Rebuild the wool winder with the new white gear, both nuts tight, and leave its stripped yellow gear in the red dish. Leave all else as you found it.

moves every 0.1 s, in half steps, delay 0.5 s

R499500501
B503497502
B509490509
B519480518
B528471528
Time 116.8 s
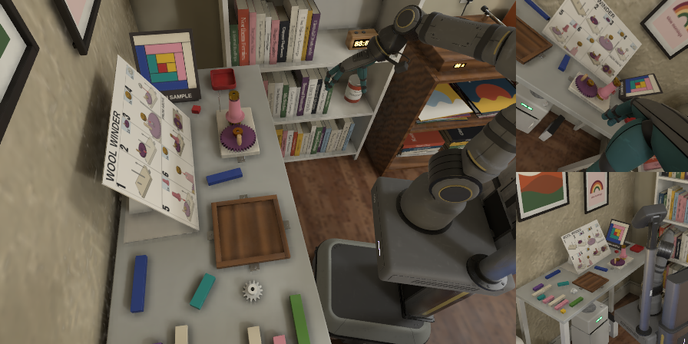C554 R564642422500600500401500514081t513490603i518589604m503590605e630585355

B537463535
B543457541
B547453544
B548451546
B548452546
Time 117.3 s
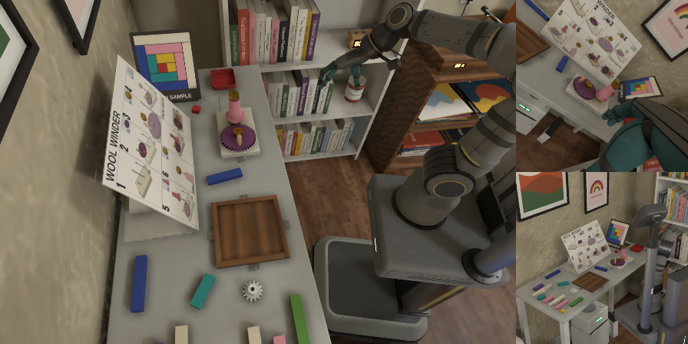C554 R555642427500600500400500510081t513490603i518589604m503590605e624585363

B545455543
B539461538
B531468531
B523477522
B513486512
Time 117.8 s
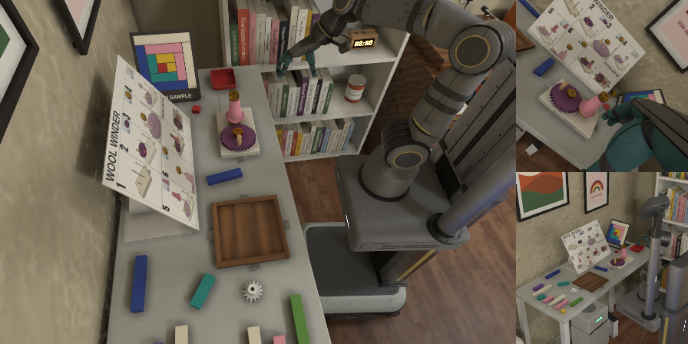C554 R525643440500600500400500495081t513490603i518589604m503590605e602585387

hold
hold
hold
hold
hold
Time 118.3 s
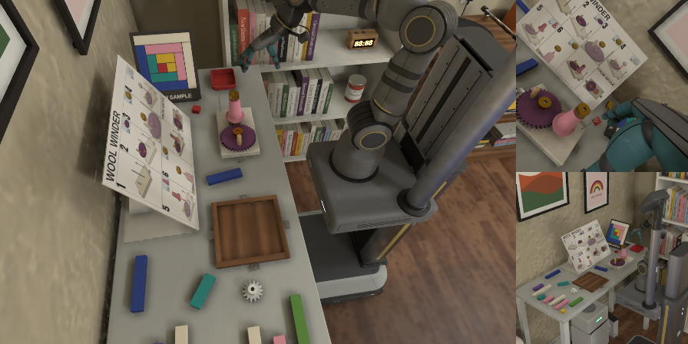C554 R503643446500600500401500485081t513490603i518589604m503590605e586585400

hold
Ri501500500
Rm501500500
Ri502500500m502500500
hold
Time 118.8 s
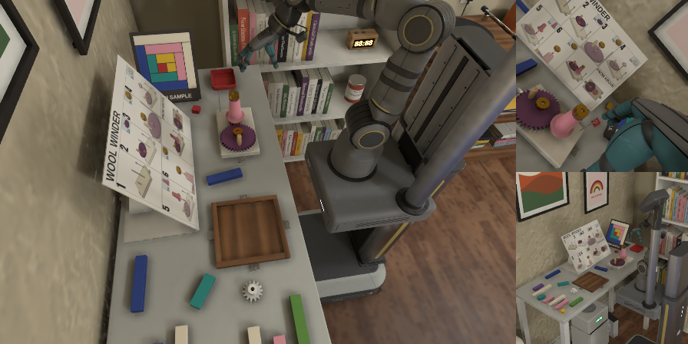C554 R504643445500600500401500485081t513490603i519589604m504590605e586585400

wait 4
R490500495500534500500t500505501i500492501m500494500
R480502491500568500500t500511501i500486501m500489500
R472502485500598500500t500512501i500487500m500488500
R468502484500608500500t500512500i500489500m500488500
R467502482501610501500t500511500i500489500m500488500
R465502483501612501500t500511500i500495500m500489500
R467502482501612501500t500505500i500496500m500495500
R465502483501614501500t500504500i500498500m500497500
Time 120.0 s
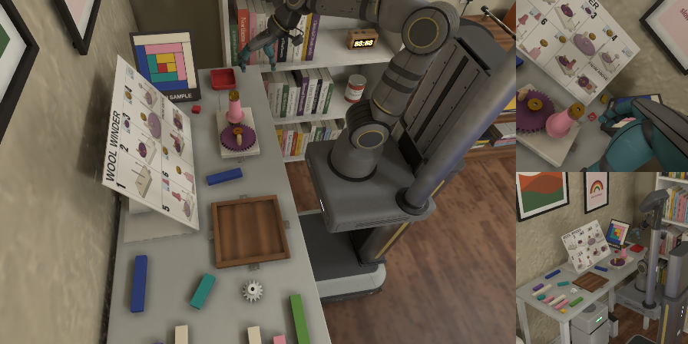C554 R502643444501600500401501512066t513499605i520576605m505580605e589585397

R465502483501614501500t500504500i500497500m500498500
R465502483501614501500t501516498i499491499m500492498
R466502485501612501500t500503500i500498500m500498500
R468502484503612503500t500497500i500502500m500501500
R468504484501612501500
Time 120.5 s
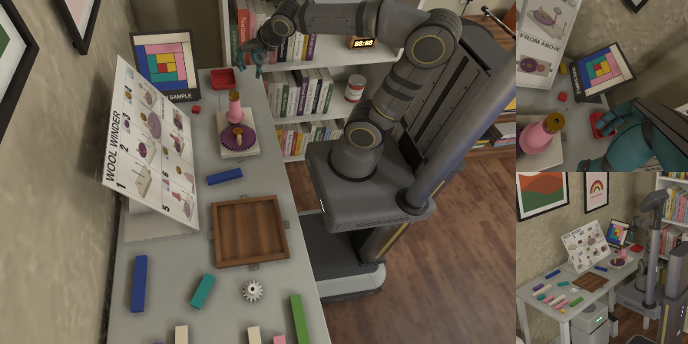C554 R496643441501600500436501577043t513511605i520566605m505567605e583584388

R468504484501614501500
R468504484500614500500
R471504486501608499500
R479504490501578499500
R489504494501544499500
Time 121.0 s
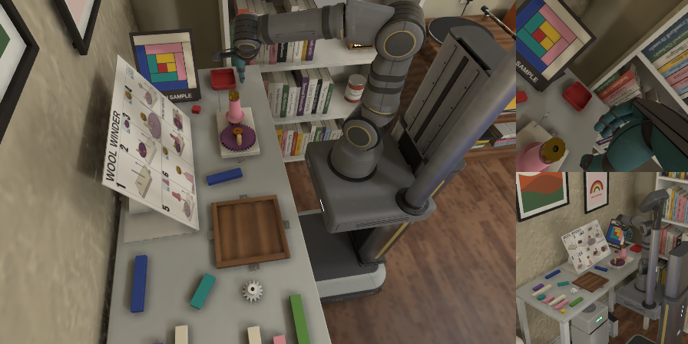C554 R491644438501600499499501600035t513516604i520564605m505564605e570584393

hold
hold
hold
hold
R500520500t500503500i500499500m500499500
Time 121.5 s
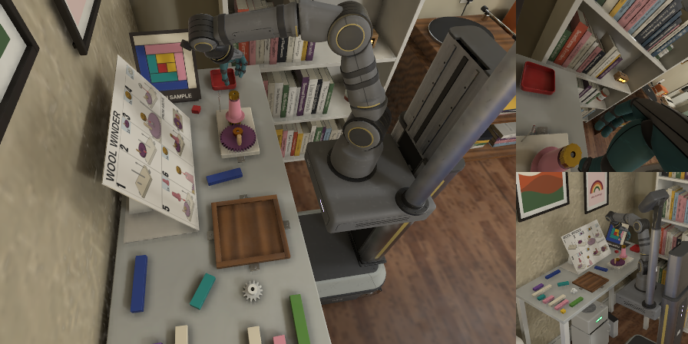C554 R485645435500600500565500576039t513514604i520565605m505565605e547590406

R503540500t500511498i500495499m500495499
R504554499t500504500i500498500m500499500
R504556499t500498500
R503550500m500501501
R500544500
R500538500
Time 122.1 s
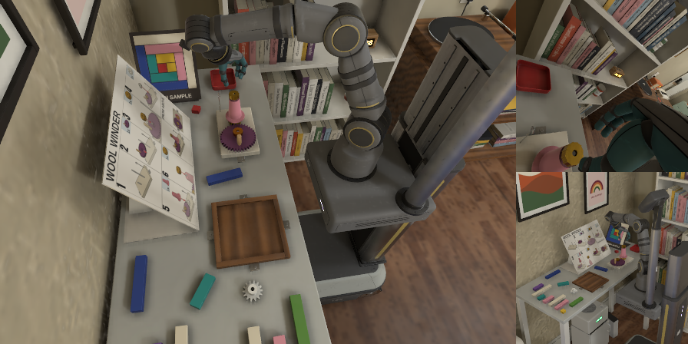C554 R485647435500600500566500575034t513517604i520563605m505563605e547591406

R500532500
R500524500
hold
hold
hold
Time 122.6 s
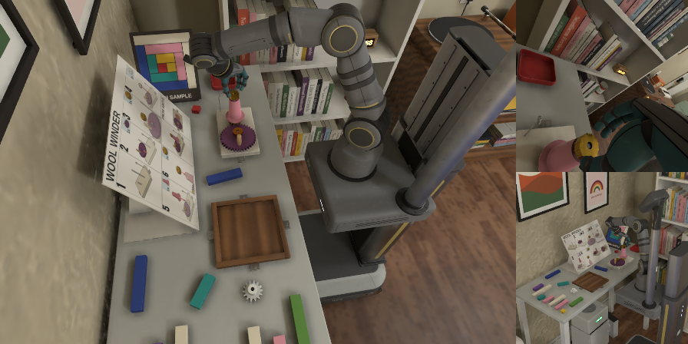C554 R486657435500600500566500575035t513516604i520563605m505563605e546591406

hold
Rt500502500i500498500m500497500
Rt500505500i500496500m500495500
Ri500496500m500495500
Rt500504500i500495500m500494500
Rt500499500i500496500m500494500
Ri500498500m500494500
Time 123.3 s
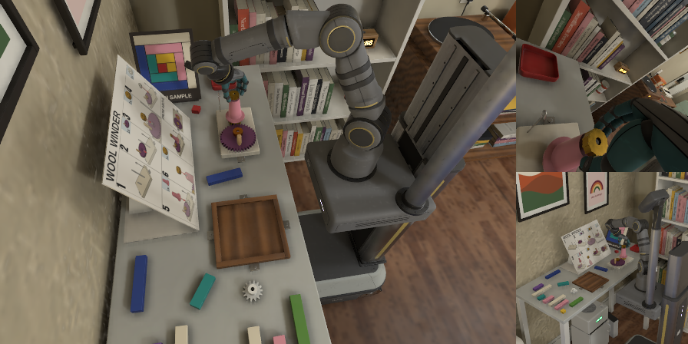C554 R486660435500600500566500575035t513515604i520563605m505563605e545592407

R500498500500488500500t500505499m500498498
R499500501500470500500t501516497i499495499m500495497
R499498501500440500500t502522494i499491497m500492496
R500498503500412500500t501516496i499492498m500493497
R500498503500384500500t501517495i499491498m500491497
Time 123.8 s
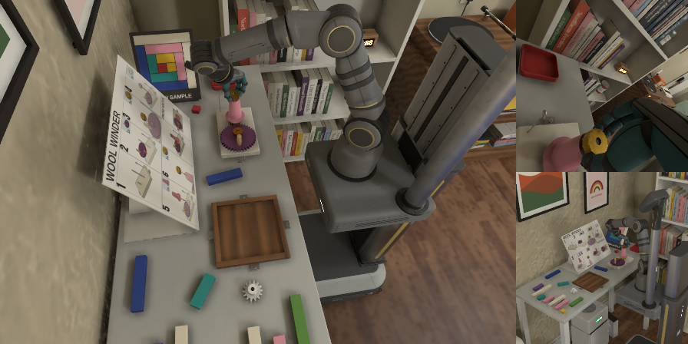C554 R486660435500600500566500575026t513518604i520558605m505556606e545592407

R497498503500366500500t499519494i499490497
R496498504500354500500t498522493i499488497m500491497
R494498503500350500500t496523492i499487496
R493498501501360501500
R494498500500374503500
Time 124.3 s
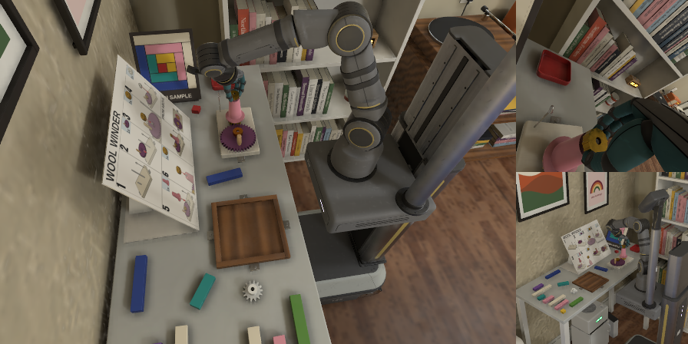C554 R486660435500600500539500592021t515522604i519557605m505554605e554587402

R497498500500388503500
R496498501501396501500
R496498501501402501500t502521492m499489495
R496498501501404501500
R497498500501398501500t501515496i499491498m500492497
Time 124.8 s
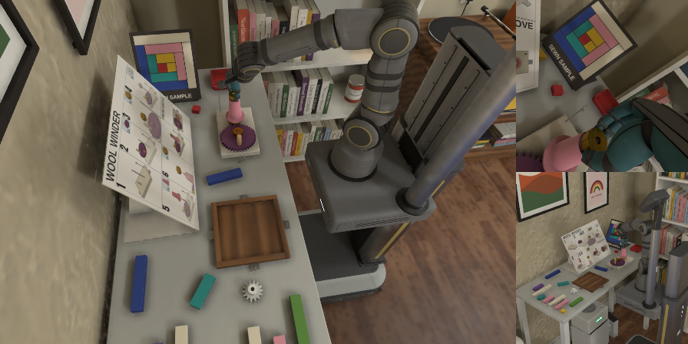C554 R486660435501600499448501585020t513522604i520557605m505554605e572583393

R497498500500390503500t501514496
R497498500500378503500t501517495i499490497
R496498498500364503500t501519493i499489496m500490496
R496498498500354503500t502522492i499488496m500489495
R496498498500348503500
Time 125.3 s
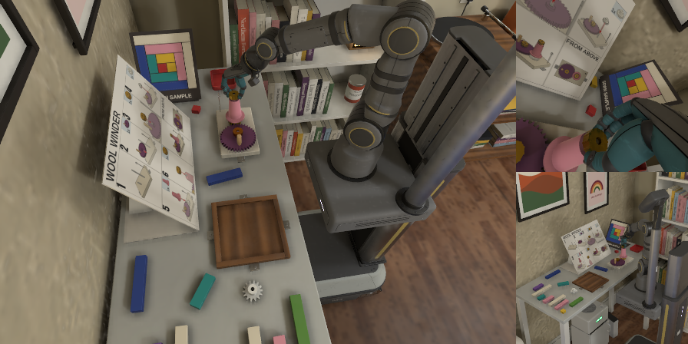C554 R486660435501600499405501532020t512523604i520557605m504554605e574583396

R497498497499348501500m499490496
R497498497499348501500m499490496
R500498497500348500500
R500498497500348500500
R500498497500370500500
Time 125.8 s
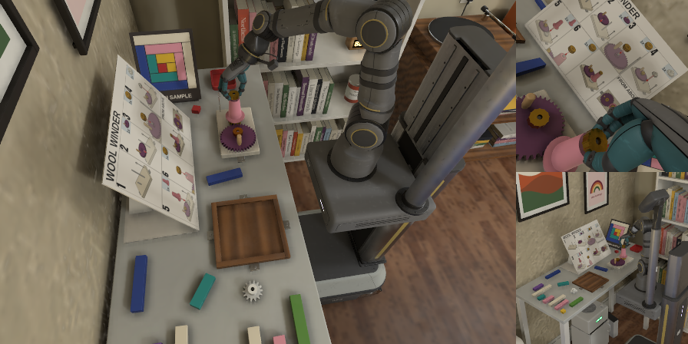C554 R485660436501600500414501449020t512522604i521556605m506554605e558586404

R499498499499414499500
R500498500
hold
R500498500501496499500t502519494m500491497
Rt502515496i498491498m500494498
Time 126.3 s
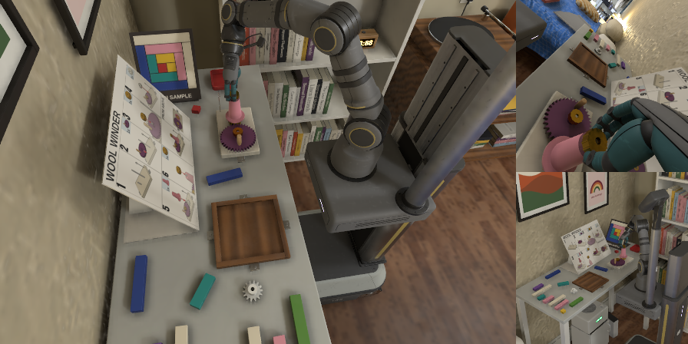C554 R485660435499600500500500400020t512522604i521556605m505554605e540597414

hold
R500498500500500500500t501512497i498493498m500495498
Rt500505499i500497499m500498499
R500498500500506500500t500500499i501500500m500501500
R500498500500542500500t500499500i501501500m500501500
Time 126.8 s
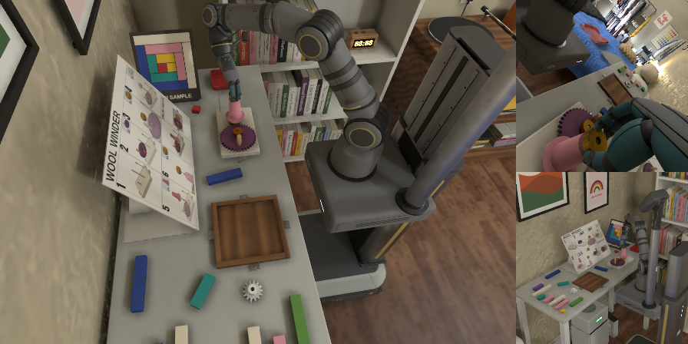C554 R485660435500600500527500404020t513522604i521556605m505554605e537599415

R500498500500586500500t500499500i500502500m500502500
R501498501500626500500t500498500i500502500m500502500
R501498501500644500500t500497500i500503500m500503500
R501498501499652501500t501498500
R500498500499654501500i500501500m500503500
R501498501499654501500i499500500
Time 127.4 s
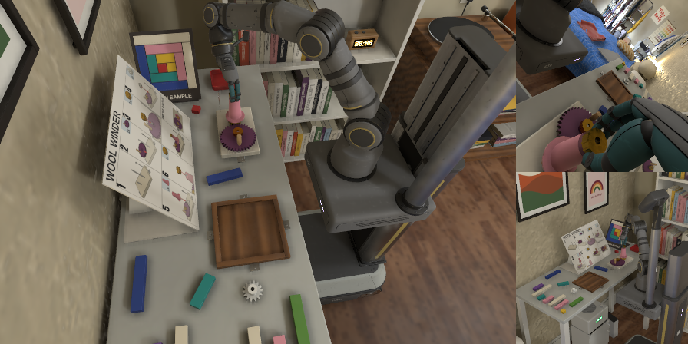C554 R485660435500600500518500402024t512520604i521558605m505556605e537599414

R501500499500652500500
R501500499500644500500t500501500
R501500499500634500500
R500498500501622501500
R497496500501610501500
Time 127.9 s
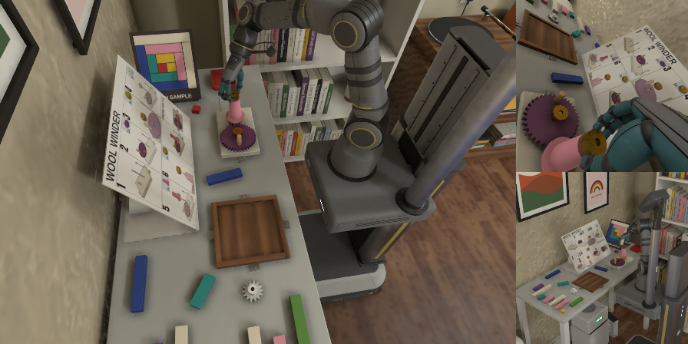C554 R485660435500600500422500438031t513517604i521561605m505560605e558586405

R494496500503602503500
R494496500503598503500
R496498498501600501500
R497498500501604501500
R497498503501614501500
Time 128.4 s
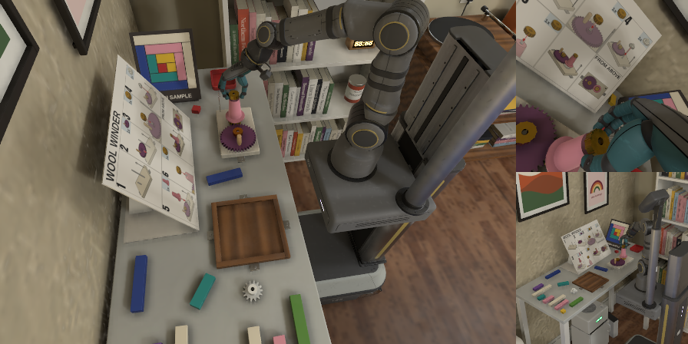C554 R486660435502600499403502524030t513518604i520561605m505561605e574583396

R496496504503628500500
R497498506503642500500
R497498503503650500500
R499500501503654500500e384534563
R500500500501654499500
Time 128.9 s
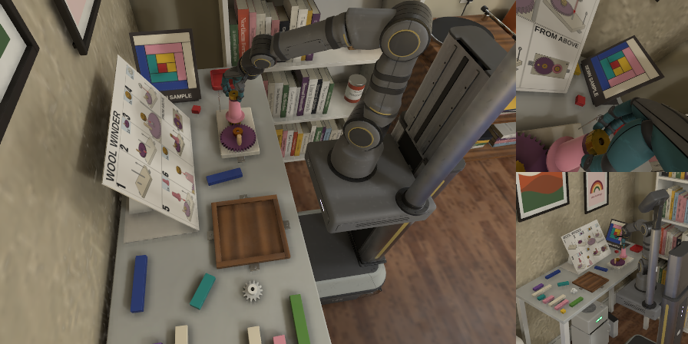C554 R485660434501600498440502580031t513518604i520561605m505561605e572583393

R500500500501634499500
R500502500500590497500
hold
hold
hold
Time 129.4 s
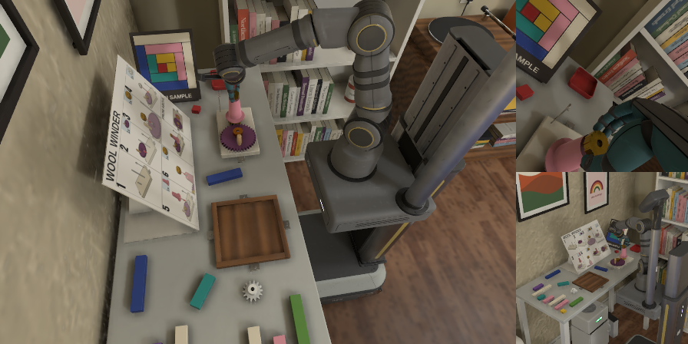C554 R485659435499600499533501594031t513518604i520561605m505561605e553588403

R500500500
Rt500502500i500498500m500497500
Rt500504500i500495500m500495500
Rt500504500i500495500m500495500
Rt500504500i500495500m500499500
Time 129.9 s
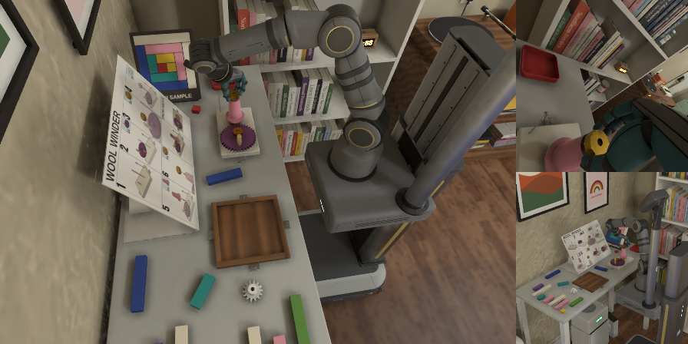C554 R485660435500600500567500574030t513518604i520561605m505561605e545592407

R500500500500498500500t500502500i499498500m500498499
R500500500500488500500t501509498i499496499m500494498
R500500500500472500500t501513497i499494498m500492497
R500498500500444500500m500493498
R500498500500416500500t500513497i499493498m500493498
R500498500500386500500
R500498500500366500500
R500498500500356500500t500514496i499493498m500492497
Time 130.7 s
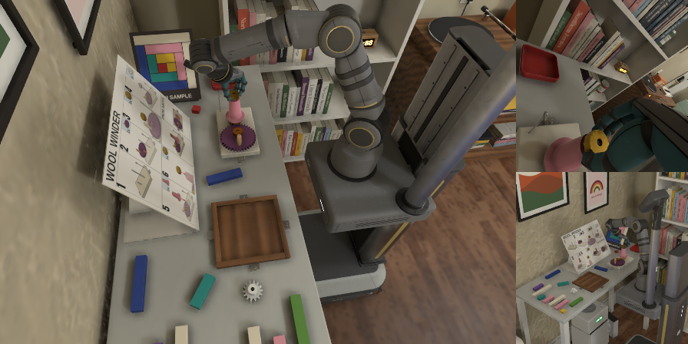C554 R485660435500600500565500576023t513521604i520556606m505557605e546591406

R500498500501352501500t500516495i499492498
R500498500501362501500t500518495i499491498m500491497
R500498500501374501500t500519494
R500498500501386501500t500518494m500490496
R499498501500394503500
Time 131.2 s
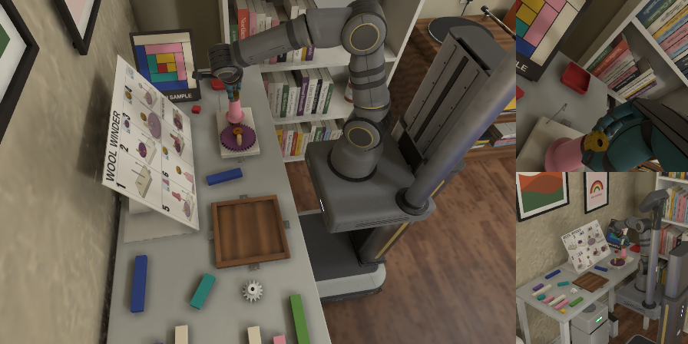C554 R485660435500600499505501600022t513522604i520556605m505556605e561585399

R499498501500400503500
R498498504500404503500
R497498503500398500500
R497498503500390500500
R496498501499378501500
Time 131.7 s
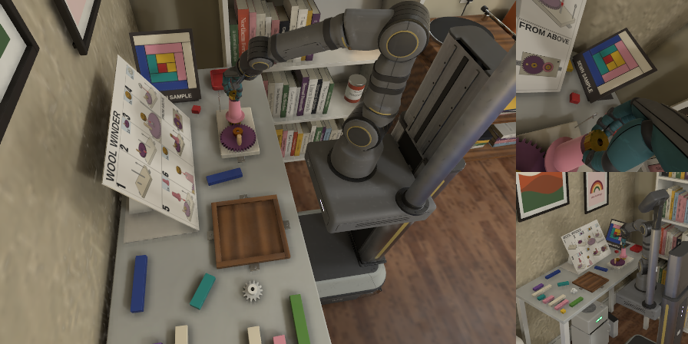C554 R485660435501600499430501572021t513523604i520556606m505557606e573583392

R496498501497366503500
R496498501497356503500
R496498501497350503500
R496498501499348501500
R496498501497348500500
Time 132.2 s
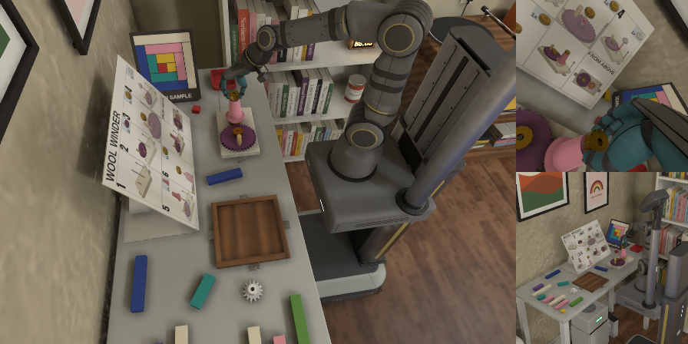C554 R486660435502600501400502503021t513523604i520556606m506557605e571584398

R497498500499348499500
R497498500499348499500
R497498500499368499500
R497498500497412497500
hold
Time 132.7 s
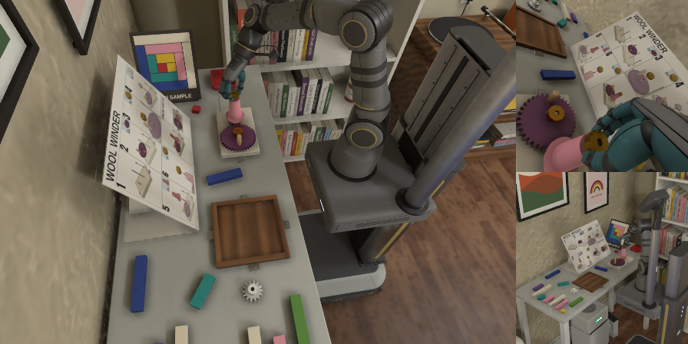C554 R485659435500600501433501426021t514522604i520556606m506556605e555588406

R497498500499484499500
hold
hold
hold
R499500501500500500500
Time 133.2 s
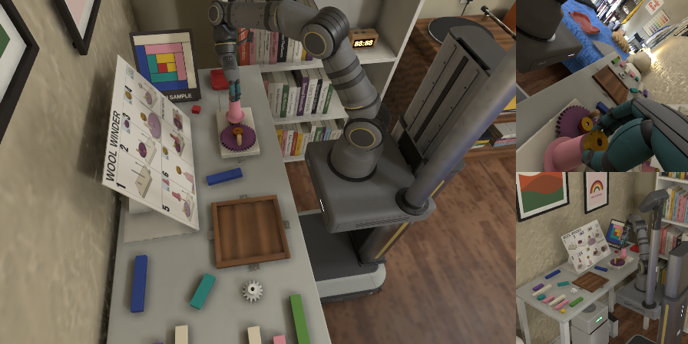C554 R485659435499600500520501402021t514522604i520556606m506556605e538598414

hold
hold
hold
R497498500t499516495m499491497
R496498498500508497500t499507498i499496499m500496499
R496498498500546497500t500499500i500501500m501500500
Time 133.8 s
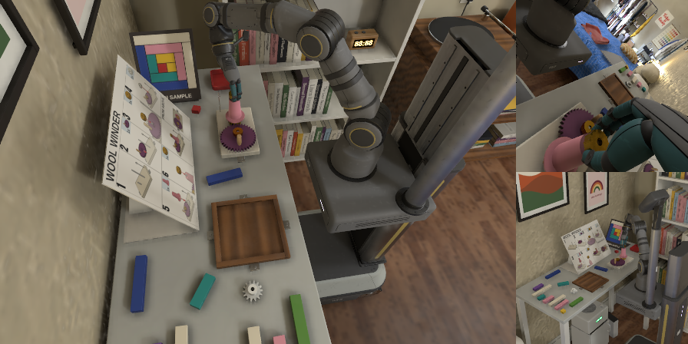C554 R485659435499600500527500404021t514522604i520556606m506556605e537599414

R496498498499592499500t500499500i500501500m500501500
R499498499499630499500t500499500i500501500m500501500
R499498499499646499500t500498500i500502500m500502500
R500498500500652500500t500497500i500503500m500503500
R500498500499652501500
R500498500499652501500t501498500
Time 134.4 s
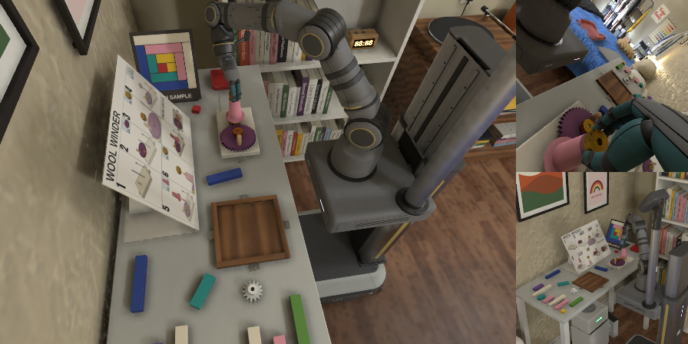C554 R485659435500600500510500400025t514520604i521558606m506558606e540597414

R500498500499652501500
R500498500500644500500t500501500
R500498500500634500500t499501500i499500499
R499498499501622501500
R496498498503610503500
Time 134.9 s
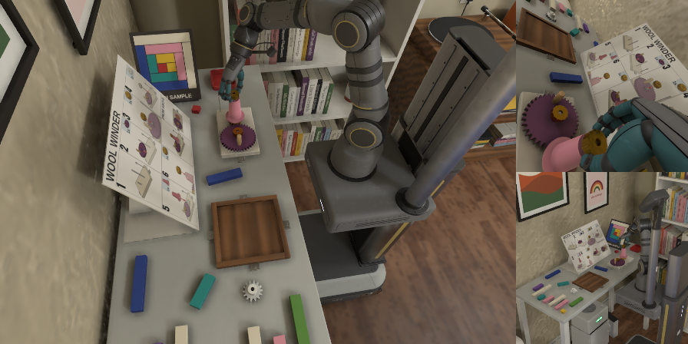C554 R485659435501600500421501439031t514517604i521561606m506561606e558586404

R494496500503600503500
R494496500501596501500
R494496500501600501500
R496498501501606501500
R496498501501616501500
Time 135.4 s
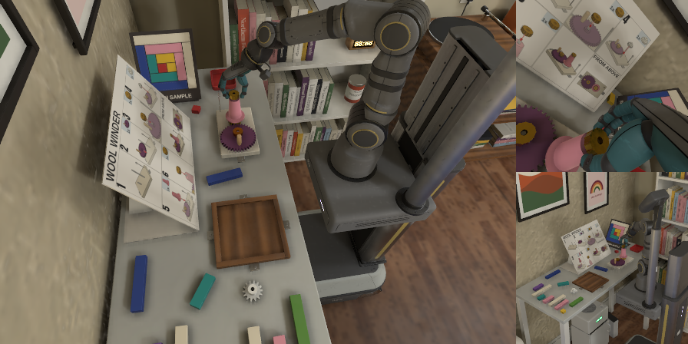C554 R486660435502600499402502519031t513518604i520561605m506561606e573584397

R496498504504630502500
R496498504503642500500
R497498503503650500500
R499498501503654500500
R500500500501654499500e382546559
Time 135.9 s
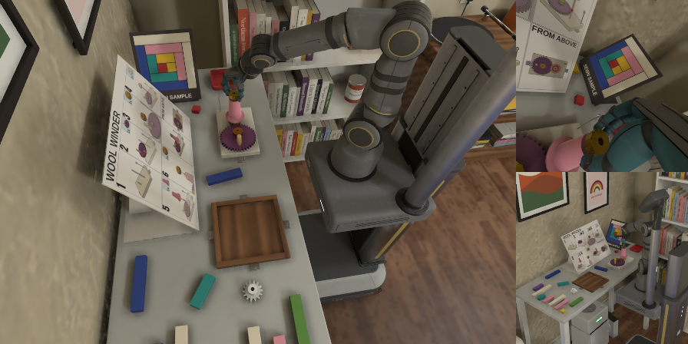C554 R485660435501600499435502576031t513518604i520561605m506561606e573583393

R500502500501630499500
R500502500500584497500
R501502499500542497500
hold
hold
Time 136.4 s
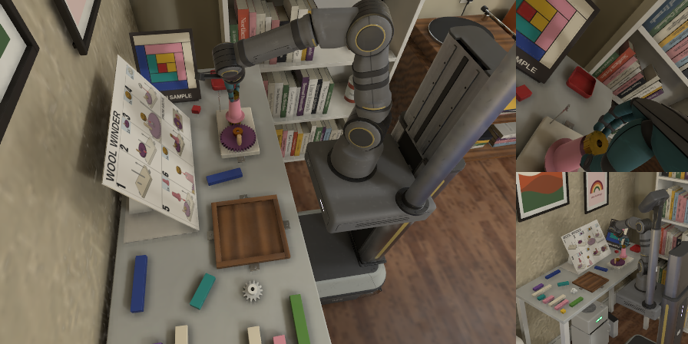C554 R485659435499600499536501593031t513518604i520561605m506561606e553588402

hold
Rt500502500i500498500m500496499
Rt500504500i500496500m500494499
hold
R499500501500498500500t499504500i500496500m499500500
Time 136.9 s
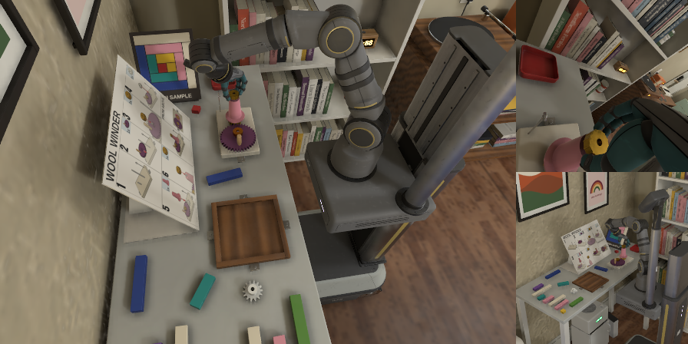C554 R485659435500600500567500574031t513518604i520561605m506561606e545592406

R499500501500486500500t499499500i500496500
R497500500500468500500t500503499i500499500m500497499
R500498500500440500500t501510497i499497499m500494498
R500498500500412500500t501513497i499496499m500493498
R500498500500384500500
R500498500500366500500t500512497i500494498m500493498
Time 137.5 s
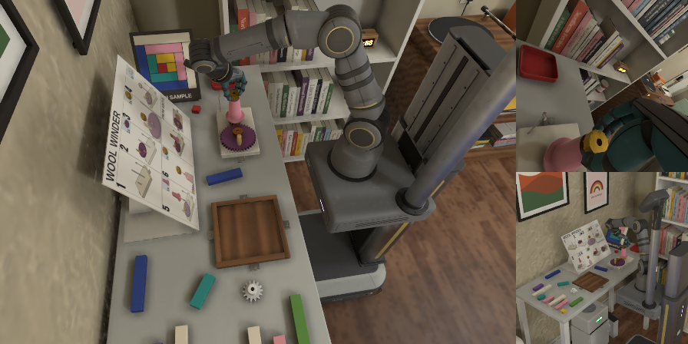C554 R485659435500600500566500575025t513520604i520557605m505559605e545592406

R500498500500356500500t500513497
R500498500500354500500t500515496m500492497
R500498500500362500500t501517495i499494498m500491497
R500498500501374501500t501517495i499493499
R499498501500386503500
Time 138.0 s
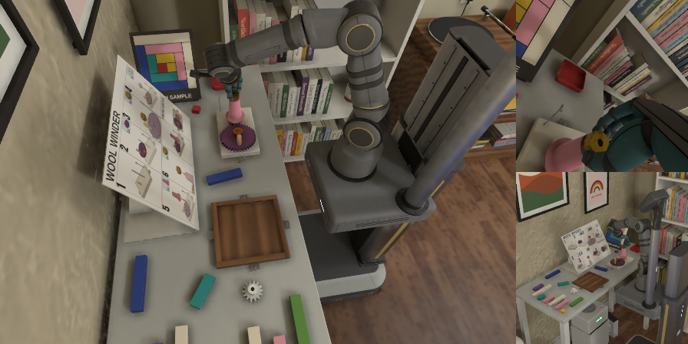C554 R485659435500600499513501599022t514522604i520556605m505557605e557586401

R499498501500394503500i499492498
R497498503500400503500t500516495
R498498504501400501500
R497498503501396501500
R497498503501390501500
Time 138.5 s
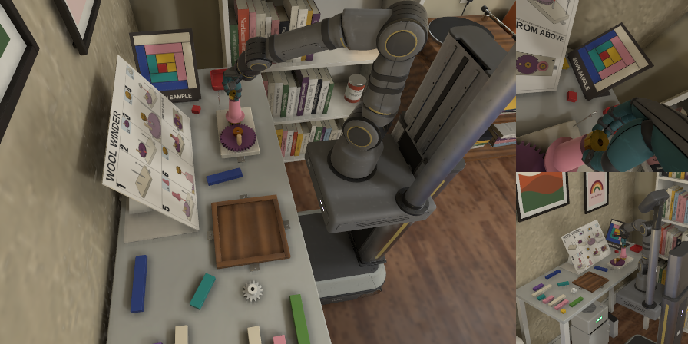C554 R485659435501600499435501576021t514523604i520556605m505557605e572584393

R496498501500378503500
R496498501500366503500
R496498501499356501500
R496498501499350501500
R496498501499348501500
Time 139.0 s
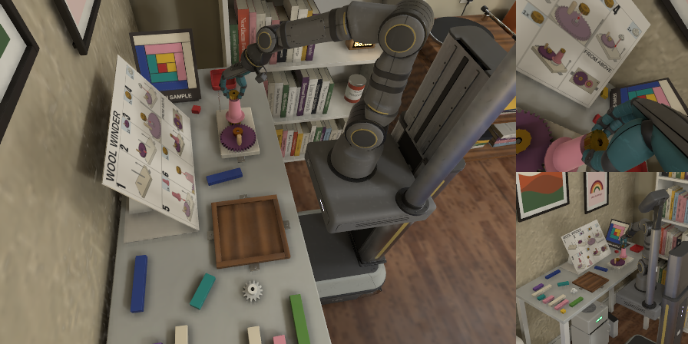C554 R485659435502600500400502509021t514523604i521556605m506557605e573584397

R496498501497346500500
R497498500499346499500
R497498500499346499500t497518494i498493498
R497498500499372499500
R497498500499416499500
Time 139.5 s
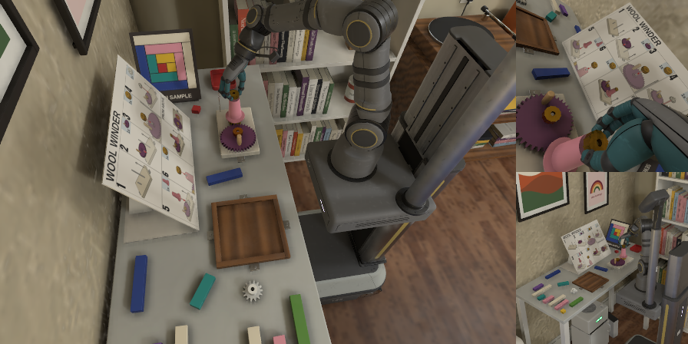C554 R485659435500600501434501425021t516522604i521556605m506556605e554588406

hold
hold
Rt496517495
hold
R499500499500500500500
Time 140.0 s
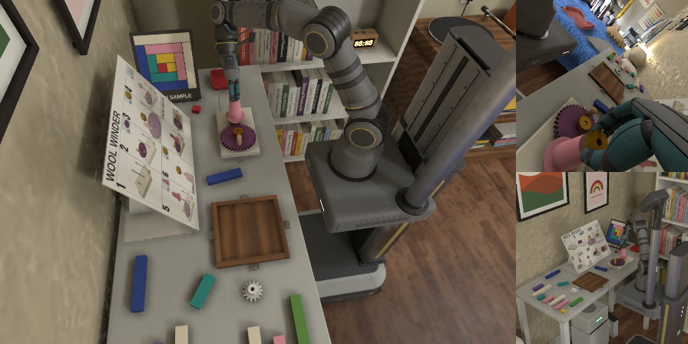C554 R485659435499600500521500402021t516523604i520556605m506556605e538598414

hold
hold
R497500500
Rt497514495i499494498m500492497
Rt499506498i500497499m500497499
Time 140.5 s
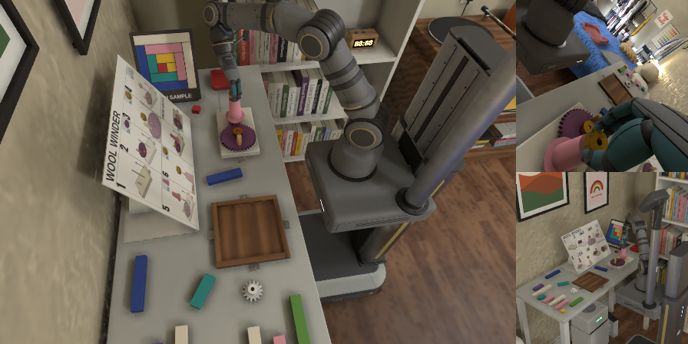C554 R485659435499600500527500404021t515523604i520556605m506557605e537599414

R496498498500502497500t500499500i500501500m500501500
R497498497500536497500t500499500
R497498497500582497500t499498500i500502500m500501500
R499498499500622497500t499498500i500502500m500502500
R500498500499644499500t499498500i500502500m500503500
R501498501499650499500
R501498501500652500500i499500500
R501498499500652500500
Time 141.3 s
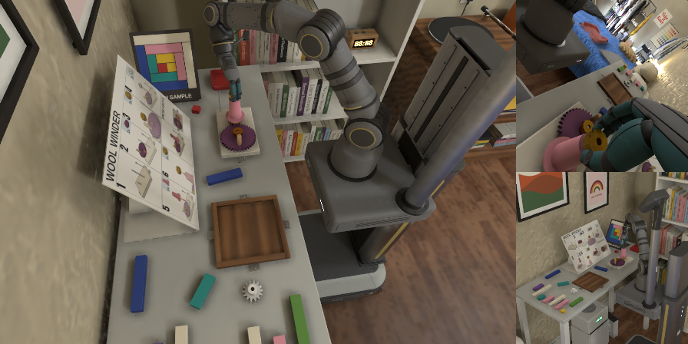C554 R485659435499600500519500402025t516520604i520558605m506558605e539597414

R501498499500652500500i500499500
R503500500499646501500i501500500
R501500501500636500500
R500498500501624501500t499500500i500501500
R496496498501612501500
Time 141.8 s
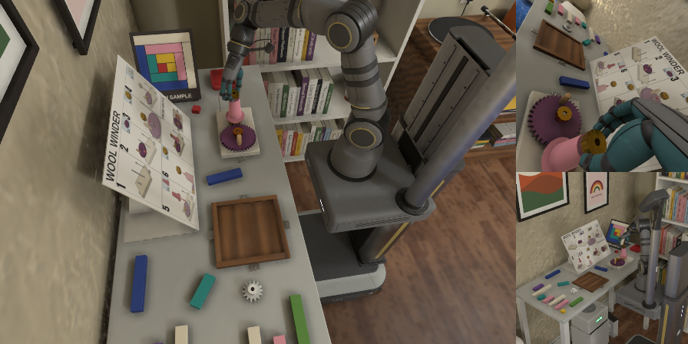C554 R485659435501600500430501428030t514518604i520560605m506561605e557587405

R496496498503604503500
R493496498503602503500
R494498500501604501500
R494498500501608501500t499500500
R497498503501618501500
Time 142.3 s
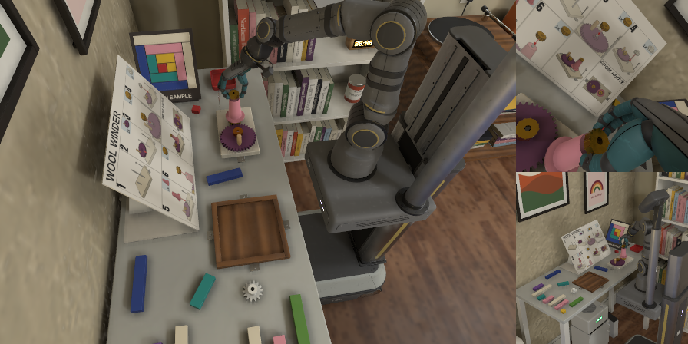C554 R486660435502600499400502508030t514518604i521560605m506561605e572584397

R496498504503632500500
R497498506503644500500
R497498503503652500500
R499498501503654500500
R500500500503654497500e381546558
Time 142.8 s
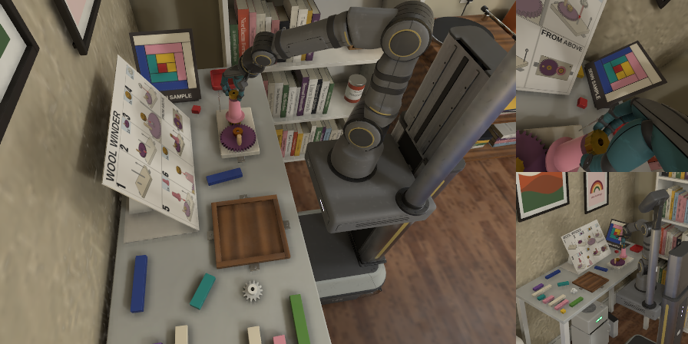C554 R485659434501600498435502576030t513518604i520561605m506561605e572584393

R500500500502628496500
R500502500502584496500
hold
hold
R501500499500504500500
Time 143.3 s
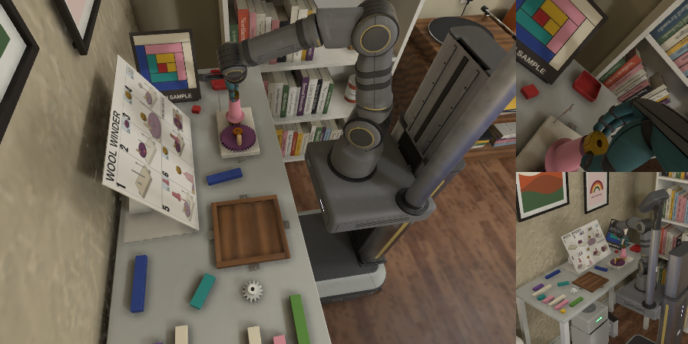C554 R485659435499600499526501597031t513518604i520561605m506561605e553588402

hold
R500500500
Rt500502500i500498500m500497500
Rt500504500i500496500m500495500
Rt500504500m500495500
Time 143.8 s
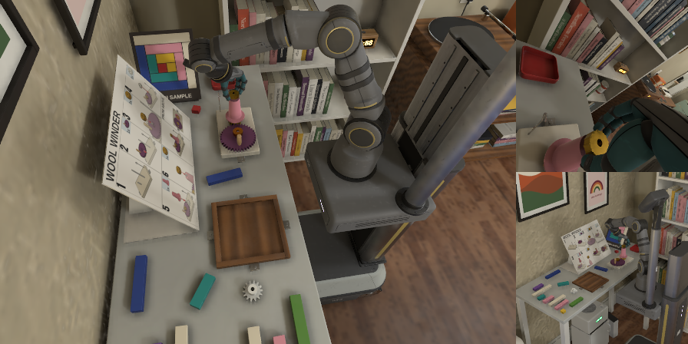C554 R485659435500600500567500574031t513518604i520561605m506561605e544592406

Rt500504500i500496500m500499500
R500500500500498500500t500499500i500501500m500499499
R499500499500486500500t500506498i499497499m499495498
R500500500500470500500t501513496i499494498m499492497
R499500499499440501500t501518495i499491498m499490497
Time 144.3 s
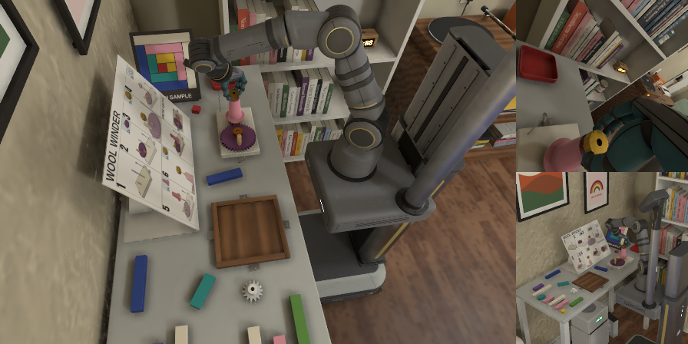C554 R485659435500600500567500574026t513520604i520558605m506559606e544592406

R500498500499412501500
R500498500500384500500
R500498500500366500500
R500498500500356500500
R500498500500352500500
R500500500501362501500
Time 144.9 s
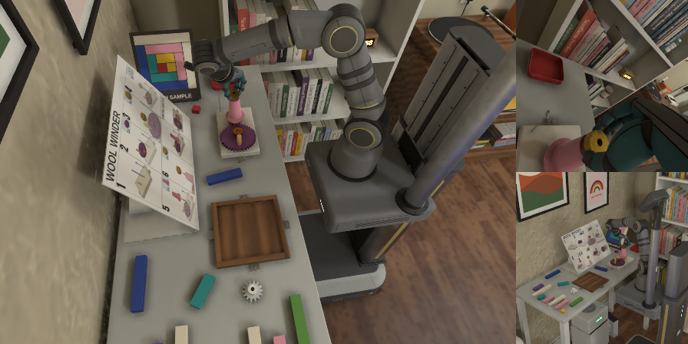C554 R485659435500600500557500582021t514523604i520556605m505557605e547590405

R500500500501374501500
R499500501501386501500
R499500501501394501500
R499500501500400503500
R498500504499402501500
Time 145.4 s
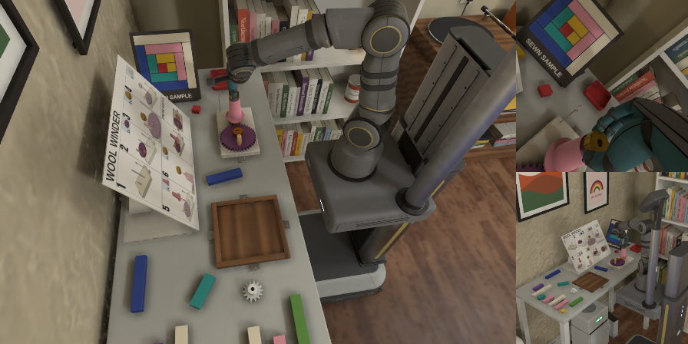C554 R485659435501600499464501593021t514523604i520556605m505557605e569584394

R497500503499396501500t499516495
R497500503499390501500
R496500501500380503500
R496500501500368503500
R496500501500356503500
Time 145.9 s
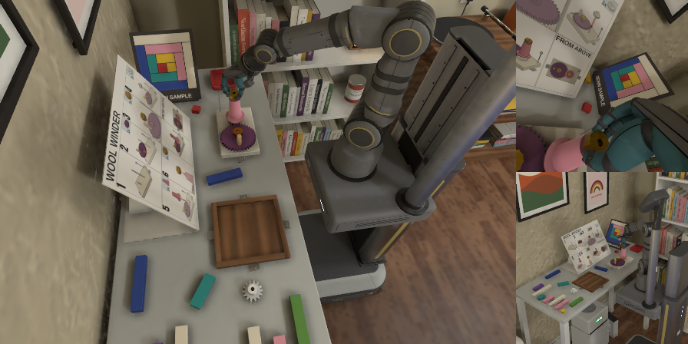C554 R485659435501600500410501543021t514523604i520556605m504557605e575583395

R496500501499350501500
R496500501497346500500t497516495m501491497
R496500501497346500500
R496500501499346499500
R497500500499348499500
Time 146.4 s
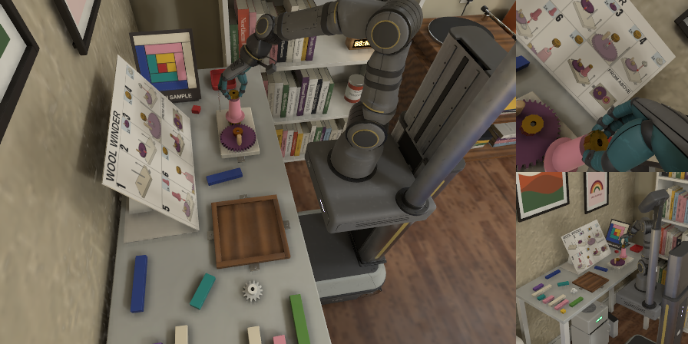C554 R486659435501600500403501476021t514523604i520556605m505557605e567584400

R496500498499372499500
R496500498497416497500
hold
hold
hold
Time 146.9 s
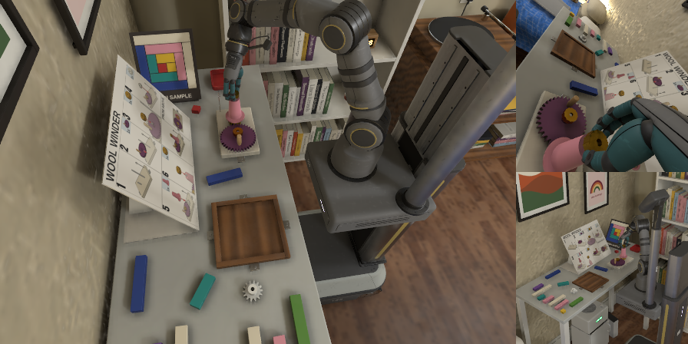C554 R485659435499600501470500405021t514522604i520556605m506557605e546592410

hold
R497500500500500500500
hold
hold
hold
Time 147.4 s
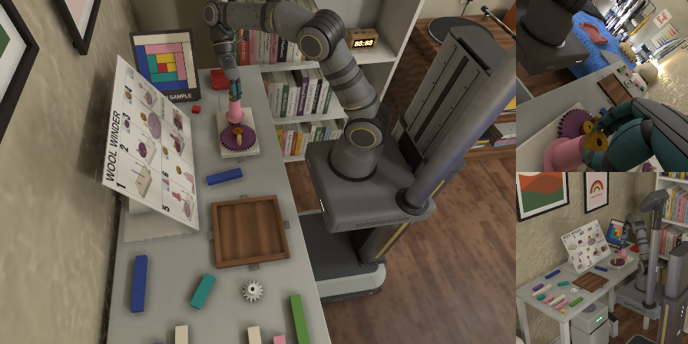C554 R485659435500600500526500403021t514522604i520556605m506557605e537599414

Rt497514496i499494498m499493497
R496500498500508497500t499506498i499497499m500497499
R496500498500546497500t500499500i500501500m501500500
R496500498500592497500i500501500m500501500
R496500498500628500500t500498500i500502500m500501500
R499500499500646500500t500498500i500502500m500502500
R500500500499652501500t500498500i500502500m500502500
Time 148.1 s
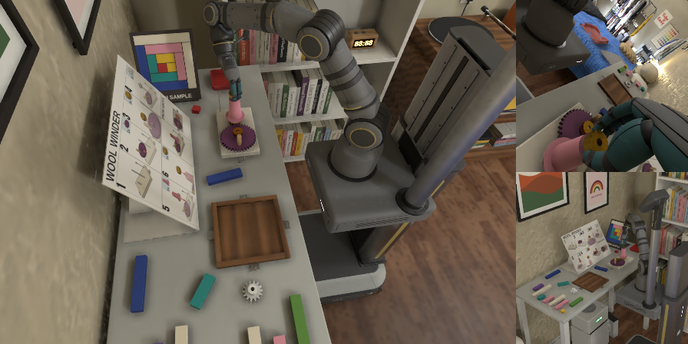C554 R485659435499600500526500404021t513523604i521556605m506557605e537599414

R501498499497654500500t500498500i500501500m500502500
R501498499497654500500
R501498499497650500500
R500498500500640500500m500501500
R500498500500630500500
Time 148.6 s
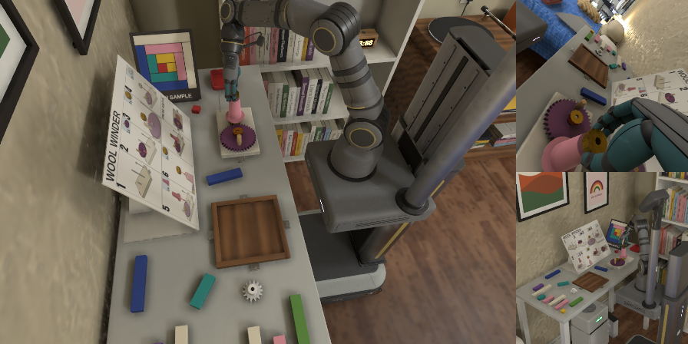C554 R485659435500600501471501404027t513519604i521559605m506559606e546592410

R497498500501620501500i499501500
R497498500501610501500
R494496500503604503500
R494496500501600501500m499499499
R494498500501604501500
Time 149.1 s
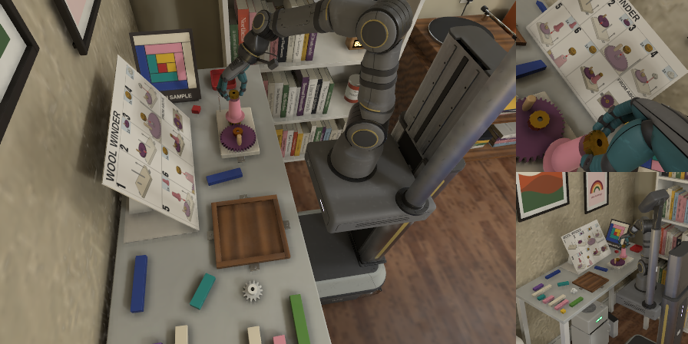C554 R485659435501600499401501485031t513518604i521560605m506561606e570584398

R496498501501608501500m499500500
R497498503503620500500
R496496504503634500500
R496496504503646500500
R497498503503652500500
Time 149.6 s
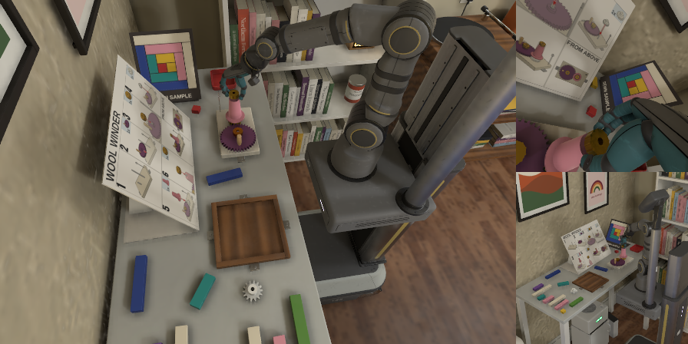C554 R485659435501600499417502555031t513517604i520561605m506561605e575583393

R499500501503654500500
R500500500501654499500e381546555
R501502499502624496500
R501502499502580496500
hold
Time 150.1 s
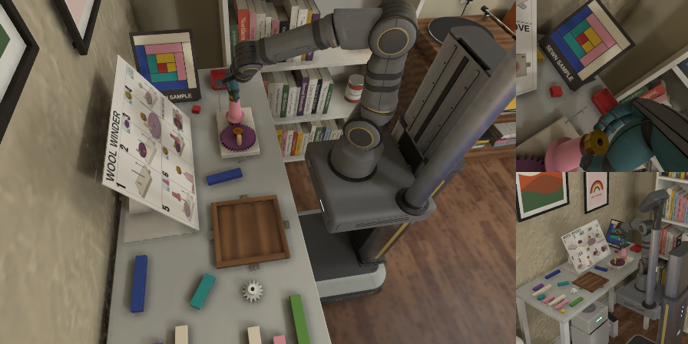C554 R485659435500600498477502597031t513517604i520561605m505561605e566584396

hold
hold
hold
Rt499503500i500497500m500497500
Rt499504500i500496500m500495500
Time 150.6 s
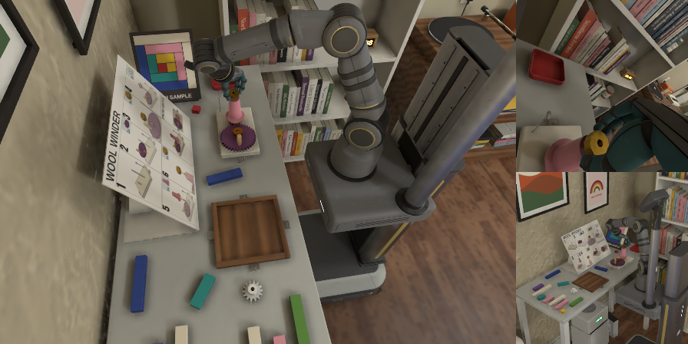C554 R485659435500600500566500575031t513517604i520561605m505561605e545592406

Ri500496500m500495500
R499500501499498501500t500503500i500498500m500495500
R497500500499486501500t500501500i500499500m500498499
R497500500499470501500t501509498i500496499m500495498
R499498499500440500500t502516496i499492498m500492497
R499498499500412500500t502517495i499491498m500491497
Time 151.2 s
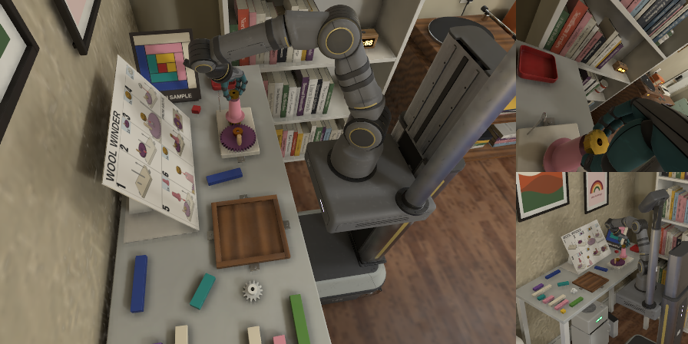C554 R485659435500600500568500574027t513520604i520559605m505559605e544592406

R500498500500384500500t501517495i499491498m500489496
R499498501500366500500
R500498500500356500500
R500498500501352501500
R500498500501362501500
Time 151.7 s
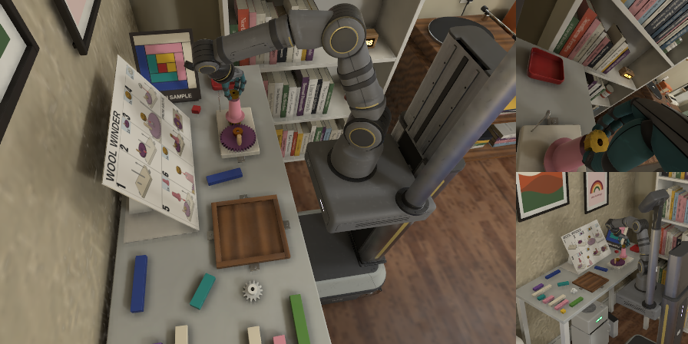C554 R485659435500600500553501585022t513523604i520557605m505557605e550589404

R499498499501374501500
R497498500501386501500
R499498501500394503500
R499498501500400503500
R499498501500402503500
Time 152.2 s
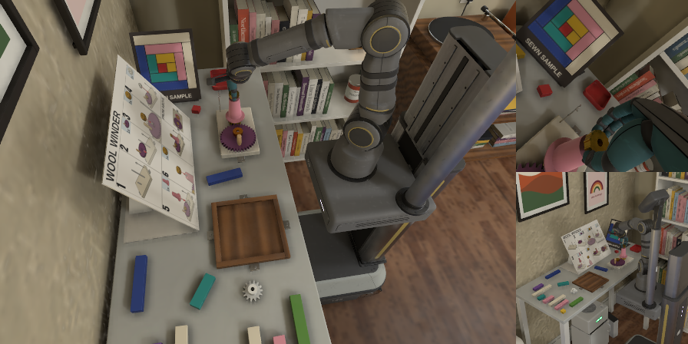C554 R485659435501600499474501597021t513522604i520556605m505556605e566584396

R497498503501396501500
R497498503501390501500
R496498501500378503500
R496498501499366501500t499517495
R496498501499356501500
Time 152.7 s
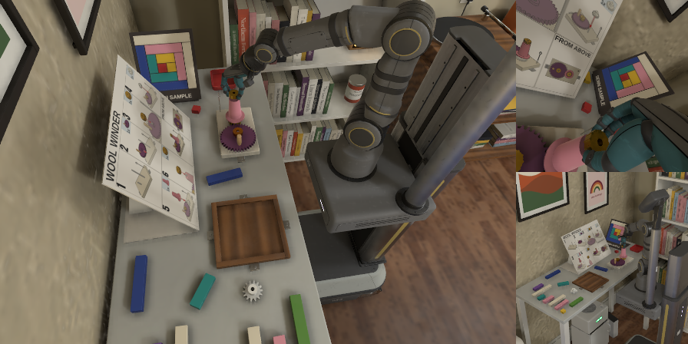C554 R485659435501600499410501543021t514523604i520556605m505557605e575583395

R496498501499350501500
R497498500499348501500
R497498500499346501500
R497498500497346500500t498518494m500492497
R497500500499346499500
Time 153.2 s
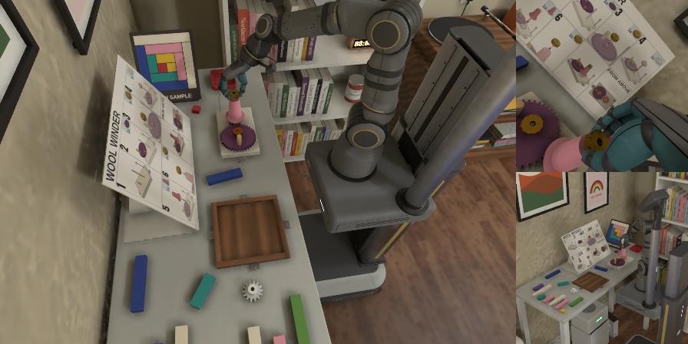C554 R485659435501600500406501467021t514522604i520556605m505556605e563585401

R497498500497372497500
R497498500499416499500
hold
hold
Rt497517495m499490497
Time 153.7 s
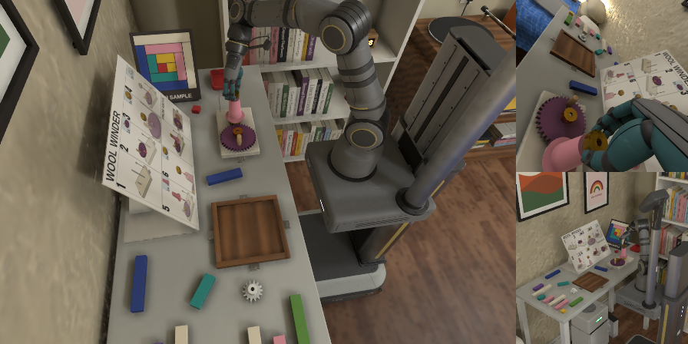C554 R485659435499600501470501405021t515522604i520556605m505556605e546592410

hold
R499500499500500500500
hold
R497500500
R497500500
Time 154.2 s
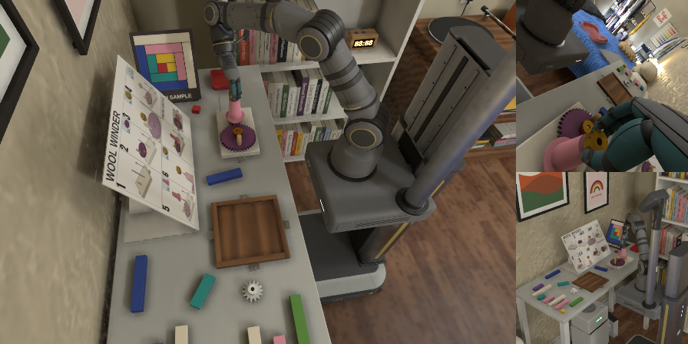C554 R485659435499600500526500403021t514523604i521556605m506557605e537599414

Rt497514496i499493498m500492497
R497500500500500497500t499506499i499497500m500496499
R496500498500502497500t500499500i500501500m500501500
R496500498500536497500t500499500i500501500
R497500497500582497500t500498500i500501500m500501500
R499498499500622497500t499498500i500502500m500502500
R500498500499644499500t499497500i500503500m500503500
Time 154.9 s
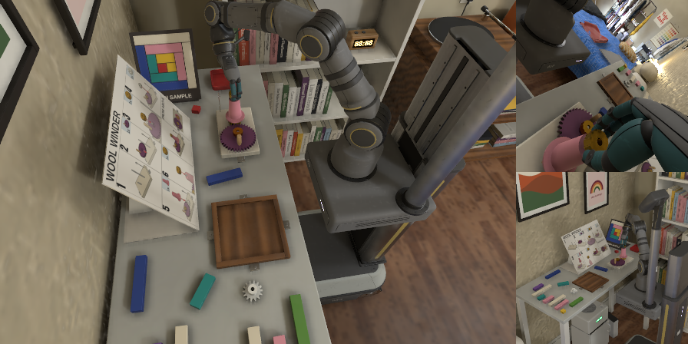C554 R485659435498600500526500403022t514522604i521557605m505557606e537599414

R500498500497650500500t500497500
R500498500497652500500i500501500
R501498499497652500500t500499500
R500498500500652500500
R501498501500644500500t499501500i499500500
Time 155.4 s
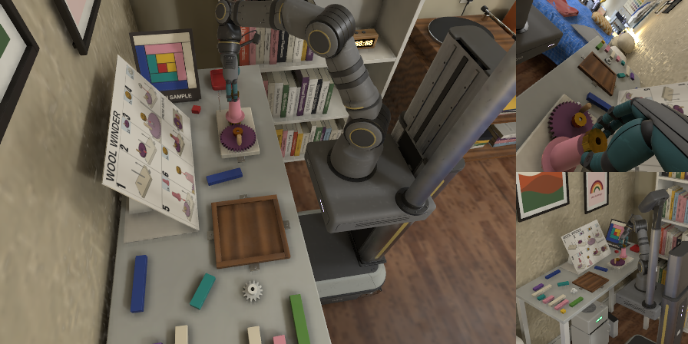C554 R485659435500600501474501403029t513519605i521560606m505560606e545593410

R500500500500634500500m500500499
R500498500501622501500
R497498500501610501500
R496496498503604503500
R493496498501600501500m501500500
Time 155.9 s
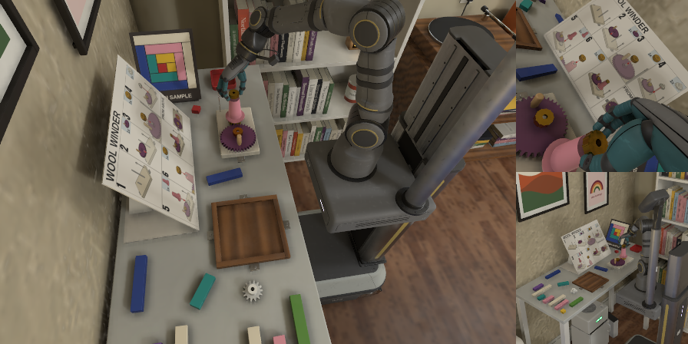C554 R485659435501600499404501473032t513517605i521561606m505561606e566584400

R494498500503602500500
R496498501503608500500
R494498503503618500500
R496496504503632500500
R496496504503642500500
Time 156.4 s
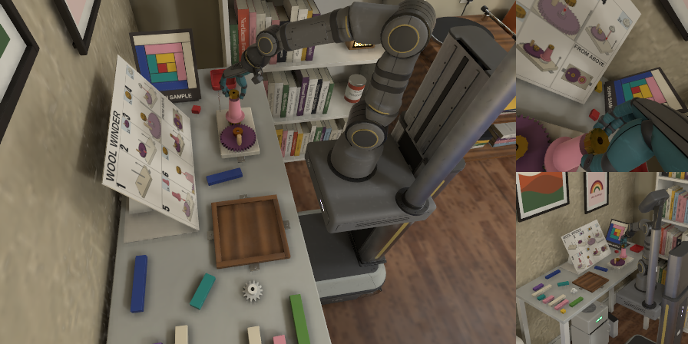C554 R486659435501600498412501548031t513518605i520561606m505561605e575583394

R497498503503650500500
R499498501503652500500
R500500500501654499500
R500502500501632499500
R500502500502590496500e431536532
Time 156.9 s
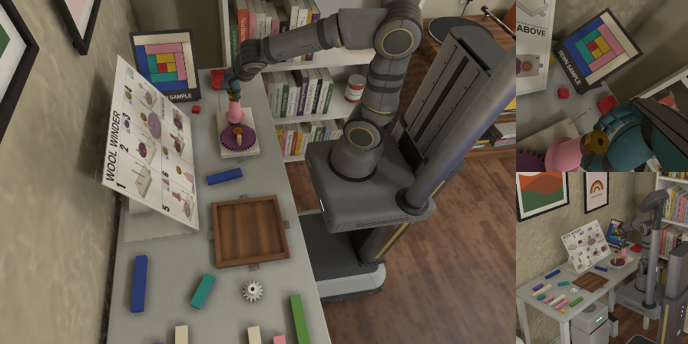C554 R485659435501600498464502593031t513518605i520561606m506561605e570584394

hold
hold
hold
hold
Rt500502500i500496500m500498500
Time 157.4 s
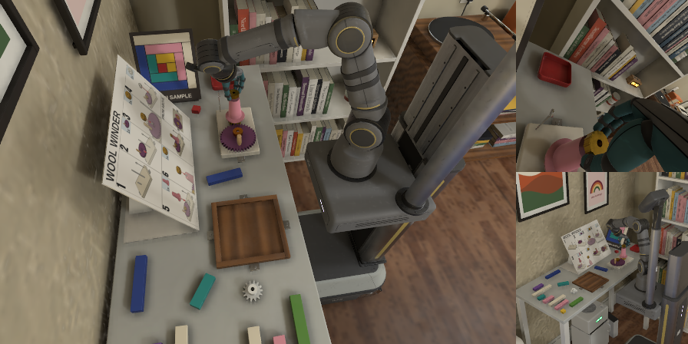C554 R485659435499600500558501581031t513518605i520561606m506561605e549589403

Rt500505500i500494500m500495500
Rt500505500i500493500
R499500499499498501500t500505500i500498500m500495500
R499500499499486501500t500504499i500496499m499498499
R499500499500470500500t501511497i499493498m499495498
R499500499500440500500t501517494i498489496m499491496
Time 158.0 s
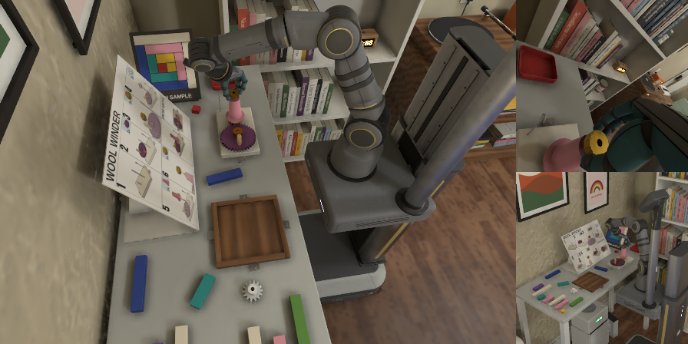C554 R485659435500600500568500574028t513519605i520559606m506560605e544592406

R500498500500412500500t501518494
R500498500500384500500i499489497m500490497
R500498500500366500500
R500498500501356501500t500518494
R500498500501354501500
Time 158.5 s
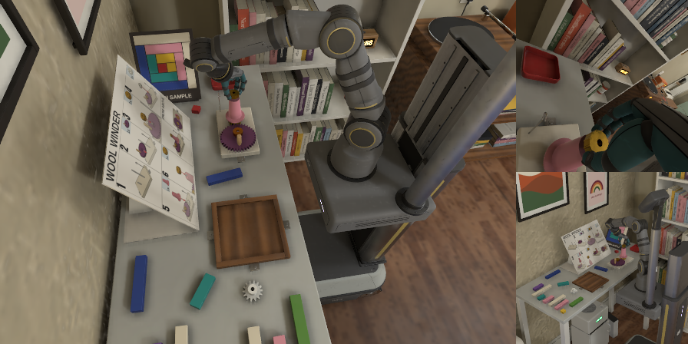C554 R485659435500600499564501577023t513522604i520556606m505558605e546591405

R500498500501362501500
R500498500501374501500
R500498500500386503500
R500498503500394503500
R500498503499400501500
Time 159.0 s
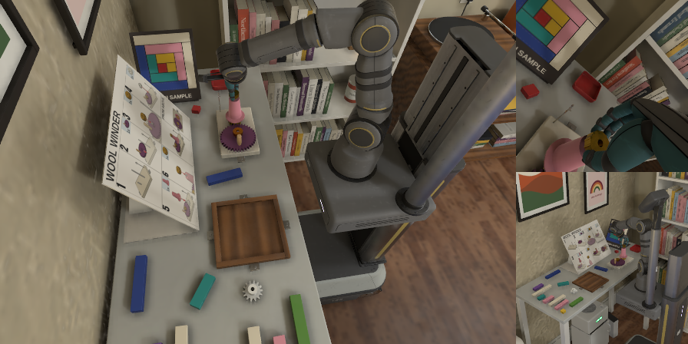C554 R485659435500600499494501600020t514522604i521554605m505557605e562585398

R498498504500402500500
R498498504500398500500
R497498503499390501500
R497498503497380503500
R497498503497366503500
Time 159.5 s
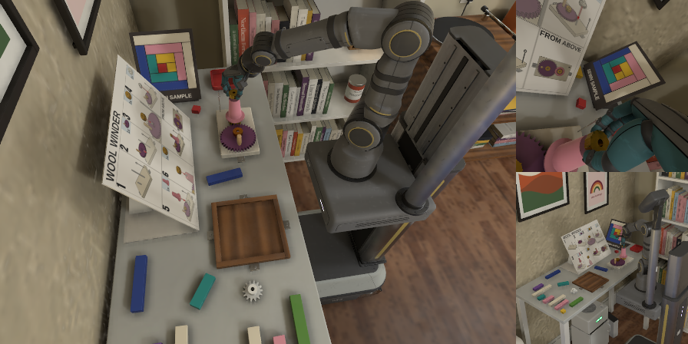C554 R485659435501600499420501560020t513523604i521555605m505557605e575584393

R496498501498356504500
R496498501498350504500
R496498501497348503500
R496498501497348500500
R496498501499348499500t498518495i497490497
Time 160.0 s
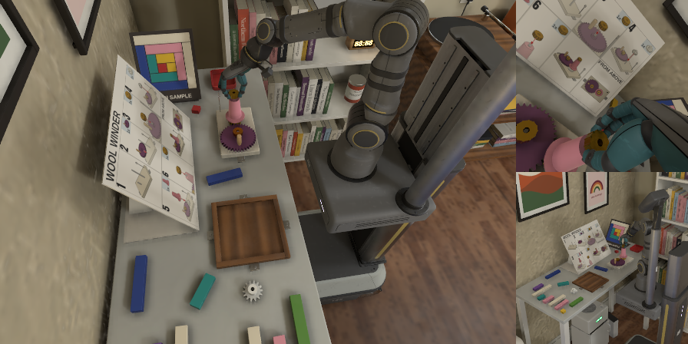C554 R485659435502600500401502485020t514523604i521555605m505557605e567584399

R496498501499348499500
R496498501499372499500
R494498500497416497500
Rt497518494
R496500498499486499500
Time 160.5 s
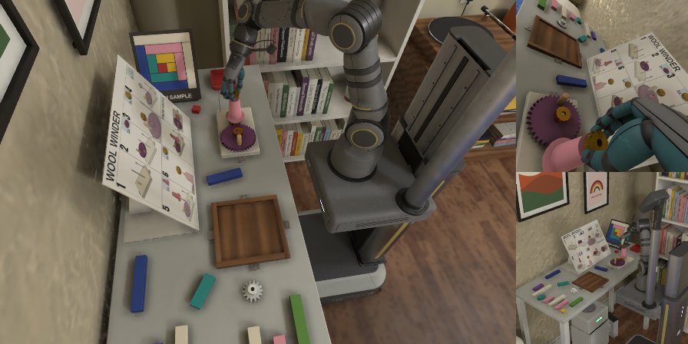C554 R485659435499600501460500408020t515523604i521555605m505557605e546592409

hold
hold
Rt496518494
R497500500500500500500
hold
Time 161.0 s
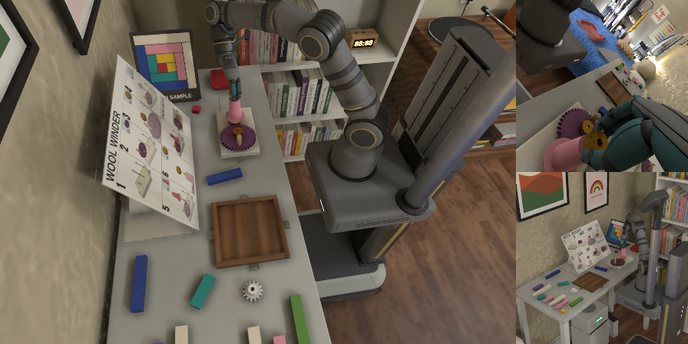C554 R485658435500600500525500403021t515523604i520556606m505557605e537599413

hold
hold
Rt497515495i499491497m500492497
R494498497499508499500t499506498i500496499m500497499
R494498497499544499500t500499500i500501500m500501500
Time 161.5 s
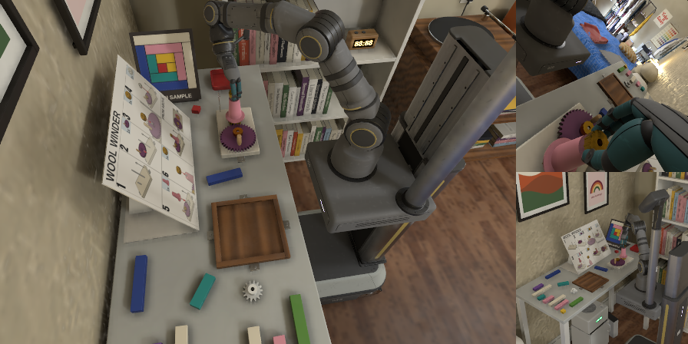C554 R486659435499600500526500403021t514523604i520556606m505557605e537599413

R494498497499586499500t500499500
R496498498499622499500t500499500i499502500m500501500
R496498498499638499500t500498500i499502500m500502500
R497498500499644499500t500497500i499503500m500504500
R500496500497644500500t500497500m500502500
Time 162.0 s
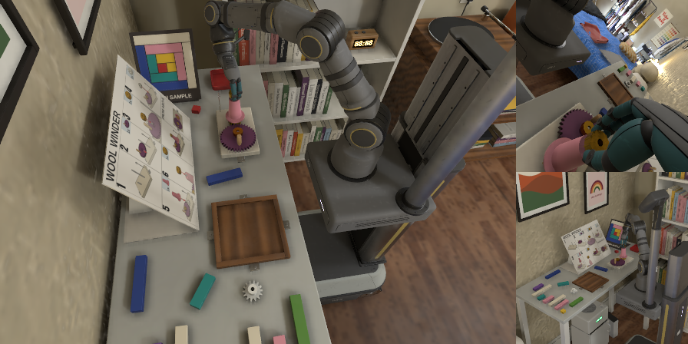C554 R485659435499600500524500403022t514522604i521556606m505558605e537598413

R501496499497646500500
R501496499499644501500
R500498500500640500500
R501498501500636500500t499500500
R499498501500626500500
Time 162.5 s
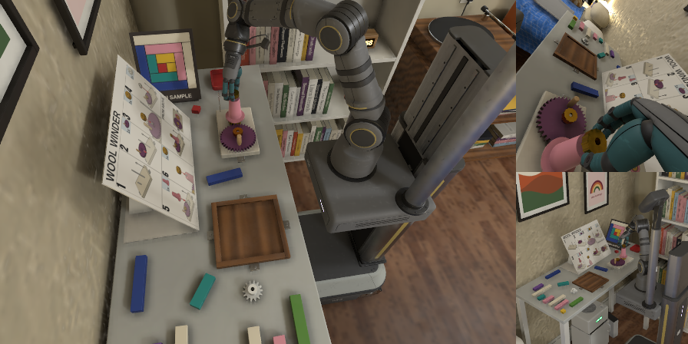C554 R485659435500600500446500416030t513518605i520560606m505561606e552589406

R497496500501618501500e546498462
R494494500503602503500
R494496500503572503500
hold
hold
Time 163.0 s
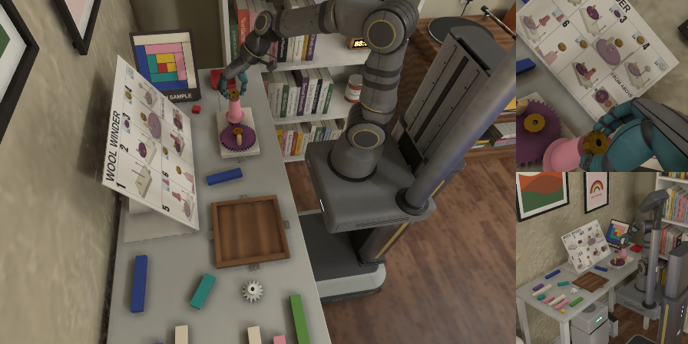C554 R486659435502600499400502496032t513517605i520561606m505562606e572584398

hold
hold
Rt500501500i500497500m500499500
Rt500505500i500493500m500494500
R499500501500502500500t500505500
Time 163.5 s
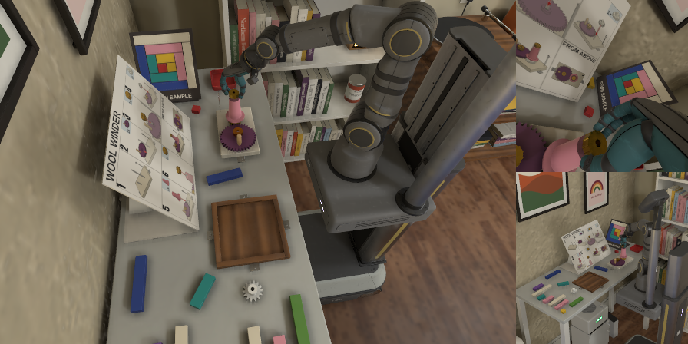C554 R485658435500600500412500548032t513517605i520561606m505562606e575584393

Rt500505500i500493500m500494500
R499500501500498500500t500501499i500497499m500499499
R499500501500486500500t500508498i500494498m500496498
R499500501500470500500t501516496i499491497m500493497
R500500500500444500500t502521494i498489496m500491496
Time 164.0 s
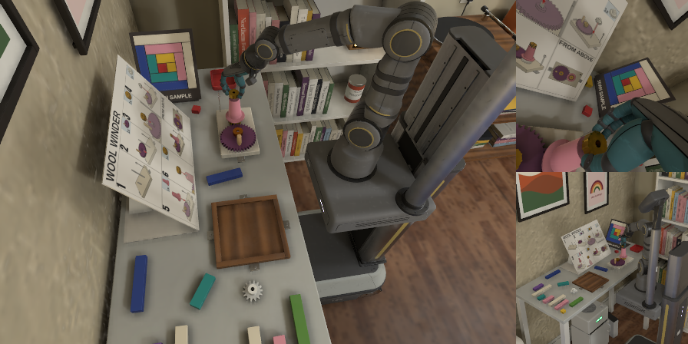C554 R485658435500600500413500550025t513519605i520556606m505557606e575584393

R500500500499418499500m500492497
R499500501500392500500t501519494i498489497m500491497
R499498501500372500500
R499498501500362503500
R496498501500356503500
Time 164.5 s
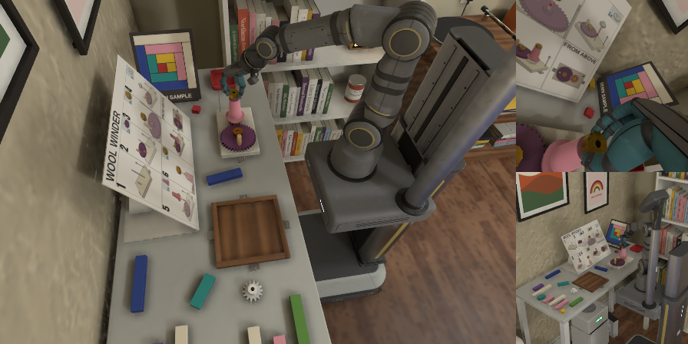C554 R485658435500600500409500542022t513520604i520554606m505556605e575584393

R497500503498356504500e398528561
R497500503499356501500
R499500501499356501500
R499500501497356500500
R499500501499356499500
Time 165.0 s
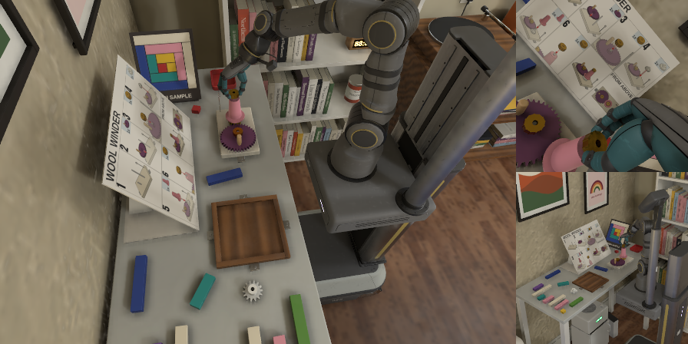C554 R485658435501600500405501469021t514521604i520555606m506556605e568584399

R499502501499364499500
R497500500499400499500
hold
R497500500t499519494
hold
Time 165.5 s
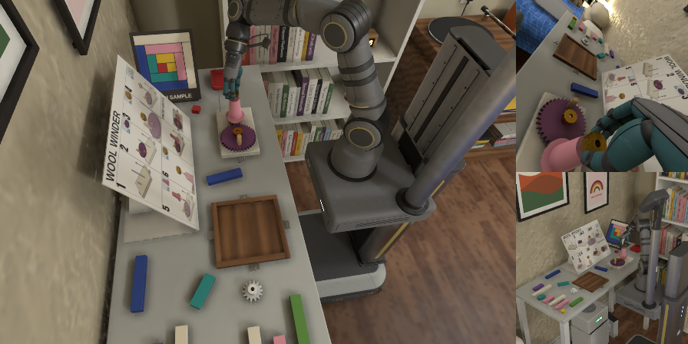C554 R485658435500600500473500404021t514521604i520554606m506555605e549591411

hold
hold
R497498500
R497494500
R497490500
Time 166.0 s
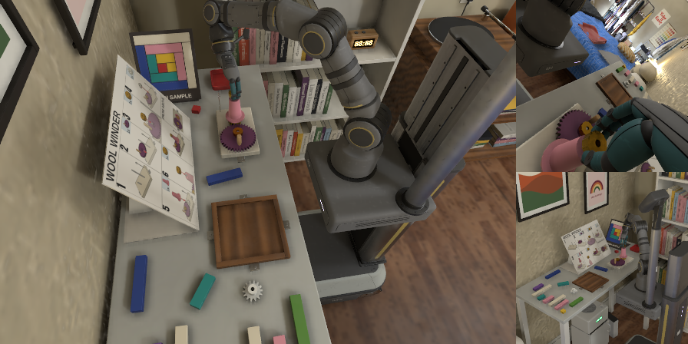C554 R485658435500600499526499403021t514521604i520555606m506555605e538599416

R497486500
R497484500
R497484500
R497488500
hold
R500496500
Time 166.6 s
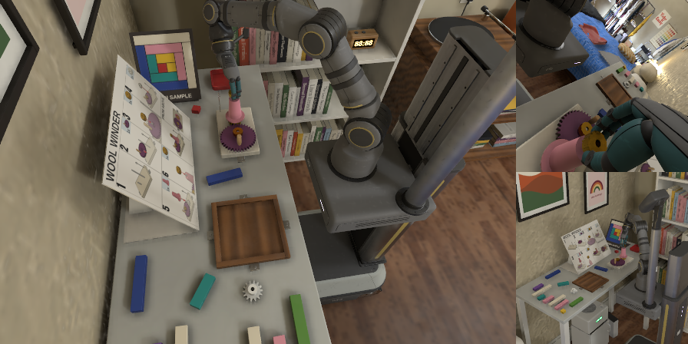C554 R485657435500600499526499403021t513521604i520555606m506556605e538599416

hold
hold
hold
R511492517500514500500
R526486536500528500500
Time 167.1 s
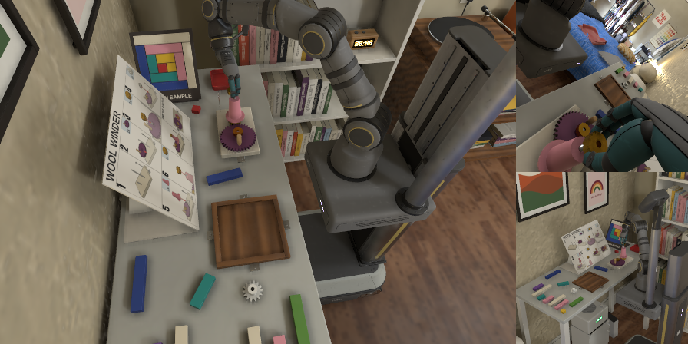C554 R485655435500600499526499403021t512521604i520554606m506556606e538599416

R548490568500548500500
R565502592500562500500t503518495
R571526604500572500500
R569554602500578500500
R561586588500578500500
R553610574501578499500
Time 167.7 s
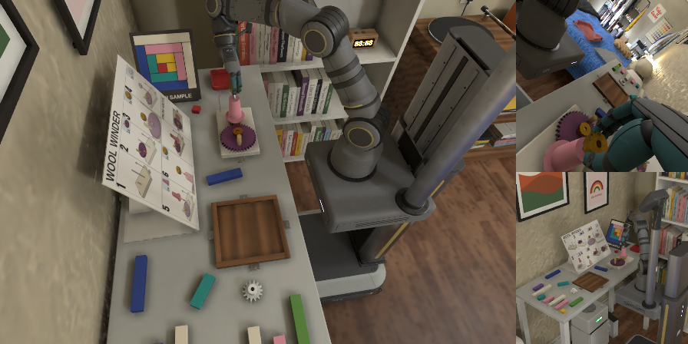C554 R488654439500600499514499401021t512521604i520554606m506556606e541597417

R541616558501568499500
R531610542501554499500
R519598526501534499500
R510586513
R504568504
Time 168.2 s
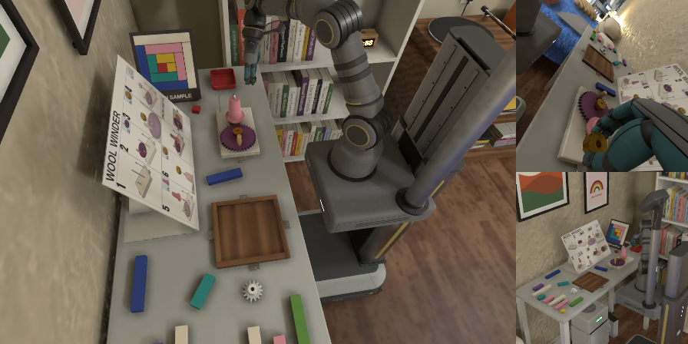C554 R500662457500600499469499405021t512521604i520554606m506556605e547595420

R500550500t504519494
R499532499501500501500
R499522499
hold
R500506500
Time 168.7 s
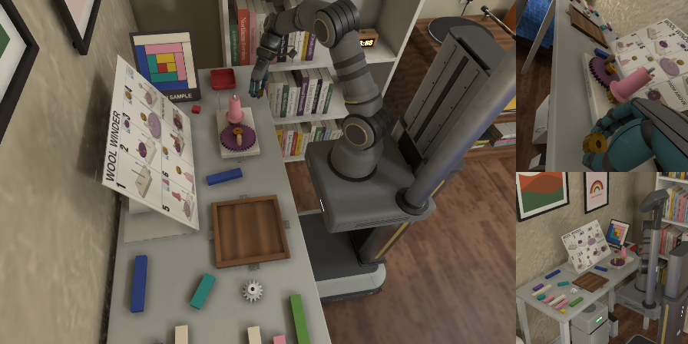C554 R505683464501600499442500418021t512521604i520554606m506556605e547598425

hold
hold
Rt501514496i499492497m499493497
Rt500505499i500497499m500498499
Rt500499500i500501500m500501500
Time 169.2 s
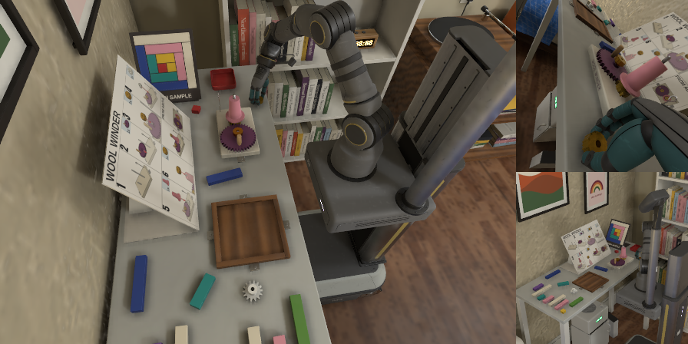C554 R505689464500600500442500418021t514521604i520554606m506555605e546600428

R499496499500502500500t500499500i500501500m500501500
R499474499500508500500t500499500i499502500m500502500
R497446497500518500500t500498500i499502500m500502500
R490406490500530500500t500495500i500507500m500506500
R485378478500540500500t500490500i500512500m500510500
R473360462500548500500i500511500m500510500
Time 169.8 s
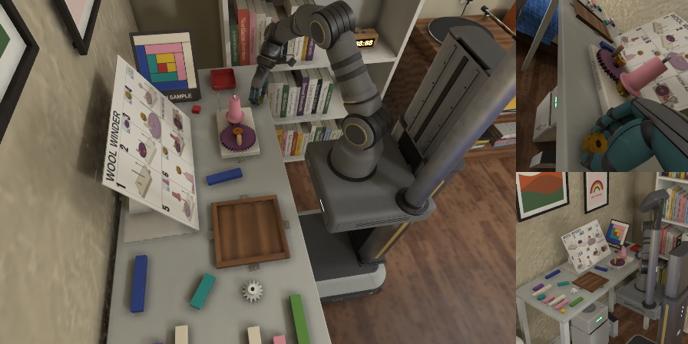C554 R505689464500600500442500418024t513519604i521555606m505557605e546600428

R463356447500552500500t500495500
R448368425499556499500
R437388408497556500500
R428424395499556501500
R425462392499550501500
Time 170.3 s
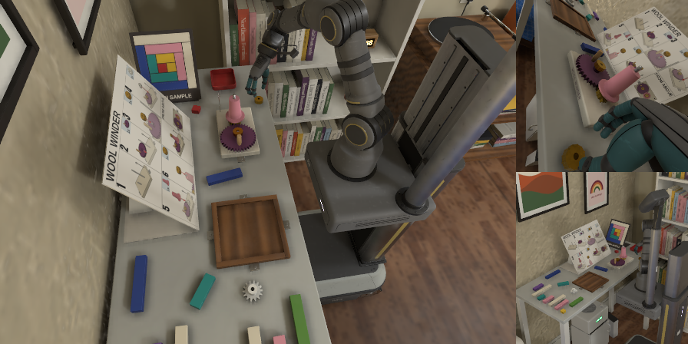C554 R503672461500600500427500431043t513511604i520567606m505567605e553592419

R435500408499540501500
R452530432499528501500
R471550461
R486562483
R494566494500502500500
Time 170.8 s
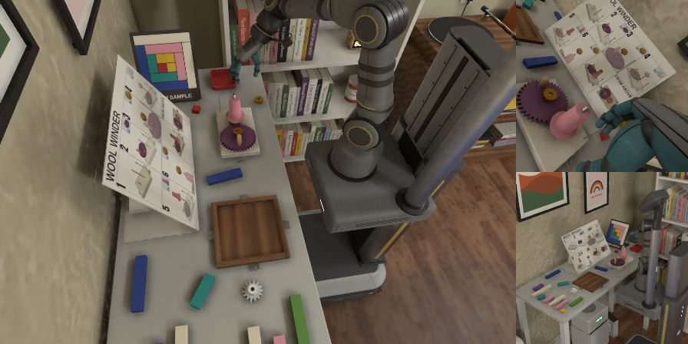C554 R491652444500600500407500463048t513509604i520569606m505569605e566584402

R499562499
R500544500
hold
hold
hold
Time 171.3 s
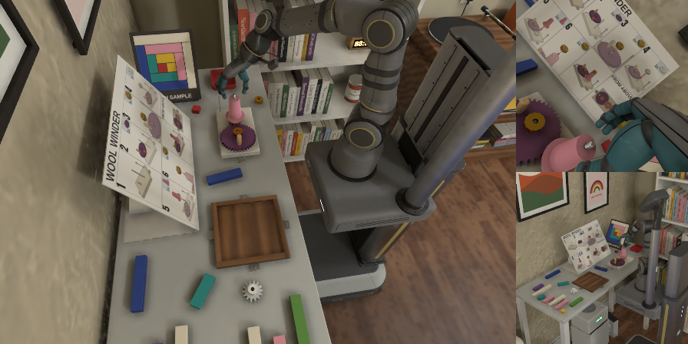C554 R485661435500600500403500475048t513509604i520569606m505569605e567584400

hold
Rt500504500i500498499m500497500
Rt500506500i500496499m500495500
Ri500495500m500495500
Rt499505500i500495500m500495500
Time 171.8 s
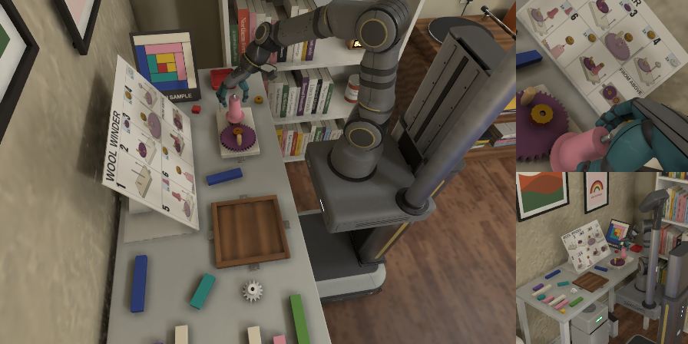C554 R485666435500600500403500475047t513509604i520569606m505569605e565585401

Rt499504500i500495500m500495500
Rt500504500i500495500m500495500
Rt500504500i500495500m500495500
Rt500504500i500495500m500495500
Rt500502500i500499500m500499500
Rt501509498i499497499m500496498
Rt501515496i499494498m500494497
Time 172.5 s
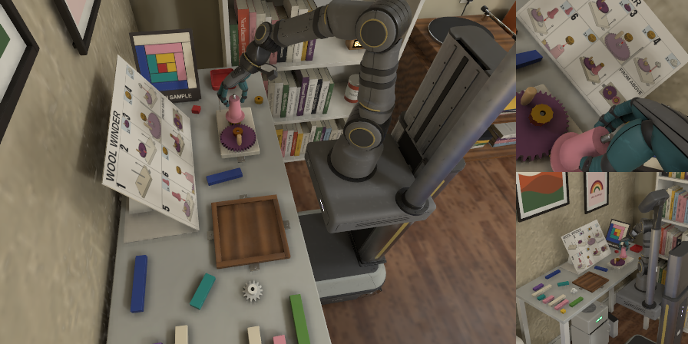C554 R485666435500600500403500475034t513516604i520563605m505562605e565585401

Rt501516496i499492498m500493497
R497496500t501516496i499491498m500491497
R497474500
R499446499
R500416500m499492498
R500398500
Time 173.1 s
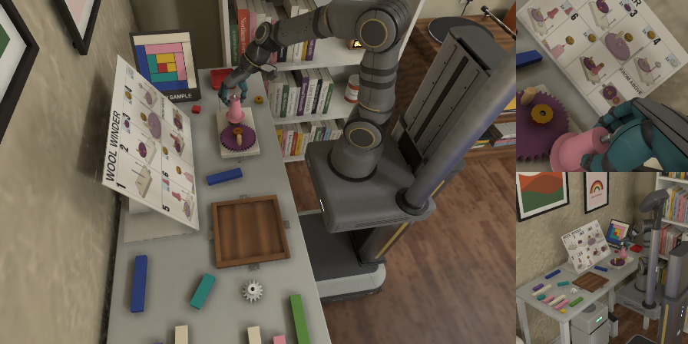C554 R485666435500600500403500475027t513519604i520560605m505559605e565585401

R500390500
R500396500
R500426500
R499458501
hold
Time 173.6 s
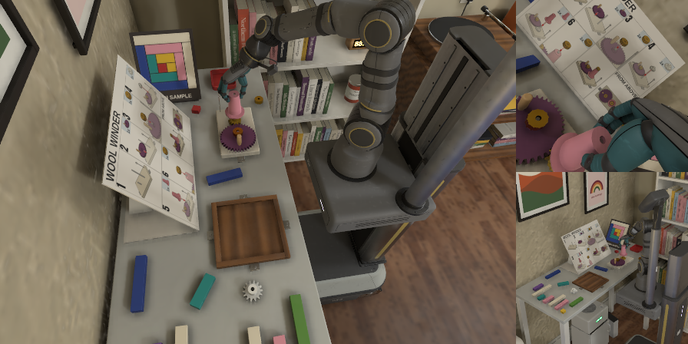C554 R485658435500600500403500475027t513519604i520559605m505558605e568584399

hold
hold
hold
hold
hold
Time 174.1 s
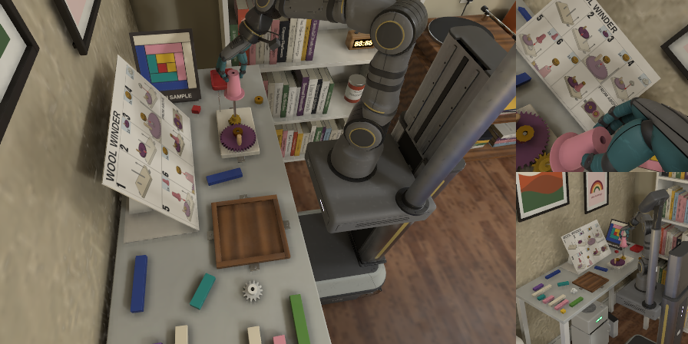C554 R485642435500600500403500475027t513519604i520559605m505558605e571584398

R497500500
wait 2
R498500524500506500500
R497498552500512500500
R496496592500520500500
R497500619500526500500
R498520634500532500500
R498550634500536500500
R498584617500536500500
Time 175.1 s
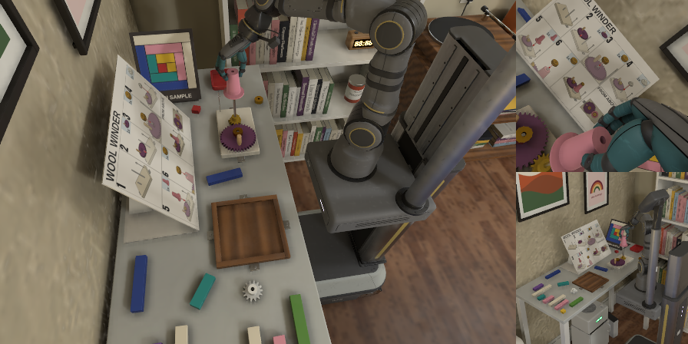C554 R485642436500600500403500475027t513519604i520559605m505558605e571584398

R497608593501534501500
R500618564503526500500
R499614540503518500500
R499606520
R500596508
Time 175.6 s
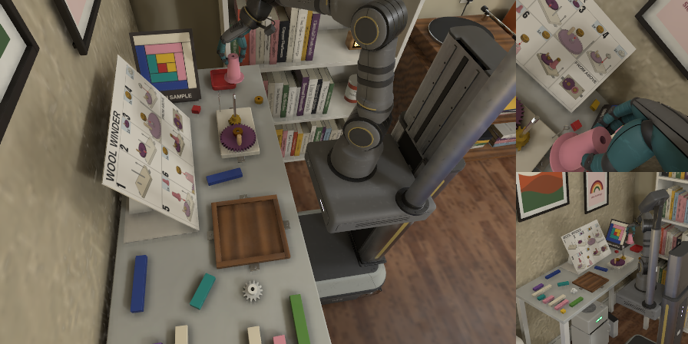C554 R485645459500600499400500495027t513519604i520559605m505558605e560586407

R500576503
R500554500
R499534499
R499524499
hold
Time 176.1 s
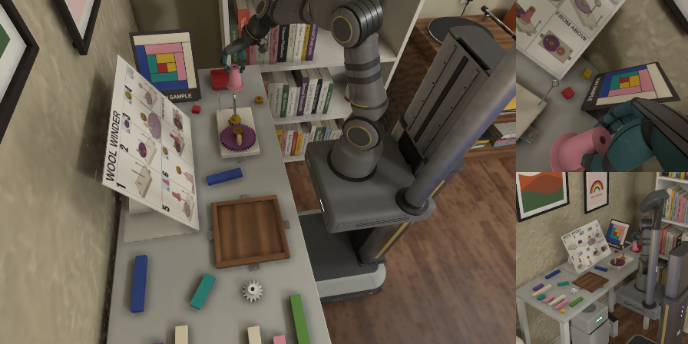C554 R484665470500600500400500509027t513519604i520559605m505558605e554590412

hold
hold
hold
hold
Rt500512497i500494499m500494498
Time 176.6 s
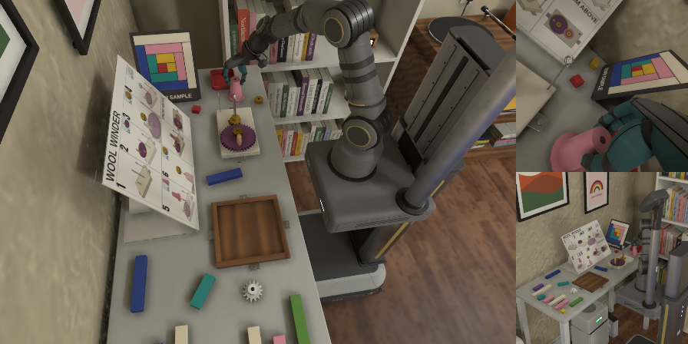C554 R484677471500600500400500510027t513519604i520559605m505558605e550592416

Rt500504499i500498499m500498499
Rt500499500i500501500m500501500
R500498500t500499500m500501500
R500484500t500499500i500502500m500502500
R500466500t500498500i500503500m500502500
R500446500t500495500i500506500m500507500
R500436500t500492500i500508500m500509500
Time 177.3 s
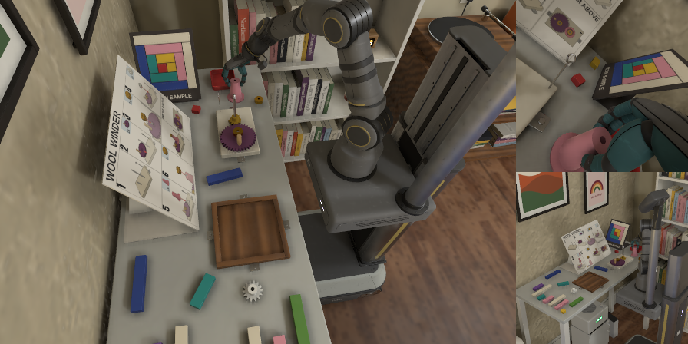C554 R484677471500600500400500510028t512518604i520560605m505559605e550592416

R500448500i500506500
hold
hold
hold
hold
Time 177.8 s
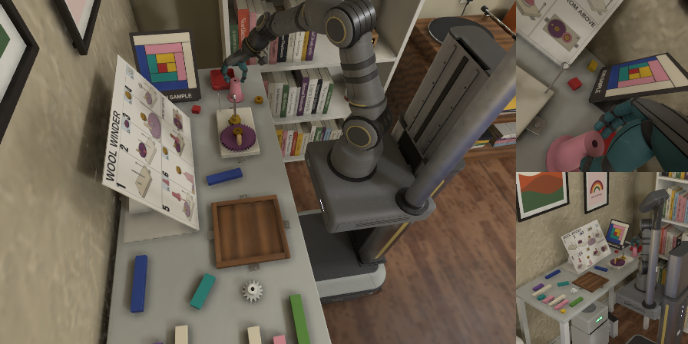C554 R485671471500600500400500510041t512513604i520566605m505566605e552590414

hold
Rt500498501i499503501m500496499
Rt500492501i497510501m499484491
Rt501486500i495515500m499473477
Rt501484498i495515498m500473466
Ri496509498m501484468
Rm500494481
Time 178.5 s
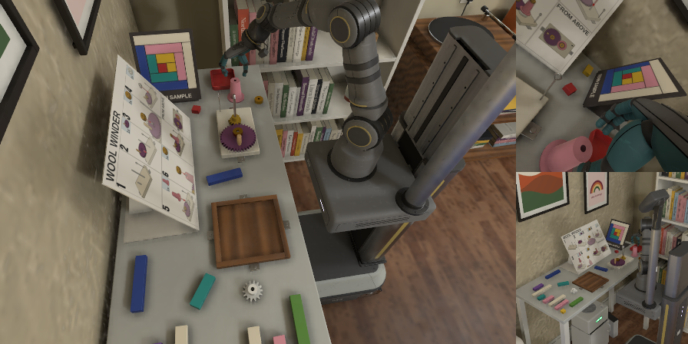C554 R485667471500600500400500510048t512509604i520569605m505570605e553590413

Rm501499493
Rm500500497
Rt500499500
R502498493496504501500t500509501i499492501
R508496476484510504500t500515501i499486501
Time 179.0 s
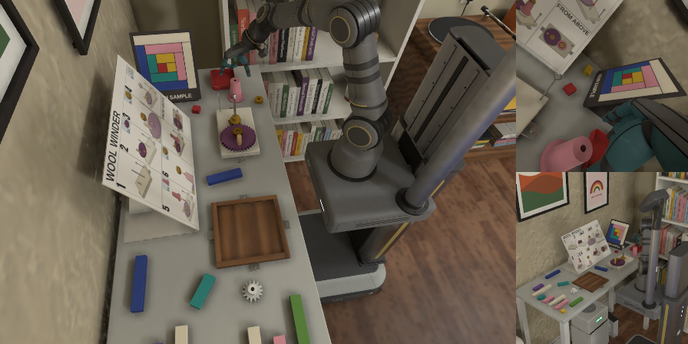C554 R485667471500600500400500510058t513492604i514588604m504538571e553590413

R514492457473518506500t500515501i500485501
R519492441462524509500t500512500i500487500
R522490433457528510500t500513500i500488500
R522492430456530512500t500505500i500496500
R522496430457530510500t500501500i500499500
R516504433462526509500t500502500i500497500
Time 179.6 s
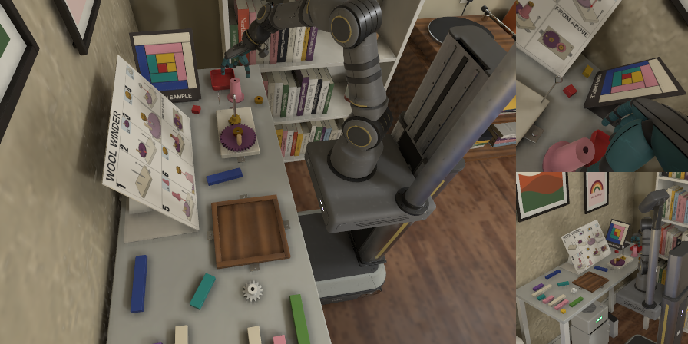C554 R485666468498600494401499514041t513503605i513576605m505537562e555589412

R509514437469520508500t500503500
R499524443480512505500t500501500i500499500
R491532450490506501500t500506499i500493499m500500499
R487536457t500501500i500499500m501500500
R484538460t500503500i500497500
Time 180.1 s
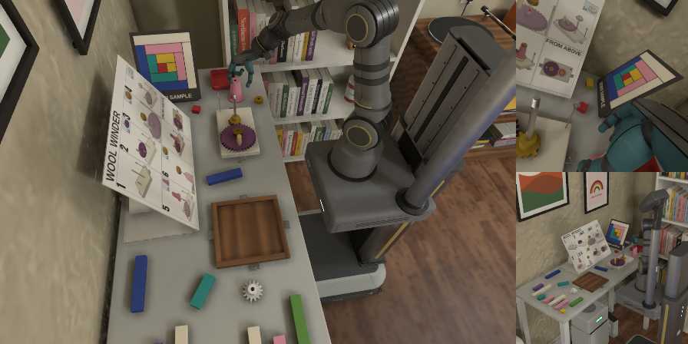C554 R489665453487594468406499534027t513511605i513566605m505537562e562586407

R484540463t500499500i500502500m500500501
R485540464
R488536470
R491532476
R492528483
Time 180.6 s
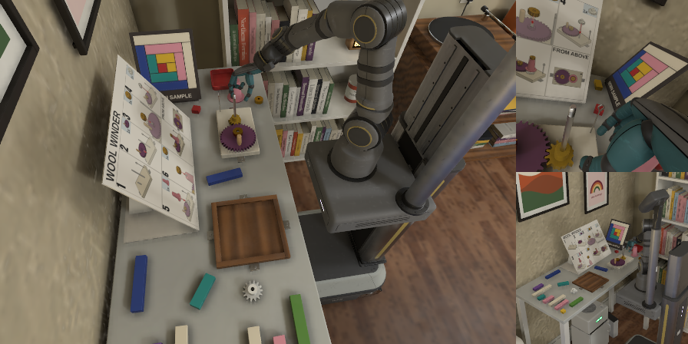C554 R488671443483590461408500539021t513516604i513562605m506537562e563585405

R492528486
R493526487
R493522490
R497516494
hold
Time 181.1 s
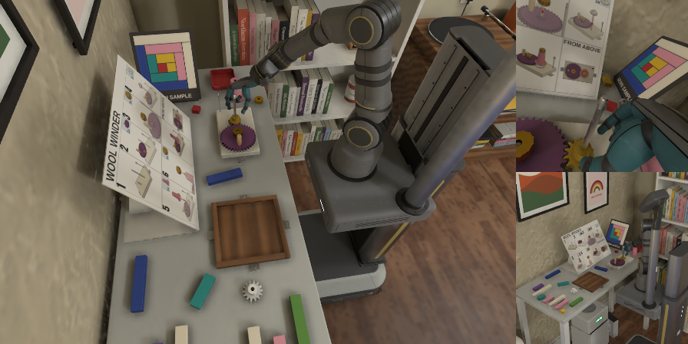C554 R486677438484590461408500539022t513515604i513563605m505537563e561586405

hold
hold
Rt500502500i500499500
Rt500505500i500496500
hold
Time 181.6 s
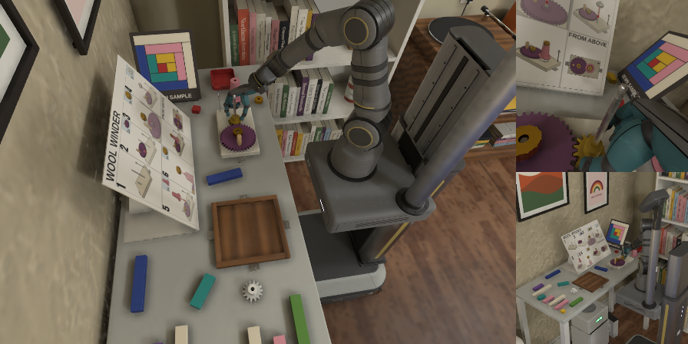C554 R485682436484590461408500539022t513515604i513563605m505537563e558587407

Rt500504500i500496500
Rt500503500i500496500
Rt500503500i500496500
Rt500503500i500496500
Rt500504500i500496500
Ri500496500
Rt500501500i500496500
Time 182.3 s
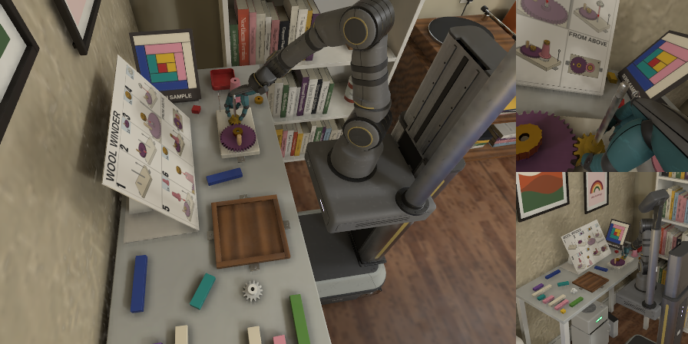C554 R485682436484590461408500539015t513520604i513559605m505537563e558587407

Rt500502499i500498499
Rt500507498i501494498m500500498
Rt501513496i502489496m500500497
Rt501513496i502488496
R499498499m500500497
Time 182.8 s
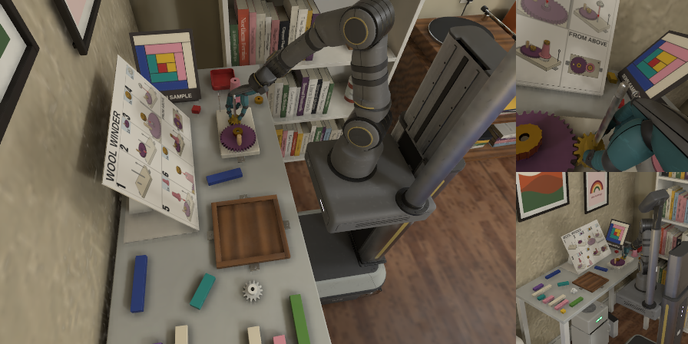C554 R485682436484590461408500539010t513523605i513554605m505537563e558587407

R497480500t501512497
R497454500m500500497
R499426501
R499410501
R499400501m500500497
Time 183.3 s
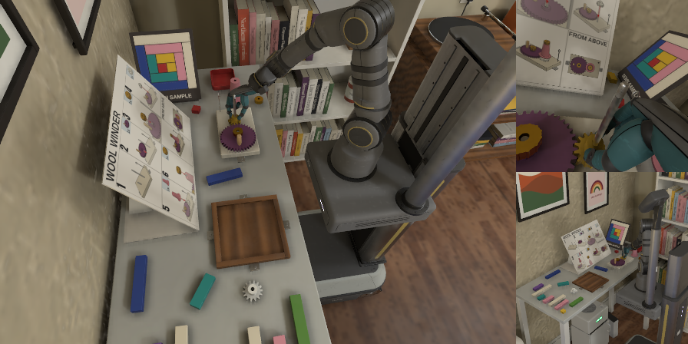C554 R485682436484590461408500539007t513525604i514553605m505537560e558587407

R500398500
R499398501
R500402500m500501498
R499426501
hold
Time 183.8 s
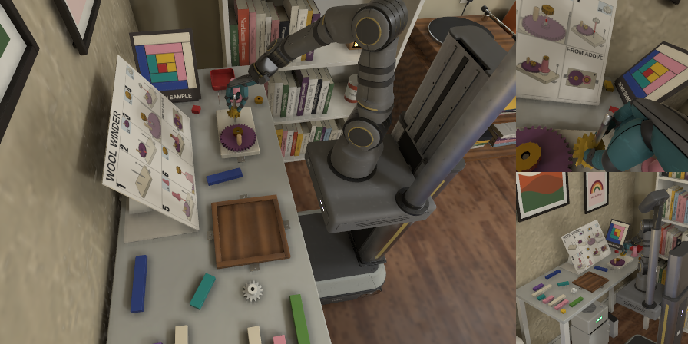C554 R485669436484591461408500539007t513525604i514553605m505537556e565585402

R497482500
hold
hold
hold
R495500521500502500500
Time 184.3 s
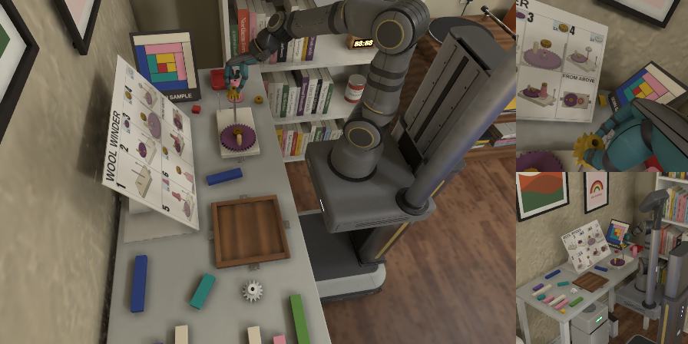C554 R485652436484591461408500539008t513525604i514553605m505538553e572584397

R490500545500504500500
R484500582500508500500
R477500607500512500500
R474500629500514500500
R472502642500516500500
R470502649501516501500
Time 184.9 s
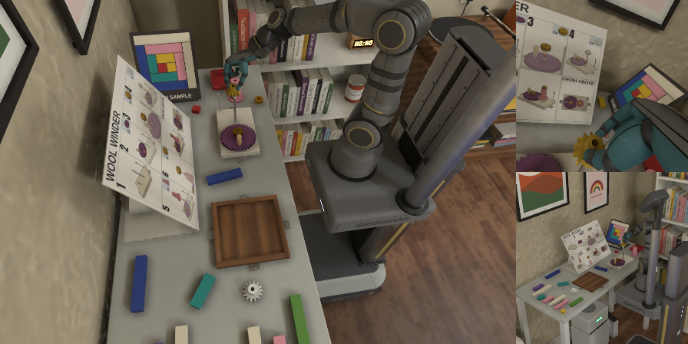C554 R485652437484591461408500539008t513525604i514553605m505538553e571584398

R470506649501516501500
R471526644501516501500
R474550632501518501500
R477580613501518501500
R481598590501516501500
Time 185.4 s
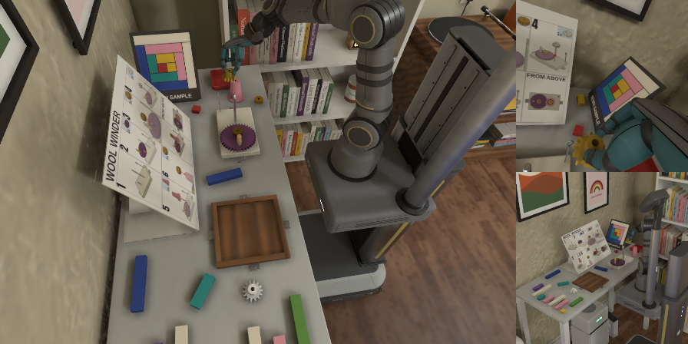C554 R481652456481590462411501545008t513525604i514553605m505538553e561586407

R485596566501514501500
R490582548
R494552528500508500500
R497528514500504500500
hold
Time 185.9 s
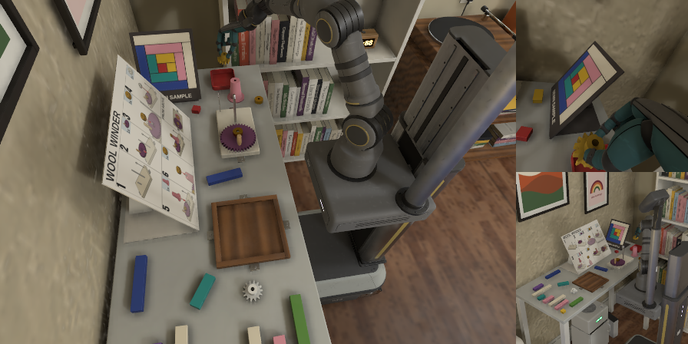C554 R475660486477590464417500555008t513525604i514553605m505538553e545599425

hold
hold
R496518496
R490538493
R489556491
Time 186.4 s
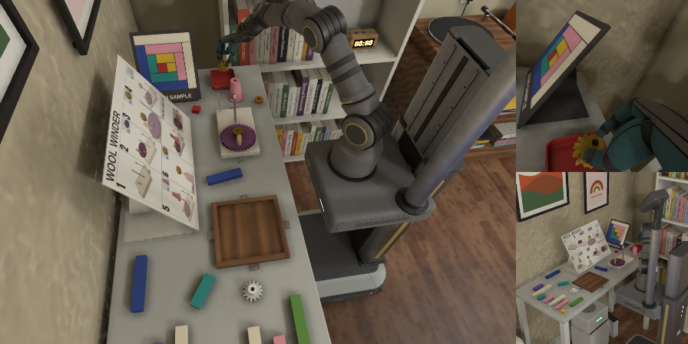C554 R473672494474590465420500560008t513525604i514553605m505538553e542605431

R490560493
R494554494t502513496
R500542497
R499528499
R500520500
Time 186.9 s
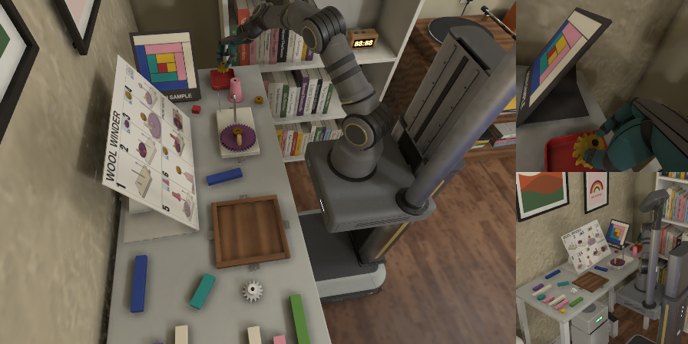C554 R473676493474590465420500560008t513525604i514553605m505538553e541606432

hold
R500506500
hold
hold
hold
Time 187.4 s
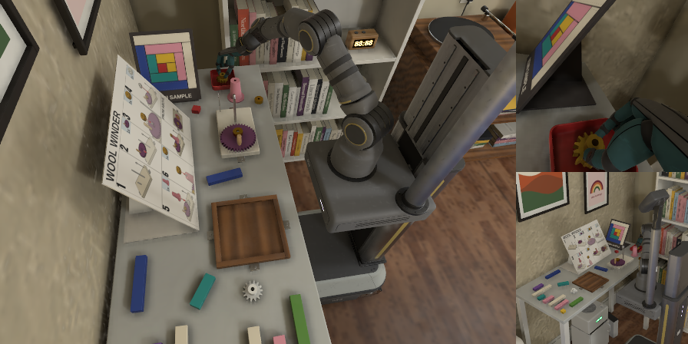C554 R472685492474590465420500560008t514525604i514553605m505538553e540609434

hold
hold
R500500497
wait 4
Re489502491
Re475506482
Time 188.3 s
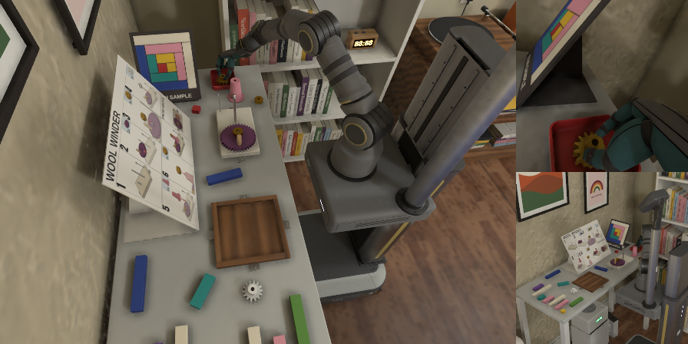C554 R472686492474590466420500560008t514525604i514553605m505538553e540609434

Re461512473
Re454516469
Re451522466
Re449526466
Re449532466
Rt500507498i500494498e454532469
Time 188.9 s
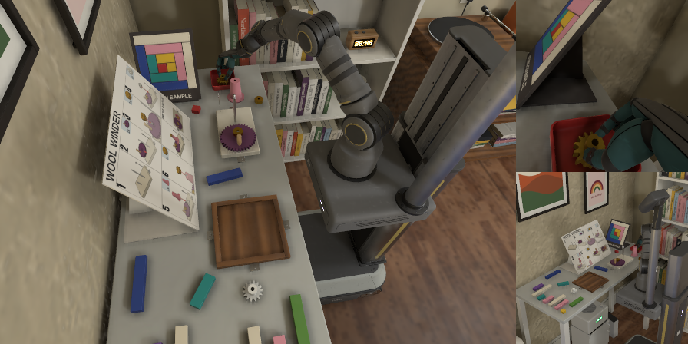C554 R472686492474590465420500560008t514525604i514553605m505538553e539609433

Rt500501500i500499500
Rt500499500i500501500
Rt500499500i501501500
R499500499t500498500i500502500
Rt500498500i500502500
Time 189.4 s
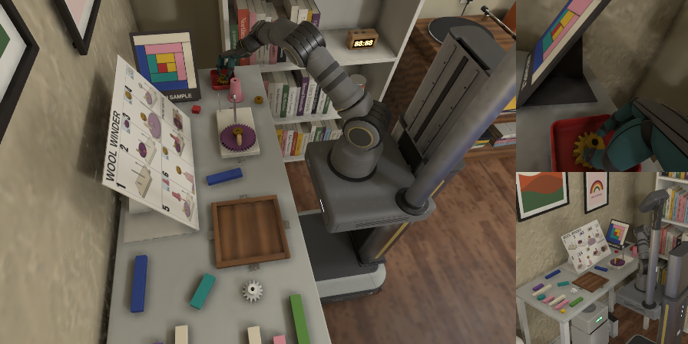C554 R472686492474590465420500560008t514525604i513553605m505538553e528615426

R499488499t500492500i500508500m500499503
R500464500t499493500m500500505
R502430496i500506500m500500505
R503392483t499497500m500500505
R507366466500496500500i499501500m500499504e524438453
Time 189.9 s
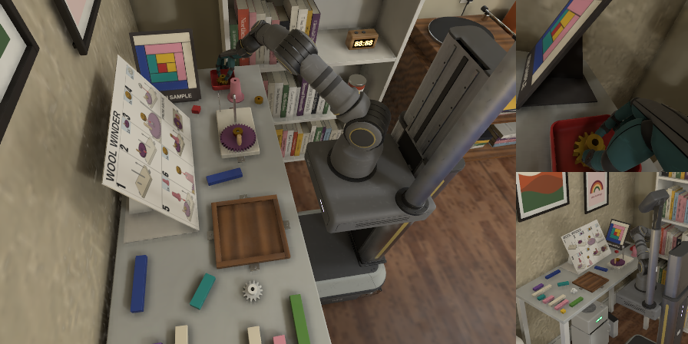C554 R472686492474590466420500560012t514522604i513556605m505538553e526617424

R511352445500494500500m500499504e531428437
R516358421500492500500
R519382392500492500500
R521412365500490500500
R521448345500490500500
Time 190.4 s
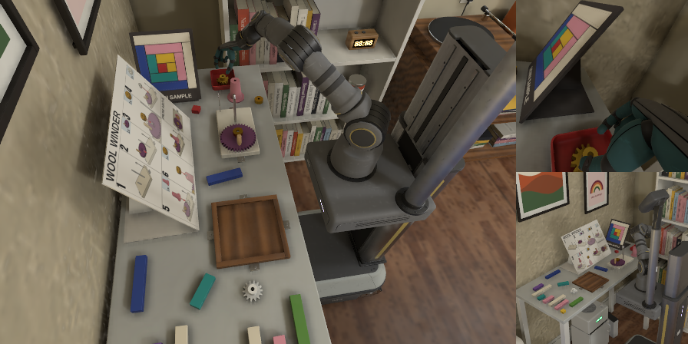C554 R472675491474590466420500560022t513515604i513563605m505537559e528613422

R521474339499490499500e621426416
R521492351499492499500
R519500363497492497500
R518508367496492496500e684472552
R518510356497490497500e681492571
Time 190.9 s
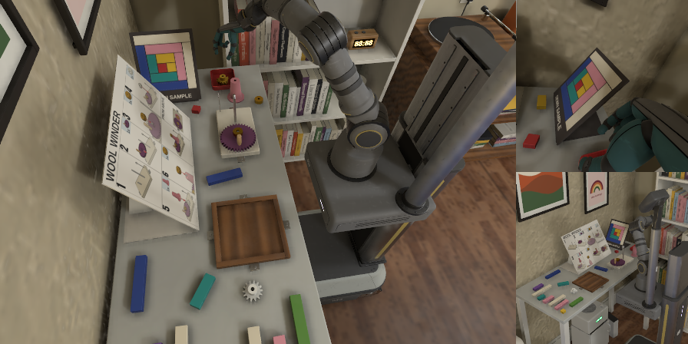C554 R476650470475591465417499556023t513514604i512564605m505536562e541593403

R517506343500490500500
R519498334503490503500
R520502329503490503500
R522510328501490501500
R523516329500490500500
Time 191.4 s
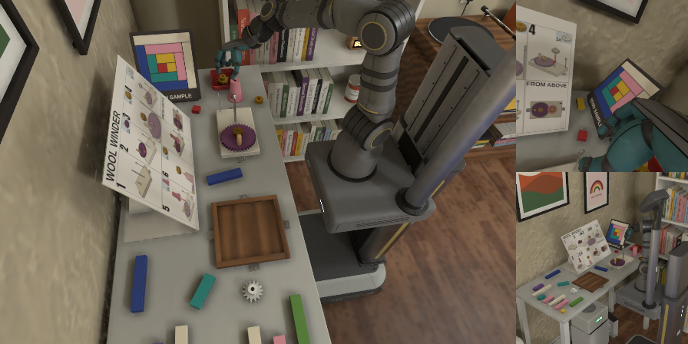C554 R480650444479590463415501553023t513514604i512564605m505536562e565584399

R523520329499490499500
R523522329499492499500
R523524329499490499500
R523524329499490499500
R523524329497490500500
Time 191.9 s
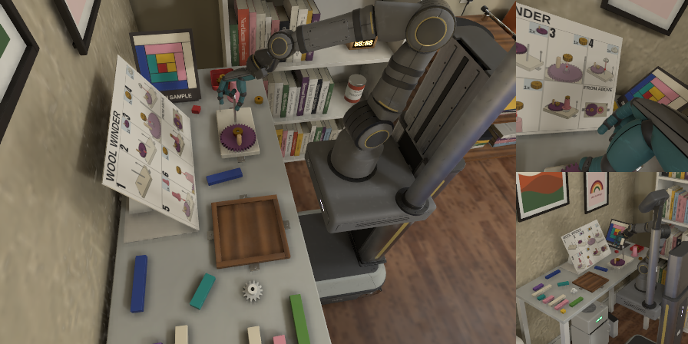C554 R484651408480591463411499546023t513514604i512564605m505536562e591586402

R523524329497490500500
R524526328497492500500
R524526328499490499500
R524530328499490499500
R527538331499490499500
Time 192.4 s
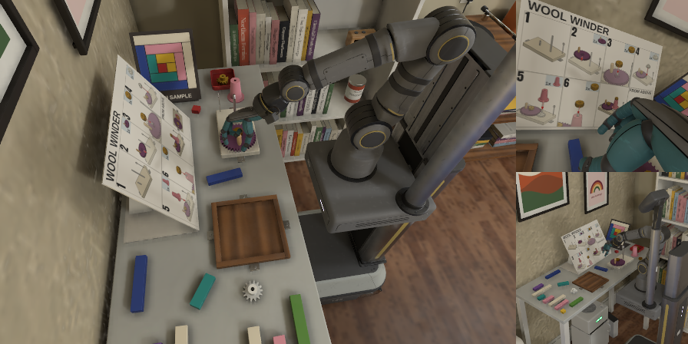C554 R488655378482591462409499542023t513514604i512564605m505536562e595587395

R529546332497490500500
R531554338497490500500
R534560344497490500500e474524417
R534562361497492497500e472524427
R530554383497494497500e475524438
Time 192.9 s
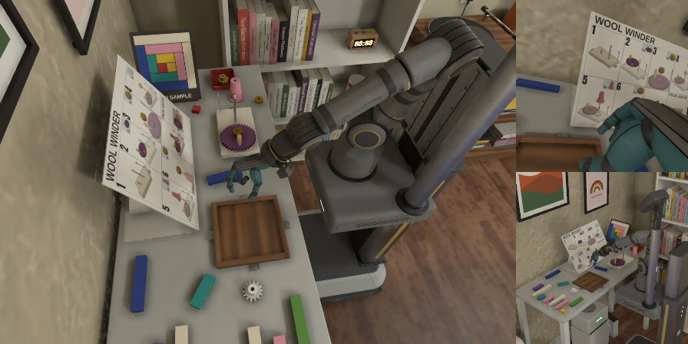C554 R493661345484591462407499537023t513514604i512564605m505536562e593587383

R521540414497494497500e481520454
Re489514474
R503508477
hold
hold
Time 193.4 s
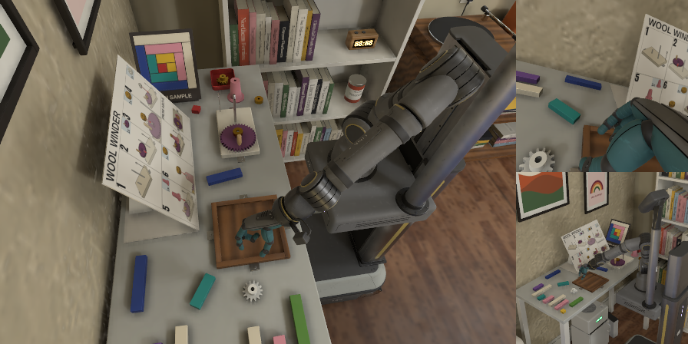C554 R500672315486591461405499531023t513514604i512564605m505536562e589591367

hold
hold
hold
hold
R498498504
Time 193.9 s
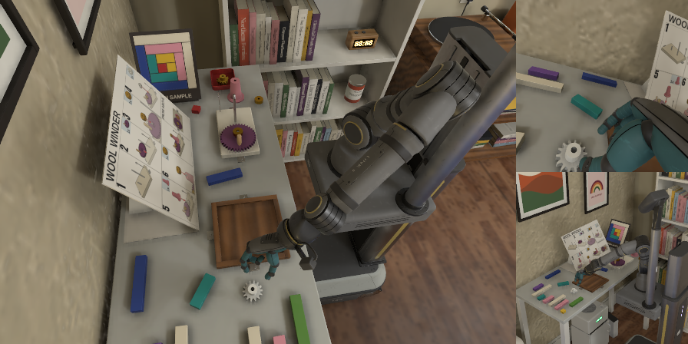C554 R502676306488591460404500529023t513514604i512564605m505536562e587594361

hold
hold
R497498503
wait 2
R493512490
R489526480
R487536474
R486538477
R491536484
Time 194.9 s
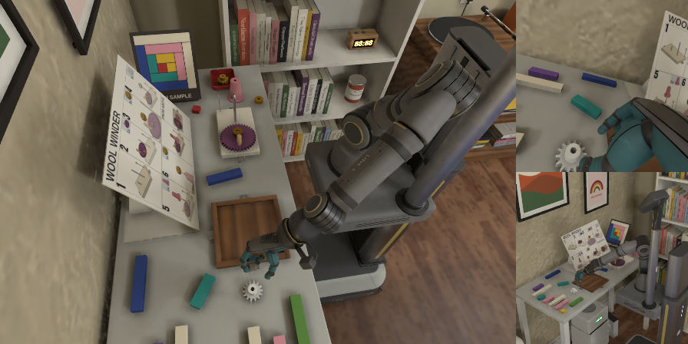C554 R502675306488591459404500529023t513514604i512564605m505536562e586594361

R493534490
R496532493
R496528496
R497520497
hold
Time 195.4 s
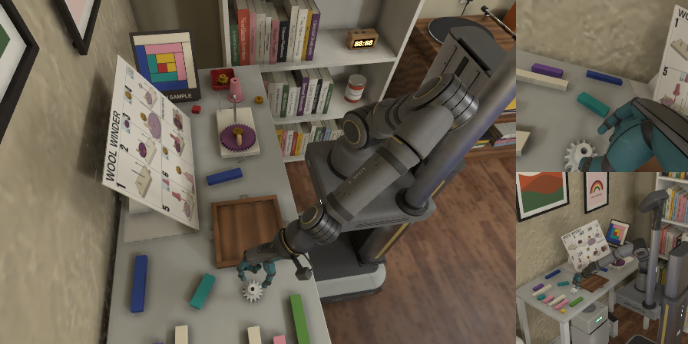C554 R500681302488591460404500529023t513514604i512564605m505536562e585598355

hold
hold
hold
Rt500505500i500496500
hold
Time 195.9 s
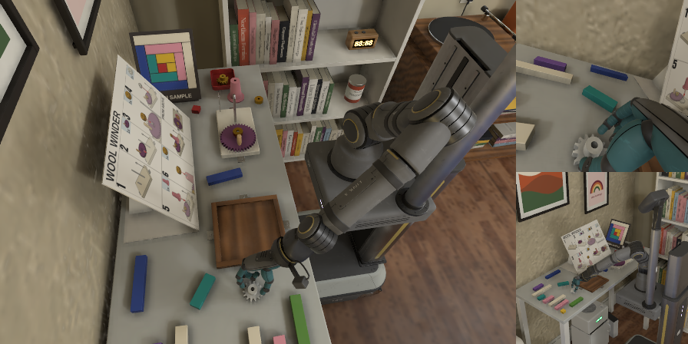C554 R499687301488591459404500529023t513514604i512564605m505536562e584601351

Rt500505500i500496500
Rt500504500i500496500
Rt500504500i500496500
Rt500504500i500496500
Rt500504500i500496500
Rt499504500i500496500
Rt499504500i500496500
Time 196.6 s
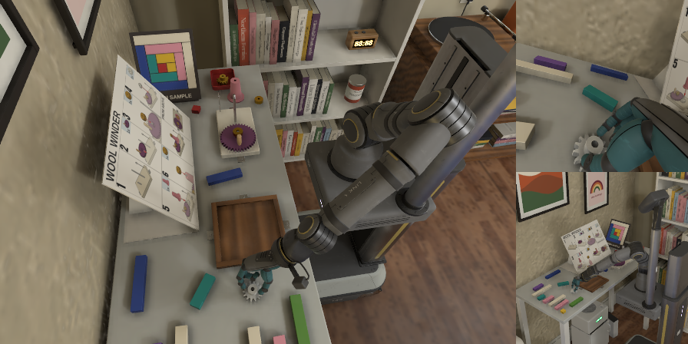C554 R499687301488591459404500529017t513519604i513560605m505536562e584601351

Rt500502499i500498499
Rt501507498i501493498m500500498
Rt501512496i502488496m500500497
R499490501t501512496
R499474501t501513496i502488496m500500497
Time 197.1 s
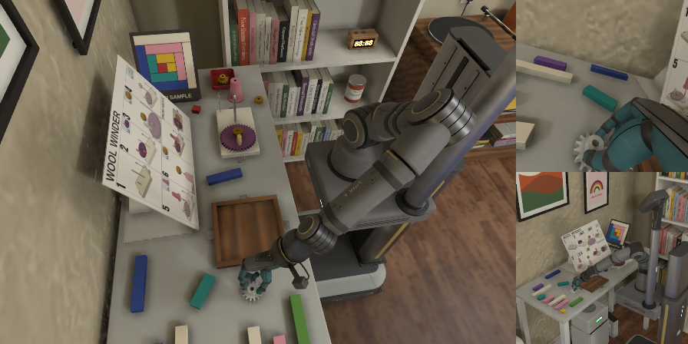C554 R499687301488591459404500529009t513524605i513555605m505536562e584601351

R499456501m500500497
R500440503t501512497e498470535
R500444503m500500497e496472534
Re497480523
R497482503
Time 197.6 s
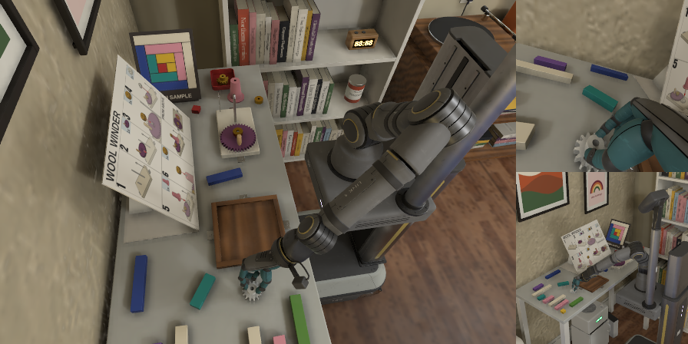C554 R499686301488591459404500529007t513526604i513554605m505536560e584601351

Rm500500498
hold
hold
R495490524500502500500m500501499
R492478549500504500500
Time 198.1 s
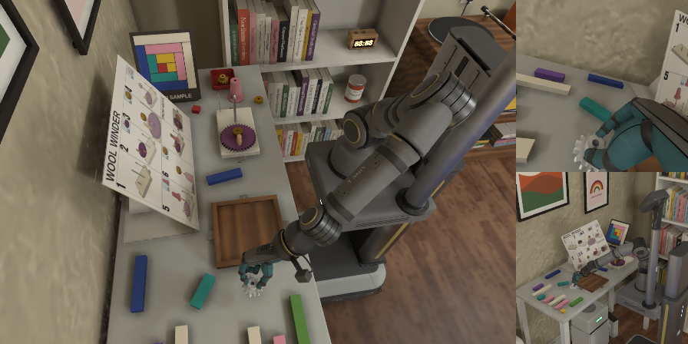C554 R500677301488591459404500529007t513525604i513553605m506536555e584596357

R486460587499506501500
R481448614499508501500
R481442634500508500500
R479444644501510499500
R479450652501510499500
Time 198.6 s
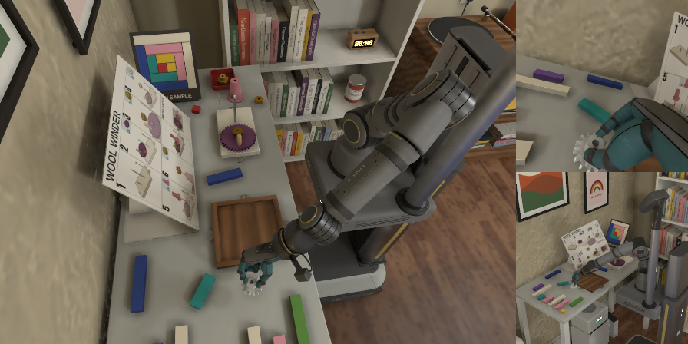C554 R499676303487591460405500530007t513525604i513553605m506537553e584595359

R479454658501512499500
R483456662501510499500
R484458664500512500500
R486462665500510500500
R484464667500512500500
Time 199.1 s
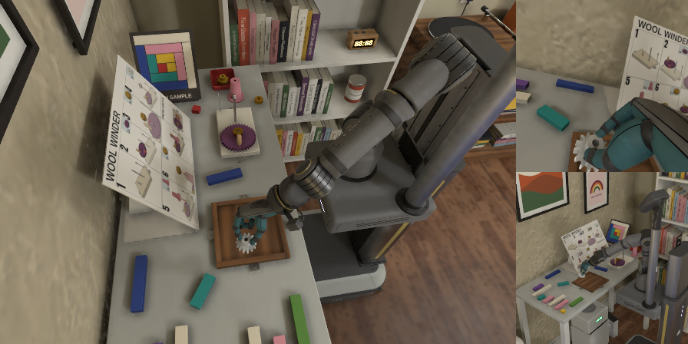C554 R496666325485590460406500534007t513525604i513553605m506537553e586588373

R486466668500510500500
R486466668500510500500
R486468668500510500500
R486468668501512501500
R484468669503512500500
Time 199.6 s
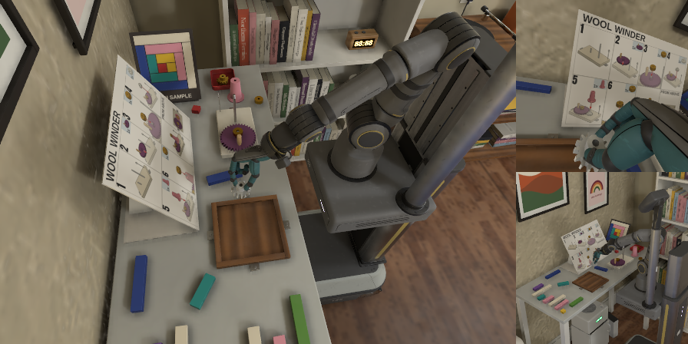C554 R492657360482590461409500542007t513525604i513553605m506537553e595587391

R484470669503512500500
R484476669503512500500
R484486669501512501500
R486496657501510501500
R489504640501510501500
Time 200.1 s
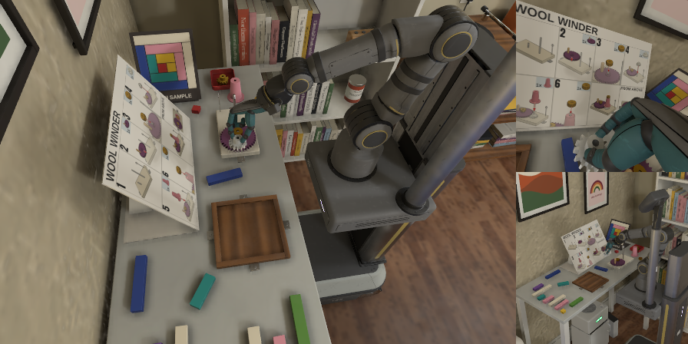C554 R490652389480590462412500547007t513525604i513553605m506537553e598588399

R491508607
R492512579
R494514555
R493516539
R496512525501502499500
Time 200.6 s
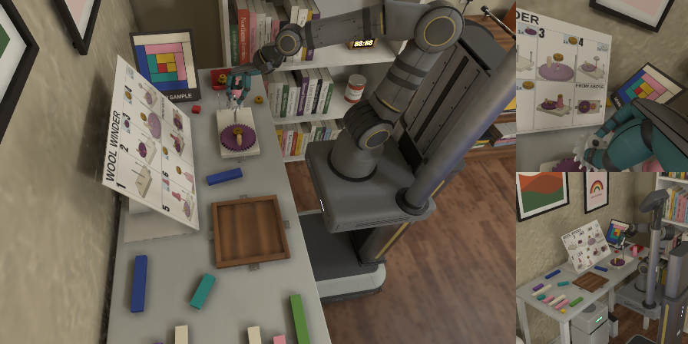C554 R487649423477590463416500553007t513525604i513553605m506537553e593587407

hold
hold
hold
hold
hold
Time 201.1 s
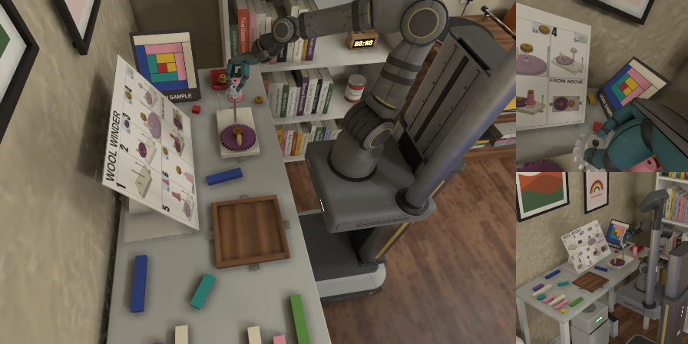C554 R486651435476590464417500555007t513525604i513553605m506537553e589587410

hold
R499502499
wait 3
R497500500
R497504500t502513496
R497506500
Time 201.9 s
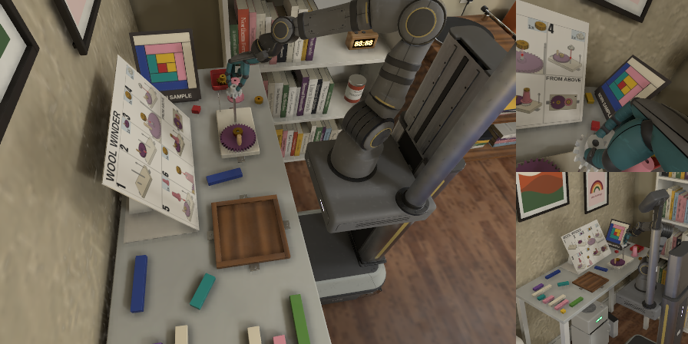C554 R486652435476590465417500556007t513525604i513553605m506537553e588587410

R497510500
R497512500
R497514500
R497514500
R499512499
hold
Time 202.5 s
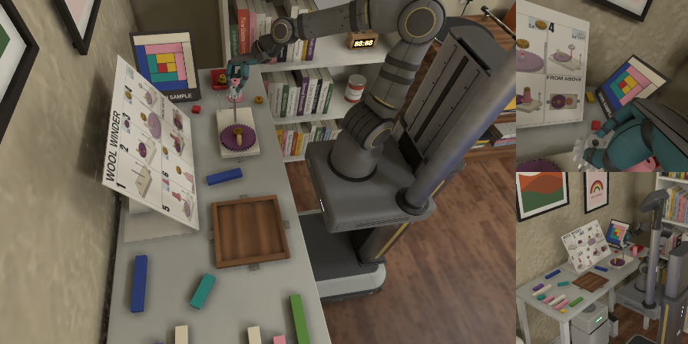C554 R486653435476590465417500556007t514525604i513553605m506537553e588587410

hold
hold
R499500501
hold
hold
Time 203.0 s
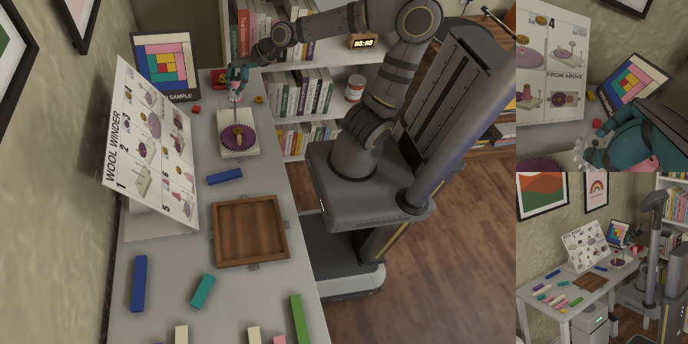C554 R486655435476590465417500556007t514525604i513553605m506537553e587587411

R499522501
R497544500500498500500
R499568499
R497578500
R500580500
R497580500
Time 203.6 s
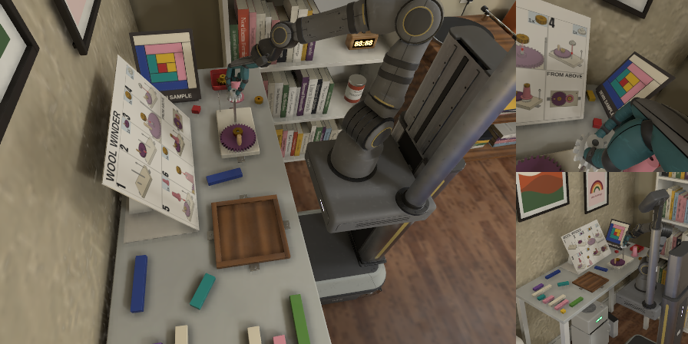C554 R486655435476590465417500556007t514526604i513553605m506537553e587587411

R499570499
R499560499
R499548499
R499542499
R497532500
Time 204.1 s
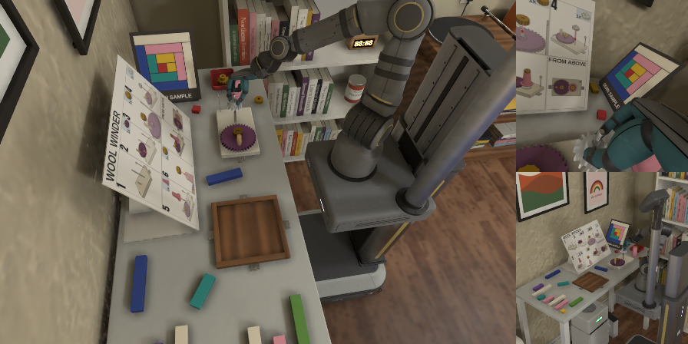C554 R485668435477590464416500555007t514526604i513553605m506537553e583589418

R499524499500498500500
R499514499
hold
Rt500512496
hold
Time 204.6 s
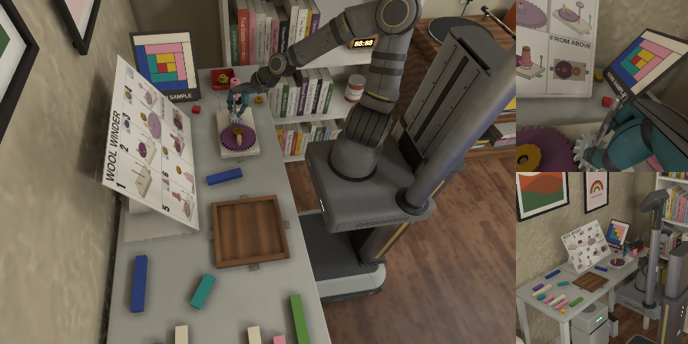C554 R485680435477590464416500555007t514526604i513553605m506537553e580591425

hold
Rt500506499i501494499
Rt501500500i500499500
Rt500499500i500501500
Rt500499500i500501500
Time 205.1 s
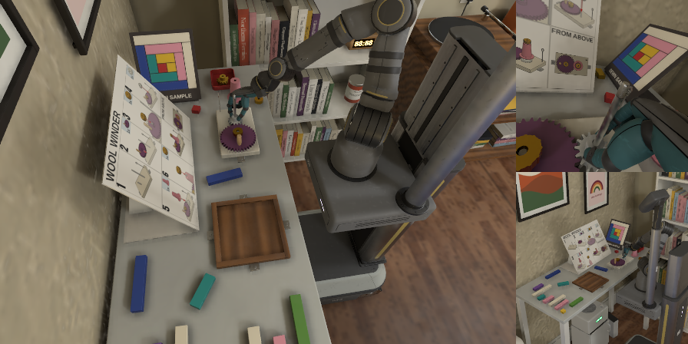C554 R486682435477590464416500554007t514526604i513553605m506537553e580592427

Rt500498500i500502500
R499498501t500497500i500503500
R503484506t500490500i500509500m500499503
R507466513m500500505
R515446524500502500500t499493500m500500505
R522432537m500500505
R527422554501500499500i500501500m500500504
R525420570506494497500m500500503
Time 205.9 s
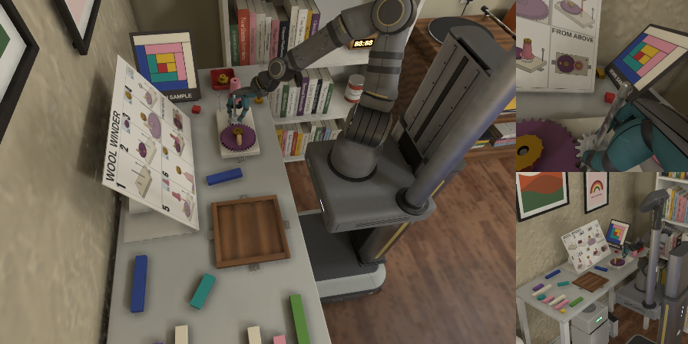C554 R486681435477590464416500554015t514520604i513559605m506537554e580592426

R512436582519478493500
R495458590533462488500
R478482596546448484500
R469496598551444482500
R466502595550446483500m500500501
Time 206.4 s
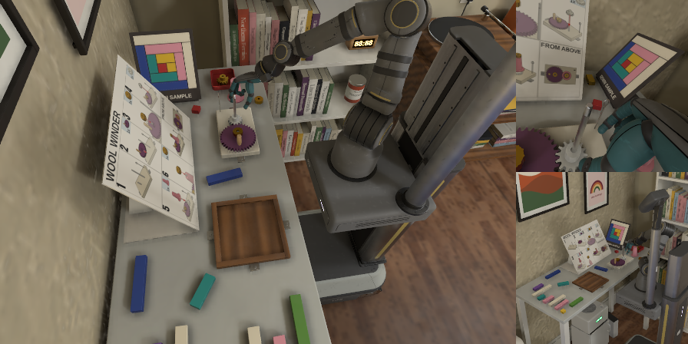C554 R490669443477591465416500554025t513513604i513565605m506537561e587590420

R468504585546450484500
R477504560533466488500
hold
hold
hold
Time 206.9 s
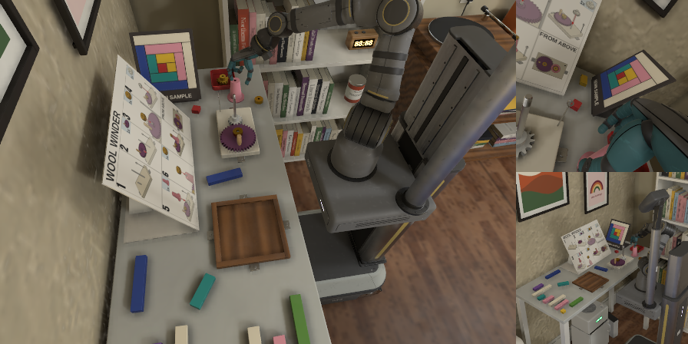C554 R487664462494599486403497525025t513513604i513565605m506537562e581594429

hold
hold
Ri500502500
Rt500495501i501508501m499500509
Rt500486501i504514501m498509527
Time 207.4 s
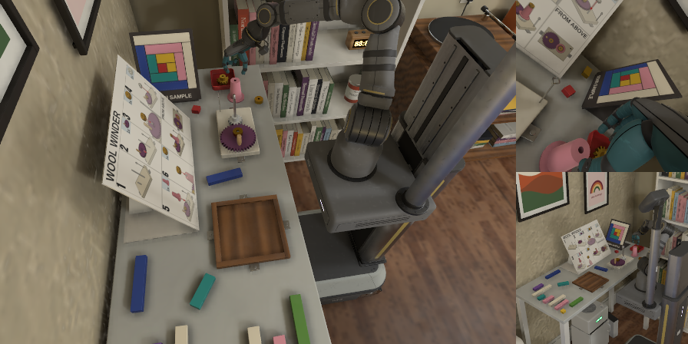C554 R485665470500600500401500510025t513513604i513565605m506537563e577597434

Rt500480499i505519499m499533539
Rt500482498i505516498m501550531
Ri504510499m502539515
Rm502524502
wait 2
Rm500502500
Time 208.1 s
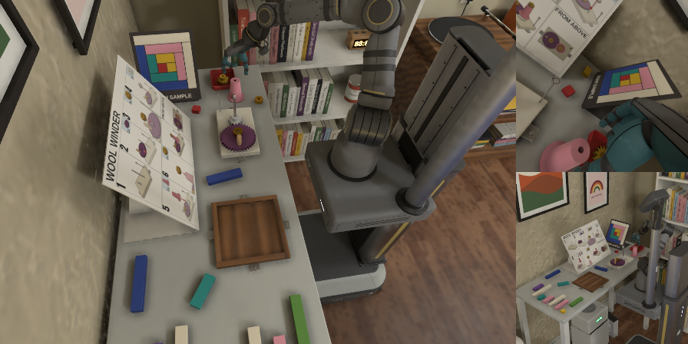C554 R485665470500600500401500510059t513497605i517583606m504555598e577597434

hold
R499504501t500508501i500496500m500496500
R496520501500498500500t500513501i500490500m500490500
R494534500t500515501i500489500m500488500
R494542500t500512500m500488500
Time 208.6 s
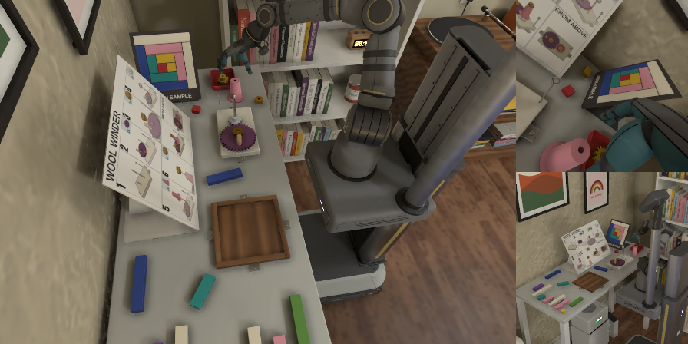C554 R485665470500600500401500510081t512490603i520588605m506589605e577597434

R496540498t500505500i501492499m500488500
R497536500t500505500i501496500m500495500
R499534499i500495500m500495500
R499534499t500504500i500499500m500499500
R500530500t500499500
Rt500502500i500498500m500498500
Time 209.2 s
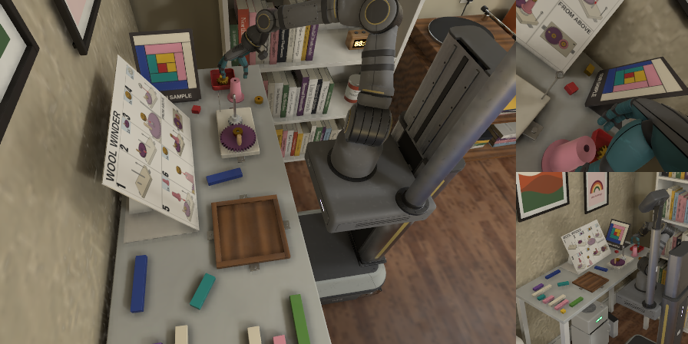C554 R484669470500600500400500509056t513506605i519575605m506575605e576598436

R497510500t500499500i500499500m500499500
Rt500503500i500498500m500498500
Rt500500499m499500500
R500500500t500500499m499500500
Rt500501500i500499500m500499500
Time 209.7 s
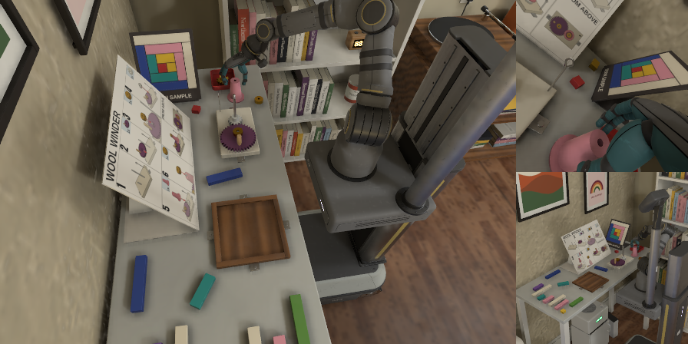C554 R484676470500600500400500509047t513510605i520570605m506569605e575600438

Rt500505501i500495500m500495500
hold
Rt500505500i500495500m500495500
Rt500505500i500495500m500495500
Rt500504500i500495500m500495500
Rt500504500i500495500m500495500
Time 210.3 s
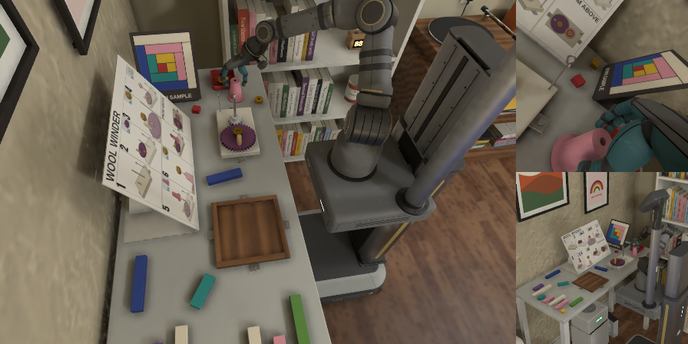C554 R484677470500600500400500509044t513511604i520568605m505568605e575601439

Rt500499500i499500500
Rt500506499i500498500m500498499
Rt501513497i499495499m500496498
Rt501519495i499492498m500493497
R499480499500498500500
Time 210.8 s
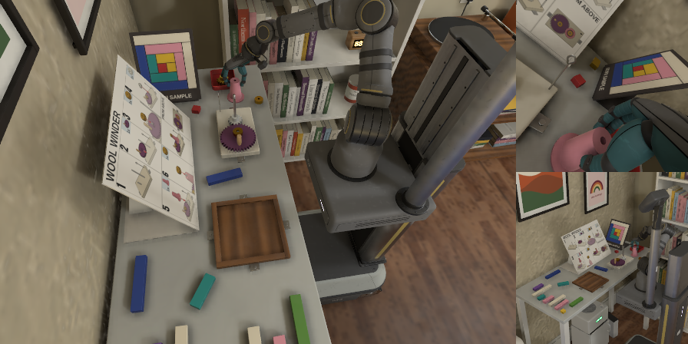C554 R484677470500600500400500509030t513517605i520560606m505560606e575601438

R499452499500492500500i499491498m500492498
R499412493500486500500i499490498m500491497
R501378480500478500500
R501358458500474500500
R502352435500472500500
R501362408500470500500
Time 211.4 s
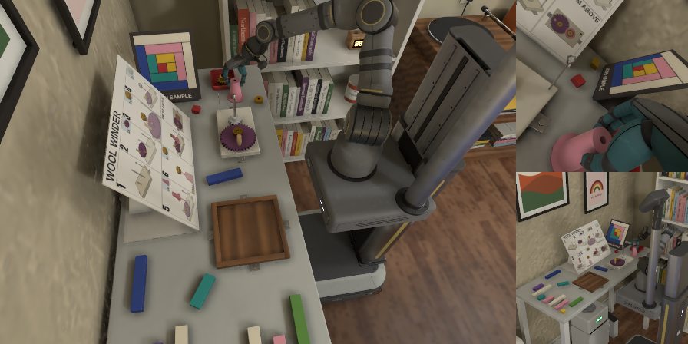C554 R484676470500600500400500509027t513520604i520560605m505559605e576600438

R502380385500468500500
R502420377499470499500
R503460378499474499500
R503492398499480499500
R501508422
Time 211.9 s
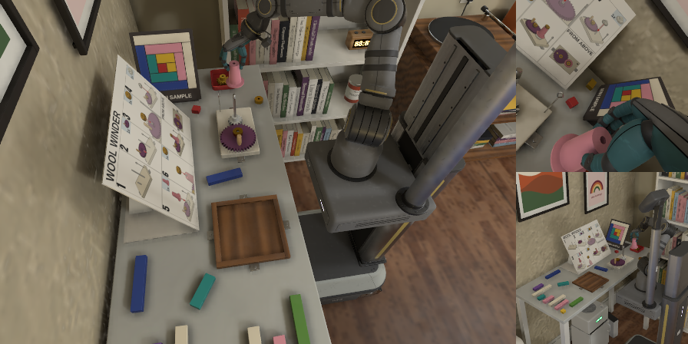C554 R484652464499600500400499494027t513519604i520559606m505559605e580595432

R500514445
R500518459
R501514472
R500510483
hold
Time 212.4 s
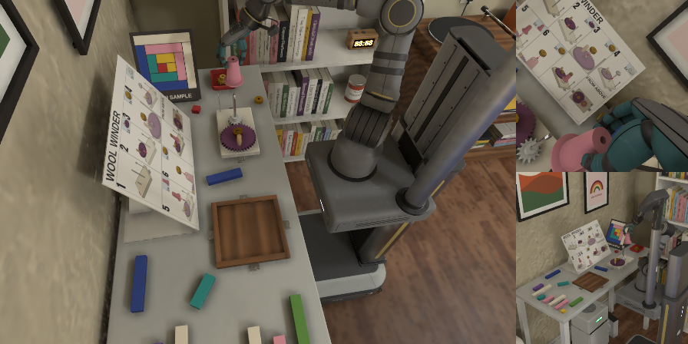C554 R485639442500600501403500477027t513519604i520559606m505559605e584591424

hold
hold
hold
R499500501497500500500
R497504503496500501500
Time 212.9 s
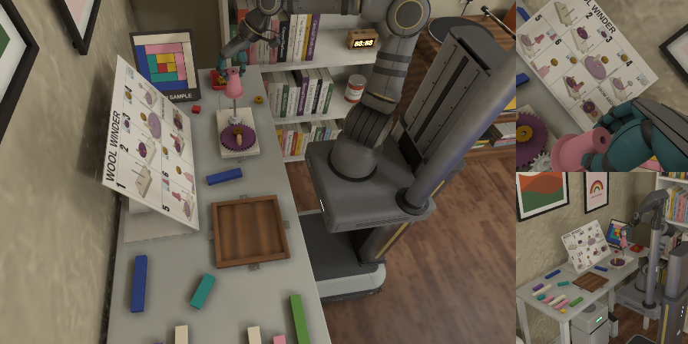C554 R485642435500600500403500475027t513519604i520559606m505559605e585591422

R497506503
R497510503
R497510500
R497512500
R499512499
R500512500
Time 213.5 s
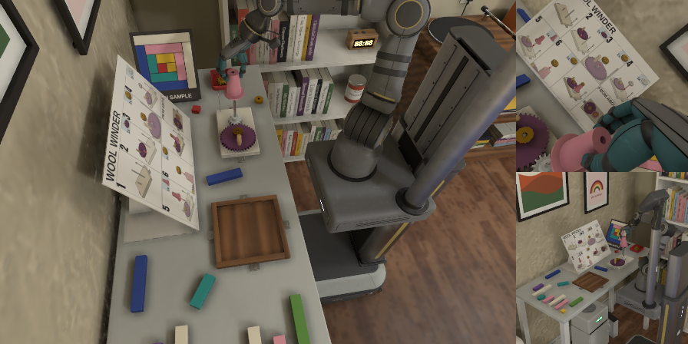C554 R485643435499600499403499475027t513519604i520559606m505559605e585591423

R500510500
hold
hold
hold
R497522500
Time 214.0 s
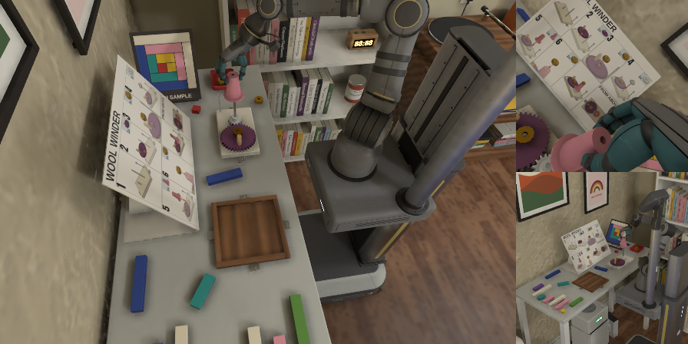C554 R485645435499600498403499475027t513519604i520559606m505559605e585591424

R497544500
R497568500
R500580500
R499580499t504517496m500494499
R499562499
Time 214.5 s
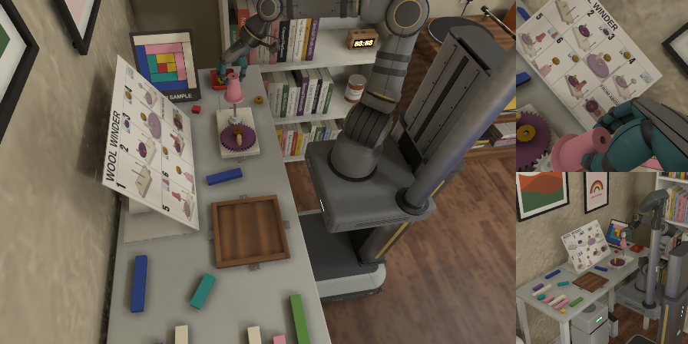C554 R485646435499600498403499475027t513519604i520559606m505559605e585591424

R499548499
R499540499
R499532499
R500524497
R499514499
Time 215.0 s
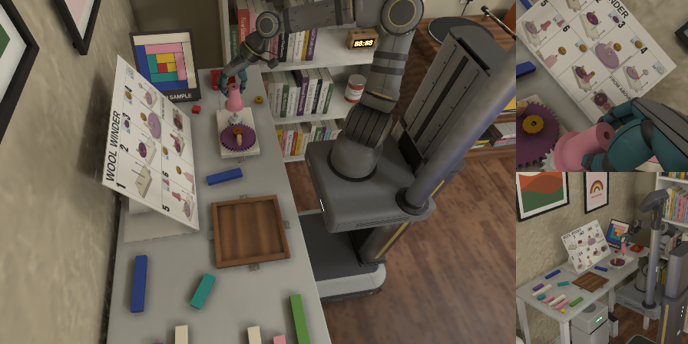C554 R485659435499600498403499475027t512519604i520559606m505558605e583593427

hold
R499502499
hold
hold
R500502497
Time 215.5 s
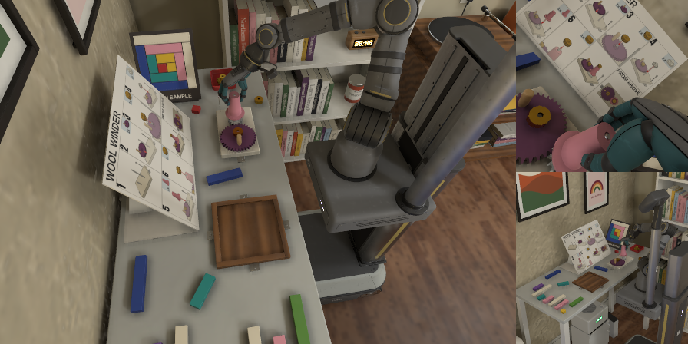C554 R485666435499600498403499475027t513519604i520559606m505557605e582594429

R499504499
R499508499
R499510499
R499510499
R499510499
R499508499
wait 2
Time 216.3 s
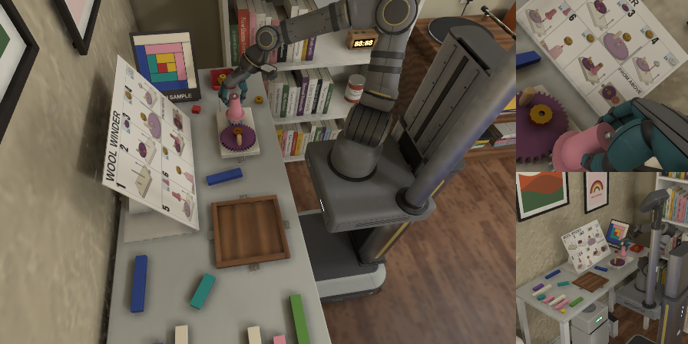C554 R485667436499600498403499475027t513519604i520559606m505557605e582594429

hold
hold
Rt501509498i500495499m500497499
Rt500499500i500499500m500499500
Ri500501500m500501500
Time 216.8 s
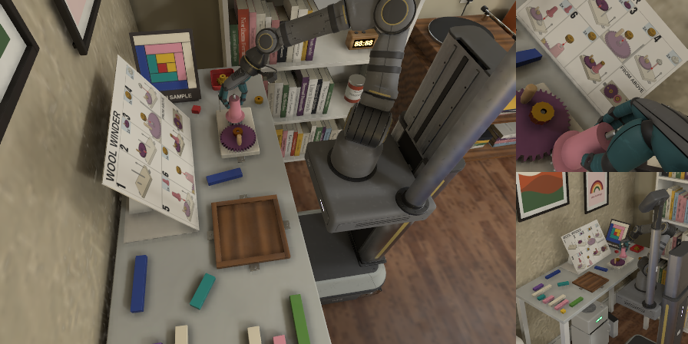C554 R485669435499600498403499475027t513519604i520559606m505557605e581594430

R499496499t500499500i500502500m500502500
R499474499t501499500i500503500m500503500
R500446500500498500500t501498500i500503500m500503500
R507412510500494500500t501493500i500507500m500508500
R516398526500488500500t500494500i500505500
R541420561500472500500t500496500
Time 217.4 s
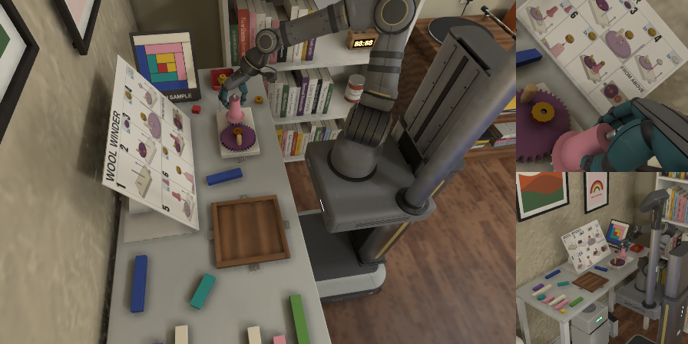C554 R485669435499600498403499475030t512517604i520560606m505558605e581594430

R562464595500454500500
R576522615501438499500
R576568615501428499500
R562606595503428497500
R550626574503432497500
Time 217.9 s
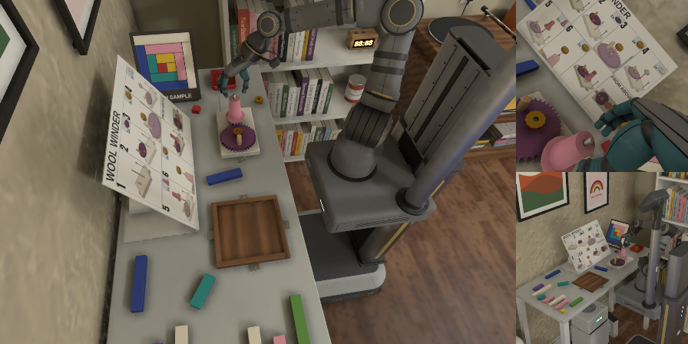C554 R487654438499600499405498470044t513511604i520567606m505567605e586594428

R537622553501444499500
R526602539501456499500
R516566523501472499500
hold
hold
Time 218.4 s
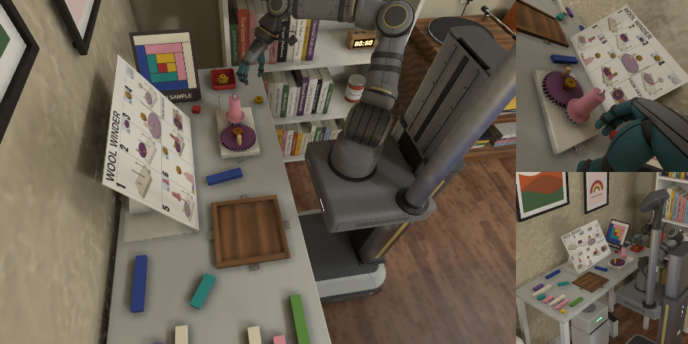C554 R500662457499600499424499435044t513511604i520567606m505568605e589607442

hold
hold
R497518500t500503500i500497500m500497500
R497534500t500505500i500498500m500498500
R497546500t500510499i499495499m500496499
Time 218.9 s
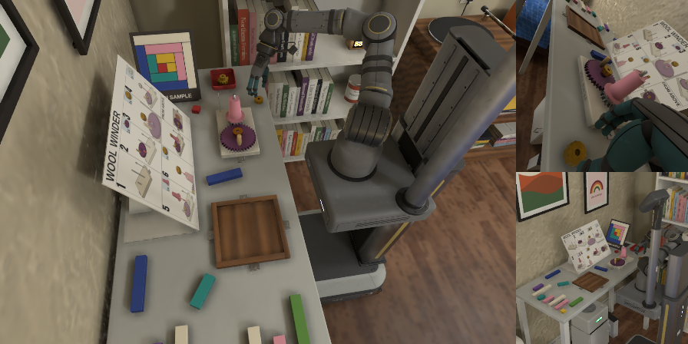C554 R505678464500600500442500418044t513511604i520567606m505568605e586619452

R499544499t500502500i500498500m500499500
R499540499t500498500i500500499m500499500
R499536499i500501500
R499526499t500498500
hold
hold
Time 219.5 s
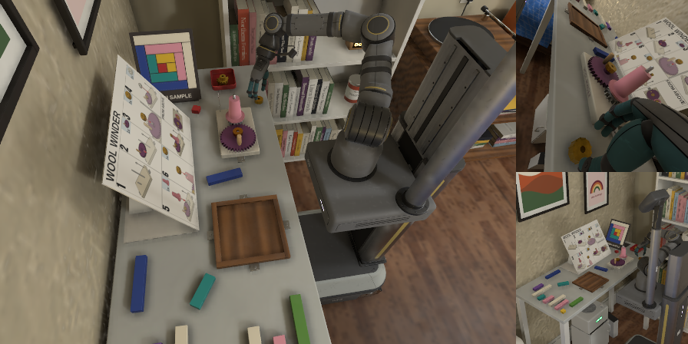C554 R505683464500600500442500419034t513517604i520564605m505565605e585622453

hold
hold
Rt500505500i500495500m500495500
hold
Ri500495500m500495500
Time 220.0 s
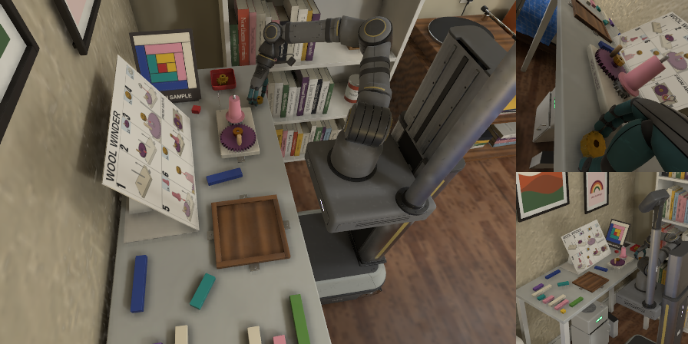C554 R505689464500600500442500419038t513514604i520564605m505564605e585624454

Rt500504500i500495500m500495500
Rt500504500i500495500m500495500
Rt500504500i500495500m500495500
Rt500501500i500499500m500499500
Rt500507499i500497499m500498499
Rt501514496i499495498m500495497
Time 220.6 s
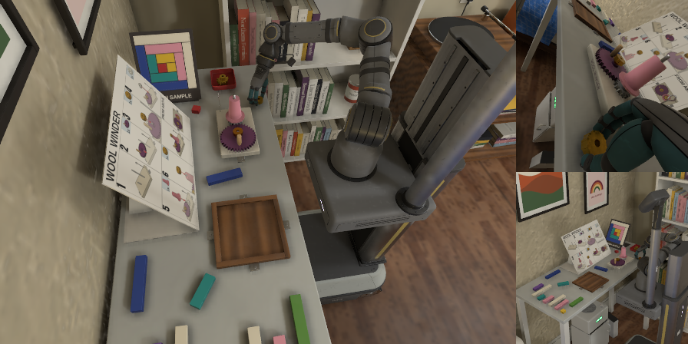C554 R505689464500600500442500419027t513519604i520558605m505558605e585624454

Rt501517495i499493498m500493497
R499484501500492500500i499493498
R499458501500482500500i499491498m500491497
R493422493500464500500t501515496
R485390478500448500500
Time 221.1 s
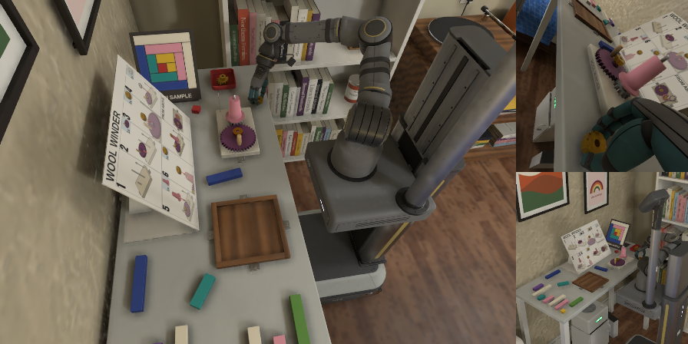C554 R505689464500600500442500419023t513521605i520556605m505556605e585624454

R473368460500436500500
R462358442500428500500
R450362426500424500500
R442374412500420500500
R438404405501424499500
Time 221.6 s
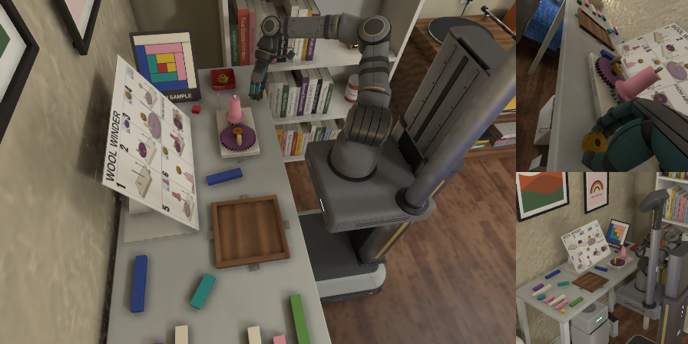C554 R504680463500600500455500411022t513521604i520555605m506556605e582622454

R436446403501434499500
R444482415501450499500
R455504435500468500500
R467512454500482500500
R478516465
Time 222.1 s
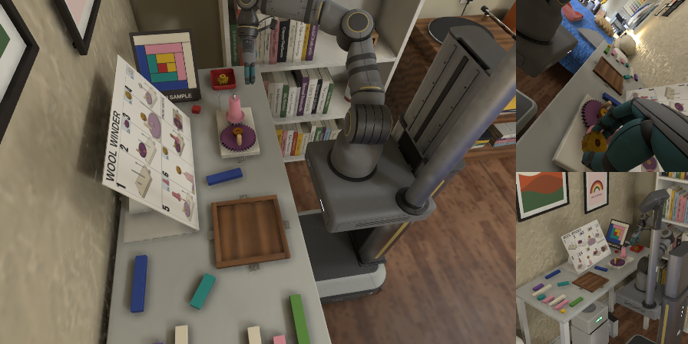C554 R495654450499600500504500400022t513521604i520555605m506556605e564617451

R484514474
hold
hold
hold
hold
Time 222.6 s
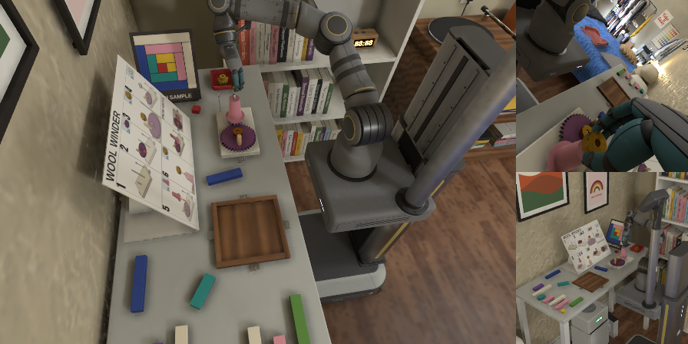C554 R487653438500600501527501404022t513521604i520555605m506556605e553618448

R500500500
R500504500
R500506500
R500510500
R500512500
R500514500e501498499
R500514500
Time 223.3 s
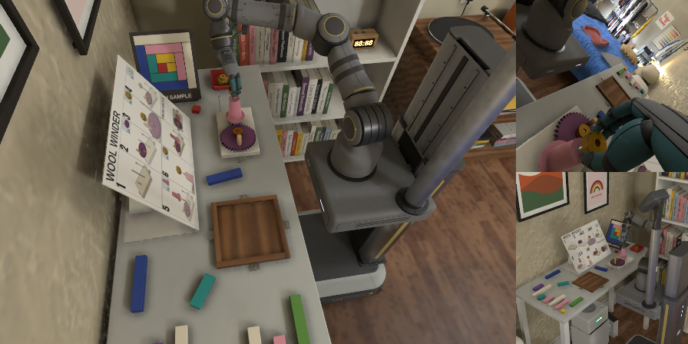C554 R485654435500600501528501404022t513521604i520555605m506556605e551618447

R500514500t502516496
R500512500
hold
R500498500
hold
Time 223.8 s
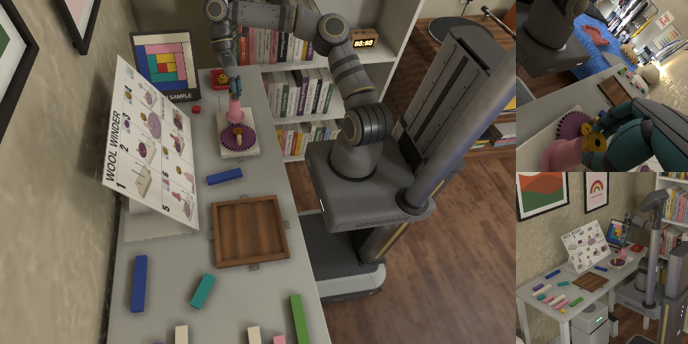C554 R485657435500600501528501404022t513521604i520555605m506556605e551618447

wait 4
R499500501500514500500
R499500501500532500500t503519494i498491497
R500500500500562500500m499491497
R500500500500588500500
R500500500500616500500
R500500500499634501500
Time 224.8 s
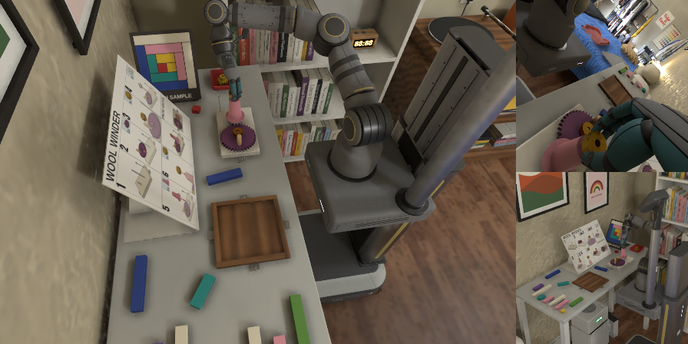C554 R485658435500600501528501404022t513521604i520555605m506556605e552619448

R500498500499646501500
R500498500499650501500
R499498499499652501500
R499498499499652501500
R499496499499646501500
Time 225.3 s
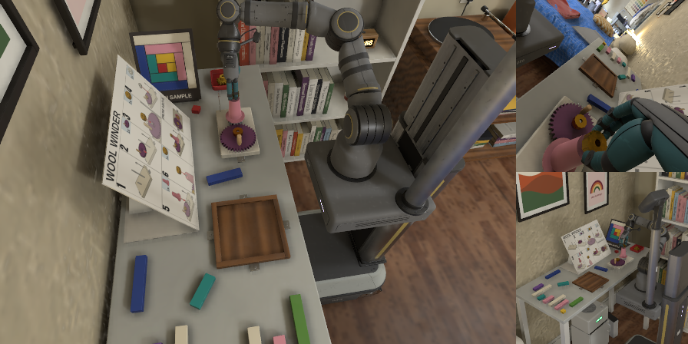C554 R485658435500600501487501401021t514522604i520556605m505556605e562614448

R499498499499640501500e494416319
R499500499500634500500t501518494i499490497
R499502499499628499500
R499504499499626499500
R499502499497630500500
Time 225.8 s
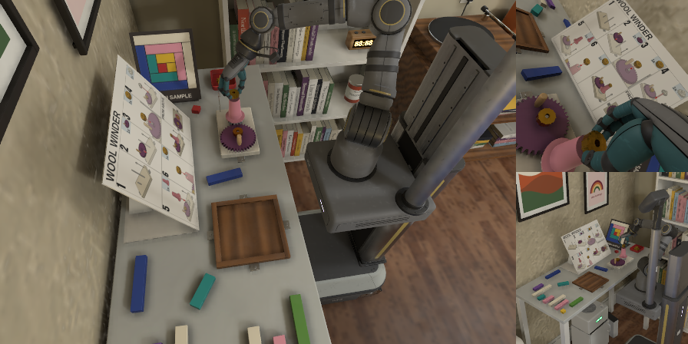C554 R485658435500600500406500467021t514522604i520556605m505556605e584592425

R497502500500636500500
R497502500503644500500
R497500500504648499500
R497500500504652499500
R497500500503652500500
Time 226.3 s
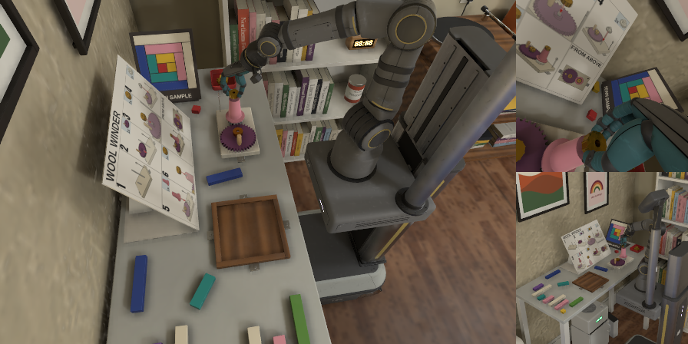C554 R485658435501600499415502553021t513523604i520556605m505557606e578584400

R499500499501652499500
R499502499501642499500
R499502499500602497500
hold
hold
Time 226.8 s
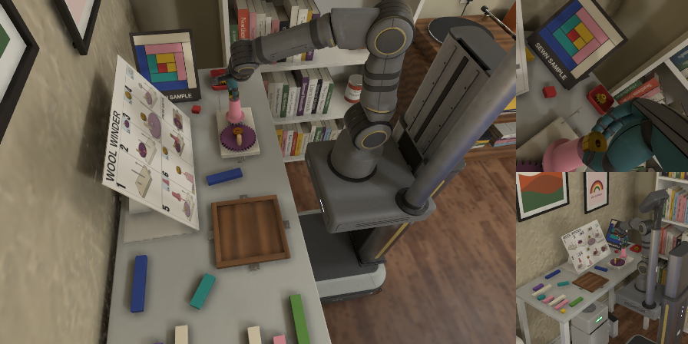C554 R485658435500600499497501600021t513522604i520555605m505556605e559586395

hold
hold
R499500501500500500500
Rt503517495m500489496
hold
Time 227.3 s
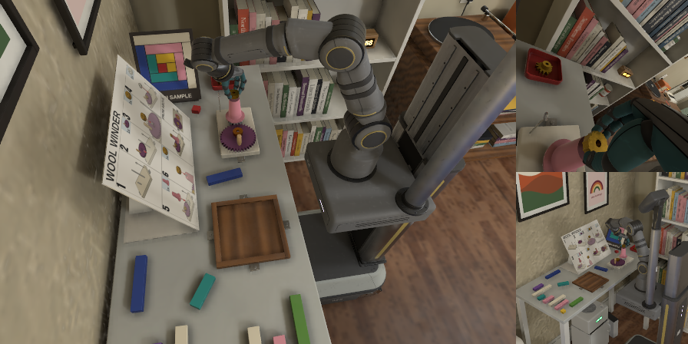C554 R485658435500600500565501576021t512522604i520555605m505556605e543592394

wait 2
R499500499t502510498i499495499m500494498
R497500497499492499500t500501500i500499500m500499500
R497500497500454500500t500499500i500501500m500501500
R497500497500410500500t500499500i500502500m500502500
R499500499500372500500t500498500i500502500m500502500
R501498499500354500500t500498500i500502500m500502500
R501498499500348500500t500497500i500503500m500503500
R500500497500348500500t500498500i500502500
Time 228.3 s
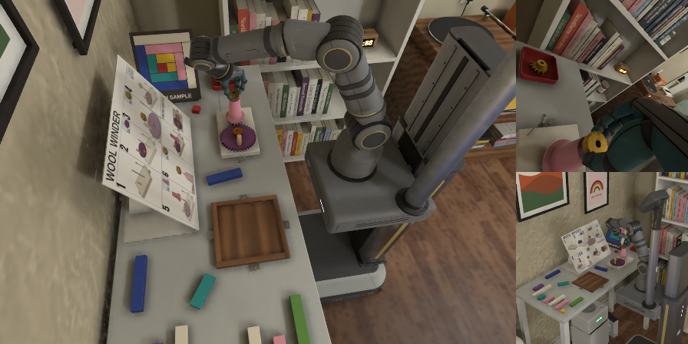C554 R485658435500600500565500576023t512520604i520555605m505557606e544591394

R500500497501352501500t500499500m500501500
R500498500501356501500i500501500
R499496501501364504500e571504540
R498496504501374504500
R498496504500378503500e540516586
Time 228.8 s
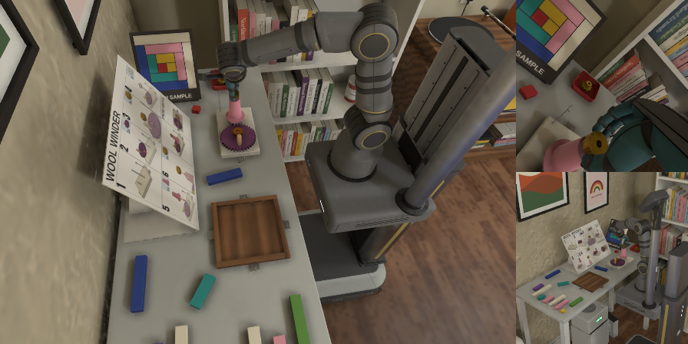C554 R485658435500600499485501599030t512518604i521559605m505561606e566584396

R498498504500376503500
R497498503499368501500
R499504501500360500500e509578679
R499508501500352500500
R499512501500348500500
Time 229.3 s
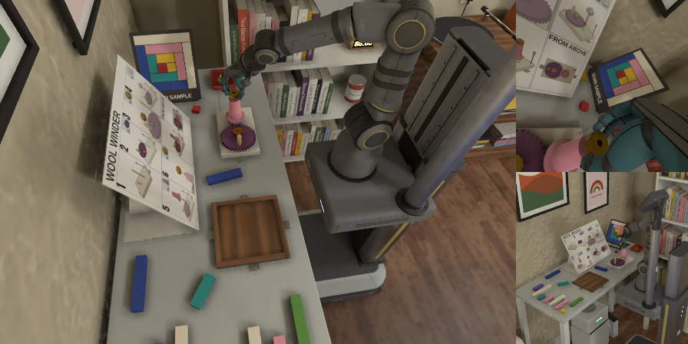C554 R485658434501600500411501546031t512517604i521561605m505561606e580585404

R499510501499348499500
R497508500499348499500
R497504500500348500500
R499502501500348500500e362568526
R500500500500356500500
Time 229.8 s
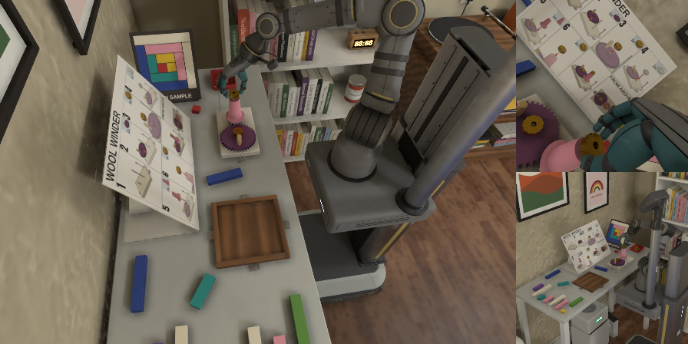C554 R485657435500600500406500467031t512517604i521561605m505561606e583594429

R499498499501394499500
hold
R499496499503476500500
hold
R500498500
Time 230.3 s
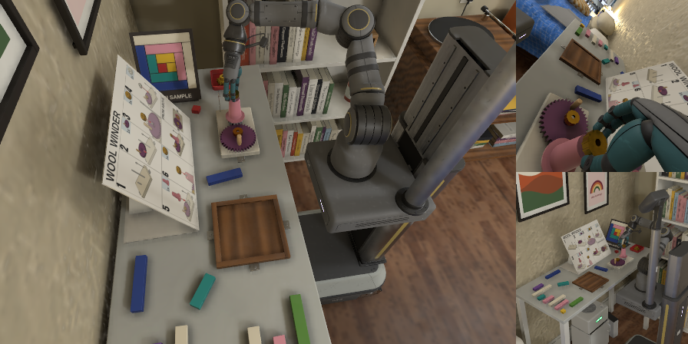C554 R485659435500600499491499400031t512517604i521561605m505561606e558617449

R500498500500500500500
hold
Rt500505500i499495500m501494499
hold
Rt500505500i500495500m500494500
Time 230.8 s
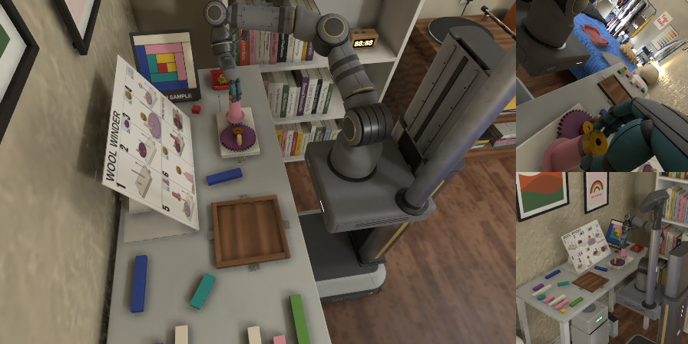C554 R485659435500600500528500404031t512517604i521561605m505561606e551619447

Rt500499500i500499500m500498500
R499500499500508500500t501507499i500497499m500498499
R500500500500520500500t502515496i499494498m500495497
R499500501500546500500t502520494i499491497m499492496
R500500500500574500500m499492497
R500498500500602500500t503518495i498490498
R500498500500626500500e615436479
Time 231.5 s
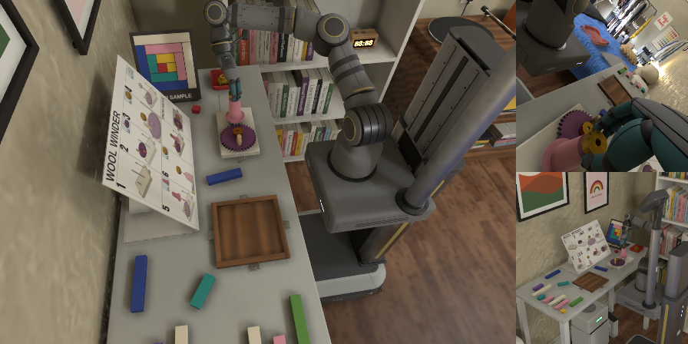C554 R485658435500600500527499404025t512519605i520557605m506556605e551619448

R499498499500640500500
R499498499500648500500
R499498499499652501500
R499496499499652501500
R499496499499648501500
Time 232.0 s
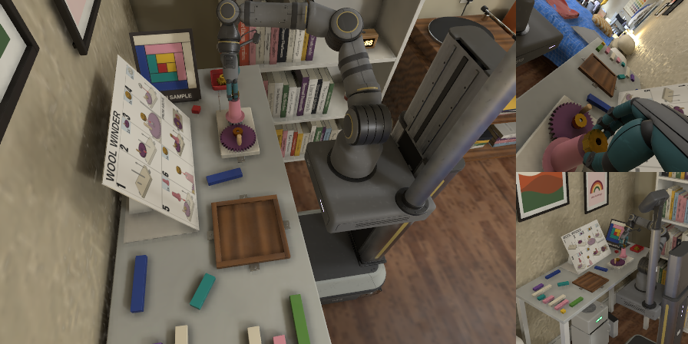C554 R485659435500600500487500401022t512522604i520556605m505555604e560615449

R499498499500640500500
R499500499500632500500e486434337
R499502499500624500500
R497502497500618500500
R497502497500620500500
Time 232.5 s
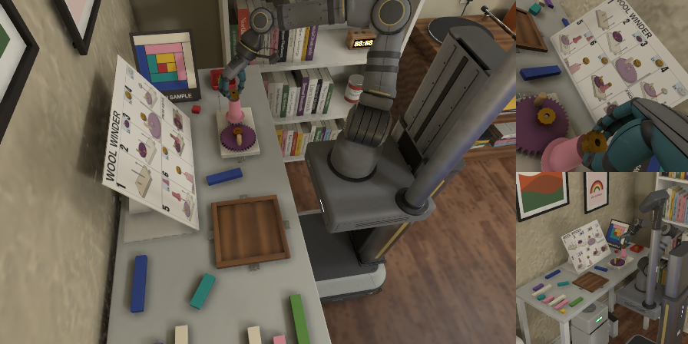C554 R485658435500600500405500467022t512521604i520556606m505555605e582594428

R497500497500628500500
R496500498501638499500
R496498498503646500500
R496498498503650500500
R496498498503652500500
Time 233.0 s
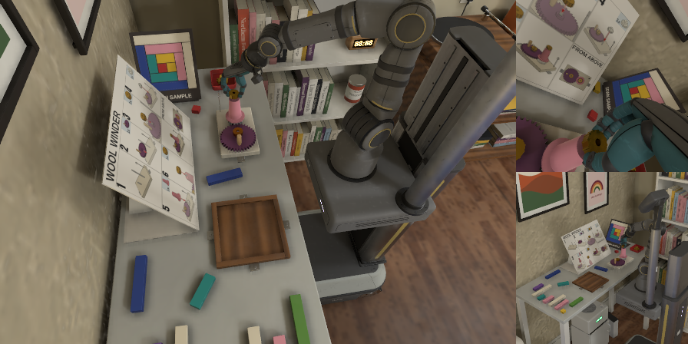C554 R485659435500600499414501550021t511521604i520556606m505555605e579584401

R496498498501652499500
R496500498503652497500
R496500498503630497500
R496498498503588497500
hold
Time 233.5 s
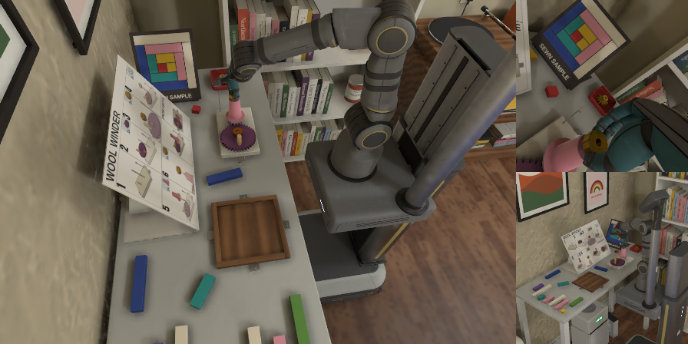C554 R485659435500600498483501598021t511521604i520556606m505555604e567584396

hold
hold
hold
R499500501500500500500
hold
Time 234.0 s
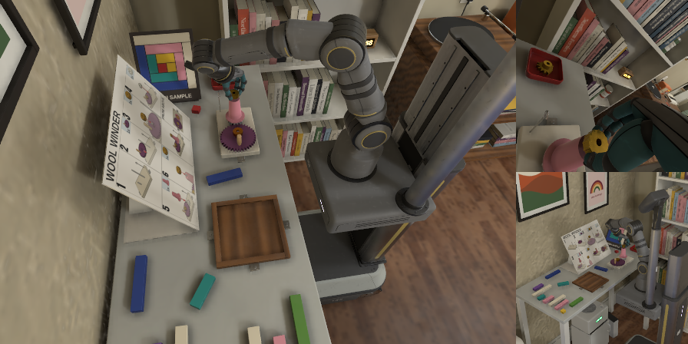C554 R485659435500600500565500576021t511522604i519556606m505555604e543592394

hold
Rt505519494i499490496m500493498
Rt505517495i499491497m500494498
Rt502508498i500496499m500497499
R496498498499498499500t499500500i500500501m500501500
R496498498499466499500t500499500i500501500
R496498498499422499500t500499500i499502500m500502500
R497496500499380501500t500498500i499502500m500502500
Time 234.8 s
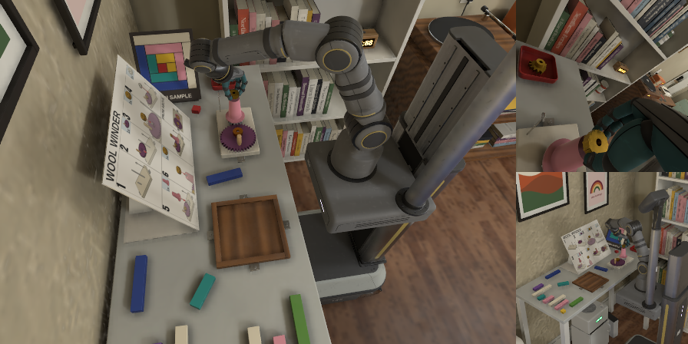C554 R485659435500600501567500574021t511521604i520555605m505555604e543592394

R499496499499356501500t500497500i500503500m500503500
R499496499500348500500i500503500
R499498499501346501500t501499500i500503500
R499498499501350501500
R500498500501356501500t502500500
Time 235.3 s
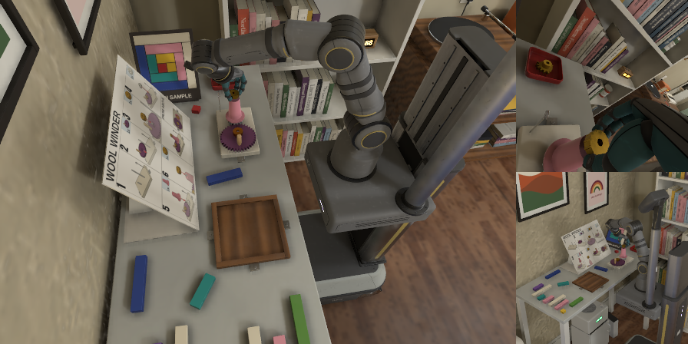C554 R485659435500600500557500582025t511519604i520558606m505557605e545591394

R500496500501362501500i501500499e575502536
R499496501500372503500m501501500
R498494504500378503500m501501501e545512576
R497494506500376503500
R496496504500370503500
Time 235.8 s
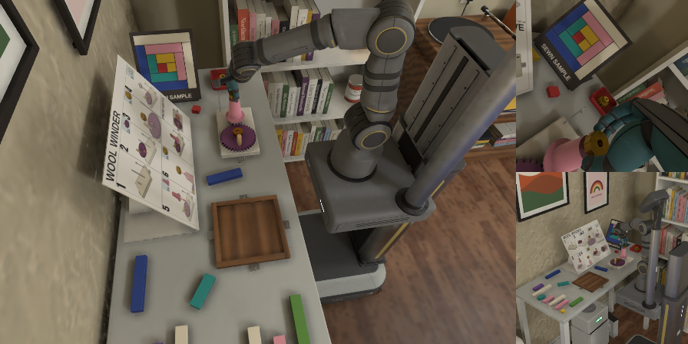C554 R485659435501600499452501588031t511517604i519562606m505560605e572584397

R499502501499360501500
R499508501500354500500
R499510501500350500500
R499510501500348500500
R497508500500348500500
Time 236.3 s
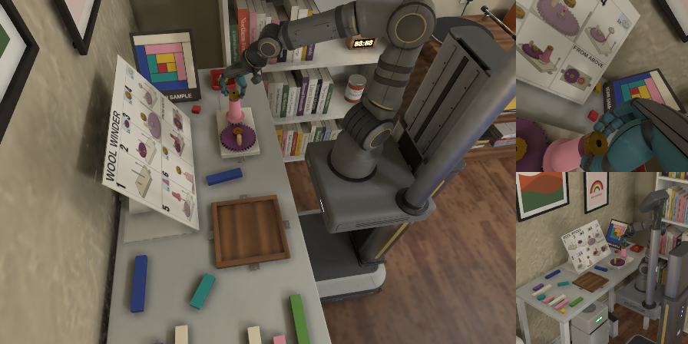C554 R485658435501600500404501528032t513517604i520561605m506561605e581585407

R499506501500348500500
R500504500501348499500
R499502499501350499500e361564510
R499498499501380499500
R499498499501426499500
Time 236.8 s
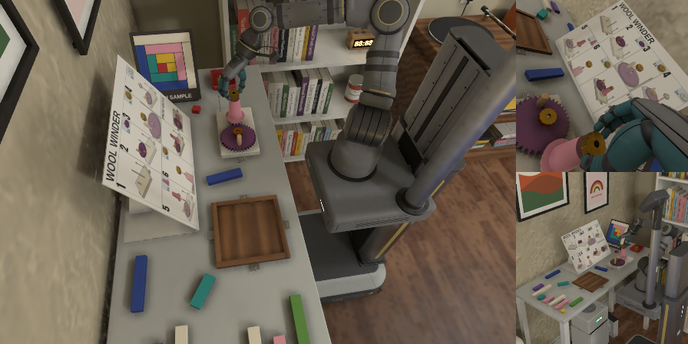C554 R485658435500600500430500428032t513517604i520562605m506561606e576606444

hold
R500496500
R500496500500498500500
hold
hold
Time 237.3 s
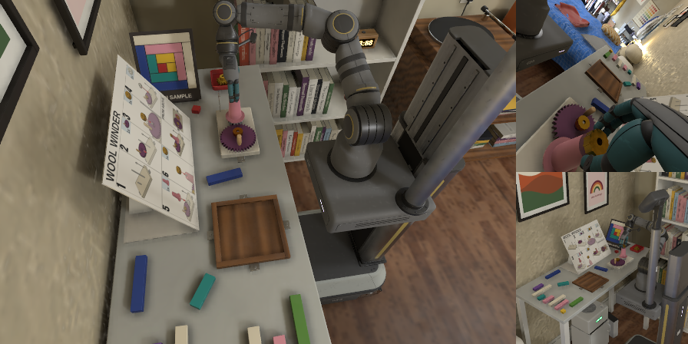C554 R485659435500600499513499401032t513517604i520562605m506561606e555618449

Rt500504500i500498500m500495499
Rt500505500i500497500
Ri500497501m500495500
R499500499500502500500t500499500i500497500m500496500
R499500499500514500500i500496500m500501500
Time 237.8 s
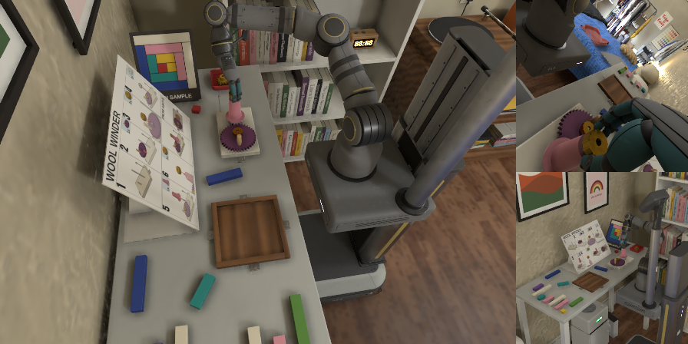C554 R485659435500600499528499404032t513517604i520562605m506561606e551619448

R500500500500532500500i500495500
R499500501500560500500
R500500500500588500500t501507499i499498499m500496499
R499500501500614500500t501514497i499495498m499492498
R500498500500634500500t502520495i498492497m499490497e620428469
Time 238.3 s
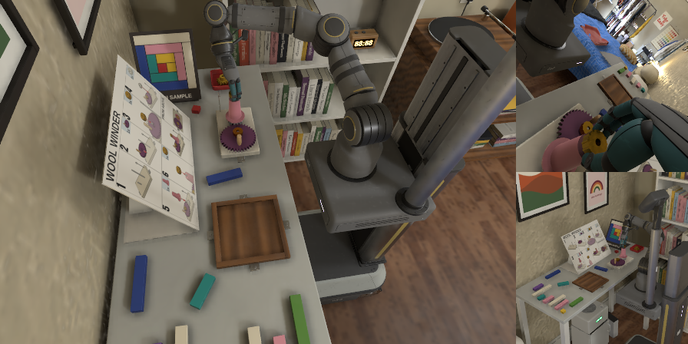C554 R485659435500600499526499403025t513519604i520557605m506556605e552619448

R500498500500646500500t502518495
R499496499500650500500t502518495i498490497m500491497
R499496499499652501500
R499496499499650501500
R499496499500644503500i499491498
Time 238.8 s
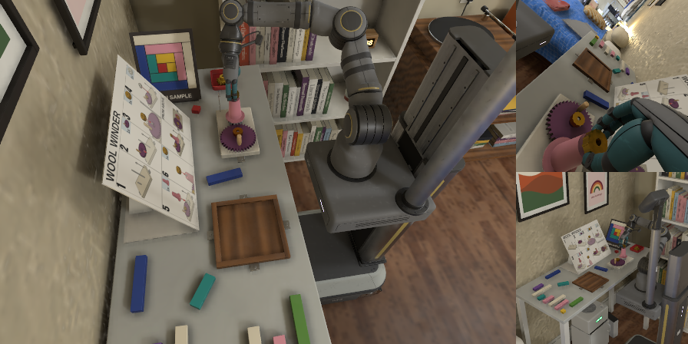C554 R485659435500600500469500405022t512521604i520556605m505555605e567612448

R499498499500638500500e496422327
R499498499500628500500
R499500499499622501500
R497500497500620500500
R497500497500626500500
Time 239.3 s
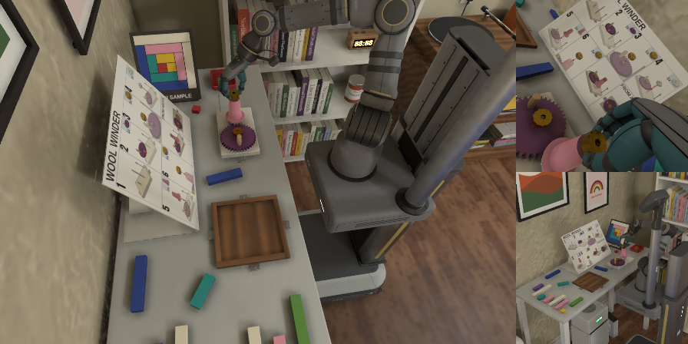C554 R485658435500600500403500477022t512521604i520555605m505555605e583592424

R497500497500634500500
R496498498501642501500
R496498498503648500500
R496498498503650500500
R496498498504652499500t505518494
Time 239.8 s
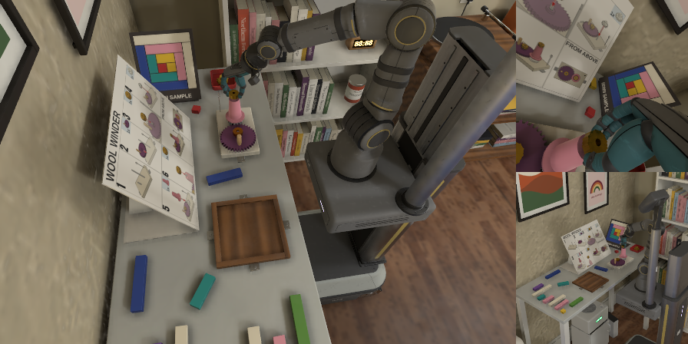C554 R485659435501600499419501558021t511521604i520556605m505555605e578584400

R496498498501652499500
R496498498501646499500
R496498498501610499500
R496498498501564499500
hold
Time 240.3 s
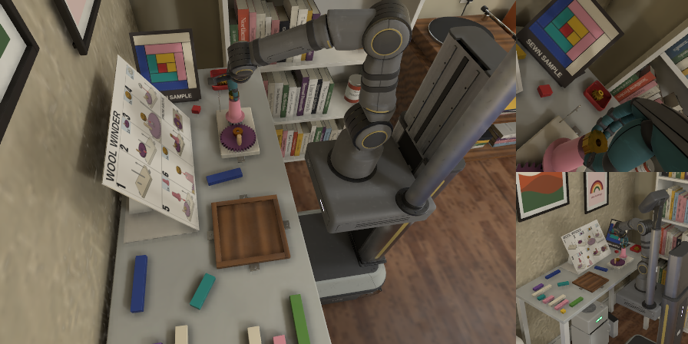C554 R485659435499600499504501600021t511521604i520555605m505555605e560585395

hold
hold
hold
R499500501500500500500
hold
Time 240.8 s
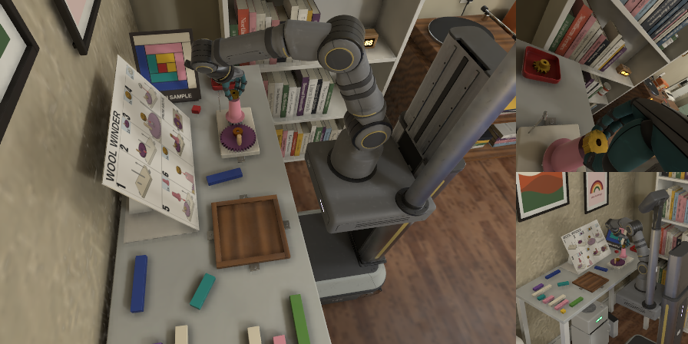C554 R485659435500600500566500575021t511521604i520555605m505555605e543592394

hold
hold
R497498500t503512497i499494498m500494498
R494496500499492499500t501503500i500499500m500499500
R494496500499454499500t500499500i500501500m500501500
R494496500500408500500t500499500i500502500m500502500
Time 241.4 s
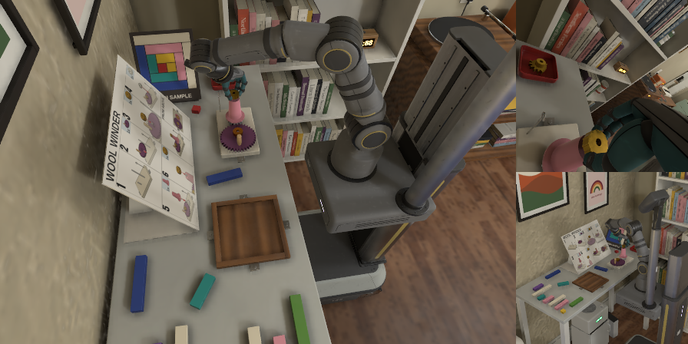C554 R486659435500600500567500574021t512521604i520555605m505555605e543592394

R496496498499372501500t500499500i500502500m500502500
R499496499500354500500t500498500i500502500m500502500
R499496499500348500500t500497500i500503500m500502500
R500498497500348500500i500502500
R500498497501354501500t501499500i500502500m500502500
R501498499501364501500t501501500
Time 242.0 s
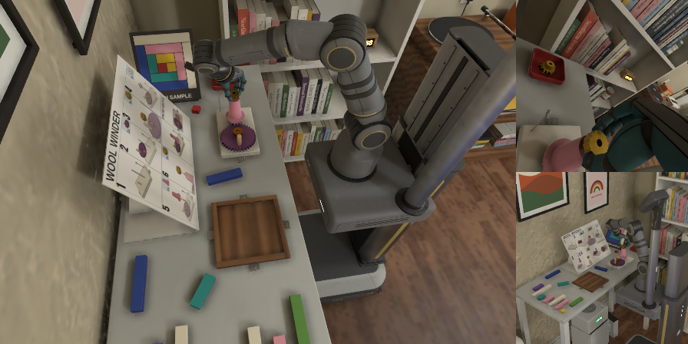C554 R485659435500600500545500589026t511519604i520557605m505557605e551588394

R500498500500374503500t501501500
R497498503500382503500
R497496506500386503500e530506552
R497496506500386503500
R498494504500382503500
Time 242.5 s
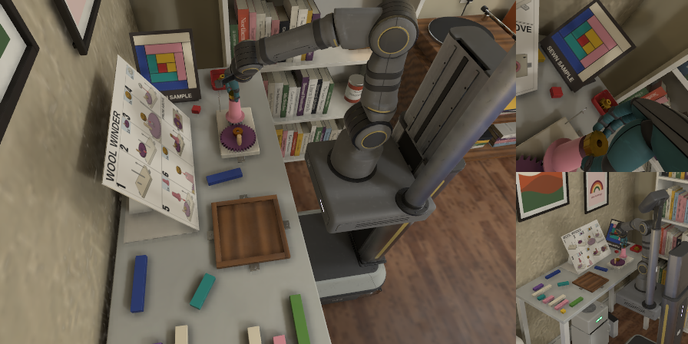C554 R485659435501600499457501590031t511517604i520560605m505560605e570584397

R497498503501372501500e506536626
R496500501501362501500
R499506501500354500500
R499510501499350499500
R499510501499348499500
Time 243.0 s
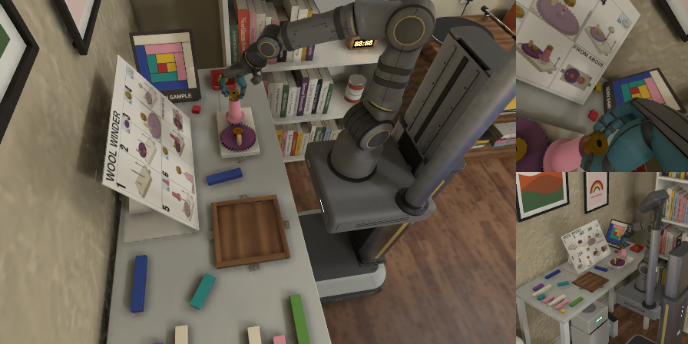C554 R485659435501600500404501529031t512517604i520561605m505561605e579585404

R499508501501348499500
R500506500501348499500
R500502500501348499500
R499500499501370499500
R499500499501412499500
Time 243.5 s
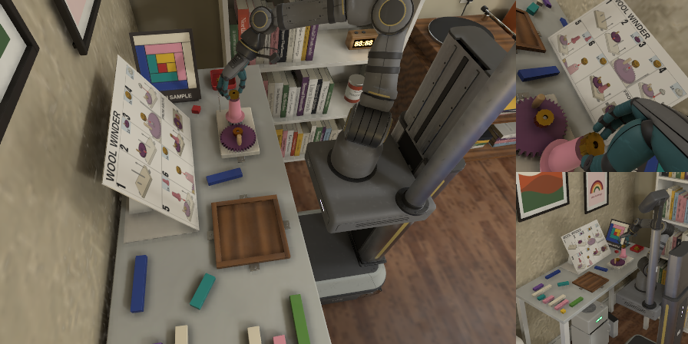C554 R485658435499600500419500441031t512517604i520561605m505561605e578596432

R499498499
hold
hold
R500498500500500500500
Rt500502500i500497500m500497500
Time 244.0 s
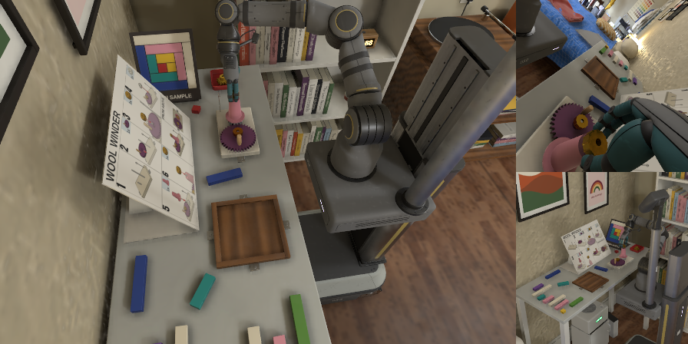C554 R485659435500600500508500400031t512517604i520561605m505561605e556614446

Rt500505500i500494500m500495500
Rm500495500
Rt500504500i500494500m500495500
R499500499500502500500t501500500i500498500m500499500
R497500500500512500500t501507498i499496498m500497498e509490497
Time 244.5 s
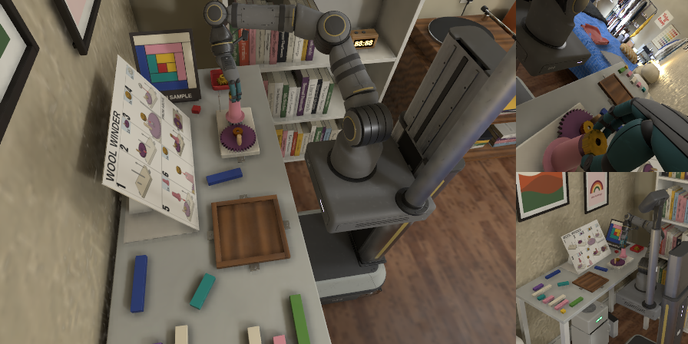C554 R485659435500600500527500404030t512518604i520560605m505560605e551616446

R499500501500528500500t501515496i498493497m500494497
R499500501500556500500t502520494i498490497m500492496
R500498500500584500500t502518495m500492497
R499498499500614500500
R499498499500634500500e613426459
R500498500499646501500
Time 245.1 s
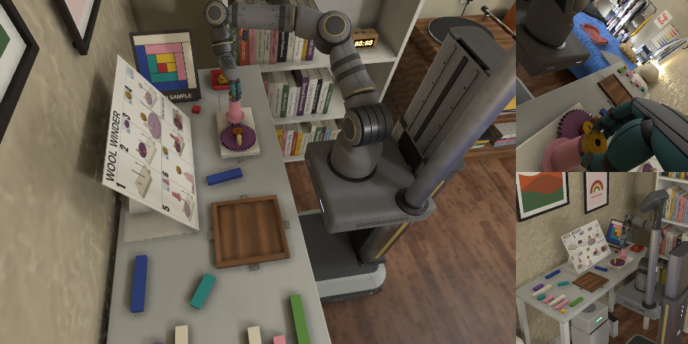C554 R485659435500600500524500403023t513521604i520556605m505556605e553615446

R499496499499650501500
R499496499499650501500
R499496499499650501500
R499498499500642500500e520418332
R499500499500634500500e504442350
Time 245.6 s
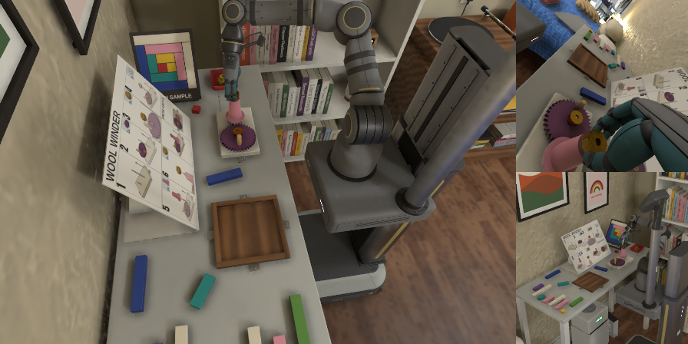C554 R485659435500600501461501408021t512522604i520556605m505555605e570604442

R499500499500624500500
R499500499500618500500
R497500497500614500500
R497500497500616500500
R497500497500622500500
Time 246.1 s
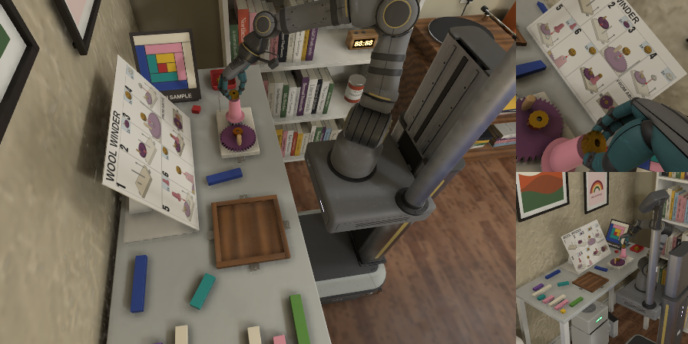C554 R485659435500600500403500475021t511521604i520555605m505555605e581589420

R496498498501630501500
R496498498503640500500t505518495
R496498498503646500500
R496498498504650499500
R496498498503652497500
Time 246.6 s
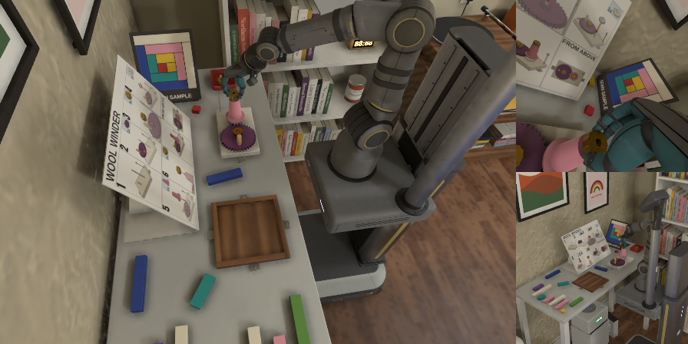C554 R485659435501600499421501561021t511522604i520556605m505555605e576584398

R496498498503652497500
R496498498501630499500
R496498498501586499500
Rt506518494m500493498
hold
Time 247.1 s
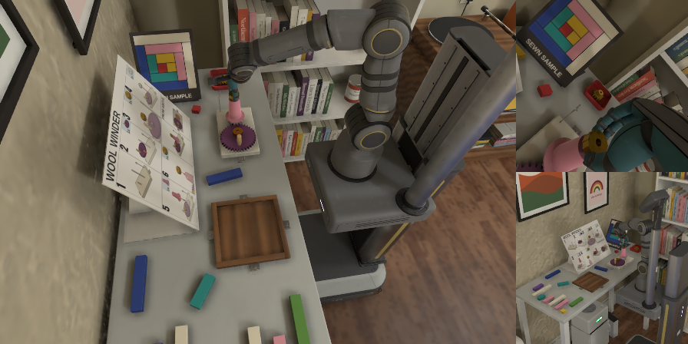C554 R485659435499600498494502600021t511522604i520555605m505555605e562585396

hold
hold
R499500501
hold
hold
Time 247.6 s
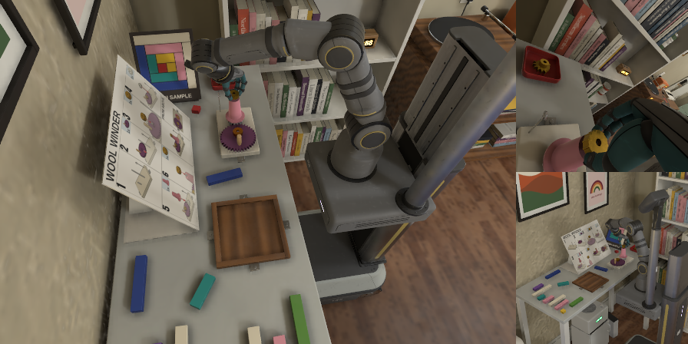C554 R485659435500600500566500575021t512522604i520556605m505555605e543592395

hold
R496498501500500500500t504516495m500494498
R494498500500494500500t502508498i499496499m500497499
R494496500500456500500t500499500i500501500m500501500
R494496500500410500500
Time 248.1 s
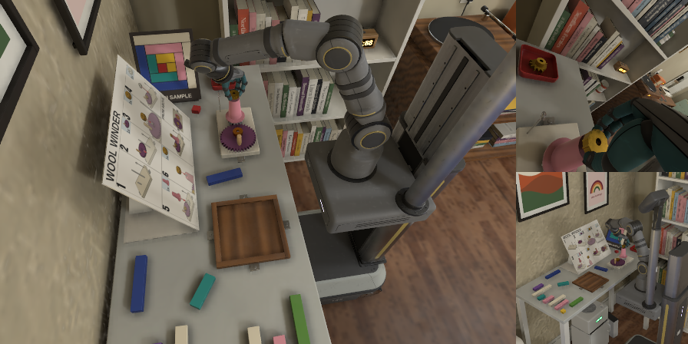C554 R486659435500600500567500574021t513522604i520556605m505555605e543592395

R496496501500370500500t500499500i500502500m500502500
R497496500500352500500t500498500i500502500m500502500
R499496499500348500500t500497500i500503500m500502500
R499498499500348500500m500502500
R500498497501350501500i500501500m500501500
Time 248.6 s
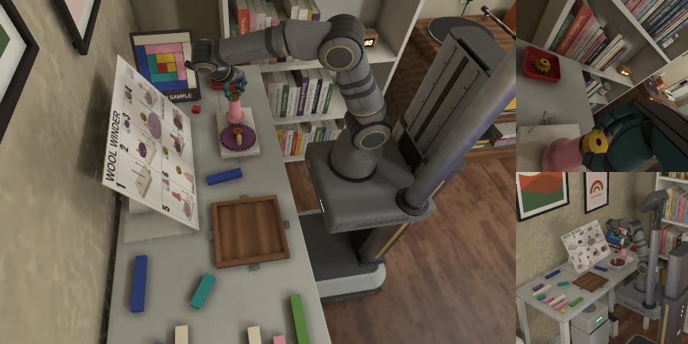C554 R485659435500600500554500584024t512520604i520557605m505556605e547590394

R499498499501356501500t501500500i500501500m500501500
R500496500500366503500m500501500e568502532
R497496503500378503500
R497496503500384503500
R497496506500386503500e519514576
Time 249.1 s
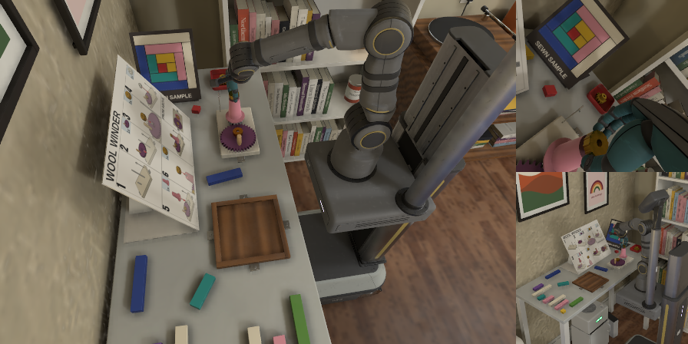C554 R485659435501600499457501590030t512517604i520561606m505559605e570584396

R496494504500380503500
R497496503500370503500e509542637
R499502501500360503500
R499508501500352500500m501501500
R499512501501348499500t499500501
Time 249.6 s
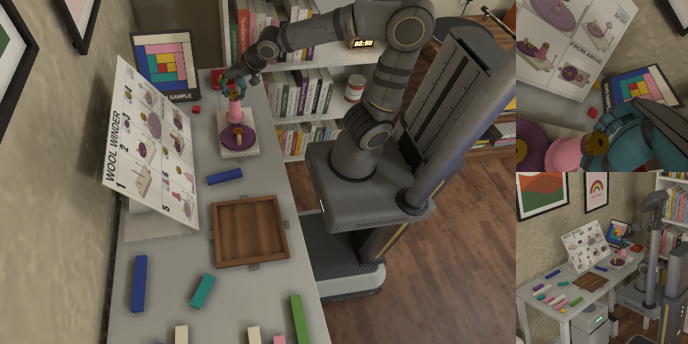C554 R485659435501600500404501527031t513517604i520561606m505560605e579585404

R499510501501348499500
R499506501501348499500
R500504500500348500500
R499502499501348499500
R499502499500378497500
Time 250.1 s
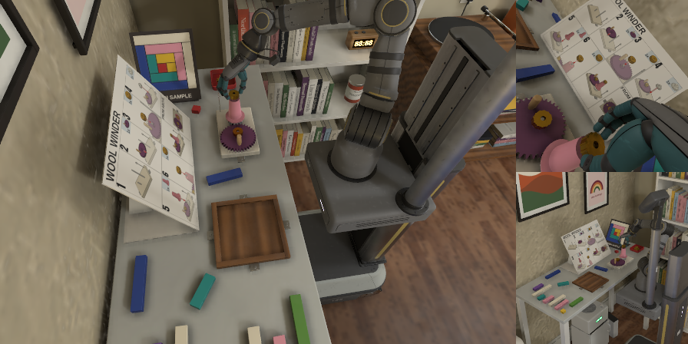C554 R485658435499600500415499447031t513517604i520561606m505561605e580593427

R499498499500422497500
hold
R500496500
hold
hold
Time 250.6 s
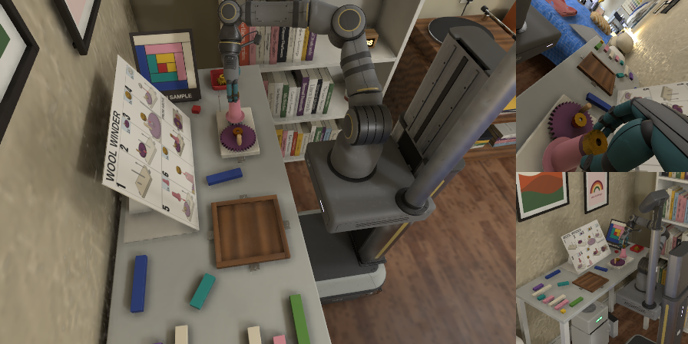C554 R485659435499600500512500401032t512517605i520561606m506561605e556615447

Rt500505500i500496500m500497500
Rt500507500i500494500m500495500
hold
R499500499501502501500t500501499i500494499m500495500
R499500499500514500500t500503499i500498499m500499500
R500500500500530500500t501511498i499495499m499497499e527482499
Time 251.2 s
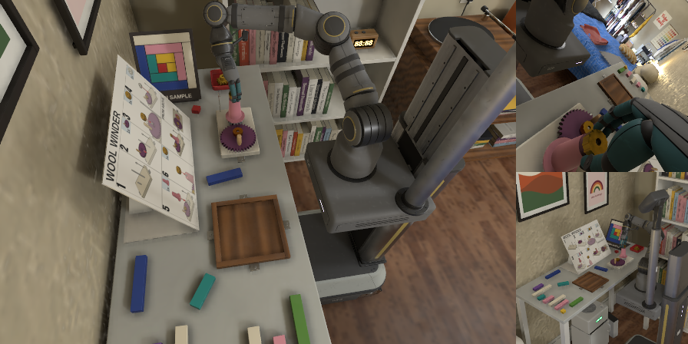C554 R485659435500600500527499404032t512517605i520561606m506561605e551617446

R500500500500560500500t502519495i499492498m499495498
R500498500500588500500t503523493i498489497m499492497
R500498500501616501500t503521493m500492497
R499498499499634501500
R500498497499644501500i498489497e612412429
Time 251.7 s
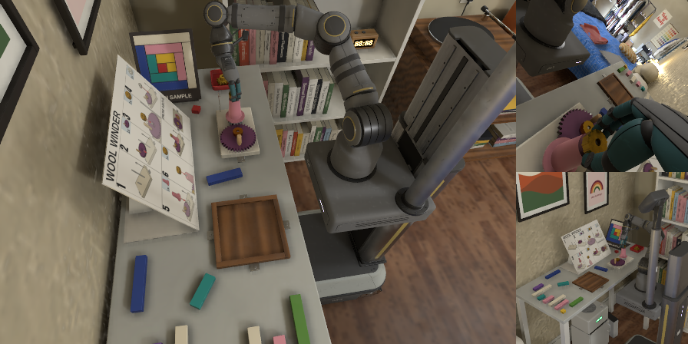C554 R485659435500600500524500403024t512520605i521556605m506556605e553616446

R500496497499650501500
R499496499499650501500
R499496499499650501500
R499498499500642500500e519422336
R499498499500634500500t505521493e501444353
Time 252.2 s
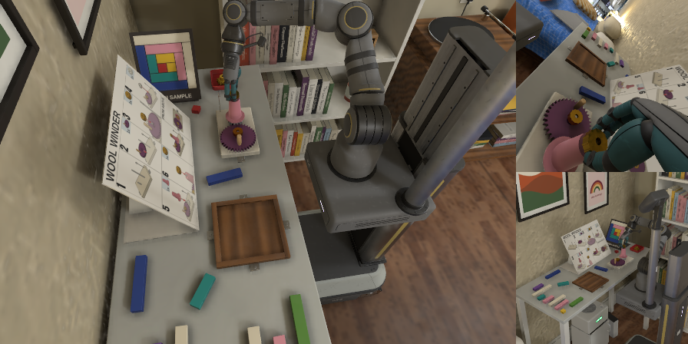C554 R485659435500600501458501409021t511522605i520556605m505556605e571605442

R497500497500624500500
R496500498500618500500
R496500496500614500500
R496500496500616500500
R496498498501622501500
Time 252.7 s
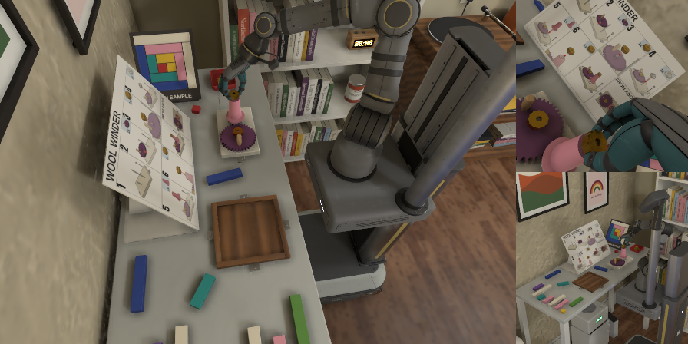C554 R485659435500600500401500487021t510522605i520556606m505556605e581587414

R496498498503630500500
R494498500503640500500
R494498500503646500500
R494498500503650500500
R494498500503652500500t506520494
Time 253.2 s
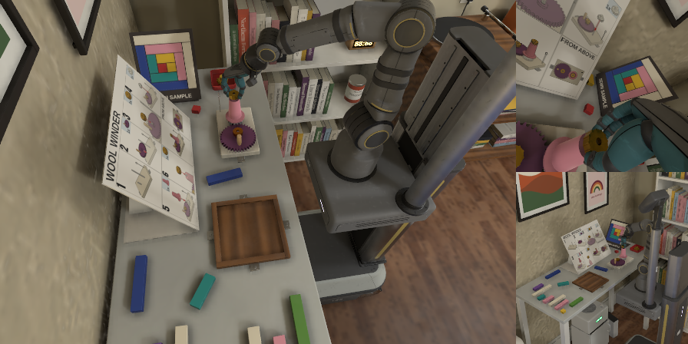C554 R486660435501600499422501562021t511523604i520556606m505556605e576584398

R494498500501652499500
R496498498501626499500
R496498498500582497500
hold
hold
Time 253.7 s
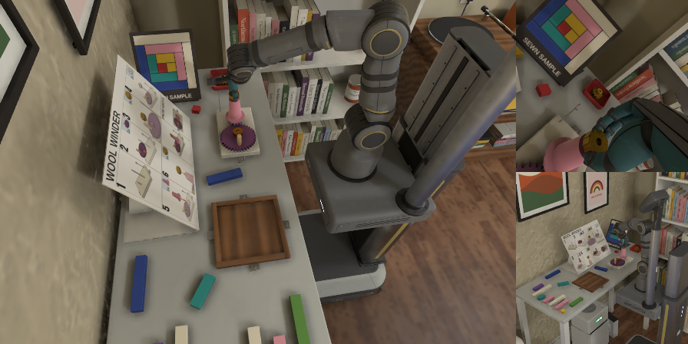C554 R485660435499600499506501600021t511522604i520556605m505555605e557586395

hold
hold
R499500501500500500500
hold
hold
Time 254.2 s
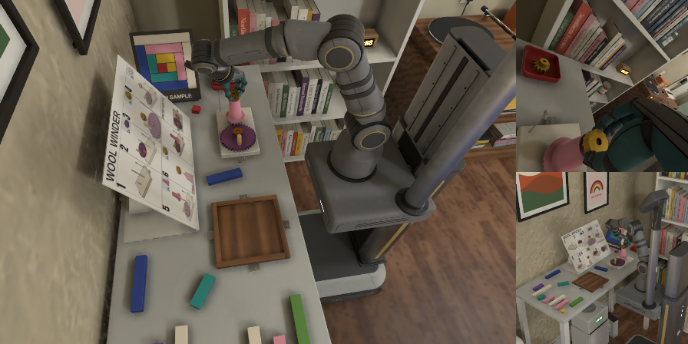C554 R485660435500600500567500574021t512522605i520556606m505555605e543592395

hold
R496498501t504518495i499490497m500494498
R496496501500492500500t502508498i499496499m500497499
R496496501500454500500t500499500i500501500m500501500
R496496501500408500500t500499500i500501500
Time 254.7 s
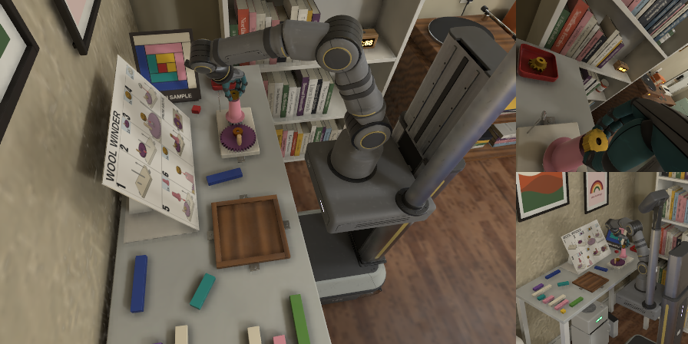C554 R486660435500600500568500574021t512522605i520556606m505555604e543592395

R496496501501370499500t500499500i500502500m500502500
R496496498501352499500t500498500i500502500m500502500
R499496499501348501500t500497500i500504500m500504500
R499498499501348501500t500497500
R500498497501352501500m500501500
R500498497500356500500
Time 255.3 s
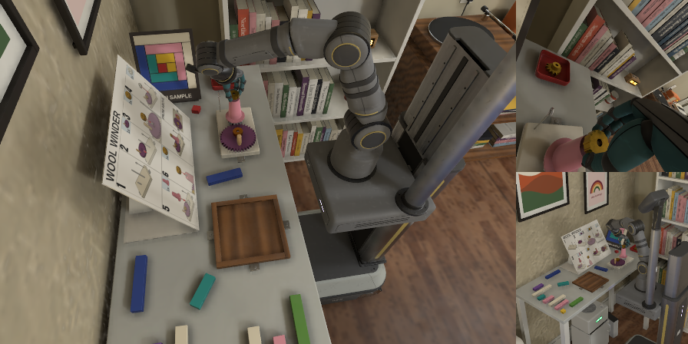C554 R485660435500600499546501589025t512520605i520558606m505557605e547590394

R500496500501366501500t501500500e567502530
R498494504500378503500i500499500
R496494504501386504500
R497496506500386503500e520514580
R496496504501380501500
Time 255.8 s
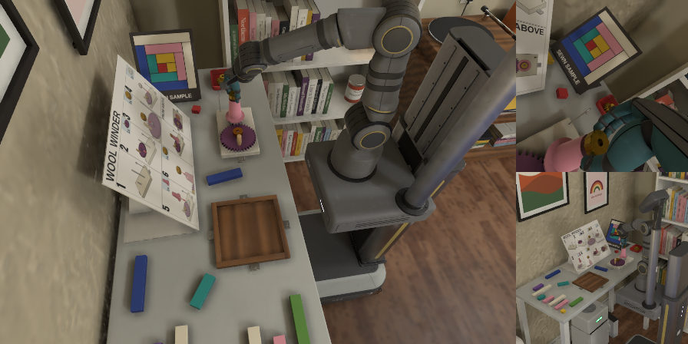C554 R485660435501600499448501586032t512517605i520562606m505561605e570584396

R497498503501370501500t500501500m500501501e510546645
R499502501500360500500
R500508500500352500500
R499510501499348499500
R499510501500348500500
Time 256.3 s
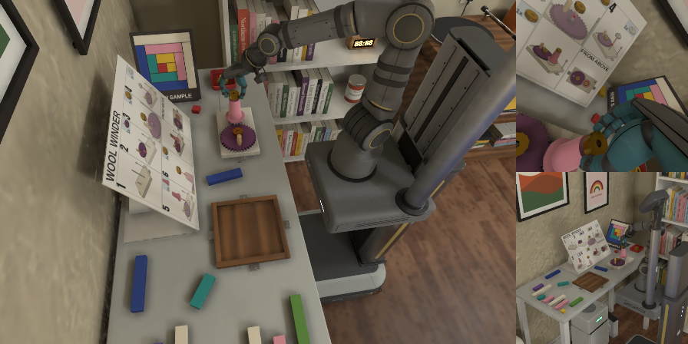C554 R485659435500600500401500512031t513517605i520561606m505560605e580586408

R499506501501348499500
R500506500501348499500
R499502499501348499500
R499500499500376497500
R499498499501422499500
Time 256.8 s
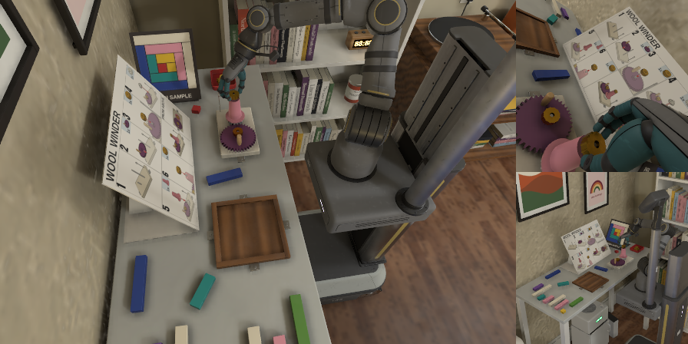C554 R485659435499600500436499423031t513517605i520561606m505561606e575602439

hold
R500496500
hold
R497498500500500500500
hold
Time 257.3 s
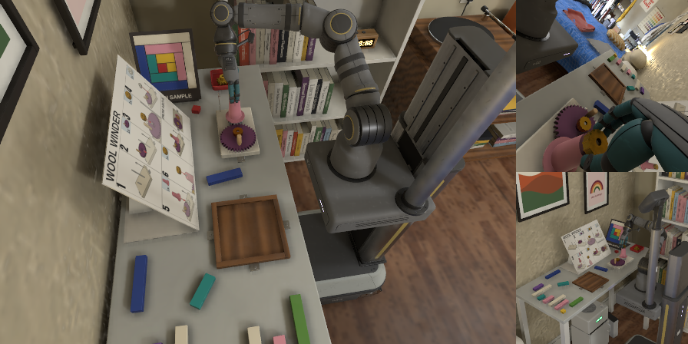C554 R485660435500600499518499402031t513517605i520561606m505561606e556615447

hold
hold
Rt500504500i500496500m500496500
Rt500506500i500494500m500494500
Ri500494500m500494500
R500500500500502500500t500501500i500498500m500494500
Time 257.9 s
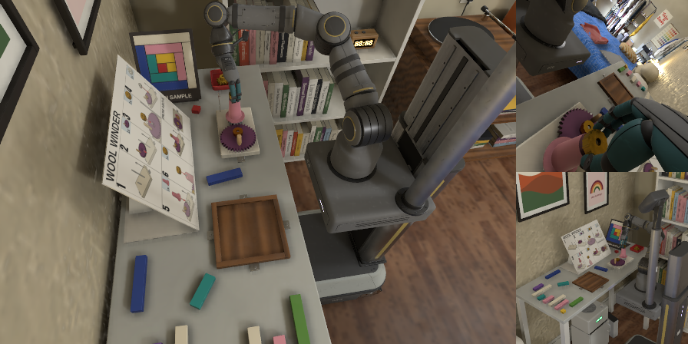C554 R485659435500600500526500404031t513517605i520561606m505561606e552617447

R500500500500514500500t500502499i500497499m500498499e513488499
R500500500500530500500t501510498i499494499m500496498
R500500500500560500500t501517495i499491497m500493496
R500500500500588500500t502521493i498489497m500491496
R500498500500616500500
R500498500500634500500t504520494e614426461
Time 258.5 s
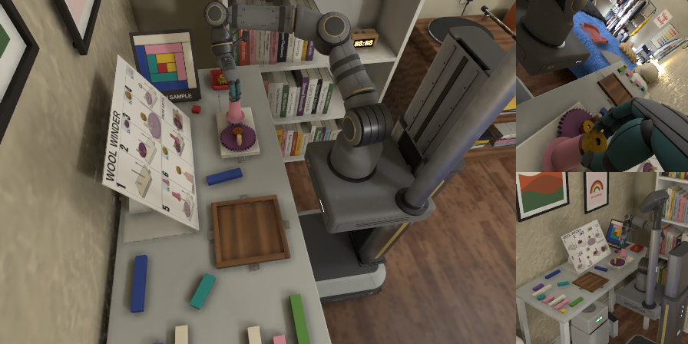C554 R485659435500600500526500403024t513520605i520557606m505555606e552617447

R500498500499646501500
R501496499499650501500
R500496497499652501500
R500496497499650501500
R499498499500642500500e516416331
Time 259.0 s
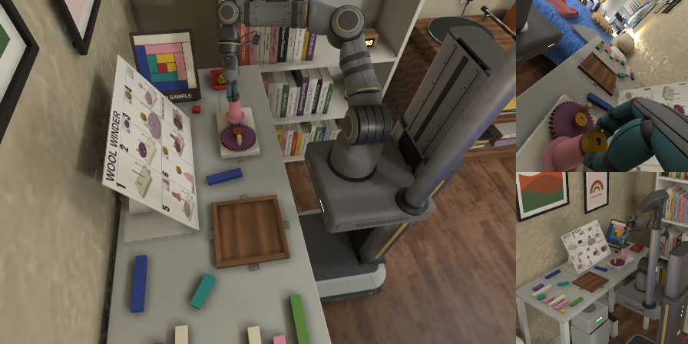C554 R485659435500600500486500401021t511522604i520556606m505555605e562611446

R499498499500634500500e500440346
R497500497500624500500
R497500497499618501500
R497500497499614501500
R496500496499620501500
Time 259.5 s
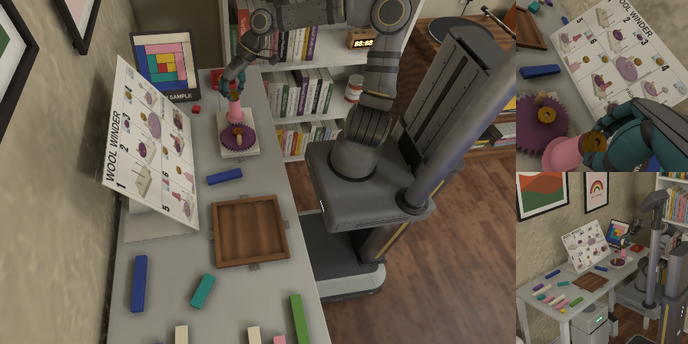C554 R485659435500600500409500459021t511522604i520556606m505555605e581593428

R496500496500626500500
R494498497503636500500
R496498498503644500500t506519494
R496498498504650502500
R496498498503652500500
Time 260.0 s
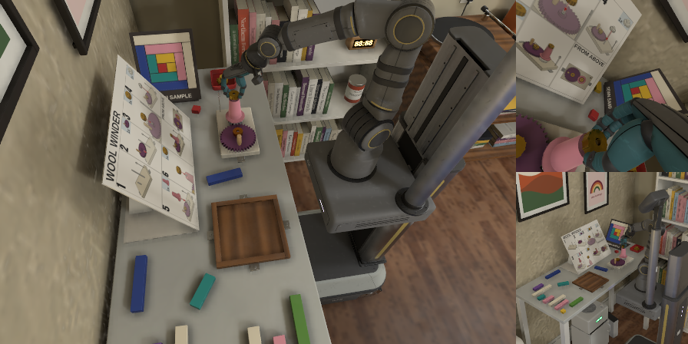C554 R485660435501600499413501549021t511522604i520556606m505555605e578584400

R494498497503652500500
R493498498501652499500
R493498498501622499500
R494498500501578499500
hold
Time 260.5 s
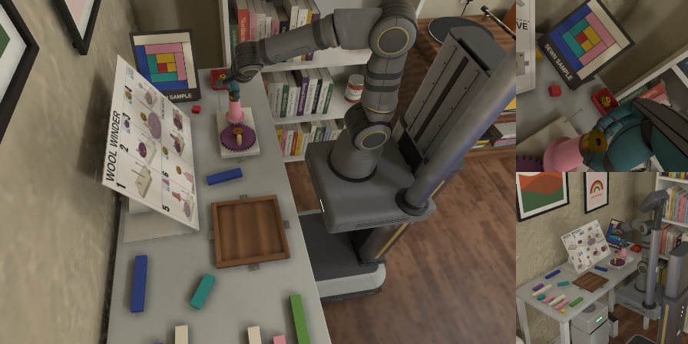C554 R486660435500600499488501599021t512522604i520556606m505555605e561585395

hold
hold
hold
R499500501
hold
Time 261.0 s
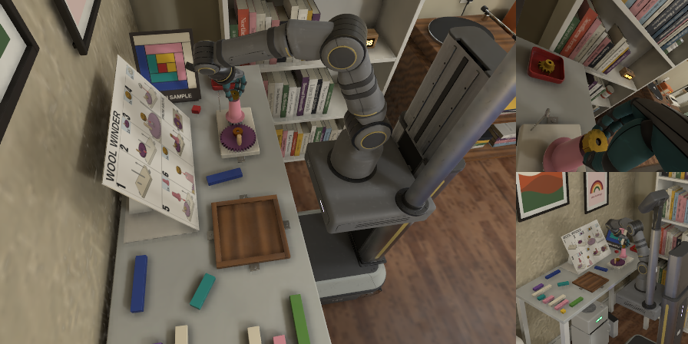C554 R485660435500600500563500577021t512522604i520556606m505555605e544592394

hold
hold
R496498501t505516495i499491497m500494498
R494498500500494500500t502506499i500497499m500498499
R493498501500458500500t500499500i500501500m500501500
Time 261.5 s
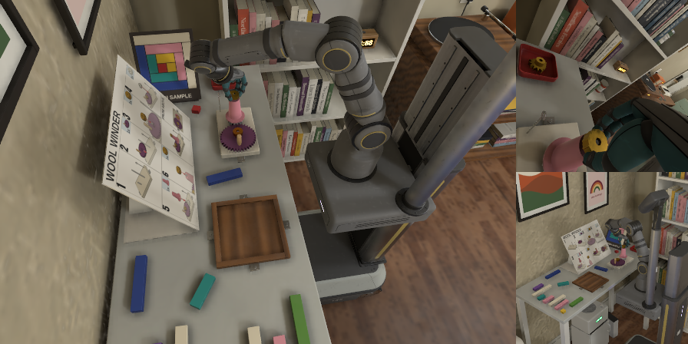C554 R486660435500600500567500574021t512522604i520556606m505555605e543592394

R494498503500416500500t500499500i500501500m500501500
R496498501500380500500t500498500i500501500m500501500
R497498500500364500500t500498500i500502500m500502500
R499498499500358500500t500496500i500504500m500504500
R499498499500358500500
R500498497500358500500t500499500
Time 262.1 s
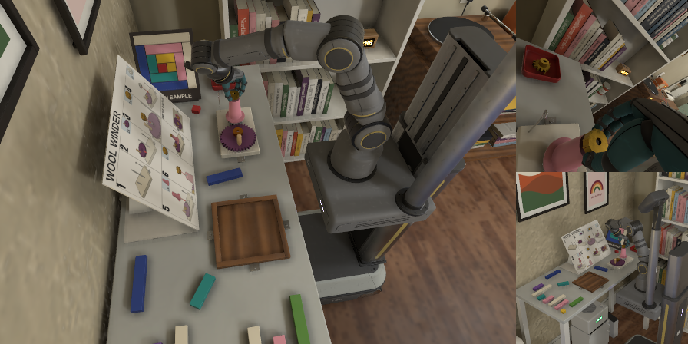C554 R485660435500600500560500580024t512520605i520557606m505556605e543592394

R500498497501360501500
R500498500501368501500t501501500
R499496501500378503500e556504535
R498496504501400504500
R496498504500436503500i500499500
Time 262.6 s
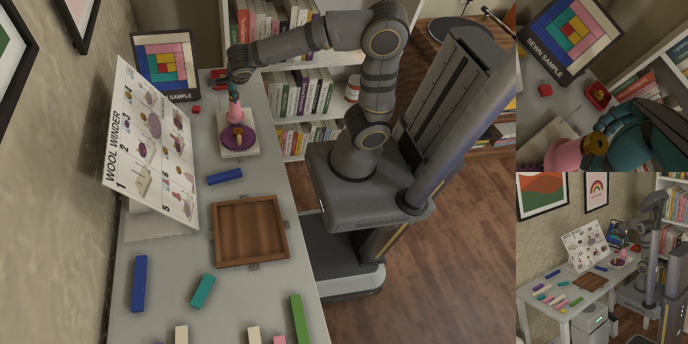C554 R485660435501600499464501593032t512516605i520561606m505561605e568584396

hold
R497500503500490500500
hold
hold
hold
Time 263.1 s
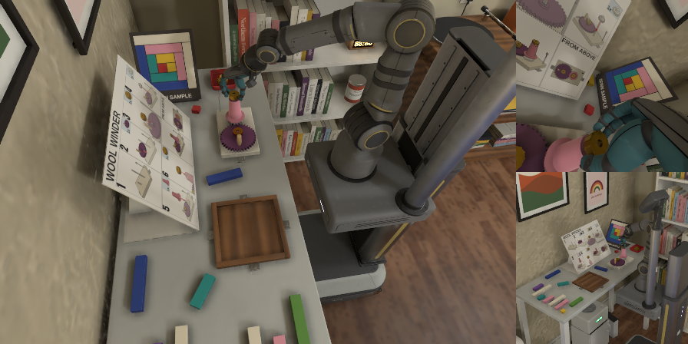C554 R485659435500600500410500545032t513517605i520562606m505561605e578584400

Rt500503500i500496500m501498500
Rt500505500i500493500m501495500
Rt500505500m500495500
R500500500500502500500t500500499i500493500m500495500
R499500499500512500500t500505499i499496499m500498499
R500500500500530500500t501515497i498492498m500495498
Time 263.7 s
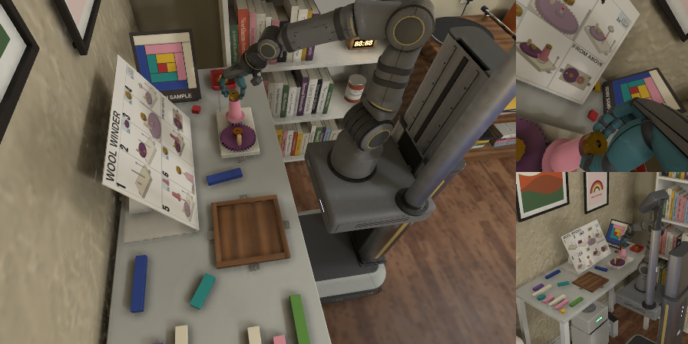C554 R485659435500600500407500537031t513517605i520561606m505561605e579585403

R500500500499558499500t502523493i498488496m499491496
R500500500499584499500t503525491i498487495m499489495
R499500499500600500500t504525492i498485495m499488496
R497500500501604501500m500488496
R497500500503596500500
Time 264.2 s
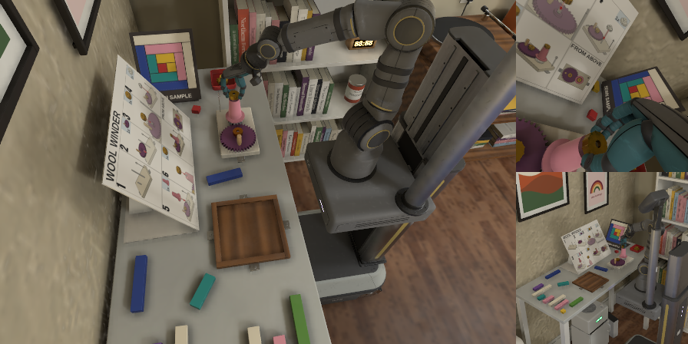C554 R485659435500600500409500542023t512520604i520555606m506556605e579585402

R497500500503588500500t506524492
R499500499500580500500
R499500499500576500500
R499500499500576500500
R499500499500574500500
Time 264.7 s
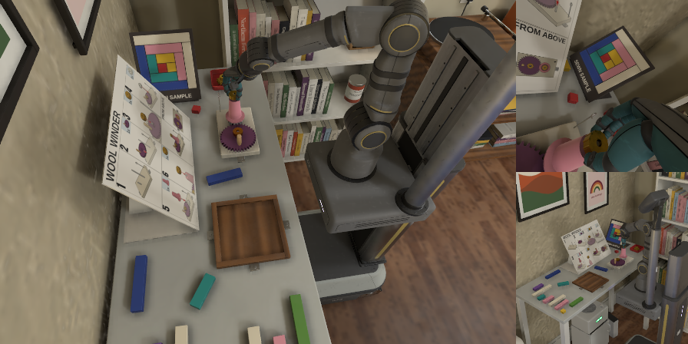C554 R485660435500600500449500586021t510522604i521555606m505556605e572584397

R499500499500576500500
R499500499500574500500t508525491m499488495
R499500499500576500500
R499500499499574499500
R499500499499576499500t512524492i496486495
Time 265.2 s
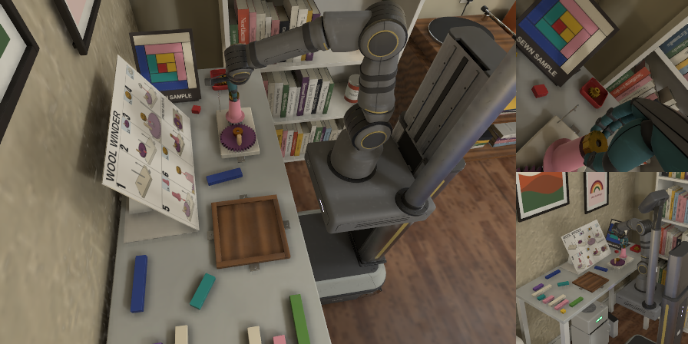C554 R485659435500600500500500600021t510522604i521554606m506556605e560586395

R500500500499572499500
R500500497500552500500t514524491m499487494
R500500500500500500500
Rt515524491m498485494
hold
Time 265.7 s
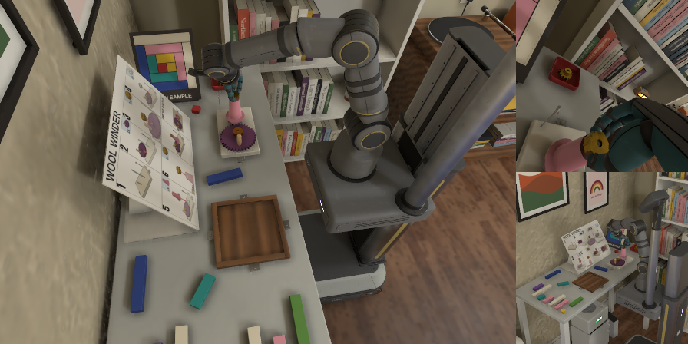C554 R485660435500600500544500590020t507523604i522554606m506557605e550589394

Rt508523491
hold
R500498500500500500500
hold
hold
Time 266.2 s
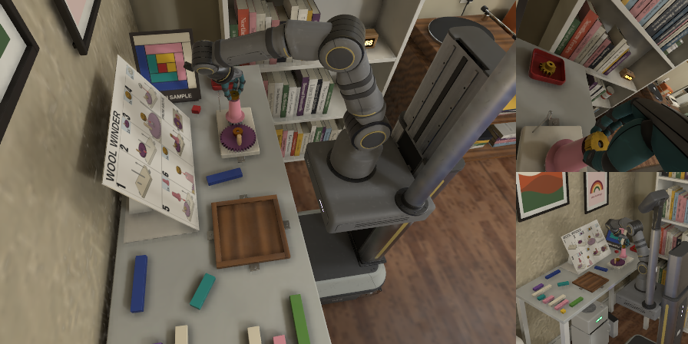C554 R485660436500600500558500581019t514523604i521553605m505557605e545591394

hold
Rt505523492
R500500500
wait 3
R501498499t504515495i498492497m500491496
R503498497t501504499i500498499m500498499
Rt500499500i500501500m500501500
Rt500499500i500501500m500501500
R503500497t500498500i499502500m500501500
R501496499t500498500i499502500m500502500
R501478499t500494500i499508500m500507500
R500460497500496500500t500494500i500510499
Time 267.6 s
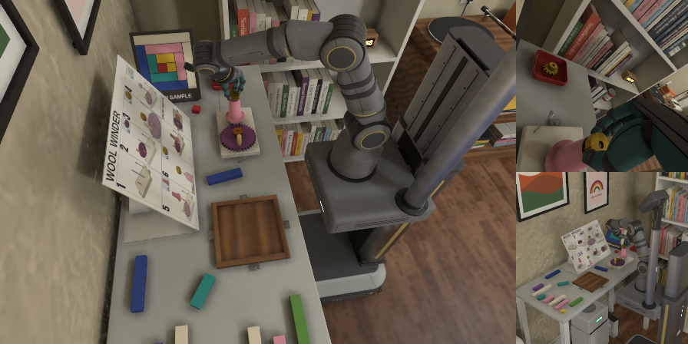C554 R484660436500600500558500582021t513522604i521553605m505558605e545591394

R500454494500480500500m500503500
R500462489500458500500t499498500i500503500
R502476482500430500500i500499500m501499500
R503488477500406500500
R505496476500392500500i500499500
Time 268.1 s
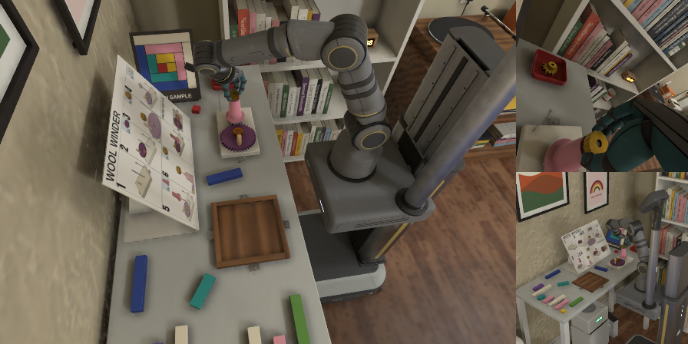C554 R485658435500600500558500582032t513517604i520560606m505563605e546591394

R505498473500386500500
R505500470500384500500
R505500470500384500500
R505500470500384500500
R505500470500386500500
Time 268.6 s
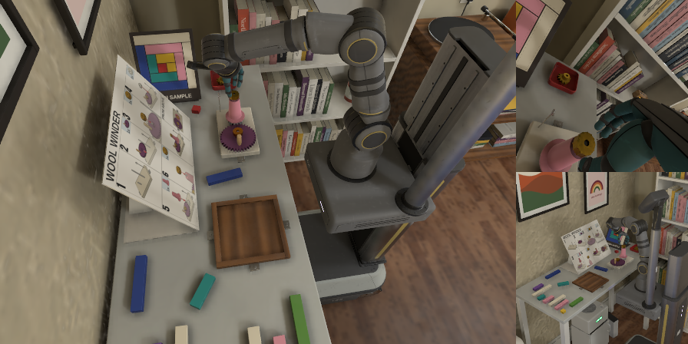C554 R485652432500600500523500597038t513514604i520564605m506564605e559586394

R504500472500386500500
R504500472500386500500
R504502475500384500500e551516562
R504502475499384501500e539522585
R502504479499384501500e524530607
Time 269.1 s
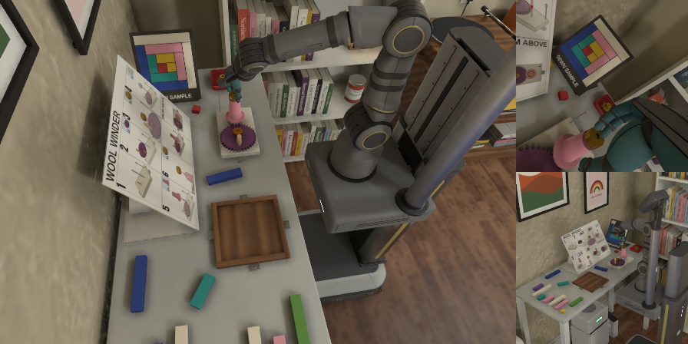C554 R486652427500600500447500585038t513514604i520564605m506564605e579584398

R502510479499388501500e510540618
R501518480500404500500
R501530480500424500500
R502554484500452500500
R500578489
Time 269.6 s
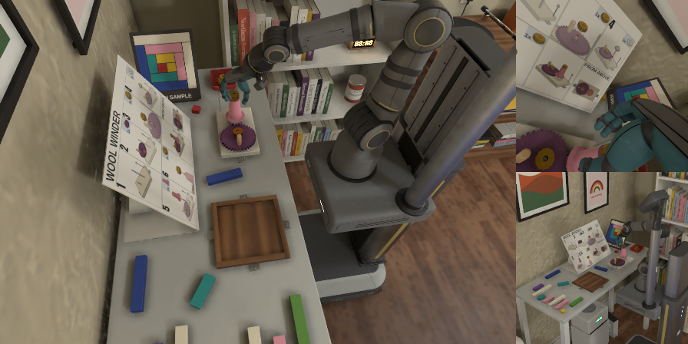C554 R487652421500600500405500530038t513514604i520564605m506564605e588587406

R500596494
R500596497
R499584499
R500568500
R500556500
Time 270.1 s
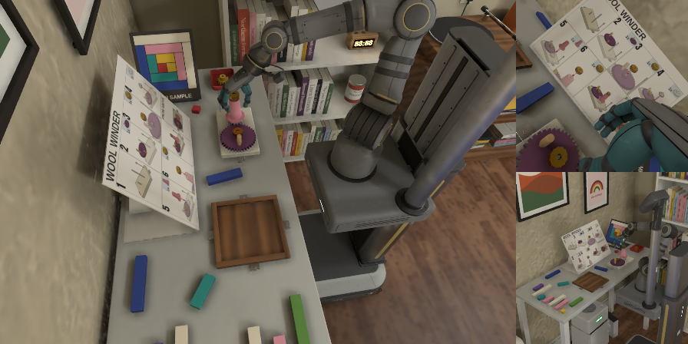C554 R488658417500600500406500467037t513514604i520564605m506564605e587594426

R500546500
R500532500
hold
hold
hold
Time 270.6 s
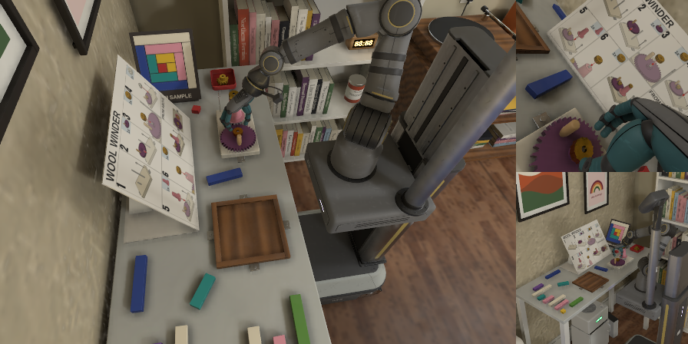C554 R488674416500600499406500465037t513514604i520564605m506564605e583595429

hold
Rt500505500i500495500m500495500
hold
Rt500505500i500495500m500495500
Rt500504500i500495500m500495500
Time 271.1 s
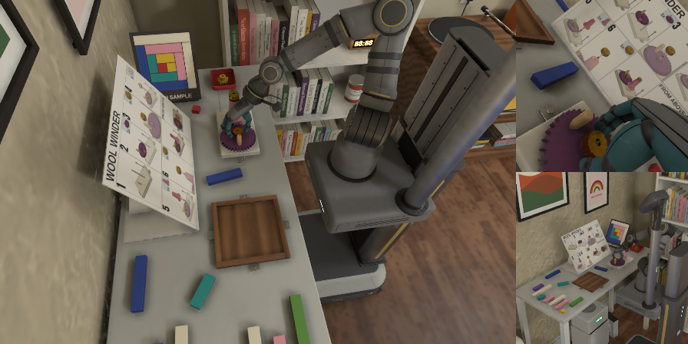C554 R488680417500600500406500465037t513514604i520564605m506564605e580595430

Rt500504500i500495500m500495500
Rt500504500i500498500m500499500
Ri500498500m500497499
R500500500500504500500t501512497i499494498m499493497
R499500499500520500500t502521493i498489497m499488495
R499500499500542500500t502523492i498488496m499487495
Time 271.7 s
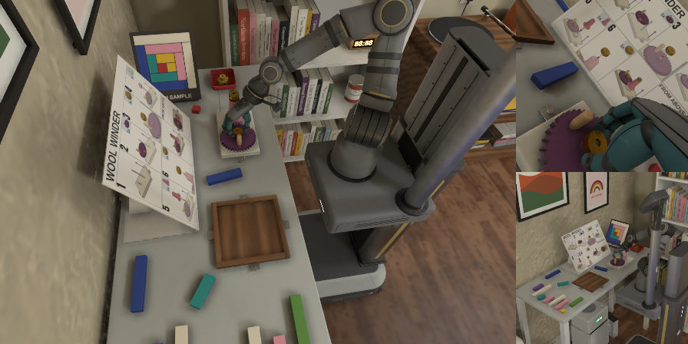C554 R488680417500600500406500465025t513520605i520557606m506557606e580595430

R497498500500558500500t503523492i498487496m500487495
R497498500500566500500
R497498503500564500500t507523492
R497498503500562500500
R499500501501548499500t511524492m498486495
R499500501500494500500e503502511
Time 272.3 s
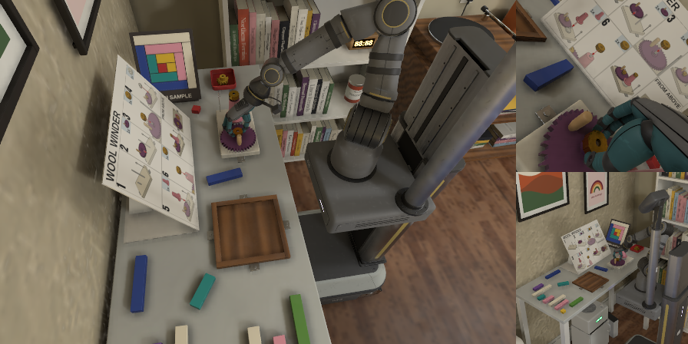C554 R488680416500600500402500481021t509522604i520556605m505556605e579591422

Rt515524492i498490497
R500500503
Rt516524491m499486494
hold
hold
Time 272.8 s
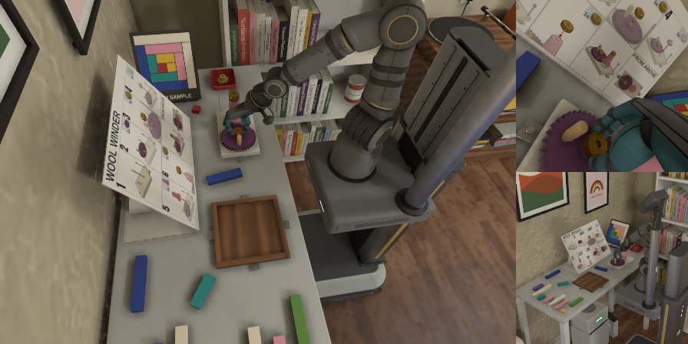C554 R488680416500600500401500516020t504523604i520554605m506557606e575585404

Rt515524491i497489496e501502504
Re505504514
Re508506523
Rt516525490i498488496e509510530
Re510512534
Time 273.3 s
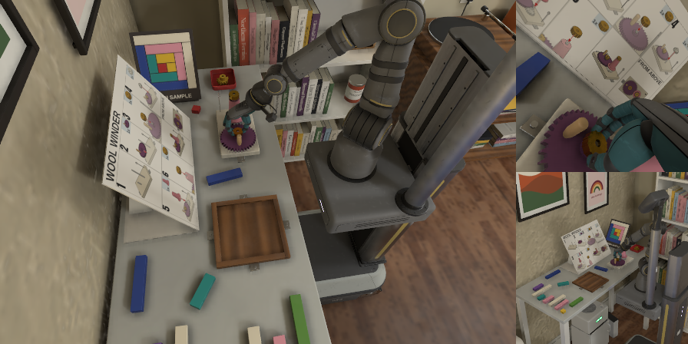C554 R488680416499600500400499504020t507523604i521555605m505556606e577586410

Re513514540
Re513518546
Re514524556
Rt513521493i497490497m499489495e517532564
Rt501508498i499497499m500496498
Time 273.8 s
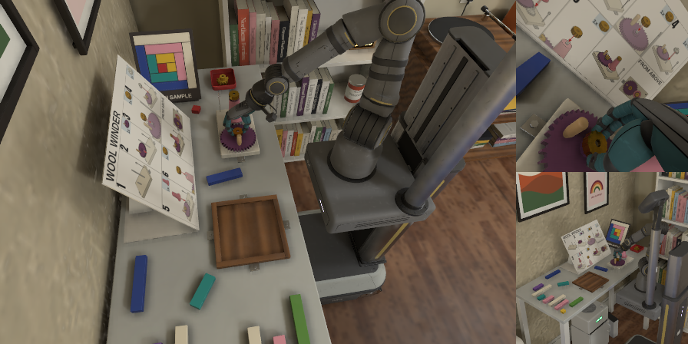C554 R488680416499600500400499503020t508522604i521555605m505556606e578587414

Rt492499500i501501500m501500500e508518531
Rt493498500i501502500m500501500
Rt495498500i500502500m500501500
Rt497498500i500502500m500502500
R499498501t499495500i500505500m500505500
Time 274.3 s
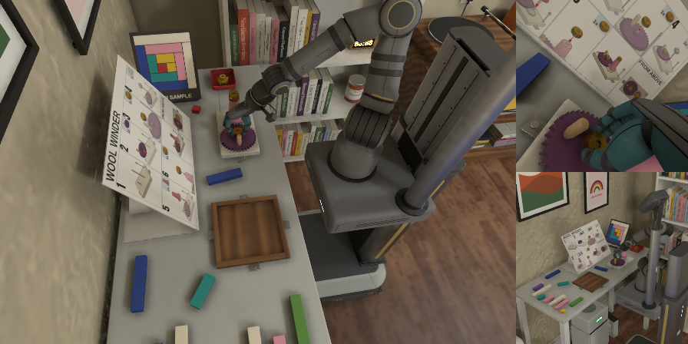C554 R488680416499600500400499504020t516523604i520555605m505557605e581593426

R500478500t501490499i500510500m500509499
R499452499t502487499i499515500m500513499
R500414500t503485500i499517500m500516500
R503384500e553540538
R525368504m500506500e570550536
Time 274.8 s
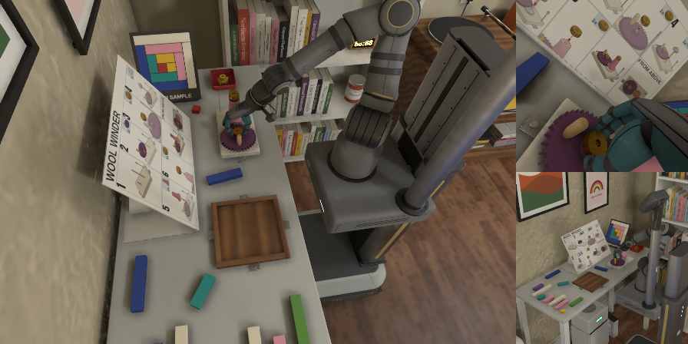C554 R488680416500600500400500505029t509518604i521559605m506560606e582594428

R554366507e582564540
R589384512e593592549
R613402517e592616556
R614428519e578620550
R600446518e556606538
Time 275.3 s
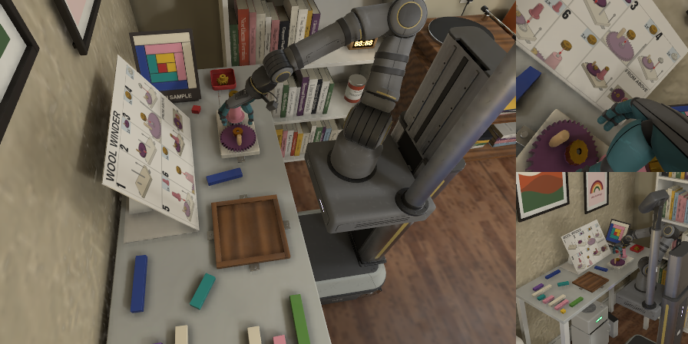C554 R489664416499600500400499505065t512501604i520578605m506578606e590599433

R566468512e530570523
R535482505
hold
hold
hold
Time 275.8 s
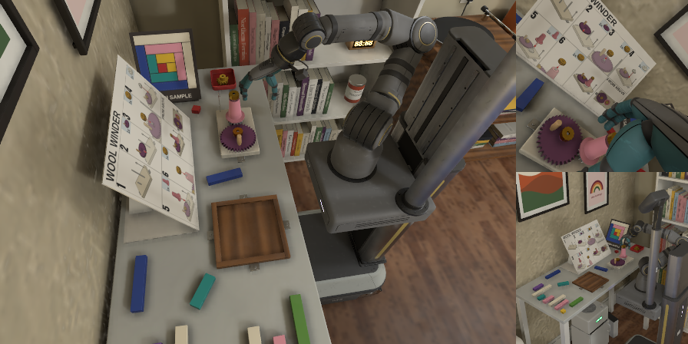C554 R508645419498600500400498505066t512500604i520579605m506579605e607619442

hold
hold
hold
hold
hold
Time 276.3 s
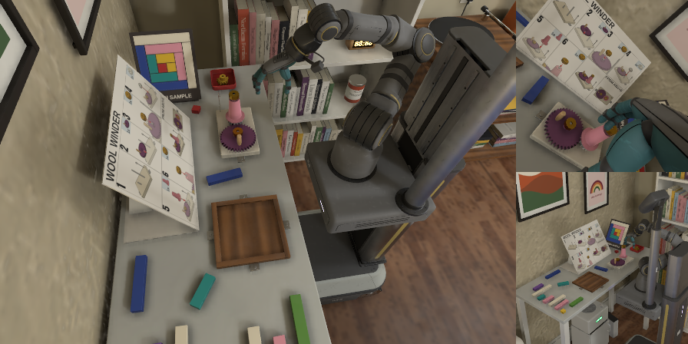C554 R513642420499600500400499505066t512500604i520579605m506579605e609624444

hold
hold
hold
hold
hold
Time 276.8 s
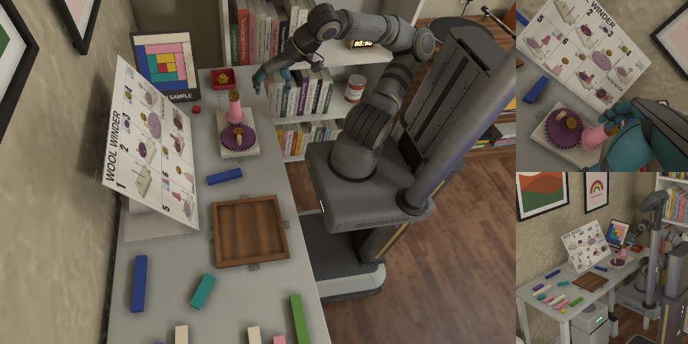C554 R513643420499600500400499505066t512500604i520579605m506579605e609624444

hold
hold
hold
hold
hold
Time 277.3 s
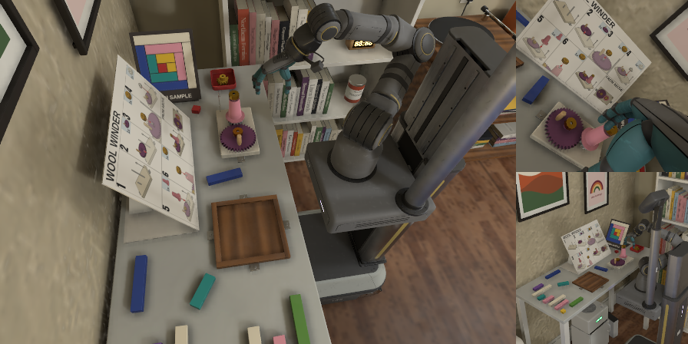C554 R513643420499600500400499505066t512500604i520579605m506579605e609624444

done
